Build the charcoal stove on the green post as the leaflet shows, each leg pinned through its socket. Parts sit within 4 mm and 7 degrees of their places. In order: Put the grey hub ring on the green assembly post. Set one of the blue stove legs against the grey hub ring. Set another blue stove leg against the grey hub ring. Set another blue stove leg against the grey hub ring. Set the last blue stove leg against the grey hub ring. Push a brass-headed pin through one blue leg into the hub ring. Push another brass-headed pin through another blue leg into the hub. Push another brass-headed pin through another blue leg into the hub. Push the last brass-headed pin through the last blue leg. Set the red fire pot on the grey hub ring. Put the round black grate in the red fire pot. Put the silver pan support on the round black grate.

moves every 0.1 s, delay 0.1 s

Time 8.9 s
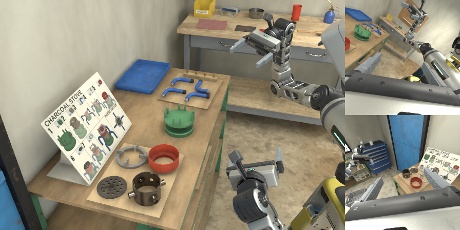C534 R562619513425530441435487575110e619672558 L557648420529515595590461479110e589689342

hold
L499503505498499500500
L497507513494498501500
L495513523489497502500
L493518531485496503500
L492520535483494503500
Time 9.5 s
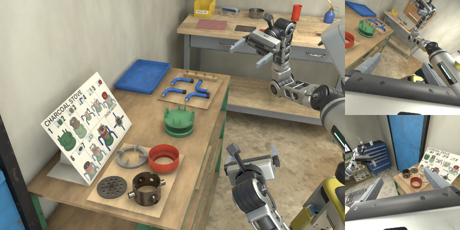C534 R562619513425530441435487575110e619672558 L556653427525526593591461486110e586687344

L492520536482493503500
L492521536482493503500
L491521536483492504500
L490521536483492504500
L491520535483491504500
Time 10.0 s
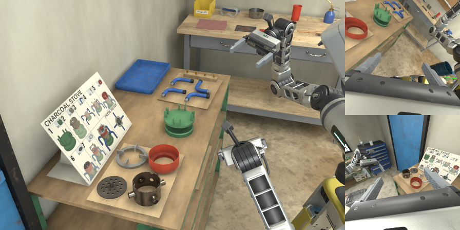C534 R562619513425530441436487575110e619672558 L551664446512556582594466510110e577678352

L491520535483491505500
L490519535484491506500
L490519535484490506500
L491519535484490506500
L491519534485490506500e493484543
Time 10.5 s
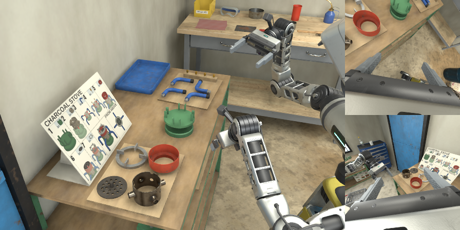C534 R562619513425530441436487575110e619672558 L546675467491580559592484536110e567664372

L491518533486490506500
L492515528488491506500
L494511521491493505500
L497506512495496503500
hold
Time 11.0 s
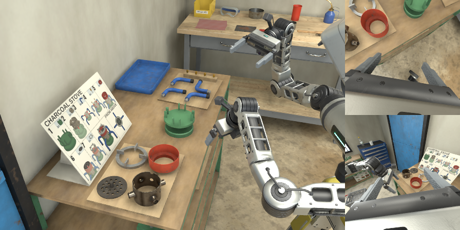C534 R562619513425530441436487575110e619672558 L543682480477588541587499549110e567658389

hold
hold
B500500498
B500500493
B500500485
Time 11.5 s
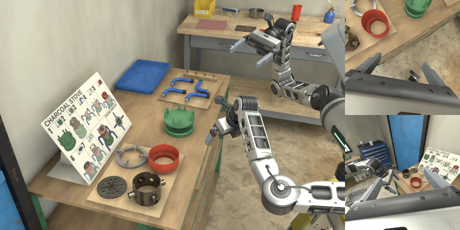C534 R562619514425530442436487576110e620672559 L543682481477588541587500549110e566658391

B500500477
L500500501 B500500469
R501500501 B500500462
B500500455
L501500501 B500500449
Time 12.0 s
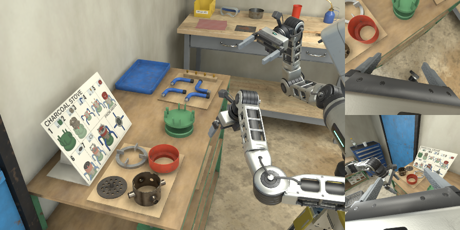C534 R571619523419530450444487582110e631672561 L548682492481588543592500540110e563658399

B500500443
B500500437
B500500432
B500500428
B500500424
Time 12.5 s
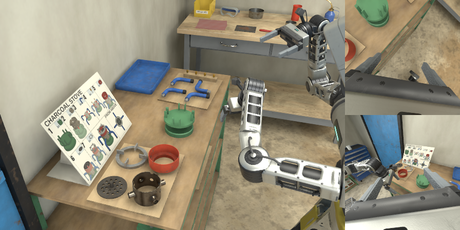C534 R593619538410530470465487593110e659672562 L564682514492588546598500518110e557658419

R501500500 B500500421
B500500419
B500500417
B500500415
B500500415
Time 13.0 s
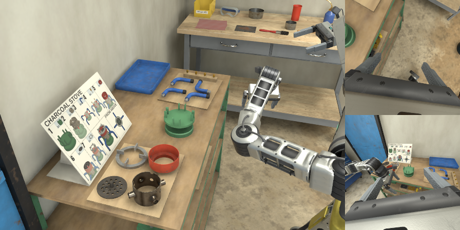C534 R631619551405530501497487599110e703672550 L595682537507588546599500484110e558658452

L501500500 B500500416
B500500417
L500500500 B500500418
B500500421
B500500424
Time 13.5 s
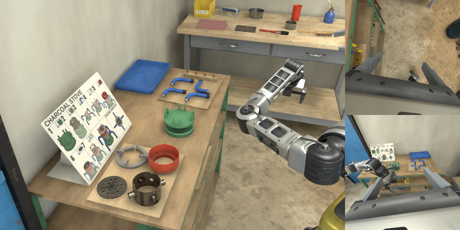C534 R664619552408530527524487596110e730672534 L626682549520588542591500458110e565658475

B500500428
B500500433
B500500438
B500500443
R499500501 L499500500 B500500449
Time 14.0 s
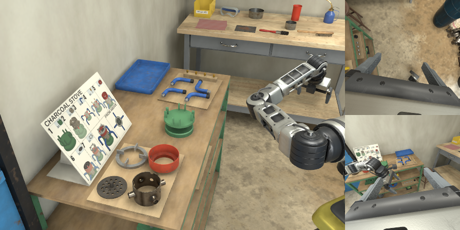C534 R693619545418530549548487587110e753672509 L655682551530588536577500436110e578658495

B500500456
B500500463
B500500470
R499500500 B500500477
L499500500 B500500485
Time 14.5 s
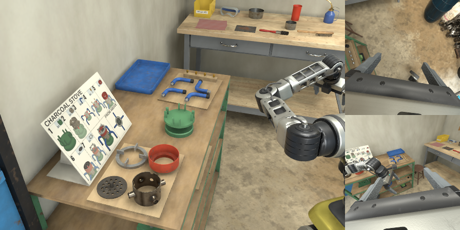C534 R709619537427530561560487579110e765672490 L673682549535588531566500425110e590658507

B500500493
B503500498
B511500500
B522500500
R499501503 B532500500
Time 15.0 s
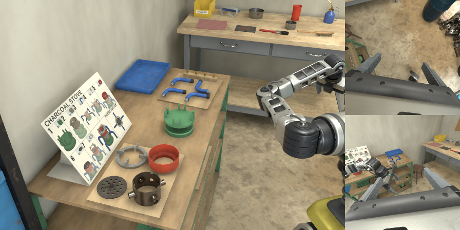C534 R709619538428530562561487578110e765672490 L673682551535588531565500424110e590658509

L499501502 B542500500
B550500500
B556500500
B561500500
B566500501
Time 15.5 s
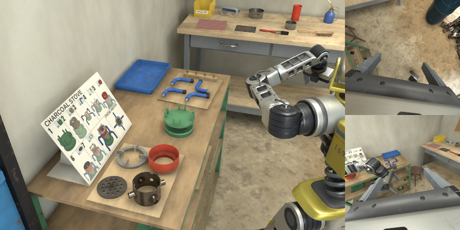C534 R703619564428530562561487578110e760672513 L667682576535588531565500424110e585658532

B569500501
B569500500
B568500500
B565500500
B561500500
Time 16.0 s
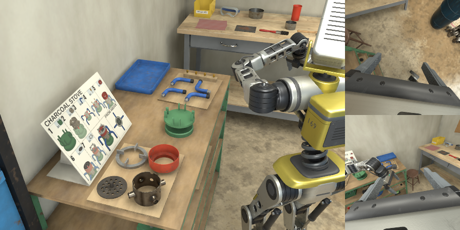C534 R694619599427530562561487578110e751672548 L658682612535588531566500425110e576658567

B556500500
B549500500
B541500500
B532500500
B522500500
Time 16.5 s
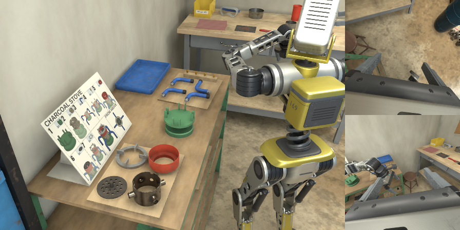C534 R688619626427530562561487578110e744672576 L652682638535588531566500424110e569658595

B512500500
B503500503
B499500509
B499500518
B501500528
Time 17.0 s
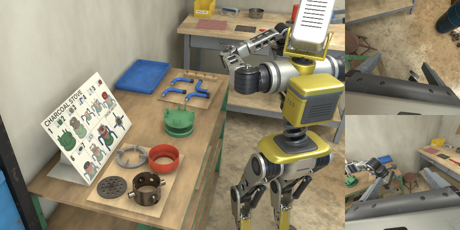C534 R685619630426530561560487579110e742672583 L649682642535588531567500426110e567658600

B501500537
R499500501 L499500501 B501500546
L499500500 B500500554
R499500500 B500500561
R499500500 L499500500 B500500567
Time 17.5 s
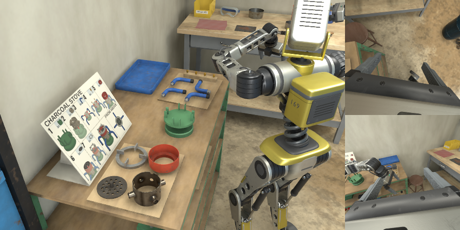C534 R667619639417530548546487588110e733672600 L630682644529588537578500438110e557658590

L499500500500499500500 B500500573
B500500577
B500500580
B500500581
B500500582
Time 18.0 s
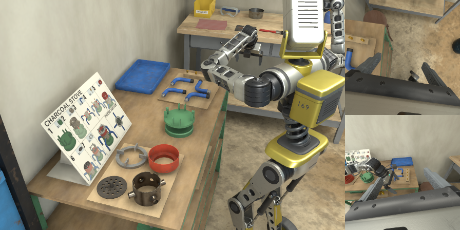C534 R635619646407530523520487597110e709672626 L597682640518588544593500463110e542658569

B500500582
B500500580
B500500577
B500500573
B500500568
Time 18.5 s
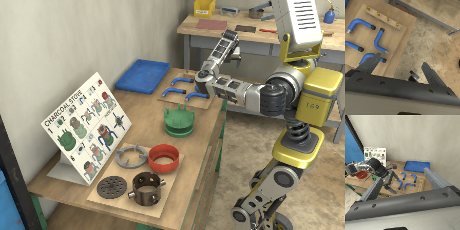C534 R600619643405530495490487599110e676672645 L565682626504588547600500492110e534658542

B500500562
B500500555
L501500500 B500500547
B500500539
B500500530
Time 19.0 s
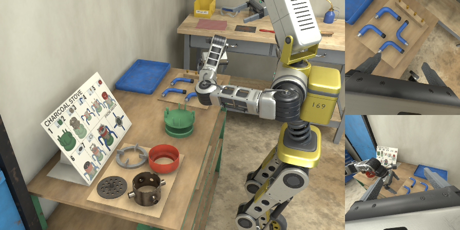C534 R575619634408530474469487594110e646672654 L545682610494588547599500514110e533658518

B500500520
R501500501 L501500501 B500500510
R502500501 L501500501500501500500
hold
hold
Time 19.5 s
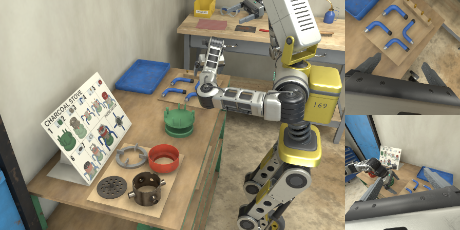C534 R571619632409530470465487593110e641672655 L542682607492588546599500517110e534658515

hold
L495500488499497499500
L490500475498494499500
L484500461498491498500
L480501452498489498500
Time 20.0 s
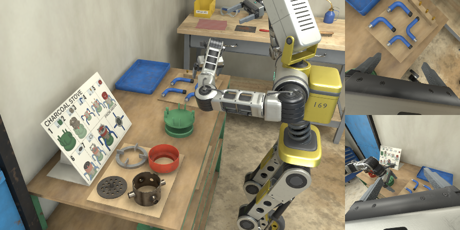C534 R571619632409530470465487593110e641672655 L538682598490589544597499524110e530659507

L478501447497487498500
L478501447497487498500
L478500447497487498500
L478501446497486498500
L478500446497486498500
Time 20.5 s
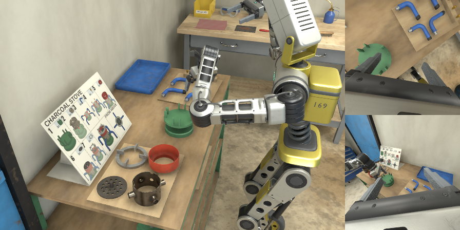C534 R571619632409530470465487593110e641672655 L526683569483591537588497547110e525661484

L478501446497486498500
L478500446497486499500
L478500447497486499500
L478500447498486500500
L477501447498486500500
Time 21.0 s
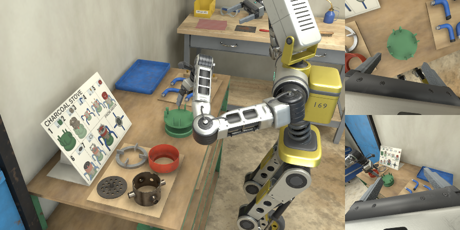C534 R571619632409530470465487593110e641672655 L515683544477593529575498566110e526661464

L478500446498486500500
L478500446499487500500
L478500447499487500500
L478500447499488501500
L478500447499488501500
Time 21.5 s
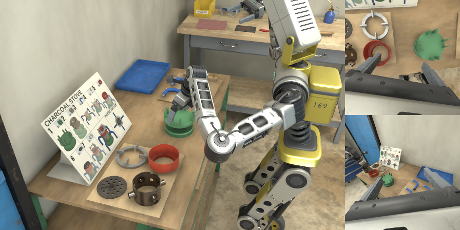C534 R571619632409530470465487593110e641672655 L503683515471593521556499583110e535660441

L478501447500487501500
L478504447500487501500
L478506447500487502500
L478509448500486502500
L479512448500486502500
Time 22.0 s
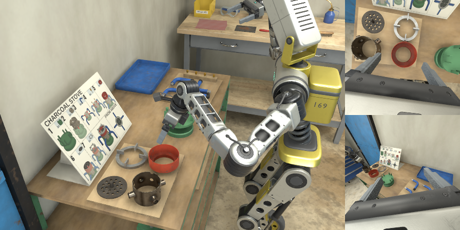C534 R571619632409530470465487593110e641672655 L491685487465593513535500594110e548658424

L479515448500486503500
L479517449500485503500
L480519451501485503500
L481521456501487503500
L488522471500491503500
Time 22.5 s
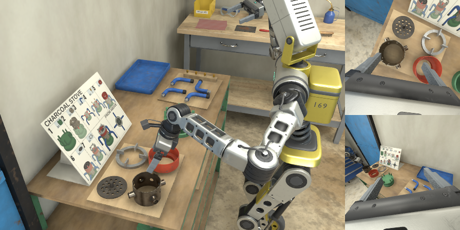C534 R571619632409530470465487593110e641672655 L479695457458591503507500600110e561655414

L495521487500496502500
L499513496
hold
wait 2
L500500501
hold
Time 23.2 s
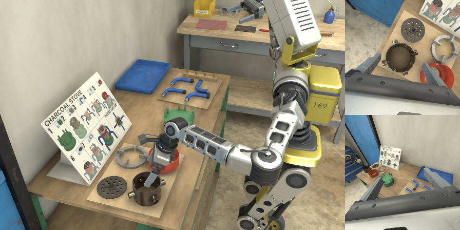C534 R571619632409530470465487593110e641672655 L478701454456590502503500600110e562655414

L500500502
hold
hold
hold
L497508498
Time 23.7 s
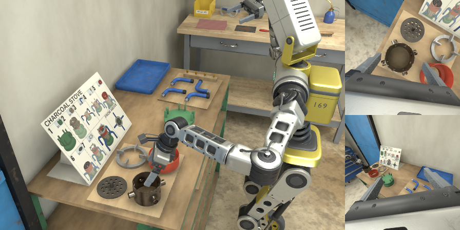C534 R571619632409530470465487593110e641672655 L478701454456590502503500600110e562655414

L495516497
L495520497
L496519498
L498518499
L499516500
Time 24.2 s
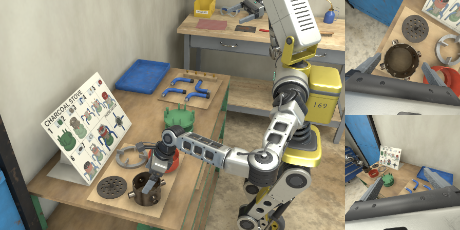C534 R571619632409530470465487593110e641672655 L476709453456590502503500600110e561657414

L499514500
L500512500
L501507500
hold
L500500500
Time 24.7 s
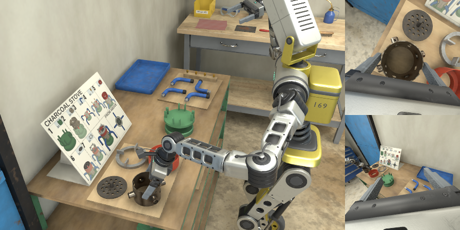C534 R571619632409530470465487593110e641672655 L476715453456590502503500600110e561658415

L500500499500500500460
L500500500500500500460
L500500500500500500460
L500500500500500500490
L500500500500500500490
L500500500500500500490
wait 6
L500500499
hold
hold
R493510501499501497496 L500489500
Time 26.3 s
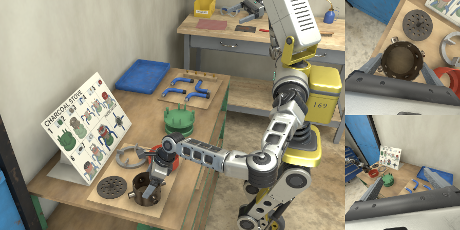C534 R571619632409530470465487593110e641672655 L476715453456590502503500600101e561658415

R486521502498503493489 L500478501
R478532503497504489500 L501468509500502500500
R473540503497505486492 L505463517500505500500
R470545504497507485500 L507459526500507499500
R470546504497508485492 L508458531500508499500
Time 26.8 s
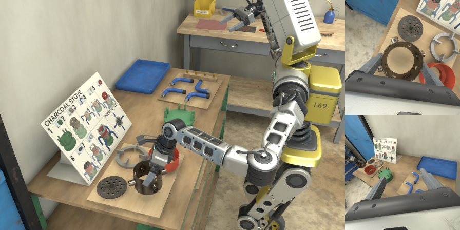C534 R561634633414545475470497595091e642673654 L477701458457590503508500600101e561657415

R470545504497508485500 L509458535500509499500
R471543504497508486493 L510461534500510500500
R478533503498507490500 L508471528500508500500
R485522502499505493500 L507483522500505500500
R488516501500504495500e506471504 L505489518500503500500
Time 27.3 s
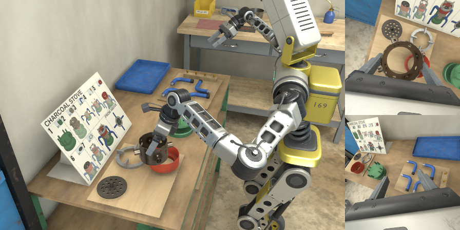C534 R547656635424563483484507598076e646664656 L482683474460591509523500597101e553657420

R490516502499504495500e512456502 L505490517500503500500e492498506
R490517503499504495492e517433498 L505490518500504500500
R487520504499505494500e506417492 L507491522500504500500
R482525503499506492500e486420488 L509493529501504500500
R479529502499506491492e469438488 L510495534500505500500
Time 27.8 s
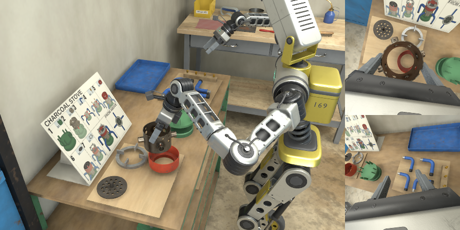C534 R539667636432572489494510599068e648627654 L486678486460591512530500596101e546657426

R476534503499508490500 L511496541500506500500
R473539504500510489493 L513498548500507500500
R470543503500511488500 L515499552501508500500
R469544503500511488492 L515499552501509500500
R470544503500512488500e436502486 L516499552501510500500
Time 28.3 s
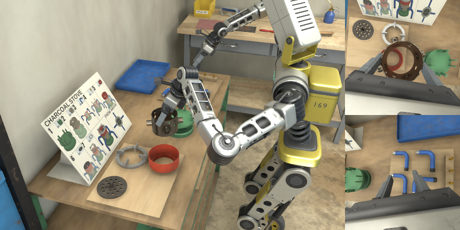C534 R526686638446584498512510599045e625610648 L492678509462591517541500591101e537659437

R470543503501512489493e441515488 L516499553500510500500
R471544503502512490500e447526490 L516501553500510500500
R473544503502511491500e451530488 L515503552501510501500
R481537502501508493500e464524489 L515507551501511501500
R491527500501504497500e479516493 L515510551501510501500
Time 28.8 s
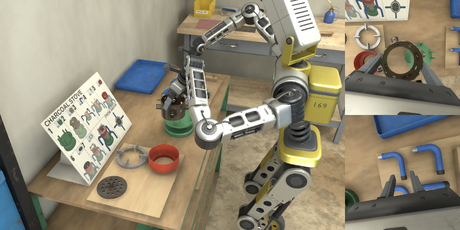C534 R512709640464593510533503594038e595619642 L500679537466591524557500582101e528660457

R498515500 L515512548501510501500
R500506500 L514514544501509501500
L510516531501506501500
L505517515501503501500
L501512503
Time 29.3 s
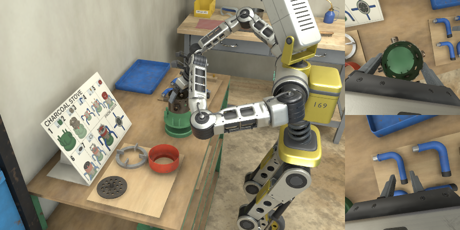C534 R510715640465593511535502594038e589623640 L507687558468590530568500573101e526663474

L500504500
hold
hold
L501501499
L501504499
L501511499
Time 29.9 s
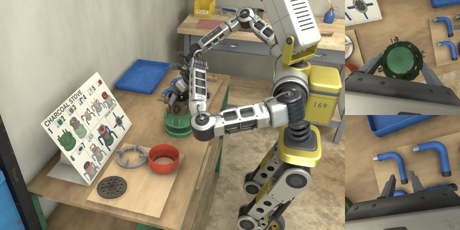C534 R510715640465593511535502594038e589623640 L507690559468590530569500573101e526666474

L501516499
L500517499
L500515500
L500512500
L501509500
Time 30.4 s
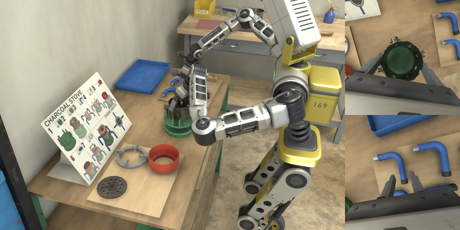C534 R510715640465593511535502594038e589623640 L507698558468590530569500573101e527669473

L501504500
L501501500
hold
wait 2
Re502507505
Re505512509
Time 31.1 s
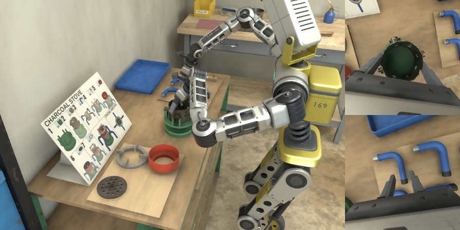C534 R511715640465593511535502594038e589623640 L507700558468590530569500573101e528670472

hold
hold
hold
L500502500500500500510
hold
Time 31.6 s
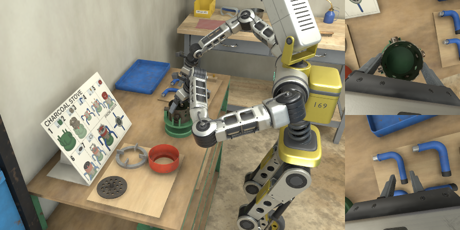C534 R511715640465593511535502593038e591626642 L507700558468590530569500573101e528671472

hold
hold
R501496502 L500495500
R503486508500500501500 L500484500
R506476516500500502500 L500474495500499500500
R511470527501501503500e528493514 L501469482500496500500
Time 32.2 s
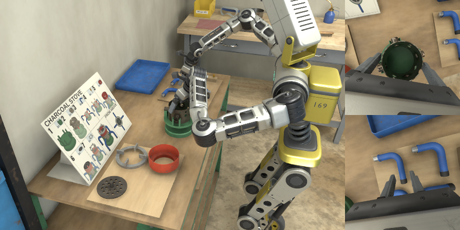C534 R511712642465593511535502594038e592625643 L507698558468590531569500573110e527669473

R515473537502501503500 L501469468500493500500
R519485546502500503500 L502473456499491500500
R520502548501500503500 L502479450499490500500
R519520545501500503500e518512511 L502488446500491500500
R514530534501500503500e506509505 L502495444500492500500
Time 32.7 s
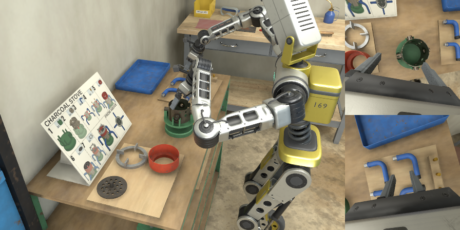C534 R520704664459590513536502593038e609626652 L508682538464590526558500582110e529663455

R507529519501500502500e497507501 L502499442500491500500
R502521507e494505499 L503500442500491500500
R501511501 L503501442500490501500
L503501443500490501500
L503500444500491501500
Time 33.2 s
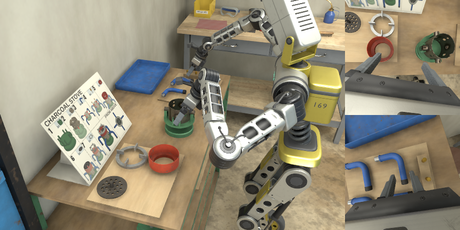C534 R523715671457589514536502593038e608629652 L509681507459589520543500590110e545660428

L502500450500492501500
L501500462500494500500
L501499476500496500500
L501500489
L500500497
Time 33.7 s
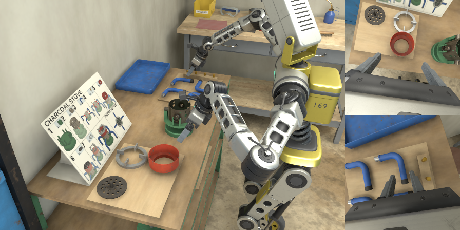C534 R523715671457589514536502593038e608629652 L510681487456588516533500594110e560653415

hold
hold
hold
R499500500e505508504
Re509515507
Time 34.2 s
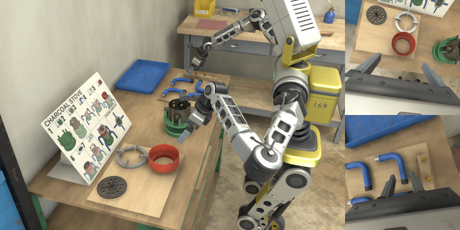C534 R523715671457589514536502593038e608629652 L510681487456588515533500594110e561653414

Re508514506
R501500501e507510504
hold
hold
L500500500
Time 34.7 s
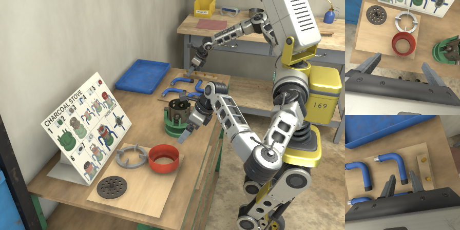C534 R523715671457589514536502593038e611635655 L510681487456588515533500594110e561653414

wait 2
R505496492
R510491483e509484499
R516487473e510473496
R518487464e511473495
R510492458
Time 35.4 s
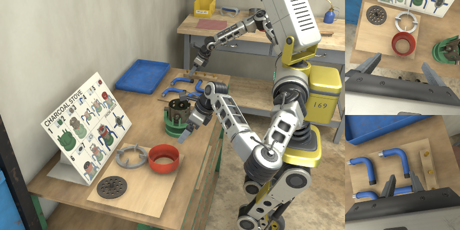C534 R527712665457589514536502593038e614628654 L510681487456588515533500594110e561653414

R497497456
R480500461
R467501467
R460503476500500500500e460505485
R461506484e464511486
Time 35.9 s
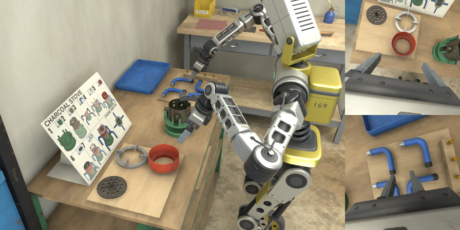C534 R520710643457589515536502593038e600622647 L510681487456588515533500595110e561653414

R475512492e475511490
R489514496
R498510500
hold
hold
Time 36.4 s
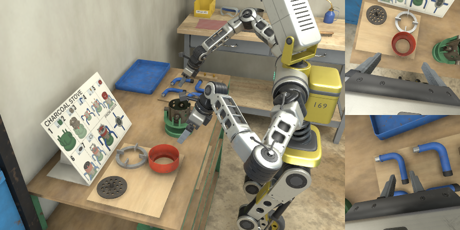C534 R511715639457589515536502593038e593625644 L510681487456588515533500594110e561653414

hold
hold
R500500500e503505504
Re504508506
hold
hold
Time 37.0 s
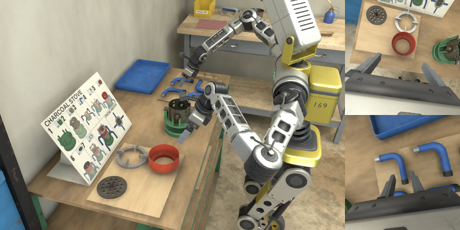C534 R511715640457589515536502593038e594627645 L510681487456588515533500594110e561653414

hold
R508495507
R516490514
R525484522
R529481527
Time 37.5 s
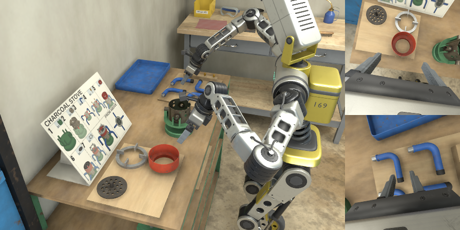C534 R515712644457589515536502593038e598626647 L510681487456588515533500594110e561653414

R532480529e540491512
R532480529
R532480529
R531482528
R524486523
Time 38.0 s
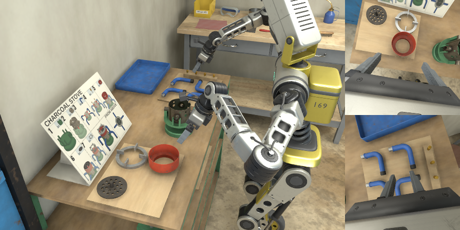C534 R533701659456589515536502593038e621624654 L510681487456588515533500594110e561653414

R517490515
R508494508
hold
R500500501
hold
hold
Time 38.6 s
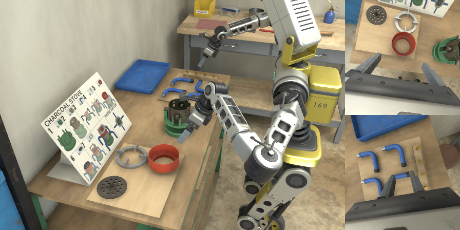C534 R539698664457589515536502593038e631627656 L510681487456588515533500594110e561653414

R501500501500501500500
R504500503
R509500507500502499500
R513501511500504499500
R517502513500506499500
R521504513500506498500e517508501
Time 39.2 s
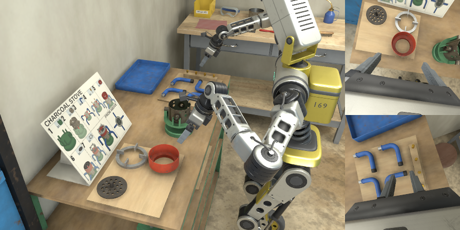C534 R542698667458589516539502592038e635629656 L510681487456588515533500594110e561653414

R523506513500507498500e518508500
R524508511499507498500e518515501
R525511508498507497500e520520501
R523514505497507497500e517522501
R520517499497506497500e515526500
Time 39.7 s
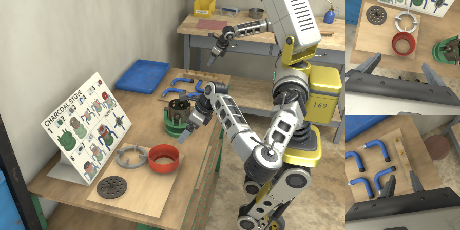C534 R554701673464591520550501586038e645636657 L510681487456588515533500594110e561653414

R515519493496505498500e511529499
R510520486495504498500e507532499
R504519481495502498500
R497518476496500498500
R490514471497498498500 Le501494500
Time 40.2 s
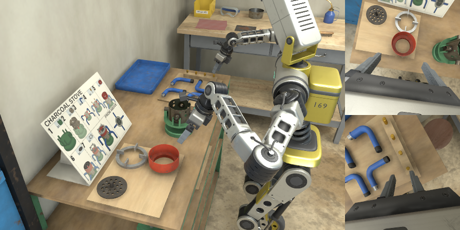C534 R561711668468594515557506582038e650651657 L510681487456588515533500595110e561654414

R484511466497496498500e461449500
R481508465497495499500e464473499
R479505465498494500500
R477499465500493501500
R477495466501493501500
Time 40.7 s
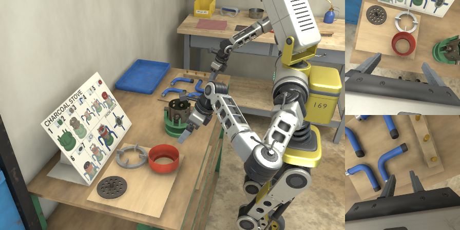C534 R552717650470595508551508586038e628628656 L510681487456588515533500594110e561653414

R478493468502493501500e474493496
R480492471503493502500
R483491475503494502500
R485490479503495501500
R488491483503496501500
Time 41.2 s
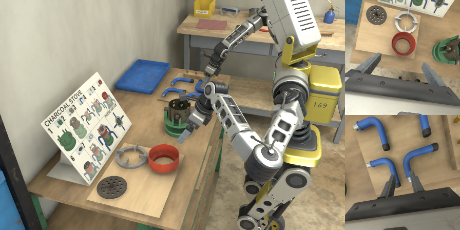C534 R542713635467594509541505591038e617624653 L510681487456588515533500594110e561652414

R492494488502497501500
R495496492501497501500
hold
hold
hold
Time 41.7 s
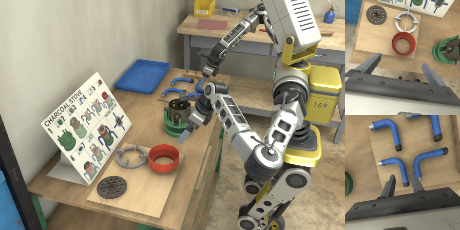C534 R538710629465593510535503593038e612621651 L510681487456588515533500594110e561652414

hold
R506497505501499501500
R514493510501497503500
R523489516501494505500
R527487519501493506500
R526488517501493505500
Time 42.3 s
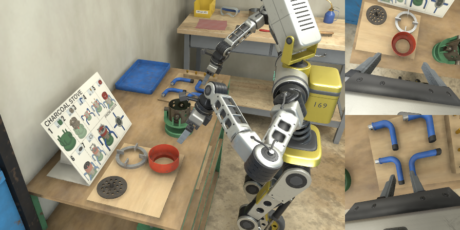C534 R543707633461592510531503595038e623623654 L510681487456588515533500594110e561652414

R523490515501494504500
R520491514501495504500
R517492511501495504500e542582496
R516493509500495503500e530580488
R517494511501496503500
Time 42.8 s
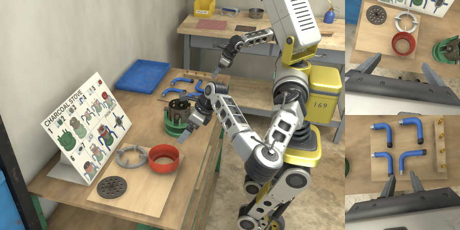C534 R555701641452587506520504598038e651651657 L510681487456588515533500594110e561652414

R516494512501497503500
R515494511501498502500
R512495509501498502500
R507498505
hold
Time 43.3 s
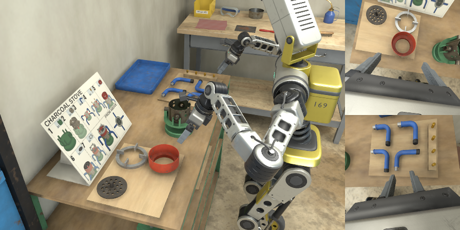C534 R563698646447585504513504599038e661674648 L510681487456588515533500594110e561652414

hold
hold
Re497505499
Re494515496
R500500501e491522493
Re489524492
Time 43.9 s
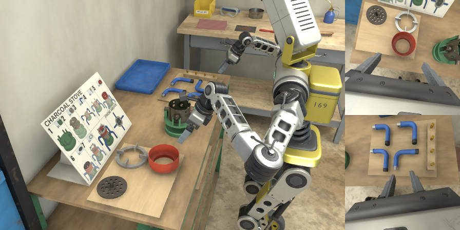C534 R563698646447584504513503599038e659680646 L510681487456588515533500594110e561652414

R500500500e489523491
Re492514494
hold
hold
hold
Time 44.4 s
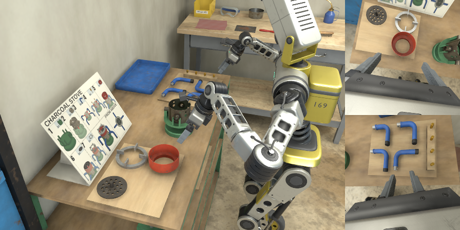C534 R563698646447584504513504599038e656687644 L510681487456588515533500594110e561652414

R493503495500502498500
R485506489499504497500
R477509485499505495500
R473512482499507494500e466487516
R470514481499509494500e453507505
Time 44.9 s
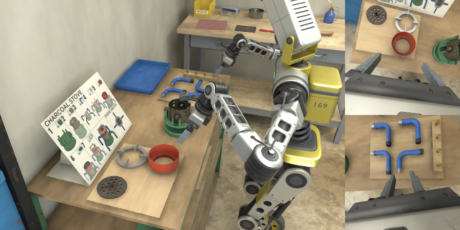C534 R556701642452588506519503598038e650682648 L510681487456588515533500595110e561652414

R466515478498509493500e443523494
R465517476498508493500e442524487
R468519477499508494500e449520483
R478519484500506496500
R489518492500503498500
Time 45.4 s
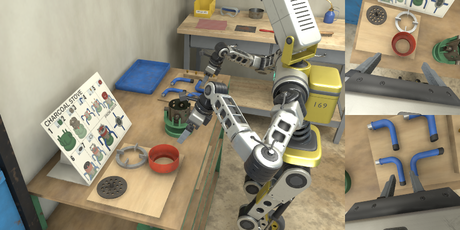C534 R539710630465593511535502594038e623690646 L510681487456588515533500595110e561652414

R497513498
hold
hold
R500500500
hold
R499507500
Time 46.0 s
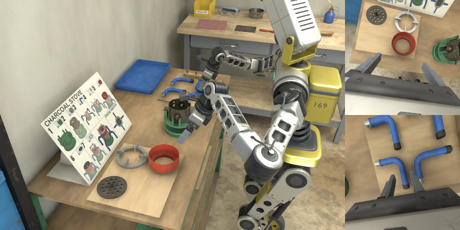C534 R538715629466593511537502593038e620692643 L510681487456588515533500594110e561652414

R497518501
R496523501
R496520501
R498517500500499500500
R498515500
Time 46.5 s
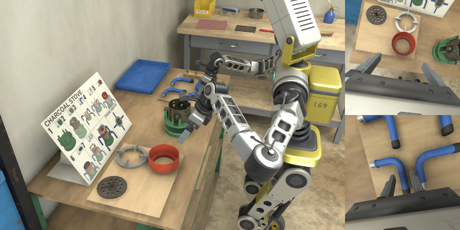C534 R536723630466593511537502593038e621694642 L510681487456588515533500594110e561652414

R499510500
R500505500
hold
R500500500500500500462
hold
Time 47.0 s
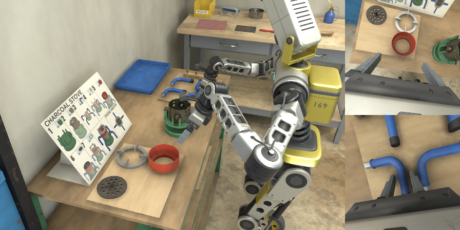C534 R536727630466593511536502593038e622695641 L510681487456588515533500594110e561652414

hold
hold
hold
hold
R500488500 L501499511502500498496
R499478500 L501498524504500495488
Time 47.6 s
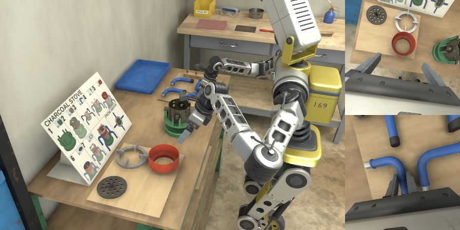C534 R536727630466593511536502593021e622695642 L510681487456588515533500595110e560653415

R497475497497496500500 L501496539505500492500
R495478493494491500500 L502495548506500491493
R493484490491488501500 L503495553507500490500
R492489488490485502500 L504495554508500489492
R491490486489484503500 L503494555508500489500
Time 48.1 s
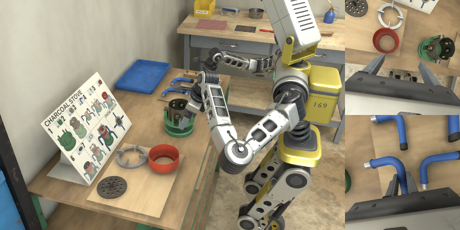C534 R534717627465594500525509596021e618692643 L511679507468592524532486594091e543660430

R491490486489484503500 L503494554508500490492
R491490487489485504500 L503494554508500490500
R491490487489485505500 L503494554508500489492
R491490487489485506500e492504494 L503494554507500489500
R491490487490486506500 L503493554507500490492
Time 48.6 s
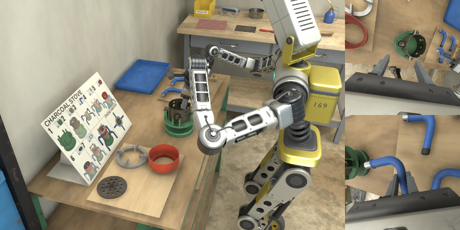C534 R529711619463587468493531595021e614692642 L513676539490592538526465590067e528662460

R492490486490486507500 L503493554508500490500
R492489487489486508500 L503493553508500489492
R491488487489487509500 L503493553508500489500
R491488488489488510500 L502493553508500490493
R492489488489488510500 L502495552507500490500
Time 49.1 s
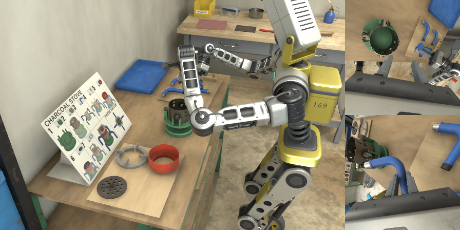C534 R524706613463575445467544583021e611694639 L515672565506587549518451585051e525662478

R492489488489488510500 L503498549506500491500
R491488488489489511500 L503505536504500494500
R492488488489489512500 L503511520503500498500
R492488487490490513500 L501509508
R492488488490491513500
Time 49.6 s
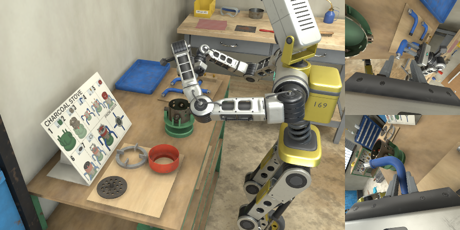C534 R520700606465554424441550563021e606696635 L517673587518581556511442581044e527662495

R492488489489492513500
R492488490489493513500 L500500499
R494491492492495510500
R496494494494497507500
R498496497
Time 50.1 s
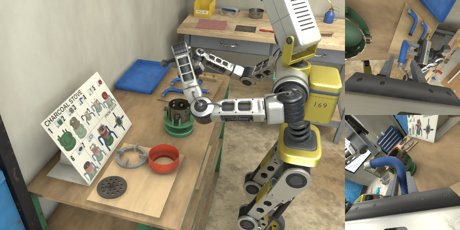C534 R516694601467532411422544545021e600698630 L517674587517581556511441580044e527662495

R499498499499499501500
R500499500
hold
L500501501
L501505505
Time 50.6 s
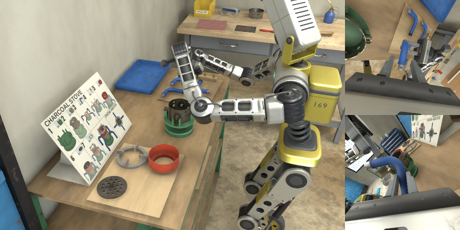C534 R515693600467528410420542542021e600698629 L517674587517581556511441580044e527662495

L502510509499501500500
L503514511
L503515512
L504514510
L503511508
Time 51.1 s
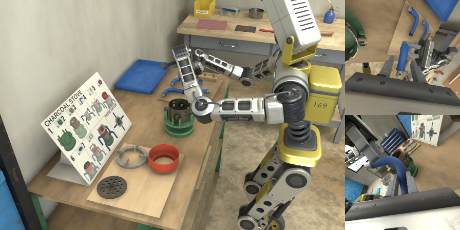C534 R515694600467528410420542542021e600698629 L518680592518581556512442581044e528664498

L501506504
hold
hold
L500500500500500500460
L500500500500500500460
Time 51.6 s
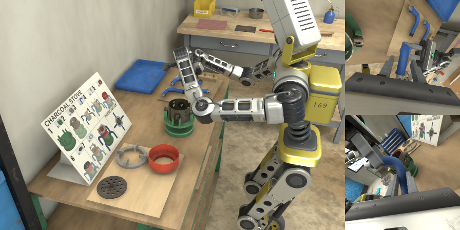C534 R515694600467528410420542542021e600698629 L518683594518581556512442581039e529665499

L500500500500500500477
hold
hold
hold
R500500500500500500521
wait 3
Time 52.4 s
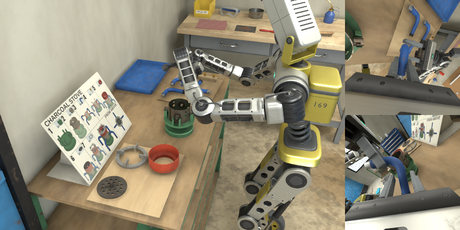C534 R515693600467528410420542542042e600698629 L518683594518581555512442581021e529665499

R502498506
R506495516
R507496522502502498500e502495508 L496498496500500501500
R504501522506504493500 L489498487498500503500
R500505517509506489500 L478499480495499507500
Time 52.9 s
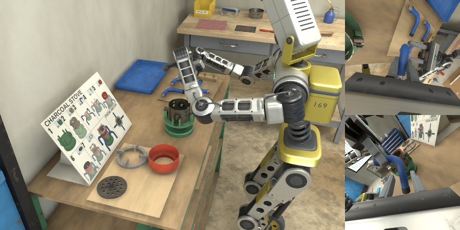C534 R517692606466529411421543544042e600697631 L518683593517582555512443581021e529665499

R497508514511508487500 L467500478492498511500
R497509513512510488500 L463501479489498514500
R497510513512511488500 L464501480488498515500
R497509513511511489500 L463500479488498515500
R497508513511511489500 L458500476489498515500
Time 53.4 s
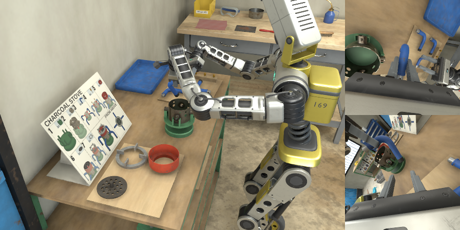C534 R516696614463553424439548564042e602692637 L502683583499591542520459589021e527658496

R497508513511512490500 L455506475489498515500
R497508513511513491500 L457515476489497514500
R497509514510514491497 L463524479489497515500
R497508514510514492500 L471532483489498515500
R497508514510514493500 L481535487490499513500
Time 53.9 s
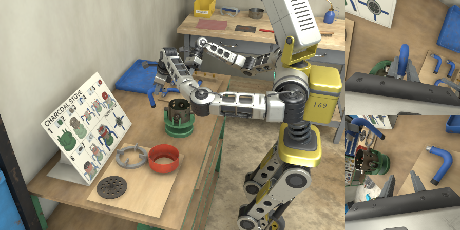C534 R515701621459574446465542584039e603688640 L480689570472594522524485596020e526653495

R497507514511514494500 L490534491493499510500
R497507515511515494500 L499529494496499506500
R497507514510516495500e499500500 L505523496
R498507514510516496500e499501499 L506515498
R498506514510516497500e499501499 L504507499
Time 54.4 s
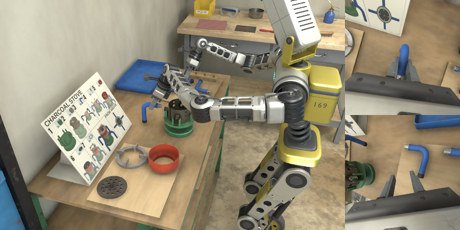C534 R513705629457586473495528596039e603686642 L475706566458590510523500597021e526660493

R497506515510516498500
R497506514510516499500
R497506514510516500500
R498506514510516501500
R499511512508513501500
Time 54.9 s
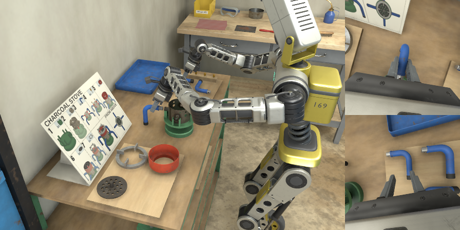C534 R511708637456590505527508596039e602686641 L476708565458590511523499597021e526661493

R499518507505507501500 L500499501500500501500
R499518502
R500510500
hold
hold
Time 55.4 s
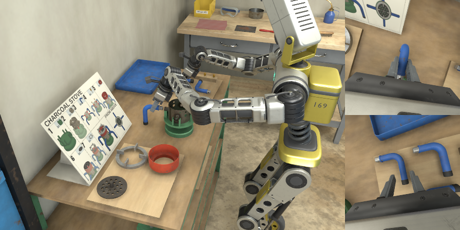C534 R511715640456589515536502593039e603689640 L476707566457590510523500597021e526661493

L501501499499500500500
L503501499498499500500
L506501498
L507500498
L507500498
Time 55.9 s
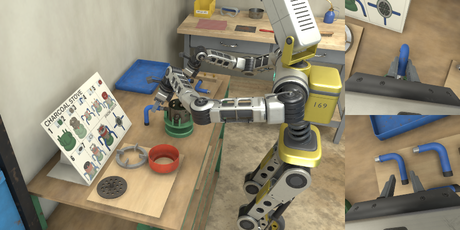C534 R511715640456589515536502593039e603689640 L478708565457590509522501597021e526661493

L506499499
hold
hold
hold
R498510501500501500500
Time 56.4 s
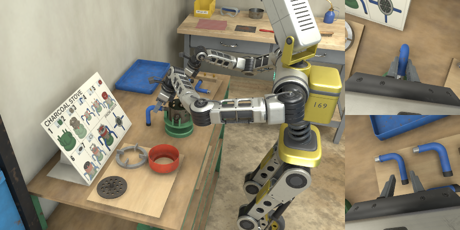C534 R511715640456589515536502593039e603689640 L480708564457590508522501597021e526662491

R495520501 L501500500
R494523501 L503500499
R496519501 L506500498
R498515501 L507499498
R498513500 L506499498
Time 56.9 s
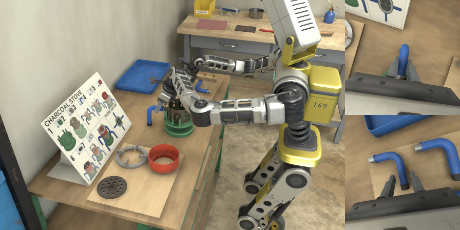C534 R509724640457589515537502593039e603691638 L481708564457590509522501597021e526662491

R499508500
L501500500
hold
R500499500500500500461 L500500501500500500517
R500500500
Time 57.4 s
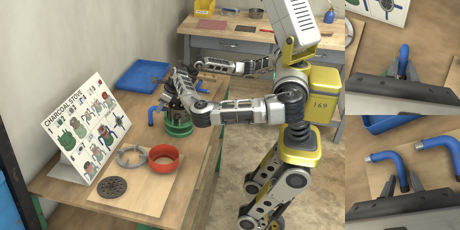C534 R508727640457589515537502593039e603692637 L482708564457590508522501598021e526662490

L500500500
hold
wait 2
R500490500 L505490499
R500480499500499500500 L510480498500501500500
R501473495499496501500 L511471500500505497500
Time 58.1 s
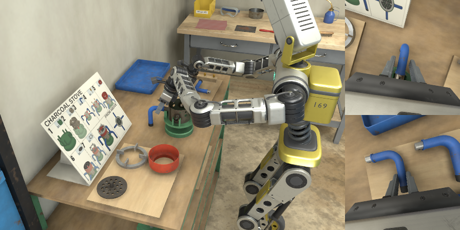C534 R509726640457589515537502593021e603691638 L483707564457590508522501598038e526662490

R504474490498492503500 L511468503500509492500
R505478486497487504500 L510465506501512490500
R506483482497484505500 L510465507501514489500
R507485480497483507500 L509465507502515489500
R507485479497484508500e515503504 L509465507502515489500
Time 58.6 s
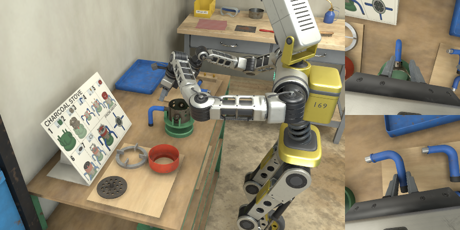C534 R511714635451587504519507598021e606689641 L489689565471595515538497592038e525654489

R507485479497484508500e514503503 L512465508503514489500
R507485480497484509500e514501504 L515467512503513490506
R507484480498484509500e515501504 L521479518503511492500
R508484480498485510500 L526492522503510494500
R508484480499485511500 L523500519504511493500
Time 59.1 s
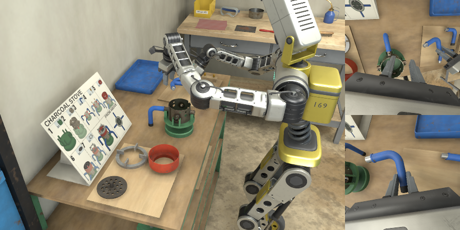C534 R515705622439577481485512598021e615690644 L498672573496597525559482578038e526645497

R507485480499485511500 L517500514506513492500
R507484480499486512500 L514500511507514491500
R507484480499487513500 L515499512507515491500
R508484481500487513500 L519501516508514492500
R507485482500488512500 L521503518508513492500
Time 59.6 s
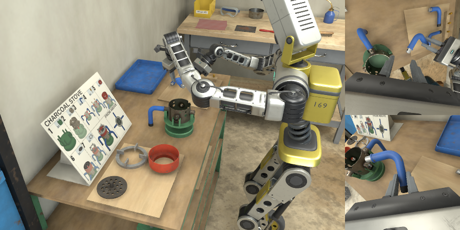C534 R518697613431564465460507591021e621690645 L506672579515593533572466561044e527648501

R506488486500491510500 L516510515505508495500
R504492490500494507500 L510514511502503498500
R502496495 L505511506
R500498498499499501500
hold
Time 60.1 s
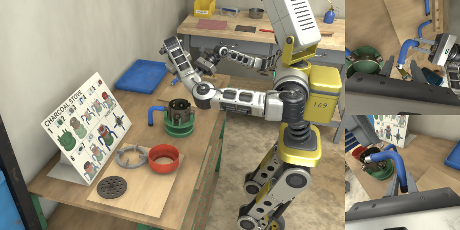C534 R521692606428553455447500585021e625691645 L514677586527589538576456549044e529652504

hold
L502506503501501500500
L504512505
L505517507
L505517507
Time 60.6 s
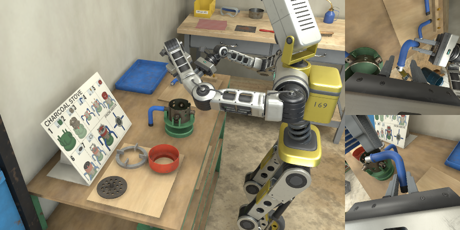C534 R521692606428553455447500585021e625691644 L515680588527588538576456547044e529654505

L505515507
L505512505
L503507503
hold
hold
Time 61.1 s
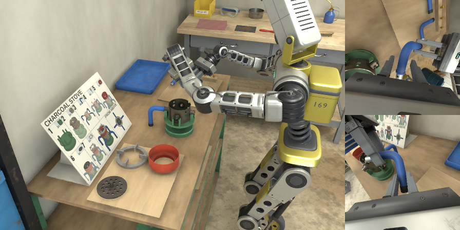C534 R521692606428553455447500585021e625691644 L517687590527588538576456548044e530658506

L500500500500500500460
L500500500500500500460
L500500500500500500460
L500500500500500500479
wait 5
R500499500500500501521
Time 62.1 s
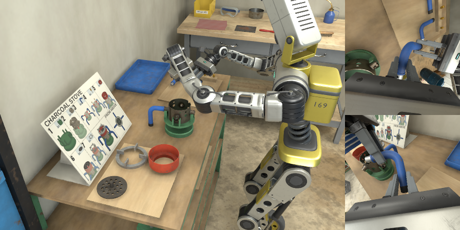C534 R521692606428553455447500585021e625691645 L517687591527588538576456548021e530658506

hold
R501500500500500500500
hold
R505498503
R512492508
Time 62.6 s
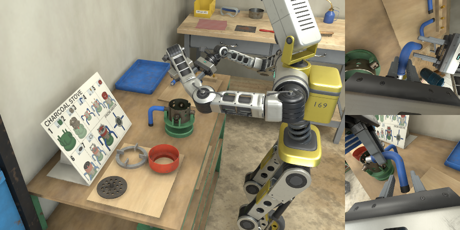C534 R521692606428553455447500585042e625691645 L517687591527588538576456548021e530658506

R514492516500502497500 L498500498501501502500
R510498526500506493500 L493501495501502504500
R504506533500510489500 L491503494501504508500
R500511536500512487500 L495505498501507513500e498503495
R498513536500513487500 L499507501501509516500e499506497
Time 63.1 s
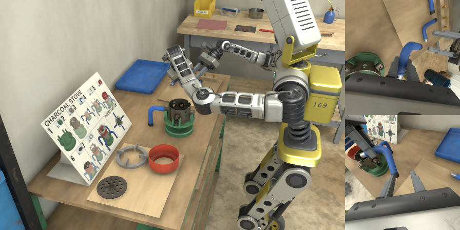C534 R526691618431561462456506590042e630686649 L514688589521590538582463544021e529658504

R498513536500514487500 L500507502501510517500e498502496
R498513536501514488497 L499507502500510516500e499501496
R498513536501515489500 L499507502499510516500
R498513537502516489500 L499507502499511516500
R498513537502516490500 L499506502499511517500
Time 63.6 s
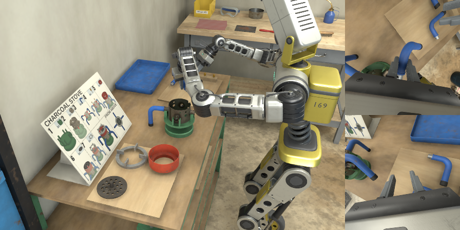C534 R525698638438576480483512598039e627682651 L514692590499593536596490527021e529659502

R498512536502516491500 L499506501498510516500
R498512537502516492500 L499506501497510516500
R498512537503516492500 L499506502497510516500
R498512537504517493500 L500506502496510516500
R498513536504517494500 L500506502496510516500
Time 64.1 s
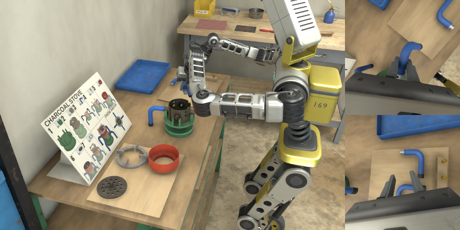C534 R524705658448586500514509599039e621680651 L513696591478592533597521508021e528658501

R499514535504517494500 L500505502495509516500
R499517527503513496500 L499505501495509516500
R499519514502507498500 L499505501494509516500
R500516505 L500509500494508514500
R500508501 L500513497495507511500
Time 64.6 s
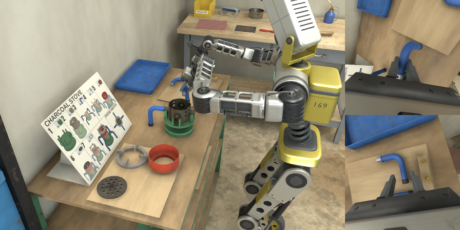C534 R523714671457589515536502593039e616681650 L513700592455584530585551486021e529656504

L499517494497505507500
L497519491499502503500
L498515493
L499507496
L501501500500500500500
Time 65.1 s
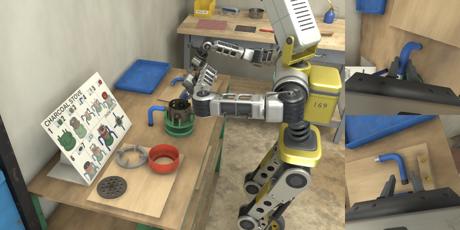C534 R523715671457589515536502593039e616681650 L512707589451582529581556481021e528659501

R500500500500501500500
hold
hold
L500499500
hold
hold
L500499500
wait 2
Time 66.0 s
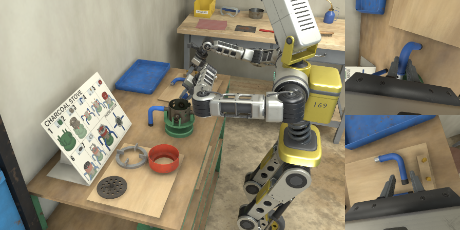C534 R523715671457589515537502593039e616681650 L512707589451582529581556481021e528659501

L501500498
L501500496
L500501494500501500500
L499500493
L498500493
L499499494
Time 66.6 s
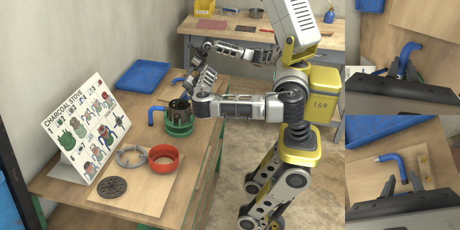C534 R523715671457589515537502593039e616681650 L512707586451582530581556480021e528659499

hold
hold
hold
R498511501
R495521501500499500500 L500500499
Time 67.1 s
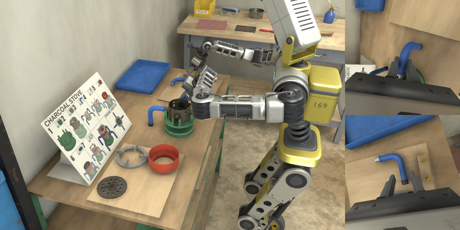C534 R523715671457589515537502593039e616681649 L512707585451582530581556480021e527659497

R494523500 L499500496
R496517501 L498499493
R497515500 L499499493
R498513501 L499499494
R500509501
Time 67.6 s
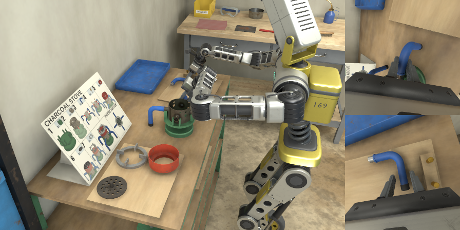C534 R521725672457589515536502593039e615684647 L511707583451582530581556480021e527659495

hold
hold
R500499500500500500461 L500499499500500501517
hold
L500500499
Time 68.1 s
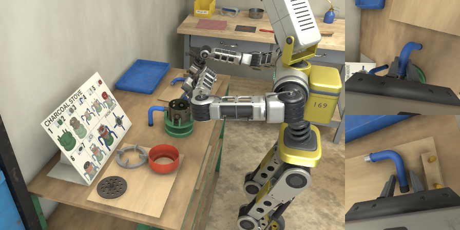C534 R521727672457589515536502593034e615685647 L511707582450582530580556480029e526659494

L500501500
hold
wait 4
L500501500
hold
hold
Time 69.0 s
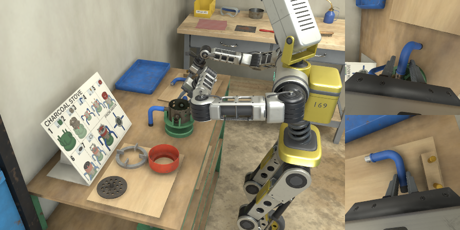C534 R521727672457589515536502593021e614685647 L511708582450581530580556480038e526659494

hold
R500489500e499500500 L506491497
R500478498500499501500 L511482494500499499500
R499473491500496502500 L509479494503497495500
R500475483500491503500 L504482497506496490500
R499479475501487505500 L501485499508495486500
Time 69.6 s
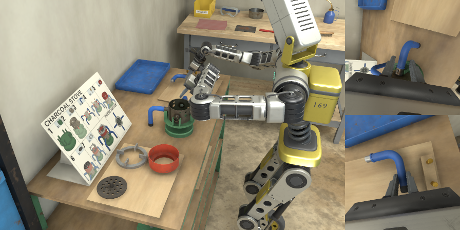C534 R521719669455588513532503595021e616683648 L514701580454583531583553484038e526657491

R499483469502484507500 L500487500509494485503
R500485466502483508500 L499488500509493484500
R500485466503483508500 L499487501508494484500
R499485467503483508500 L499487501507494484500
R499484466503484509500 L499487501507494484500
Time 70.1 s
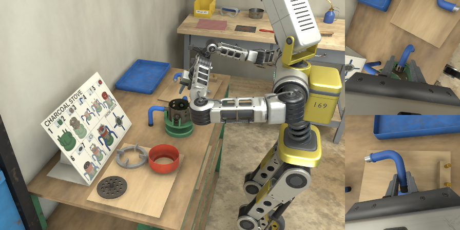C534 R520711654443582503506500600021e622683650 L514694580472588539595531499041e525658487

R500484467504484509500 L499488500507493484500
R500484466505484510500 L499487500507493484500
R500485466505485510500 L499486501506494484500
R500485467505486510500 L499486501505494483503
R500484467506486511500 L500487501505494483500
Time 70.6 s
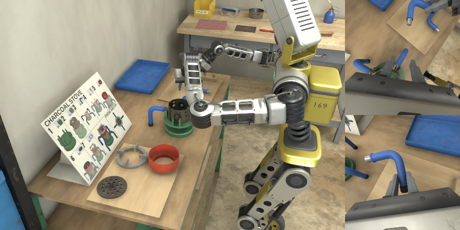C534 R520702636431572491477490597021e627682650 L514687580494587548599500513041e525660485

R500484467506486512500 L500487500505493483500
R500483467506486512500 L499486500504493483500
R500484467507487512500 L499486500503494483500
R500484467507488512500 L500487501503495483500
R500485469507489512500 L500490502503495484500
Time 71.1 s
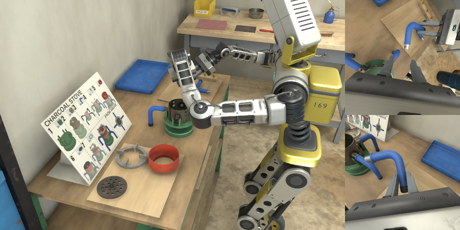C534 R520694619421558480457472586021e629683650 L513680581515582555592468523044e525660486

R500488475505492510500 L502499507502496489500
R501492483503495507500 L504509511501498495500
R501496492502497504500 L504509508
hold
L500500500
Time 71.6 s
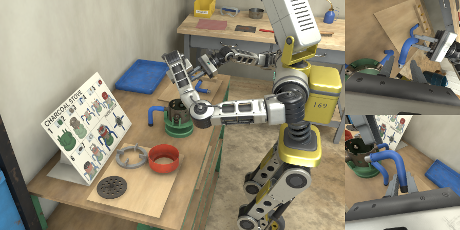C534 R520689607416548474452457576021e629686649 L515680584525577559584452527044e526662489

R500499500499500500500
hold
hold
L503504505
L505509509
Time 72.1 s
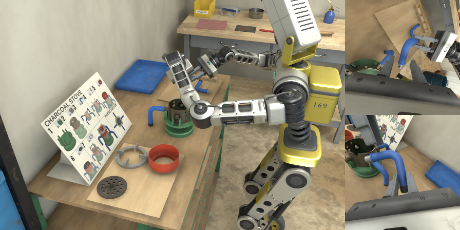C534 R520689607416548474452458577021e629685649 L514680584525577559584452527044e526662489

L506514511
L505515511
L505513510
L504510508
L502506504
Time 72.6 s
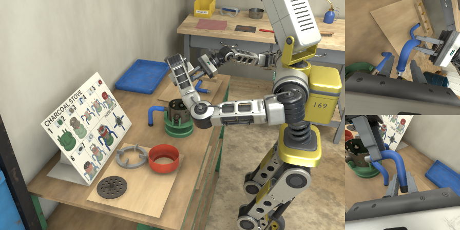C534 R520689607416548474452458577021e629685649 L517687590525577559584452527044e527666493

hold
hold
L500500500500501500460
L500500500500501500460
L500500500500500500465
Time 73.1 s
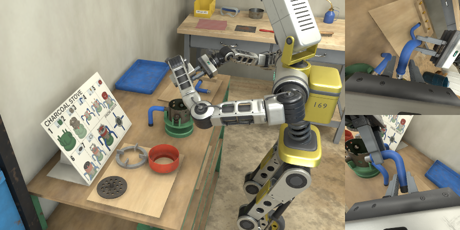C534 R520689607416548474452458577021e629685649 L518688590526577558584452526022e527666493

hold
hold
hold
R500500500500500500521
hold
hold
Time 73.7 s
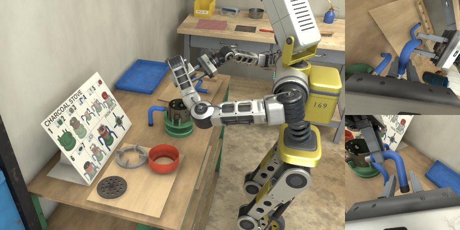C534 R520688607416547473452458577042e629685649 L518688590525577558584452527020e527666493

hold
R505497502
R514492505
R518490508498502497500
R515493511494505493500
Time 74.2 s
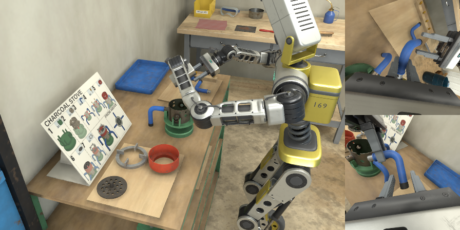C534 R525686609417548474452459578042e634681651 L518688590525577558584452527020e527666493

R509497514491508490500
R504501514490510489500
R502502514490510489500 L498498498501501501500
R502502514490511489500 L494497493501503503500
R502502513490511488500 L495495490502507506500
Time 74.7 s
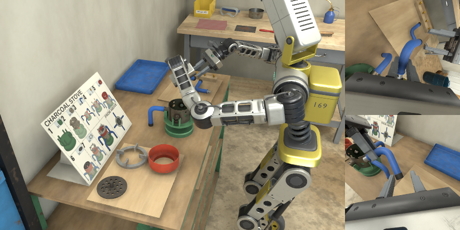C534 R528686616422558477459481589042e634678653 L517688590525577558585453525020e527666493

R501501512490512489500 L501493489503511509500
R502501511491512489500 L506491490503514511500
R502502511492512489500 L507490490503514512500
R502502511492513489500 L507490490503515512500
R502502510492513490500 L507491490503515512500
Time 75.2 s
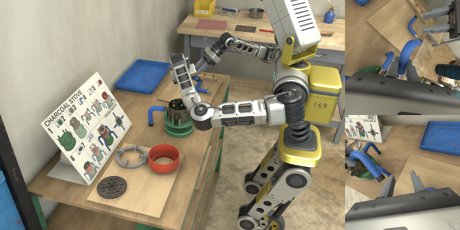C534 R529687623432571483482505598042e628678653 L519683584523579557596472500020e526664487

R502501509492513490497 L507493489503515512500
R502501510492514490497 L507495489503515511500
R502501510493515490500 L507496489503515511500
R502502509493515490500 L508497489503515511500
R502501509494515491500 L508499489503515511500
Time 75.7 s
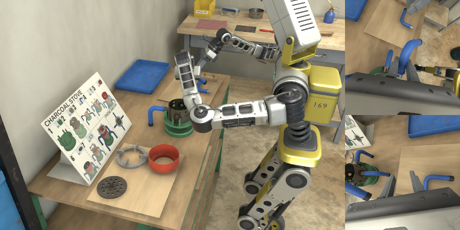C534 R530687628442581489510521597039e622677653 L523681578521581555596494472020e525663482

R502501510494515491500 L508500489503515511500
R502501510495515491500 L509500488502515511500
R502501510495515491500 L509500488502515511500
R502501512495516492500 L509500487502515511500
R503501515496516492500 L509500486502515511500
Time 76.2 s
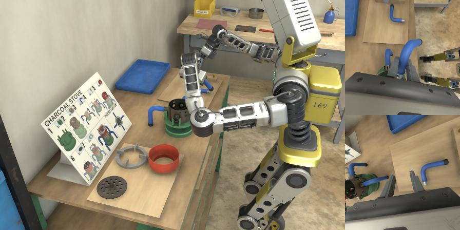C534 R531688633453588494538526589039e618676652 L527681572519583553585513449020e525663478

R503501518496517492500 L511500484502515511500
R503501522496517492500 L512500483502515511500
R503501523497517493500 L512501482502516510500
R503503522498517493500e496491502 L512502483502516510500
R503505518498517493500e496490502 L511505485502516510500
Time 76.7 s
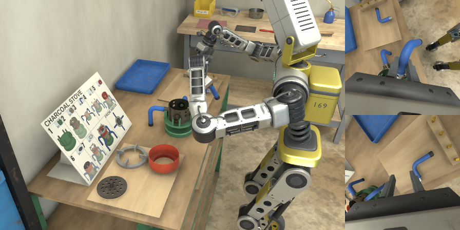C534 R533688644465594501567524570039e614674652 L533681563517584551563531428020e526664470

R503507515498517493500e498489503 L509509488502515511500
R503510512499517493500e497492502 L507512490501515510500
R502511509500518494500 L506514491501516510500
R502512507500518494500e494498499 L505515492501516510500
R502512507500518494500e495495500 L505515493501516510500
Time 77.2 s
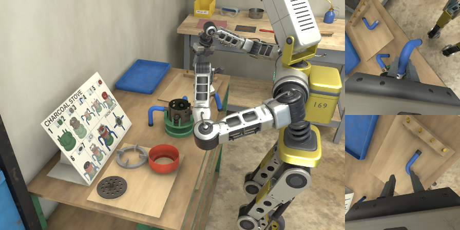C534 R534693650478597508588516544039e612670653 L537687557514586549532543415020e528666464

R502512507501518495500e495497499 L505515494501516510500
R502512506501517495500e494499498 L505516493501516510500
R502513506501517495500e494496499 L504515492501516510500
R502512507502518495500e494496499 L504515493501516509500
R502511507503518496500 L503517495501514508500
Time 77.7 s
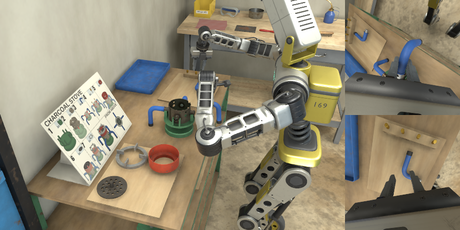C534 R535700654492599514599506513039e608668652 L539696553512588547497547412020e530669459

R503512507503518496500e493499498 L499521496501511507500
R503512507503518496500e493497498 L495522498500508505500
R502511506504518496500e492498497 L493520500
R502512506505517496500e491503495 L494514501
R502514507505517497500e491505495 L497507501
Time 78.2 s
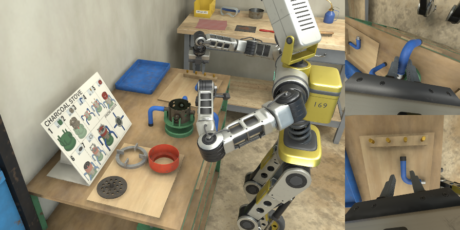C534 R536706658505598521598499479039e604667651 L538707552511588545480547414020e532673457

R502517505504514498500
R501520503502507499500
R500517501501502499500
R500509500
hold
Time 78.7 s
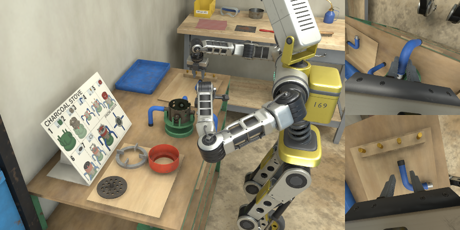C534 R537715659512596524593497464039e602670649 L537708553511588546480547414020e532674457

hold
L498500500
L496501500501500500500
L495500501
L494500501
L493499502
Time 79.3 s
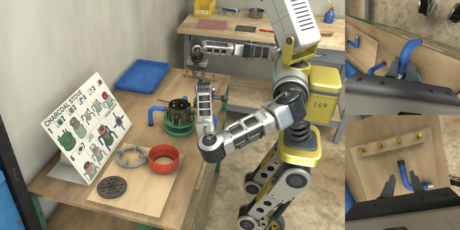C534 R537715659512596524593497464039e602670649 L536708553511588546480548414020e532674457

L494500502
hold
L499499500
hold
hold
R501511501
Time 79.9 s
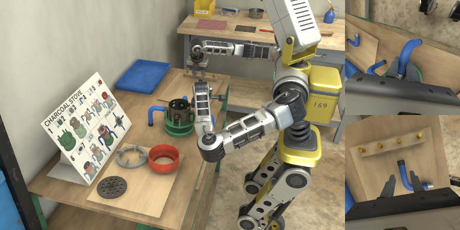C534 R537715659512596524593497464039e602670649 L534708553511588546480548414020e532674457

R502521502499501501500
R502523503 L497500501
R501519502 L494500501
R501517501 L493499501
R501514501 L494499501
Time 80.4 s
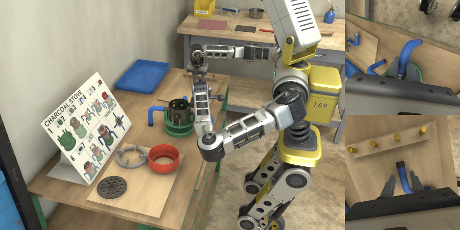C534 R538724660512597523593498463039e603673648 L532708554511588546480548414020e532674458

R501508501
hold
hold
R500499500500500500461 L499500500500500501517
hold
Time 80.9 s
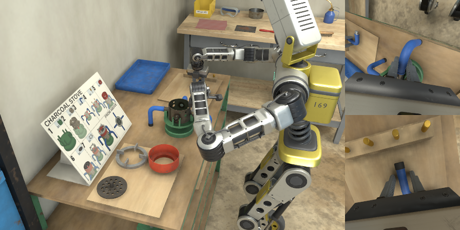C534 R538727661512597524593498463039e604675648 L531708554511588546480548414020e531674458

hold
hold
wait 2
R500490500 L499491495
R499479498 L499480491501499500500
R498473489496498500500 L499471494505497500500
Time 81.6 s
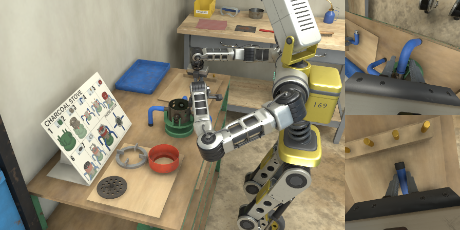C534 R538726661512596524593498463021e604674648 L530707553510588546479547414037e531673457

R497475478492496500500 L501466501510495500500
R495480466487495500500 L502463507514494500500
R493483458484494500500e493492499 L503463509516494499500
R493485455483493501500e494488501 L505464512517494499500
R494485455482493502500e494492500 L506466515517494499506
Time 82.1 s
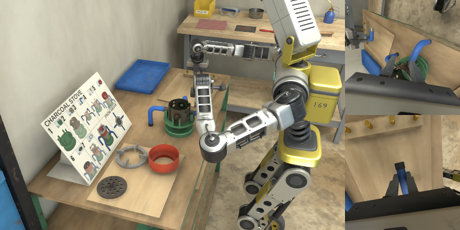C534 R536714647510599508595493471021e601671649 L531689554506578563487563423037e532670451

R494485454482493502500e494494499 L511477521515494499500
R493484454482493502500e493494498 L513490526513495498500
R493484454482492503500e492497497 L512496524515495498500
R493484455483493503500e492502495 L509497519517495498500
R493483454483493504500e491506493 L509497519517495498500
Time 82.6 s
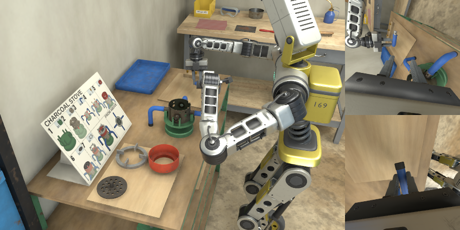C534 R532706623507597477599490487021e598667648 L536678565500557582496582443043e534675453

R493483454483493504500 L509498523515496498500
R494484456483494505500 L507502524510498499500
R494484459484494505500 L502505520505499499500
R495487467487495504500 L500504512
R497491478491497502500 L500502504
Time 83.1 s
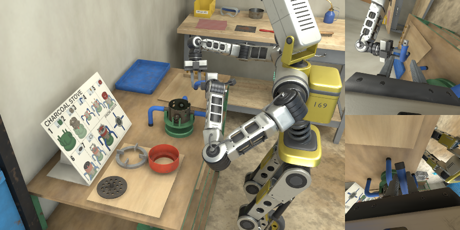C534 R528697599503587450600497501021e593671644 L540678576496538593501593462043e537686459

R498495489495499501500
hold
hold
hold
hold
L499502506501500501500
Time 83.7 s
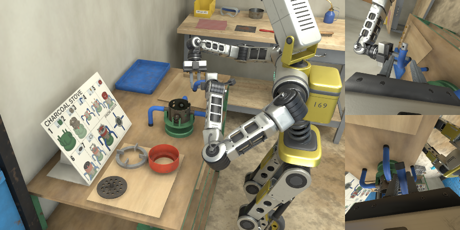C534 R527695593503582443600499504021e592672643 L540679577496537593502593463043e537686460

L499504513502499501500
L499506517
L499507518
L499506516
L499505513
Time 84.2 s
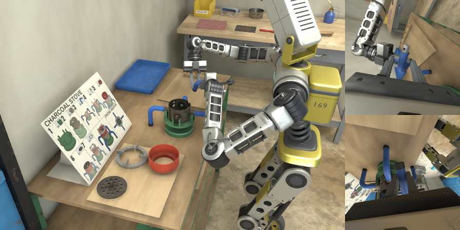C534 R527695593503582443600499504021e592672643 L539681585495536593501593464043e537689468

L500503507
hold
hold
L500500500500500500460
L500500500500500500460
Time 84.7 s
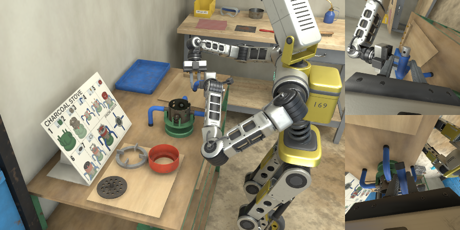C534 R527695593503582443600499504021e592672643 L539682587495536593501593464043e537690469

L500500500500500500474
hold
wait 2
R501500499500500500521
hold
R500500500
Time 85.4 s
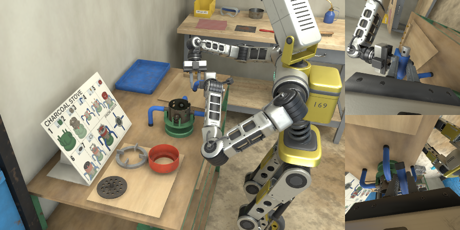C534 R527695593503582443600499504036e592672643 L539683587495536593501593464020e537690469

hold
R500495504
R500486509
R501476516501498502500 L499497495500500499500
R504469522503494506500 L497495488498498497500
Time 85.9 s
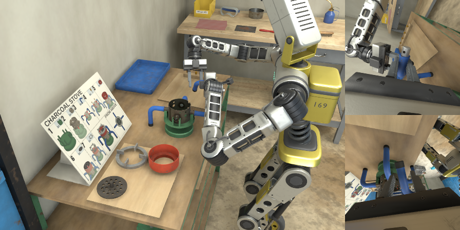C534 R527693595503582443600499504042e592671643 L539683587495536593501593464020e537690469

R507464524505491509500e506473512 L494487482494495495500
R510463525507489510500e509467514 L490474481491493492500
R511464526508488510500e512468513 L487466481489491491500
R511466527508488510500e513471511 L486464481488489491500
R511471528508487510497e514472510 L485467479489488491500
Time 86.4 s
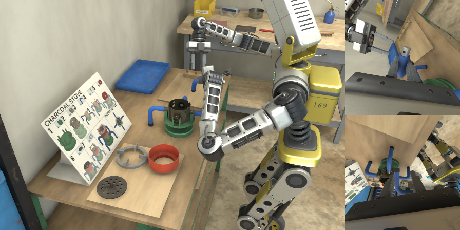C534 R531674608499588452597513521042e596657649 L535673579491548587516587454020e532681468

R512477530509487510500 L484472477489487491500
R514485533509487510496e521481510 L481480474489487491500e493482501
R515492535509487509500e526483511 L479488472489486492500e495478494
R516496538509487508496 L478496469490486493500
R517499541509487508500 L476499466490485494500
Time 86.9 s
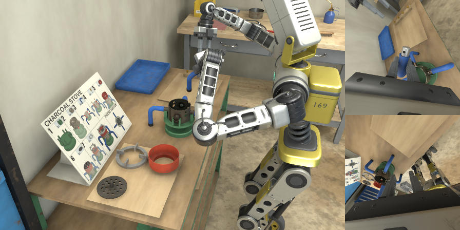C534 R538664625492593465585524546035e606645654 L526660566482567572542571444020e527666469

R519500544509487508500 L473502462490485494500
R521501547509487507500 L470502458491484495500
R521504547509487507500 L471507458491484496500
R519510546510487506500 L473515461491483497500
R517521541511486506500 L478527469491483497500
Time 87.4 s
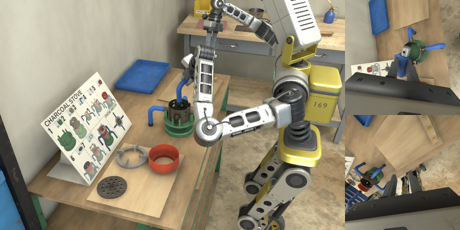C534 R549664648485597478567526569031e620645658 L511662545472580552564556448020e528659458

R514532533511486506500 L483539476492483498500
R511540526511486505500 L487545480492483499500
R509545522511486505500 L489547482493482500500
R507547521511486505500 L489547483493482501500
R508547521511486504500 L489546483493483501500
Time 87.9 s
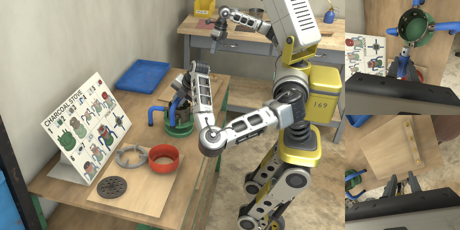C534 R556681665479598493545516588031e636649659 L502682532461588529580547464020e531665451

R508547520511487504500 L491542486494485502500
R507547518510488503500 L495537494496489502500
R505540513508491502500 L499530502498494501500
R503530507504495501500 L501523506
R501518502 L501515506
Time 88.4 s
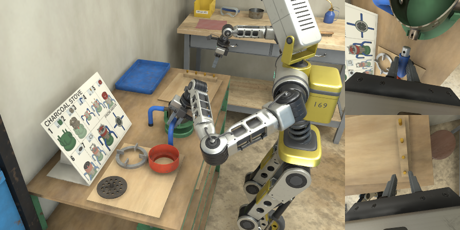C534 R560706675474596506523501597031e645650658 L498703527454588511586547479020e533672452

R501508500
L501505500
hold
hold
hold
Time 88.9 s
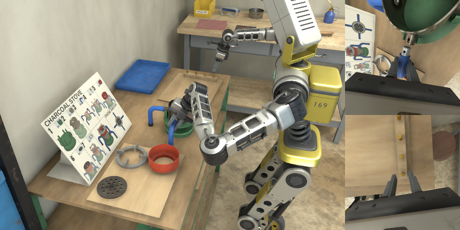C534 R560711676473596506522500598031e645651658 L498706529453588511585548479020e533674453

L501507501
L502509502501500498500
L502509504
R499500500 L502508505
L503506505
L503505505
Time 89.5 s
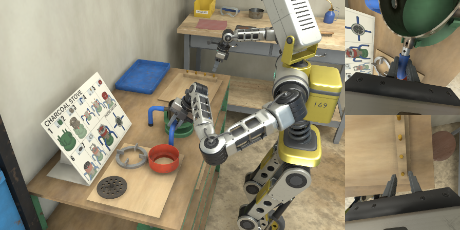C534 R560711676473596506522500598031e645651658 L499708531453588511585548479021e533675455

hold
L503504504
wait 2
L502504500
L501504496
L500504493
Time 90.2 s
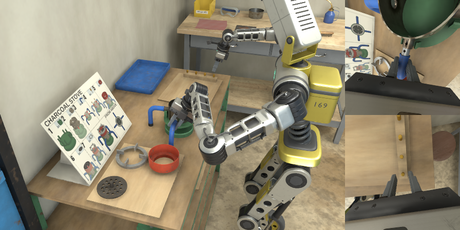C534 R560711676473596506522500598031e645651658 L499708531453588511585548479021e533675455

L500504491
L499505491
hold
hold
hold
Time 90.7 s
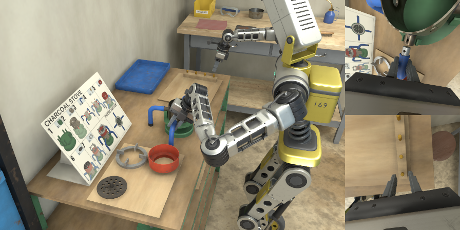C534 R560711676473596506522500598031e645651658 L499707530454588513585548480020e534674452

L500507497500501498500
L500508499501502497500
L501508501501502497500
L502508503500501497500
L502507504
L502506503
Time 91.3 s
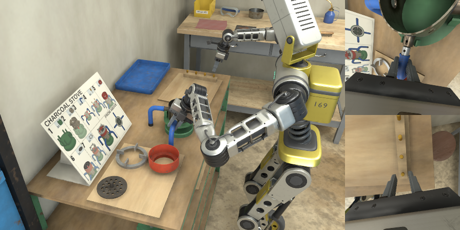C534 R560711676473596506522500598031e645651658 L499708531455588515585547478021e534675453

hold
hold
hold
L501504497
L500504494
L499505491
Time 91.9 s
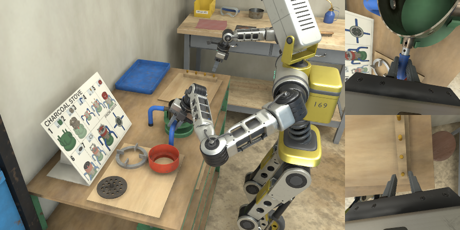C534 R560711676473596506522500598031e645651658 L499708531456588516585547478021e534675452

L499505489
L499506489
hold
hold
L499504494499499498500
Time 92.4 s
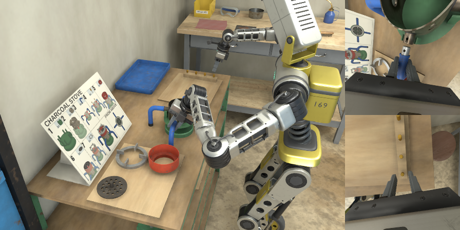C534 R560711676473596506522500598031e645651658 L499708529456588517585547478020e535674450

L499502495501500497500
L500501496503501497500
L500501498505502497500
L501501500505502497500
L501502501505502497500
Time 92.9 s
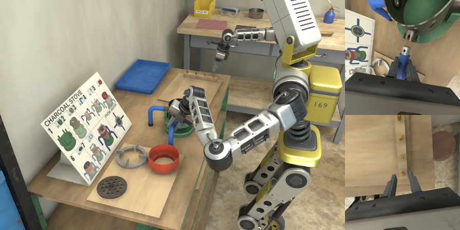C534 R560711676473596506522500598031e645651658 L498707528459588524586546480021e536674447

L501502502504501498500
hold
hold
L501499502501501499500
L501496502502501500500
L501495504503501501500
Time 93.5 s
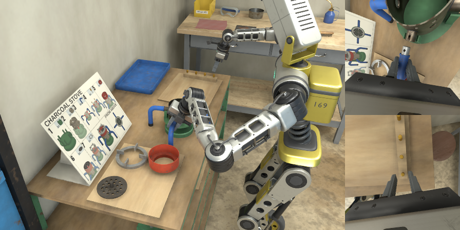C534 R560711676473596506522500598031e645651658 L498707529460588526587546480020e537674446

L502496506503502501500
L502500505
L501504502501501500500
L500505500
L500504499
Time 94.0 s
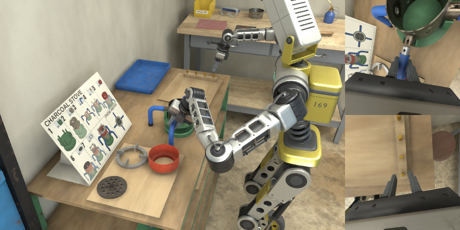C534 R560711676473596506522500598031e645651658 L499707531460586531586547480020e538675445

hold
L500501500
L500500500
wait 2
L501500502501500500500
L501500504501501500500
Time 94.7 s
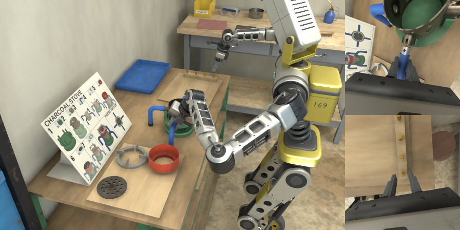C534 R560711676473596506522500598031e645651658 L499708531460586531586547480020e538675445

L501500505501501500500
L501500505
L502500505
L501499504
L501499502
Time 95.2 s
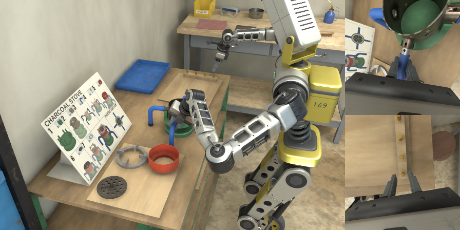C534 R560711676473596506522500598031e645651658 L499708533460586533586547480020e537676447

hold
hold
R498511500500500501500 L501499504
R497522500 L502499507
R497525500 L502499508
R498519500 L501499506
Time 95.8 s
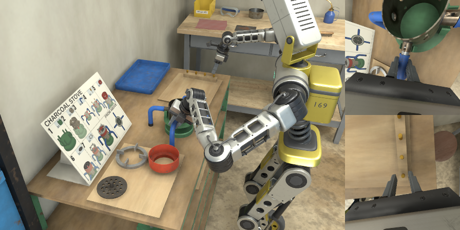C534 R559715676473596506522500598031e644652658 L500708535460586532586547480020e537676448

R499510500 L501499503
R500503500
hold
R500500500500500500469 L500500502500500500517
hold
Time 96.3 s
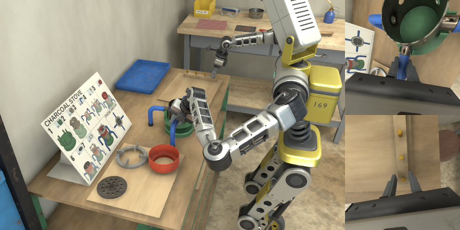C534 R558720675473596506522500598031e643653658 L500708536460586532586547480020e536677450

hold
hold
hold
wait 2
R500489500 L505490496
R500477498500499500500 L509480491501499500500
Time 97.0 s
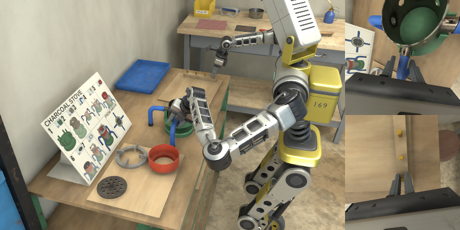C534 R559720676473596506522500598010e643653658 L500708537460586532586547480037e536677450

R497468491500496499500 L509479485503494498500
R493465482500492498500 L507485481504488496500
R488462473501487498500 L505489479505484495500
R486460467501485498500 L503490479505483495500
R486459465501484497500e480497503 L503491478505482494500
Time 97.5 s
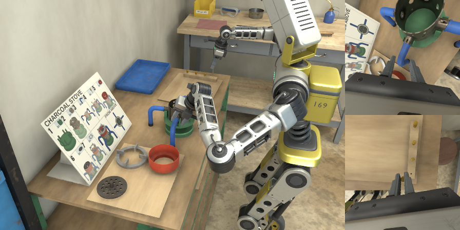C534 R555702667474596503507498600010e642651658 L504699528459586530590543499037e538674444

R486459464500484497500e476495502 L503492478506482494500
R484461462500483498500 L503491479506482495500
R483465459500484498500 L503491479506482495500
R482473456500484498500 L503491479506482495500
R480480452500485498500 L503491478506482496500
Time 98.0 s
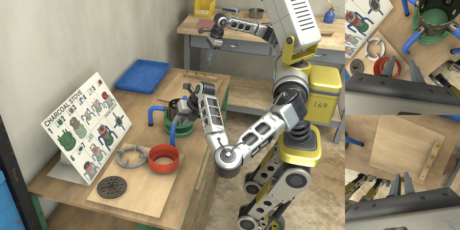C534 R546680644479598496475498597010e625649659 L506693515458587526587531537037e543671435

R479488449500486499500 L503491478506483496500
R479494448499487499500 L503491478506482496500
R479499448499488499500e461497489 L503491479506482495500
R478500448499488499500 L503491479506482496500
R478500448499487500500 L503491478506482496500
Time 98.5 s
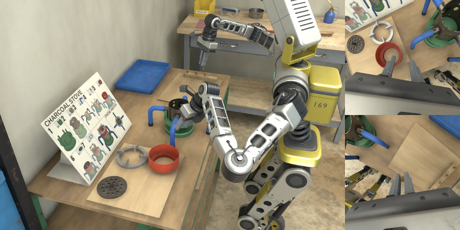C534 R535677619482598492454499589010e608649655 L507689505457588522574520564037e547668428

R478500447499485500500 L504491478506482496500
R478500447499484501500 L503491478506482497500
R479500448499484501500 L503492478506482497500
R479500448499483500500 L503491479506483497500
R479500447498482500500 L503491480506483497500
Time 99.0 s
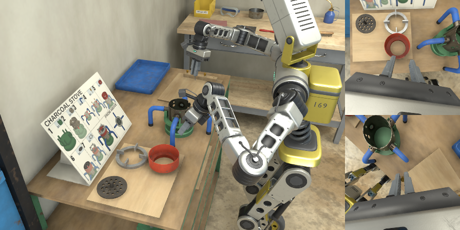C534 R524677591485598486431500572010e586648643 L509684493456588518549507587037e554662420

R478502447498482501500 L502493484505486498500
R478504448498483502500 L502495489503491499500
R479507448498483502500 L501498495501496499500
R479509449498483502500
R479511449498484502500 L499500500500500500500
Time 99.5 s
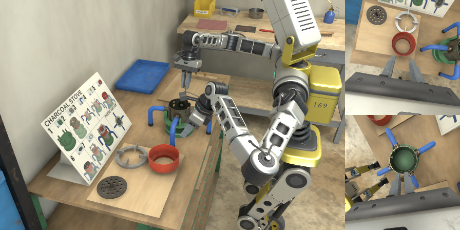C534 R511680560491597478410501543010e566648619 L510681487456588515533500595037e560657415

R480513451498485502500
R484517459498487502500
R488520471498491502500
R493521486498495502500
R497520495499498501500
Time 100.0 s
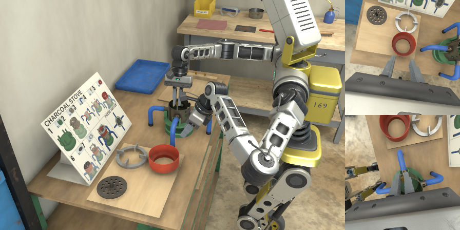C534 R503688541493596473403500524010e560650603 L510681487455588515533500595037e560657415

R499513499
hold
hold
hold
R501501501
R501503501
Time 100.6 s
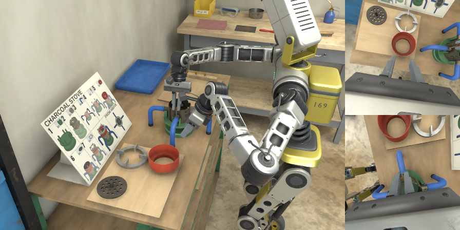C534 R503692541493596473403500523010e560653603 L510681487455588515533500595037e560657415

R501506501
R500508501
R500509500
R500508500
hold
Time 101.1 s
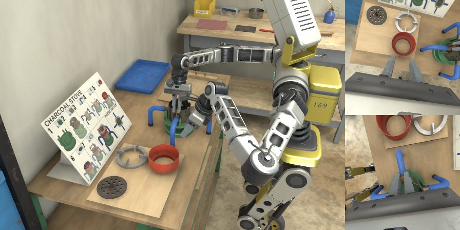C534 R503696541493596473403500523010e560655603 L510681487455588515533500595037e560657415

hold
R500500500
hold
R500501500
R500504500
R500508500
R500510500
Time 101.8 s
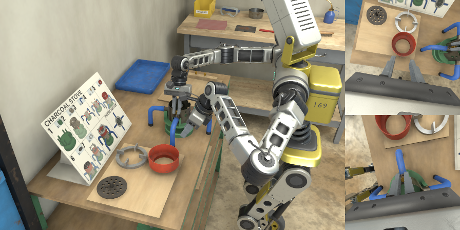C534 R503698541493596473403500523010e560655603 L510681487455588515533500595037e560657415

R500509500500500500517
R500505500
hold
hold
R500498500
R500488500
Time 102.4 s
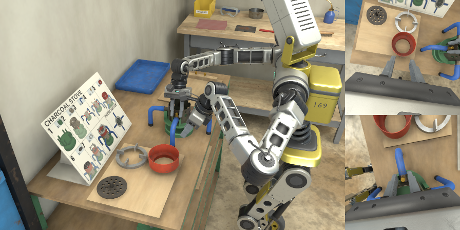C534 R503701541493596473403500523027e561657603 L510681487455588515533500595037e560657415

R501477503500501500500
R505475517501506499500
R510480533502512498500
R513485544502517497500
R515487548502519497500
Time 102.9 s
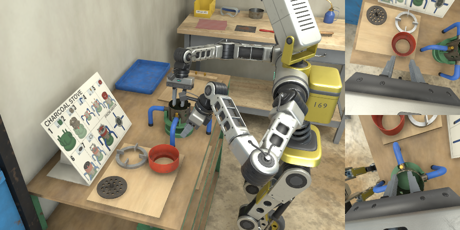C534 R506691551492597476406501535027e562653610 L510681487455588515533500595037e560657415

R516489550503519498500
R516492551503519498500
R516494552502519497500
R516496552502519498503
R516498553502519499500
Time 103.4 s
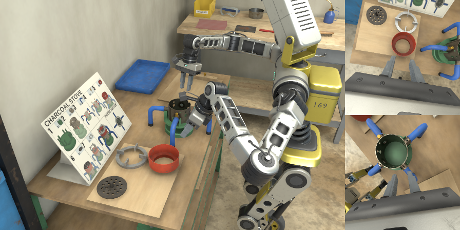C534 R515686578488598483425502566027e573651630 L510681487455588515533500595037e560657415

R516499553502519499500
R517500553502519499500
R517500554502519499500
R517500555502519499500
R517500555501519500500
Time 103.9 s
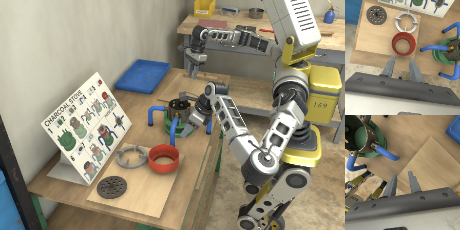C534 R524685607484598492453500588030e590650646 L510681487455588515533500595037e560657415

R517500555501518501500
R517500555501517501500
R517501555501517501500
R516503554501518501500
R516507554501518501500
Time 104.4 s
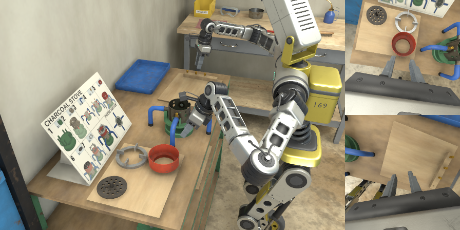C534 R533686636481598499484498599030e609651655 L510681487455588515533500595037e560657415

R516511553501519502500
R516517550501519502500
R514521547501519503500
R513524544500519503500
R513526542500519503500
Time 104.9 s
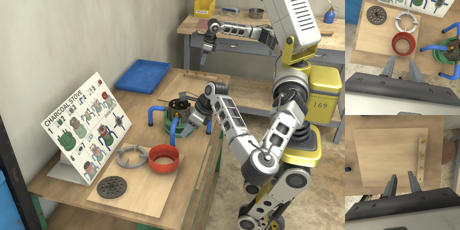C534 R541694663478597507519497598030e623652658 L510681487455588515533500595037e560657415

R513528541500519504500
R512529538500517504500
R508527525500511503500
R503523510500505501500
R501514503
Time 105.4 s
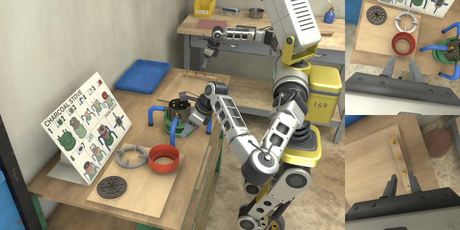C534 R547708680475596513546500589030e631654659 L510681487455588515533500595037e560657415

hold
hold
hold
R498511499
R496522499e494501500
R496525500e496503499
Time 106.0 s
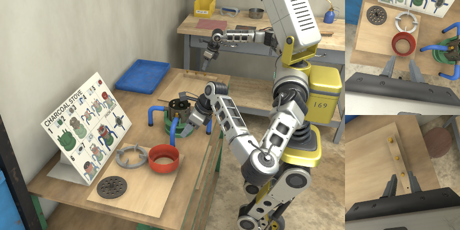C534 R547714681476596513546500589030e630656659 L510681487455588515533500595037e560657415

R497518501 L500500500
R499510500
R500503500
hold
R500500500500500500470
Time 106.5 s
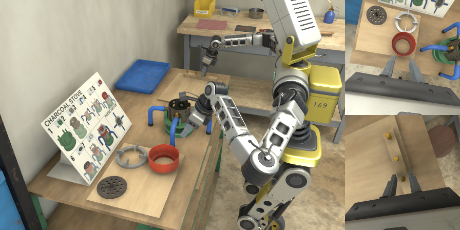C534 R546720681476596513546500589030e629657658 L510681487455588515533500595037e560657415

R500500500
hold
hold
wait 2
R500489500
R500477499
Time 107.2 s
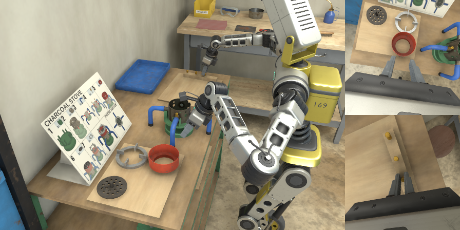C534 R546720681476596513546500589010e629657658 L510681487455588515533500595037e560657415

R498466496
R496460491500499500500
R493454486
R491451481500499500500
R488454474500498500500
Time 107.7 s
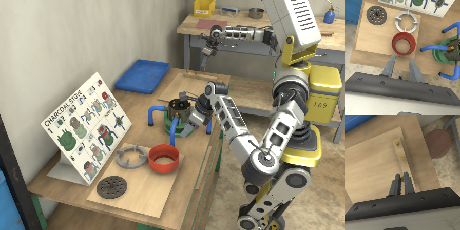C534 R544702677475596513545500589010e629653659 L510681487455588515533500595037e560657415

R485461466500498500500
R480474458500498500500
R477486453500497499500
R476495450500497499500e472497495
R476498449500497500500
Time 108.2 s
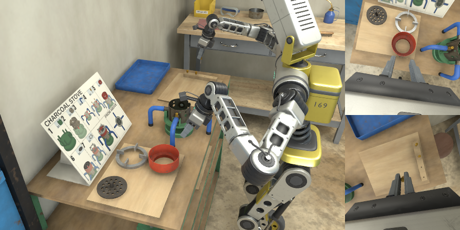C534 R535685658475596512542499591010e618651658 L510681487455588515533500595037e560657415

R477500449499497500500
R476500449499497500500
R476500449500497500500
R476500449500497500500
R477501449500497500500
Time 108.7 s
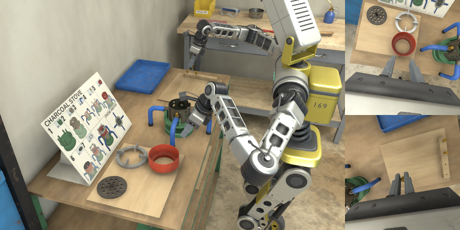C534 R522684631475596511537499593010e600650652 L510681487455588515533500595037e560658416

R477501449500497500500
R476500449500497501500
R476499449499497501500
R476499449499497501500
R476500449500497500500
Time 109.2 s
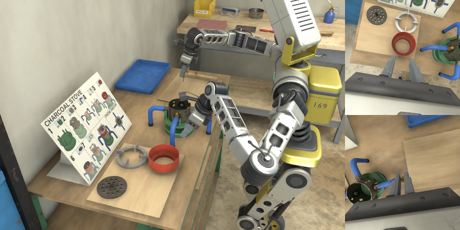C534 R509684604474596509532500595010e581650639 L510681487455588515533500595037e560658416

R477500449500497500500
R477500449500497501500
R476500450500497501500
R477501451500497501500
R481506458500497500500
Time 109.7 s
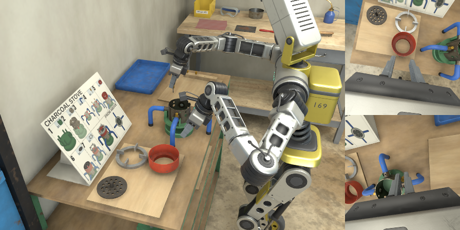C534 R497684576474596508527500596010e565648617 L510681487455588515533500595037e560658416

R485512468
R492517483500499501500
R497519494
R500512500
R500504501
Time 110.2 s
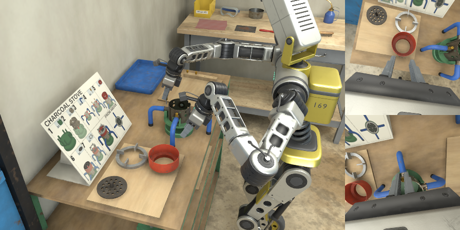C534 R490691562473596507524499597010e560649603 L510681487455588515533500595037e560658416

hold
R500500500
hold
R500502500500500499500
R500504500
R501507500499500499500
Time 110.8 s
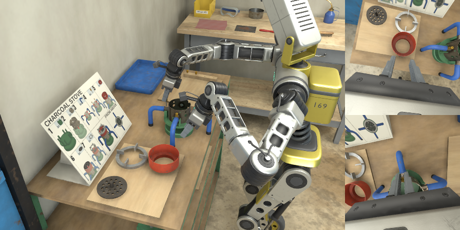C534 R490693562474596507524499597010e560650603 L510681487455588515533500595037e560658415

R500508500
R500508500
R500508500
hold
hold
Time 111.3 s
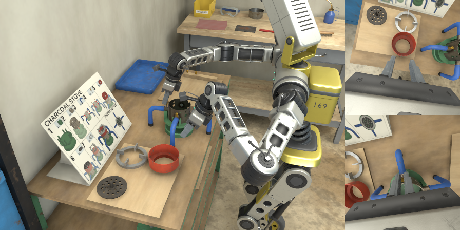C534 R490697562474596506524500597010e560652604 L510681487455588515533500595037e560658415

hold
R500504500
R500508500
R500510500
R500508500500500500517
R500505500
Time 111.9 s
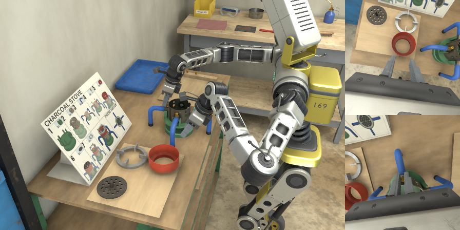C534 R490699562474596506524500597010e560654604 L510681487455588515533500595037e560658415

hold
hold
R500498500
R500488500
R501478502
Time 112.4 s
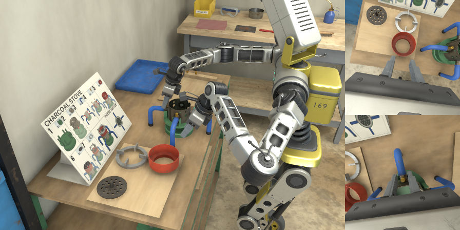C534 R490699562474596506524500597027e560653604 L510681487455588515533500595037e560658415

R506476515500499501500
R511479530500498501500
R516483543500497501500
R518485548500496501500
R519489550500496501500
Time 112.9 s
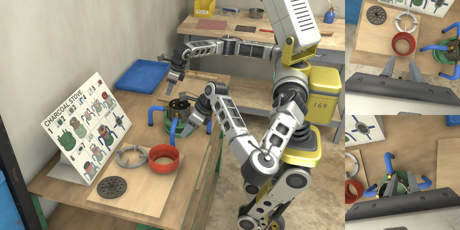C534 R496688579472596505520500598027e567650621 L510681487455588515533500595037e560658415

R519491550500497501500
R519494551500497502500
R519496551500497502503
R519498551500497501500
R519500551501497501500
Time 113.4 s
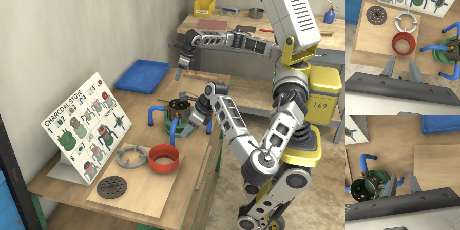C534 R506685603468595503514501599030e580650638 L510681487455588515533500595037e560658415

R519501551501497501500
R520500551500497501500
R519499551500497501500
R519500552500497501500
R519501552500497501500
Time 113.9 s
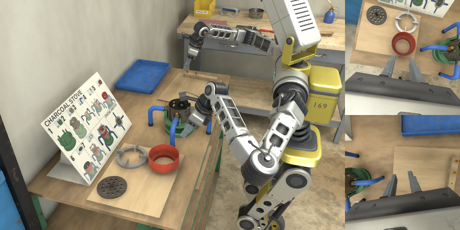C534 R516685631466594502508501600030e599652651 L510681487455588515533500595037e560658415

R519502552500498502500
R519504551501498502500
R519509550501497502500
R518515548500497502500
R518520547500497501500
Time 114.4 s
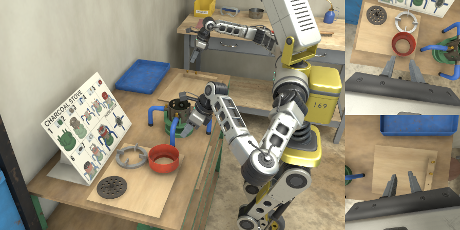C534 R527688658463593501503500600030e616653657 L510681487455588515533500595037e560658415

R517525546501497501500
R516529543501497502500e516501502
R516532541501497502500e513503501
R514532537501497502500
R509529523
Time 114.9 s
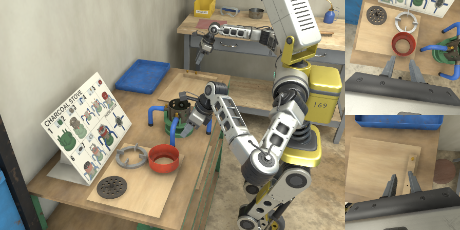C534 R536703681460592499497500600030e626654658 L510681487455588515533500595037e560657415

R503523510500499501500
R501513502
hold
hold
hold
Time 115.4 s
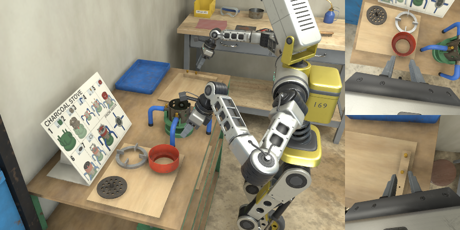C534 R537711685459591498496500600030e626657658 L510681487455588515533500595037e560657415

R498506499
R496513499500500499500
R495519499
R495519499
R497516499
R499511499
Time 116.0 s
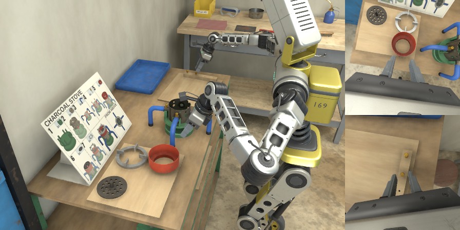C534 R535717685460591498496500600030e624660658 L510681487455588515533500595037e560657415

R500505500
hold
R500500500
R500500500500500500470
hold
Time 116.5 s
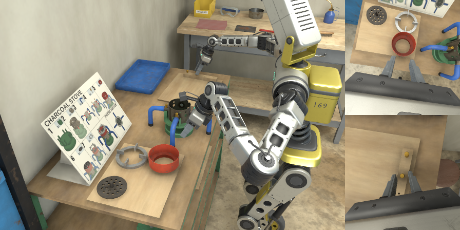C534 R535720685460591498496500600030e623661657 L510681487455588515533500595037e560657415

hold
hold
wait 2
R500489500
R499477498500499500500
R498468491500495499500
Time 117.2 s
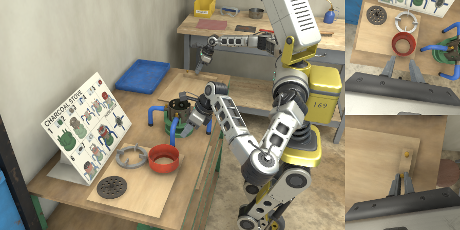C534 R535719685460591498496500600010e623660657 L510681487455588515533500595037e560657415

R496464481501491498500
R494461471501487497500
R493460465501484497500
R491460461501482497500
R491462458501482497500
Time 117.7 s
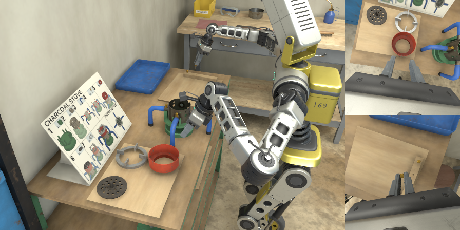C534 R533700674464593493478499597010e622655658 L510681487455588515533500595037e560657415

R490469454500482497500
R489477450500483498500
R488486446500485499500e482494496
R488493445499487499500
R488498444499486499500
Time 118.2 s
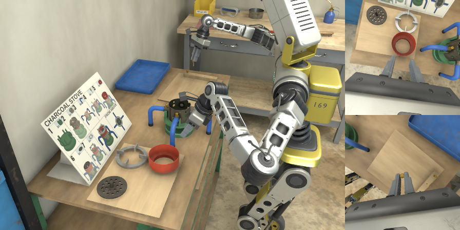C534 R527685648471594484448499586010e613651656 L510681487455588515533500595037e560657415

R488500444499485499500
R488500444499484500500
R488500444498483500500
R488500445498481501500
R488500447498481501500
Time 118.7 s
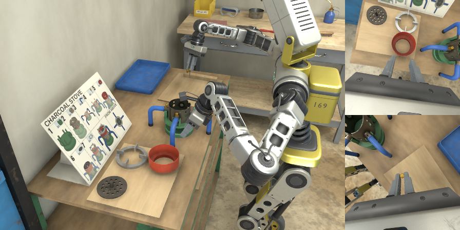C534 R521684618478594475426501568010e599652651 L510681487455588515533500595037e560657415

R489500446498481501500
R489500445497482502500
R488500444497483502500
R488501446497484502500
R490505454498486502500
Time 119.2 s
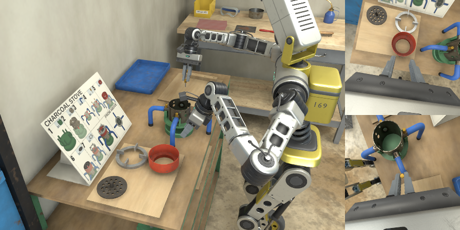C534 R514684589486593465408501539010e583654640 L510681487455588515533500595037e560657415

R493512466498490502500
R496517481498495501500
R498518493
R499512499
hold
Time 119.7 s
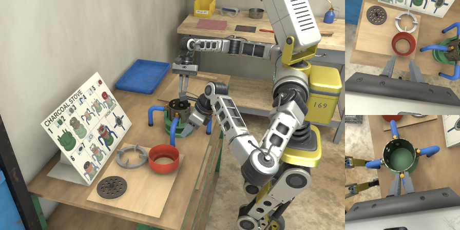C534 R511691573490591460403500524010e576657632 L510681487455588515533500595037e560657415

hold
hold
R501502501
R501504501
R501507500
R500509500
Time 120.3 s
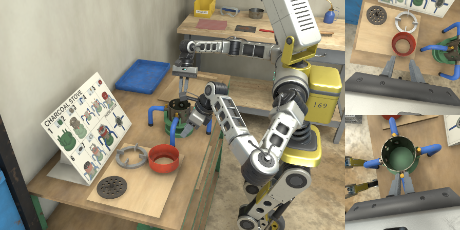C534 R511693574490591460403500524010e576658633 L510681487455588515533500595037e560657415

R500509500
R500508500
hold
R500501500
hold
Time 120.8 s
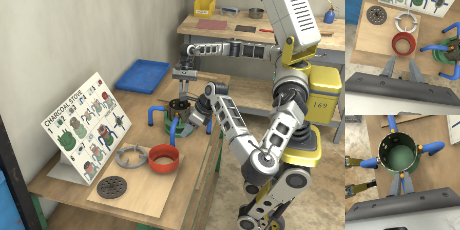C534 R511697574490591460403500524010e577660633 L510681487455588515533500595037e560657415

hold
R500504500
R500508500501500499500
R500510500
R500508500500500500517
R500505500
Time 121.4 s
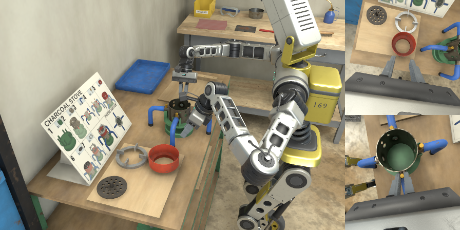C534 R511700573491591461403500524012e577662632 L510681487455588515533500595037e560657415

hold
hold
R500498500
R500488500
R501479502
R502480512502506498500
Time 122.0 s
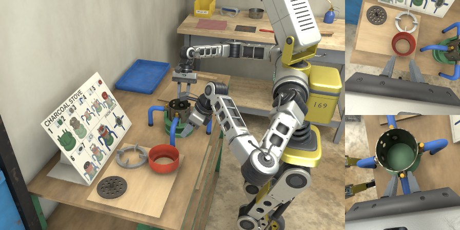C534 R511699574490591461403500524027e577661633 L510681487455588515533500595037e560657415

R502487525503512497500
R503495534504516497500
R504499537505517497500
R505501538505518496500
R504501538504519497500
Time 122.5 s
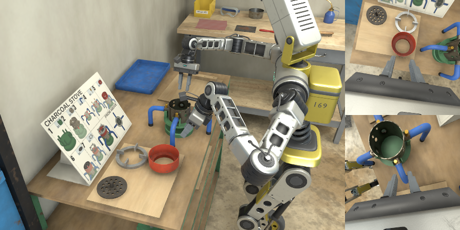C534 R513693589486594470412502547027e583656640 L510681487455588515533500595037e560657415

R504500537504519498500
R504500536504518498500
R504500535504518498500e514494511
R503501535504519499503e515493511
R503500535504519500500
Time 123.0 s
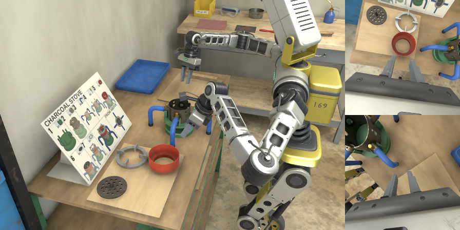C534 R515693606482596481431502572027e589654645 L510681487455588515533500595037e560657415

R504500534503519500500
R504500535503519500500
R504500535503519501500
R504500537503519501500
R504500538502519502500
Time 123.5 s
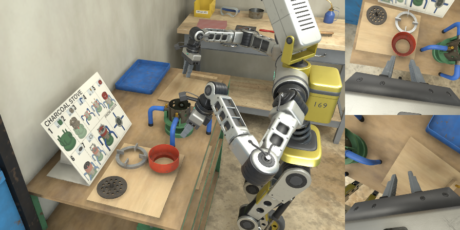C534 R517693625477597494460497592030e597652650 L510681487455588515533500595037e560657415

R504500540502519502500
R504500541502519503500
R505500542502519503500
R505501543502519504500
R505502542502518505500
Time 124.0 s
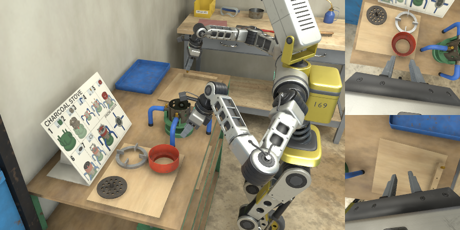C534 R519693647473596506495492600030e604652654 L510681487455588515533500595037e560657415

R504504540502518505500
R504506537501518505500
R504508534501518505500
R504511532501518506500
R503513531501518507500
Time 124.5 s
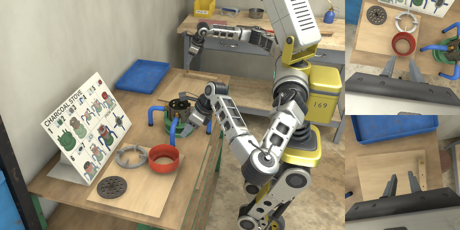C534 R522695667469593518529491595030e611653656 L510681487455588515533500595037e560657415

R503514530501518508500
R503514529501518508500
R503515529500517508500
R502517526500516507500
R502520518500511505500
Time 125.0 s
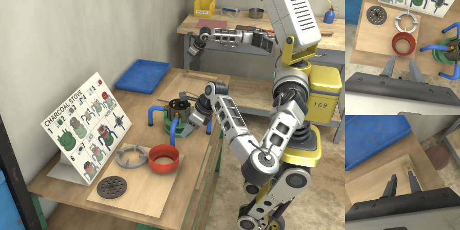C534 R523703683464588530560497580030e614656656 L510681487455588515533500595037e560657415

R501521508
R501513502500501501500
R500505500
hold
hold
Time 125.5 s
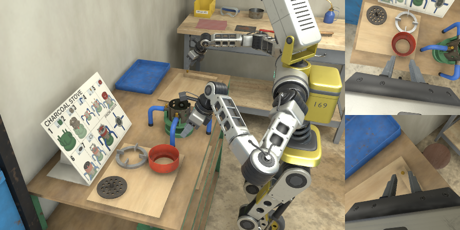C534 R524711688463587534568500574030e615659656 L510681487455588515533500595037e560657415

R497511501
R495521503
R495524503
R497518503
R499510501
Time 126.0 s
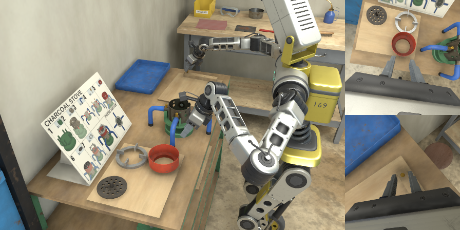C534 R522718690463587534568500574030e613662655 L510681487455588515533500595037e560657415

hold
hold
R500499500501500500470
hold
hold
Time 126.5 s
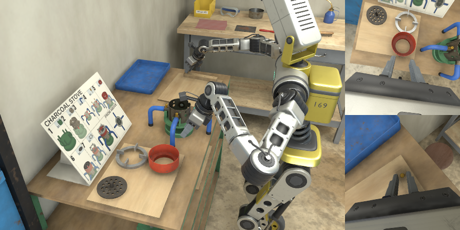C534 R522720690463586534568499574011e612663655 L510681487455588515533500595037e560657415

hold
hold
hold
R500489500e501492502 L494500509500501500500
R500478498 L487501520500503499494
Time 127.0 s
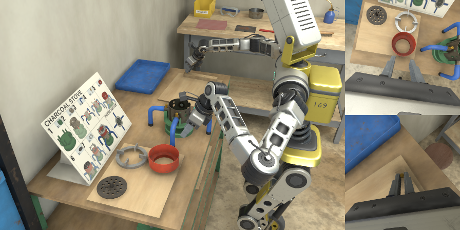C534 R522720690463586535568499574010e612663655 L510681487455588515533500595037e560657415

R500471490499498500500 L479501532500505498500
R499468480499497500500 L475504539499506499500
R500465471500496499500 L478518535499506499500
R500463463500494499500 L484535525500505499500
R500462459499494499500 L489546516500504500500
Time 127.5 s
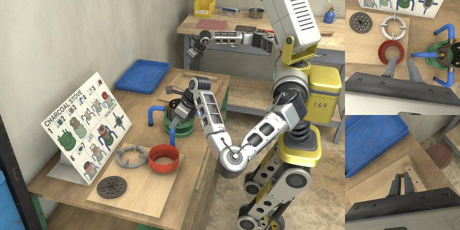C534 R522703680462587532564499577010e615657656 L499687504460590518541500591031e544668432

R500464457499494499500 L493548511500504500500
R500469454499494499500 L497539506
R500474451499494500500 L499527501
R500481448500495500500 L500514500
R500489446500495499500 L500505500500501500500
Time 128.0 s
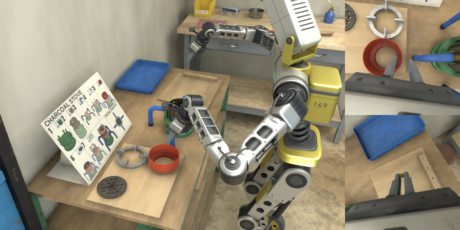C534 R522686656459587527555500584010e614652657 L497706508461590520545500589031e546676434

R500494445499495499500e485496496 L500500500
R500498445499496500500
R500500444500495500500
R500501444500495500500
R500500445500495500500
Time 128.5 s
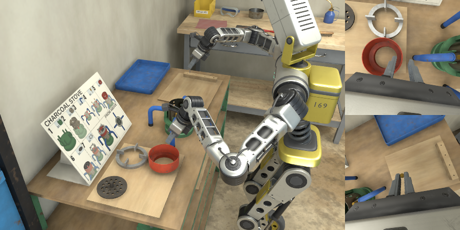C534 R522684623457587523547499588010e602651653 L497706508461590520546500589031e546676433

R500500445500494500500
R500500444499494500500
R501501444499494500500
R501500444500493500500e468497477
R500500444500493500500
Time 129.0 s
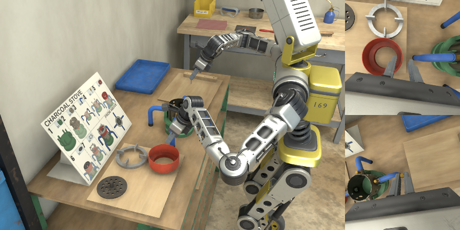C534 R522684596454587519538500593010e589652645 L497706508461590520546500589031e546676433

R500500445500494500500
R500500445500495500500
R500500445500495501500
R500501446500494501500e474490464
R500506455500495501500e481487470
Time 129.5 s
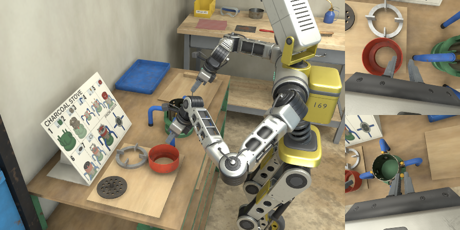C534 R522684564452587514527499596010e569649624 L497706508461590520546500589031e546676433

R501512467500497500500e487495478
R500517482499498500500
R500518494
R500512499
hold
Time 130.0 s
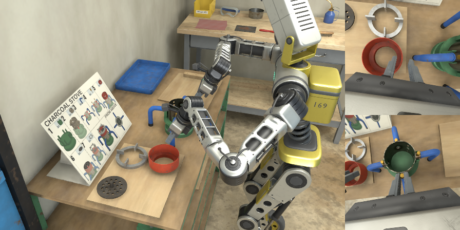C534 R522691555451587512524500597010e565650618 L497707508461590520546500589031e546676433

hold
hold
R501502501
R501504501
R501507500
R501508500
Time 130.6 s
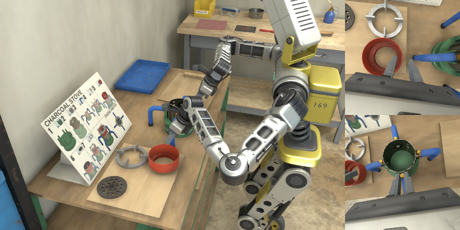C534 R523692555451587512524500597010e566651618 L497706508461590520546500589031e546676433

R500509500
R500508500
hold
R500501500
hold
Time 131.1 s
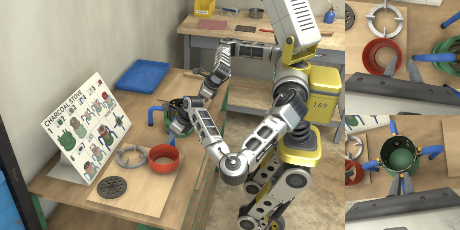C534 R523696555451587512524500597010e566653618 L497706508461590520546500589031e546676433

hold
L498510501
L496519503
L496523502
R500501500 L498520502
R500504500 L500519501
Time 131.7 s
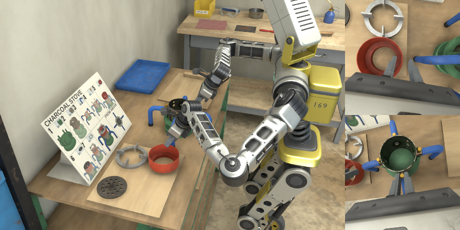C534 R523696555451587512524500597010e566653618 L495713509461590520546500589031e547679434

R500508500 L500518500
R500509500 L500517500
R500508500 L500514500
R500505500 L500508500
hold
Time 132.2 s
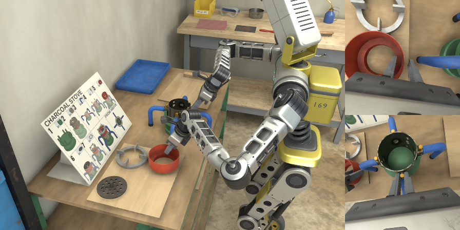C534 R523700555451587512524500597010e566655618 L495722509461590520546500589031e549682434

L500500500
R500501500500500500517 L500500500500499500468
hold
hold
hold
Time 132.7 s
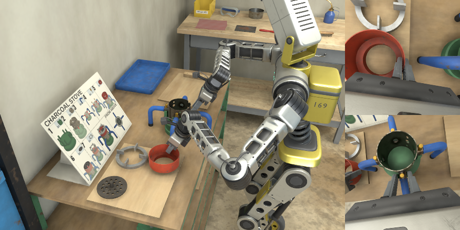C534 R523700555451586512524500597027e566655618 L495723509461590520545500589005e549682434

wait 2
R500488500 L500489500
R500476501 L500476500
R502465507 L500464501500500501500
R503461516500499499500 L502459503500501501500
R505467531500498499500 L502451506
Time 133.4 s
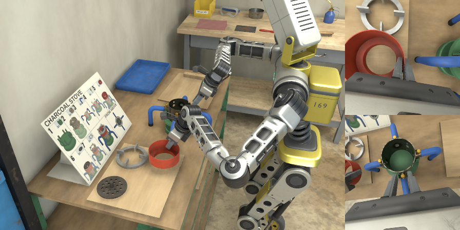C534 R523691556451586512524500597027e566651619 L495715509461590521545499589005e548680434

R507478543500498499500 L503446509499502500500
R508489551500497499500 L504445514
R508497553500497499500 L506449521499503500500
R508501554500497499500 L510461533499505501500e475483532
R508501555500497499500 L515475545499506501500e476478532
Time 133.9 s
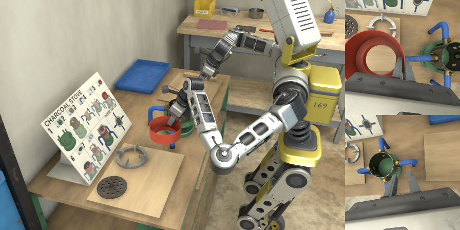C534 R526681578452587509519500598027e580647638 L497688515462590522548499588005e538672442

R508500555500497499500 L517488552500507500500e479480534
R509500554500497499500 L518495554500507500500e482489541
R509500553500497500500 L518499554500507500500
R508500551500497500500 L518499554499507501500
R506500541e534497511 L518499554499507501500
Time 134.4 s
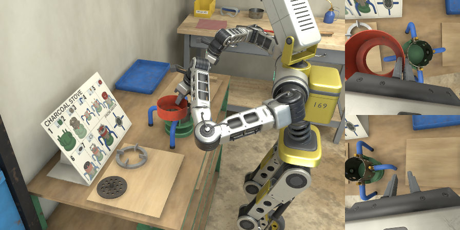C534 R531681607453588506513500599027e606649654 L506682542465590526558499581005e527665463

R504500528500499499500 L518499553500507501500
R502500514 L516502548500507501500
R501500504 L513505540500506501500
L508511524
L503515508
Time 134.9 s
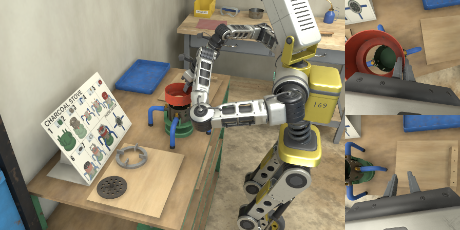C534 R533681620453588505511500599027e617649657 L515683568468590530568500573005e526663487

L500511499
L500504499
hold
hold
L500501499499500501500
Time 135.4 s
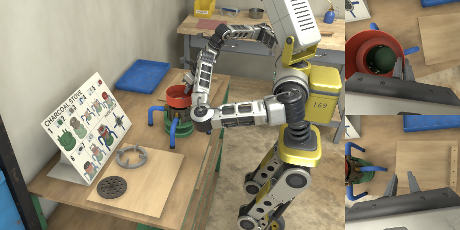C534 R533681620453588505511500599027e616649657 L516688571468590530568500573005e527666488

L500503499499500502500
L500506499
L500508499499500501500
L500509500
L500508500
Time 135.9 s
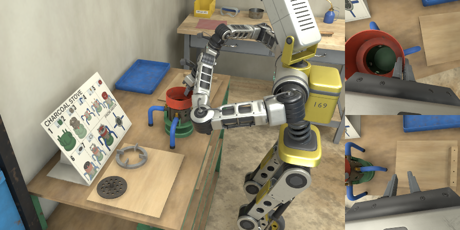C534 R533681620453588505511500599027e616649657 L516691570467590530569501573005e527667487

L500505500
hold
hold
L500501500500500500527
hold
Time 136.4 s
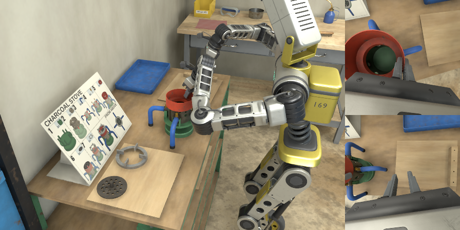C534 R533681620453588505511500599027e616649657 L516693571467590530568501573007e527668487

hold
hold
L500494500
L500483500
L499474498
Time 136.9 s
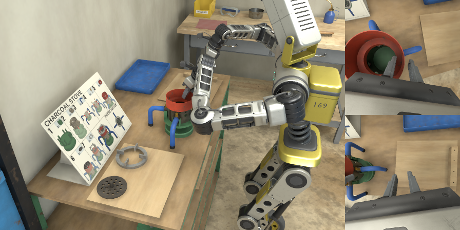C534 R533681620453588505511500599027e616649657 L516691571467590529568501573032e527668487

L496470493500499500500
L488472483499496499500e495480490
L479479468499492499500e495480477
L472485458499489499500e497486468
L470488455499488499500e499490465
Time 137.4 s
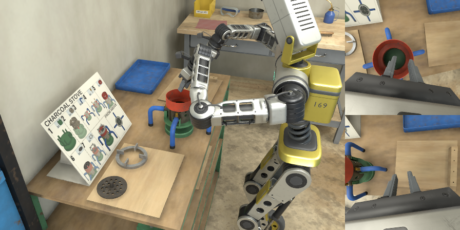C534 R533681620453588505511500599027e616649657 L509678561466590526562501578032e525659483

L470490455499488499500e501490464
L470492454499488499500e503493465
L470495454500488500504e504494469
L469498454499487500500e506499469
L469499454499487500504
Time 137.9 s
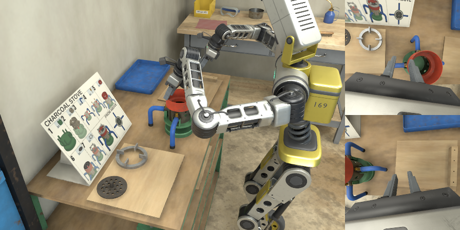C534 R533681620453588505511500599027e616649657 L491674534462591516541501591036e526654461

L469499454500488501500
L469501454500489501500
L470500454499490501500
L470500454499490501500
L470500454500491501500
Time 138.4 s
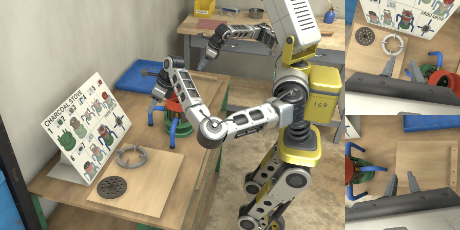C534 R533681620453588505511500599027e616648657 L476673512458591508524502597038e530654451

L469503454500491501500
L470507455500491501500
L471514457500490502500
L473521459500490502500
L475529462500489502500
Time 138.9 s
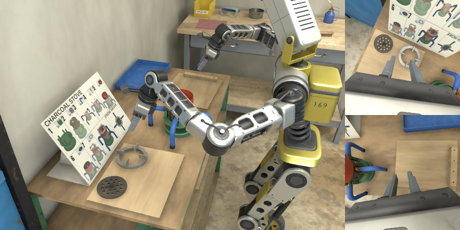C534 R533681620453588505511500599027e616648657 L459679486456590500504502600038e534655441

L477536466500489503500
L479540468500489503500
L481541470501489503500
L482542472501490503500
L483543474500490503500
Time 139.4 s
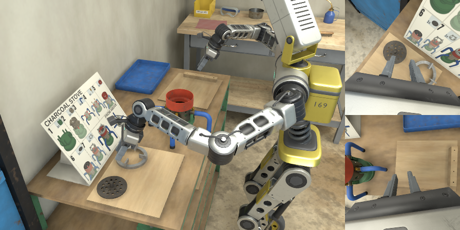C534 R533681620453588505511500599027e616648657 L447700469453588492484501599038e537662439

L487538481500492503500
L493529491
L498518498
L500509500
hold
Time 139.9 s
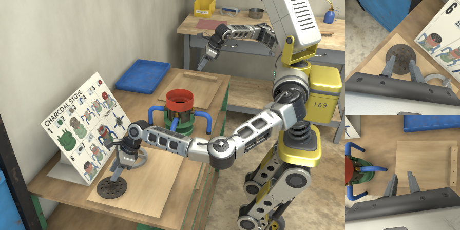C534 R533681620453588505511500599027e616648657 L444713463451587489477500597038e537666441

hold
hold
L497508500
L494517500
L494521500
L496519500500499500500
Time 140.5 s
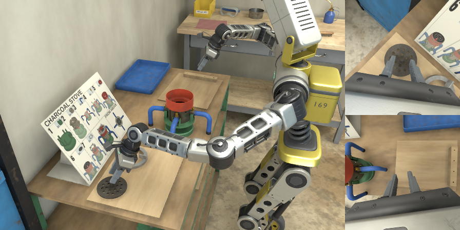C534 R533681620453588505511500599027e616648657 L443717463451587489477500597038e536668443

L499516500
L500513500
L500508500
hold
hold
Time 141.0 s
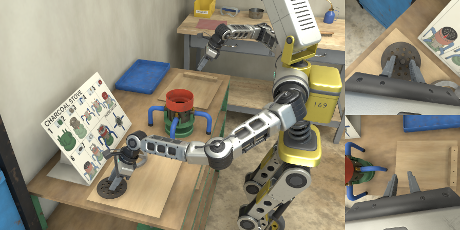C534 R533681620453588505511500599027e616648657 L442725463452587488477500597038e536671445

L500499500501500500462
hold
hold
hold
hold
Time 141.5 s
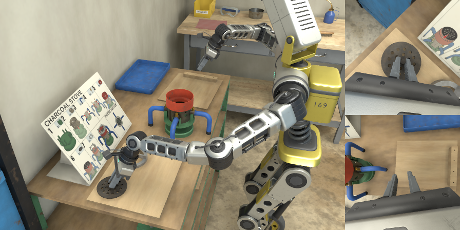C534 R533681620453588505511500599027e616648657 L442725463452587489477499597013e536670445

hold
L500490500
L500478501500501500500
L502466505500502500500
L507462510500504499500
L511457516500508499500
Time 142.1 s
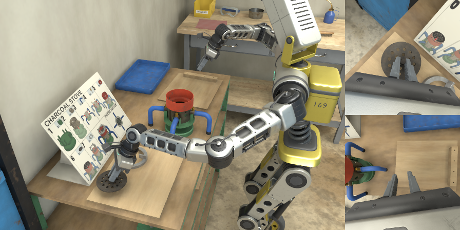C534 R533681620453588505511500599027e616648657 L442715464452587490479500598013e536668443

L514453521500511498500
L516451524500511498500
L516451525500511498500
L517452526500512499500
L518454528500512499500
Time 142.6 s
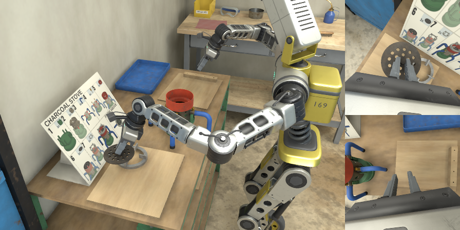C534 R533681620453588505511500599027e616648657 L450691476454589498498501600013e536660440

L522460532500512499500
L525467538500511499500
L528479542500510499500
L530488546501509499500
L532495547501509500500
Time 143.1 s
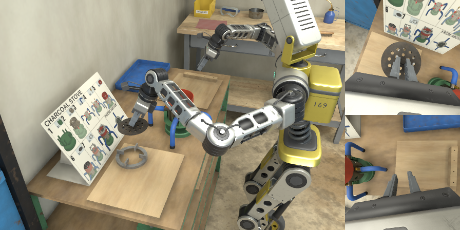C534 R533681620453588505511500599027e616648657 L463675495456590507518501598013e534654442

L532497547500509500500
L532500547500510500500
L532499547501512500500
L532500547501514500500
L532499547501515501500
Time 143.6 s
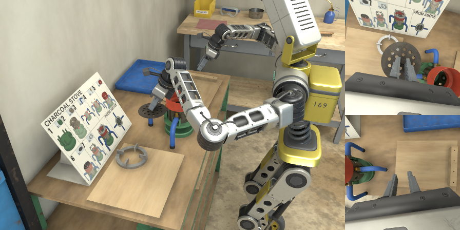C534 R533681620453588505511500599027e616648657 L480674520458589517536500593013e530655450

L532499547501515501500e493499519
L532498547501515502500
L532498546501514502500
L532499546502512502500
L530501543502511502500
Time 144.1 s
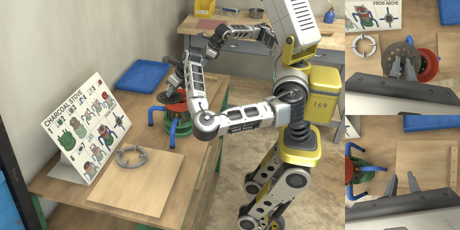C534 R533681620453588505511500599027e616648657 L498674545462588529560500580013e526655462

L526503537501509502500
L516508524501506501500
L508514511
L502510502500501500500
hold
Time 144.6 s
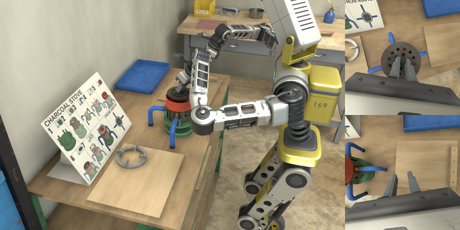C534 R533681620453588505511500599027e616648657 L507679558464587534569500573013e525658473

L500499500
hold
hold
L500501499501500500500
L500503499
L500509500
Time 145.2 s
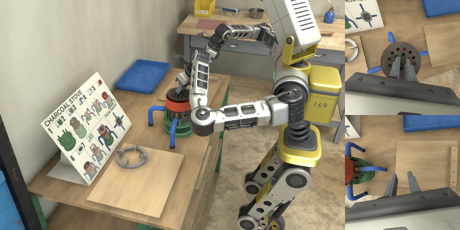C534 R533681620453588505511500599027e616648657 L507679558464587535569500573013e525658473

L500514500
L500517500
L501518499
L501515499
L500512500
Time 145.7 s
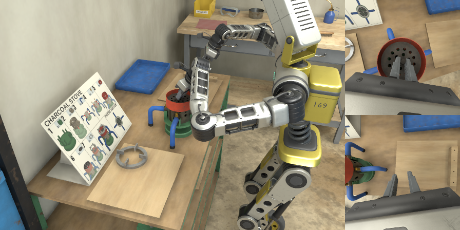C534 R533681620453588505511500599027e616648657 L507688558464587535569500573013e526663471

L500508501
L500507500
hold
hold
hold
L500502500500500500525
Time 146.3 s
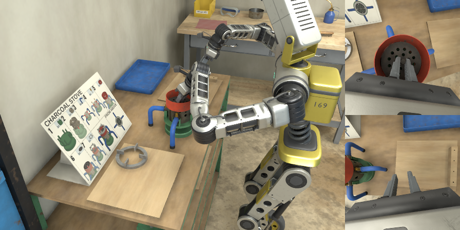C534 R533681620453588505511500599027e616648657 L507691559464586535569500573013e526665470

hold
hold
L500500500
L501494500
L500484500
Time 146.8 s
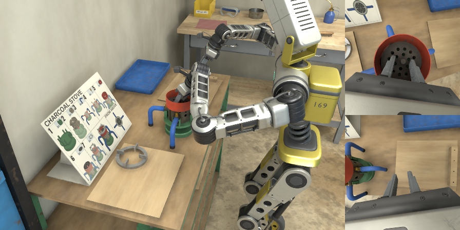C534 R533681620453588505511500599027e616648657 L507692558464586535569500573038e526665470

L499473499
L498468496500499499500
L492469487499497499500
L481473474499494499500
L473479462499492498497
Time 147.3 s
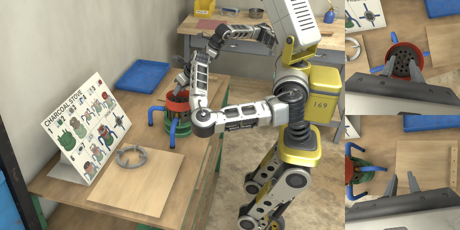C534 R533681620453588505511500599027e616648657 L503676553463587533565499576038e525657469

L471486457499491498500
L470492456499490498495
L470497455499490498500
L469500455499491499500
L469501455499493499500
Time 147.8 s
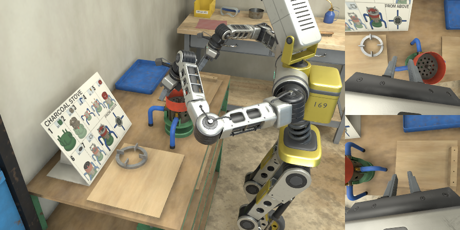C534 R533681620453588505511500599027e616648657 L489672532462589526553498585030e527655457

L470506457499494500500
L472516460499494500500
L477529466499493500500
L482540474499493499500
L486547480499493500500
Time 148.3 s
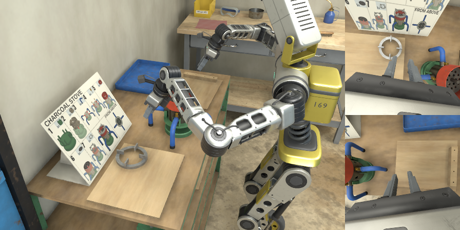C534 R533681620453588505511500599027e616648657 L474681511460589519542499591030e533657445

L488549482499493500500
L489549483499493500500
L490548484500493500500
L492542489500495500500
L496531494
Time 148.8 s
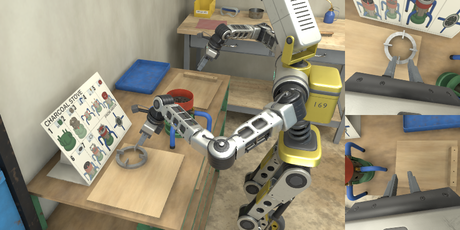C534 R533681620453588505511500599027e616648657 L468707502458590513530500595030e537666440

L499519498
hold
hold
L500499501500499500500
hold
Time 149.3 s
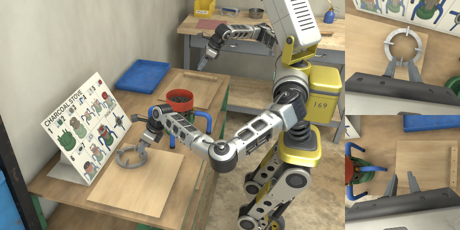C534 R533681620453588505511500599027e616648657 L467713501458590513529500596030e538669440

hold
L497509501
L495519502
L495523502
L497520501
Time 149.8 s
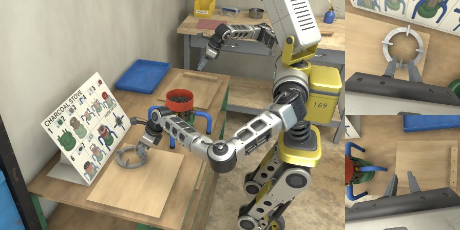C534 R533681620453588505511500599027e616648657 L466719502458590512529500596030e538671441

L499517501
L500515500500500501500
L500509500
hold
hold
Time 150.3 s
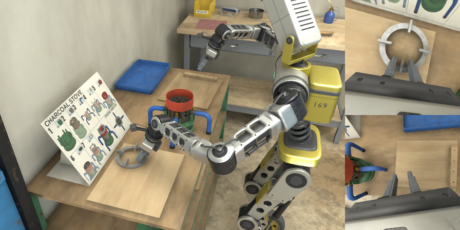C534 R533681620453588505511500599027e616648657 L465725502457589513529500596030e538674443

L500501500500500499470
hold
L500500500
hold
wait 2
L500489500
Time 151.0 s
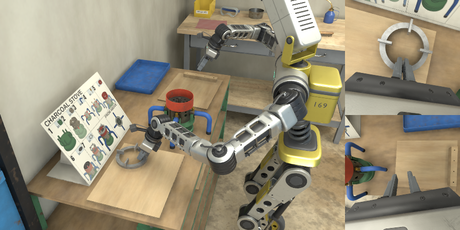C534 R533681620453588505511500599027e616648657 L465726502458590513528500596006e538674443

L501477500
L501464503
L505459505
L508452509500500501500
L510448511
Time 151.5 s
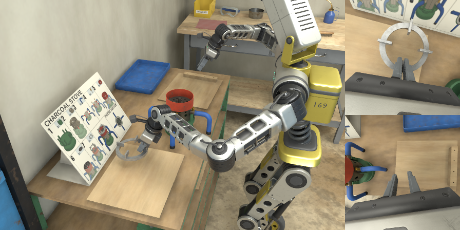C534 R533681620453588505511500599027e616648657 L466713503458590512528500596006e537670442

L511445513500499501500
L512445513
L512445514
L512446514500499500500
L515449518e490475514
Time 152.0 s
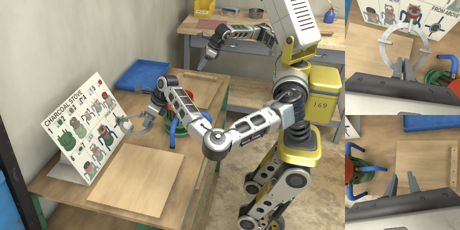C534 R533681620453588505511500599027e616648657 L473682510458590511527501596006e531658447

L520455522e490478518
L528470530e491486520
L534484538501500501500e492482519
Re500502500 L538495541e494478518
L538497541501499500500e494478522
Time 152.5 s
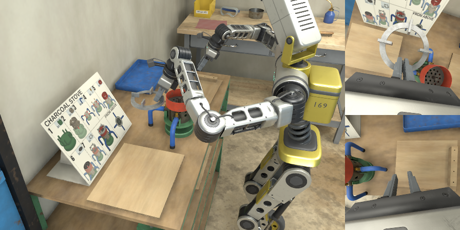C534 R533681620453588505511500599027e616649657 L487666525458590511526501597006e527647457

L538500541e494480527
L538502541500499500500e496476529
L538507540500499501500e497481532
L536513538e498487531
L531518533501499500500e499492530
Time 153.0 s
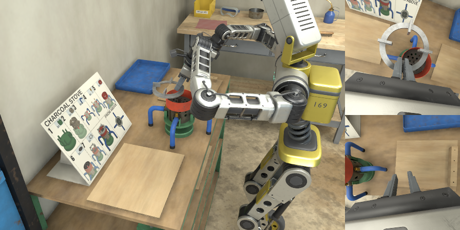C534 R533681620453588505511500599027e616649657 L508668547457590510524501597006e525637473

L524521526
L515521516
L506519506
L501511501
L500503500
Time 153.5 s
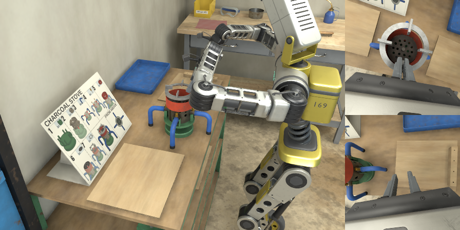C534 R533681620453588505511500599027e616649657 L516678556458590510523500597006e524639481

hold
hold
L500501499500500501500
L499503499500500502500
L499505500
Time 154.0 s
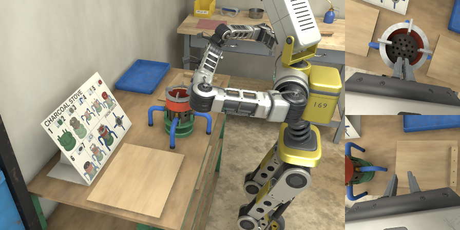C534 R533681620453588505511500599027e616649657 L516680556457590510523500597006e524640481

L500507500
L501507500
L500506500
L500503500
hold
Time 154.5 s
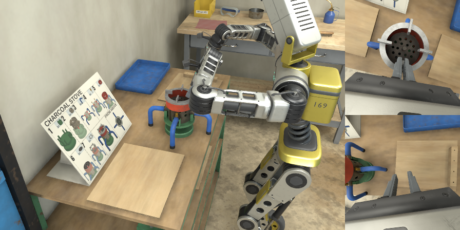C534 R533681620453588505511500599027e616649657 L516684556457590510523500597006e524642480

hold
L500501500500500500524
hold
hold
hold
L501495500
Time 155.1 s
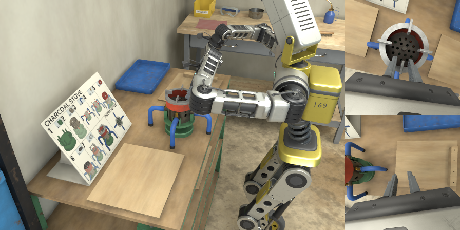C534 R533681620453588505511500599027e616649657 L516684556457590510523500597029e524642480

L501484500
L499473495500501500500
L496468487500503500500
L493473474500506501500
L490486460501509501500
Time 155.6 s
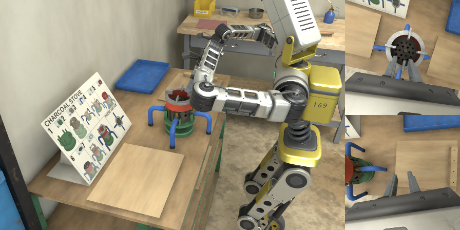C534 R533681620453588505511500599027e616649657 L515673552457589512526500596030e525637478

L488496452501511501500
L487500449501512502500
L488500450501512502500
L488500451501511502500
L490500458500510502500
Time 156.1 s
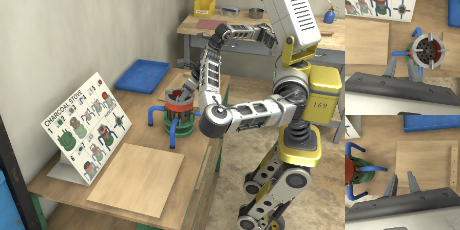C534 R533681620453588505511500599027e616649657 L509670527458588523546499589030e531641448

L492500469500507502500
L495499482500504501500
L498500492
hold
hold
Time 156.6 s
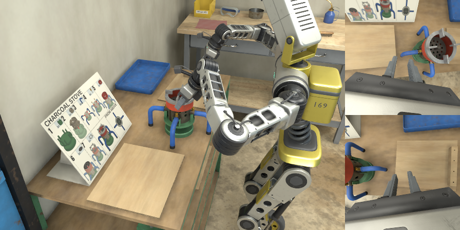C534 R533681620453588505511500599027e616649657 L506670515458587527554500584030e540644432

hold
hold
hold
hold
hold
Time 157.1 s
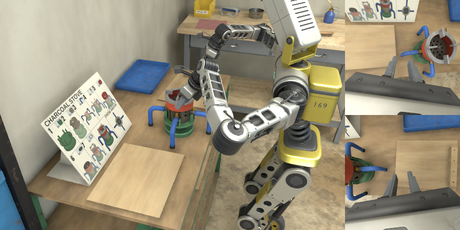C534 R533681620453588505511500599027e616649657 L506670515458587527554500584030e540644432

hold
hold
hold
hold
hold
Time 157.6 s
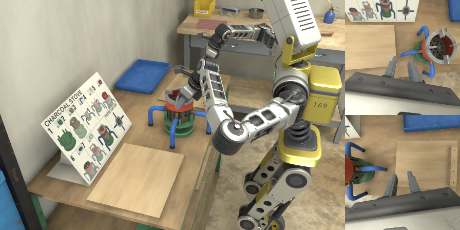C534 R533681620453588505511500599027e616649657 L506670515458587527554500584030e540644432

done
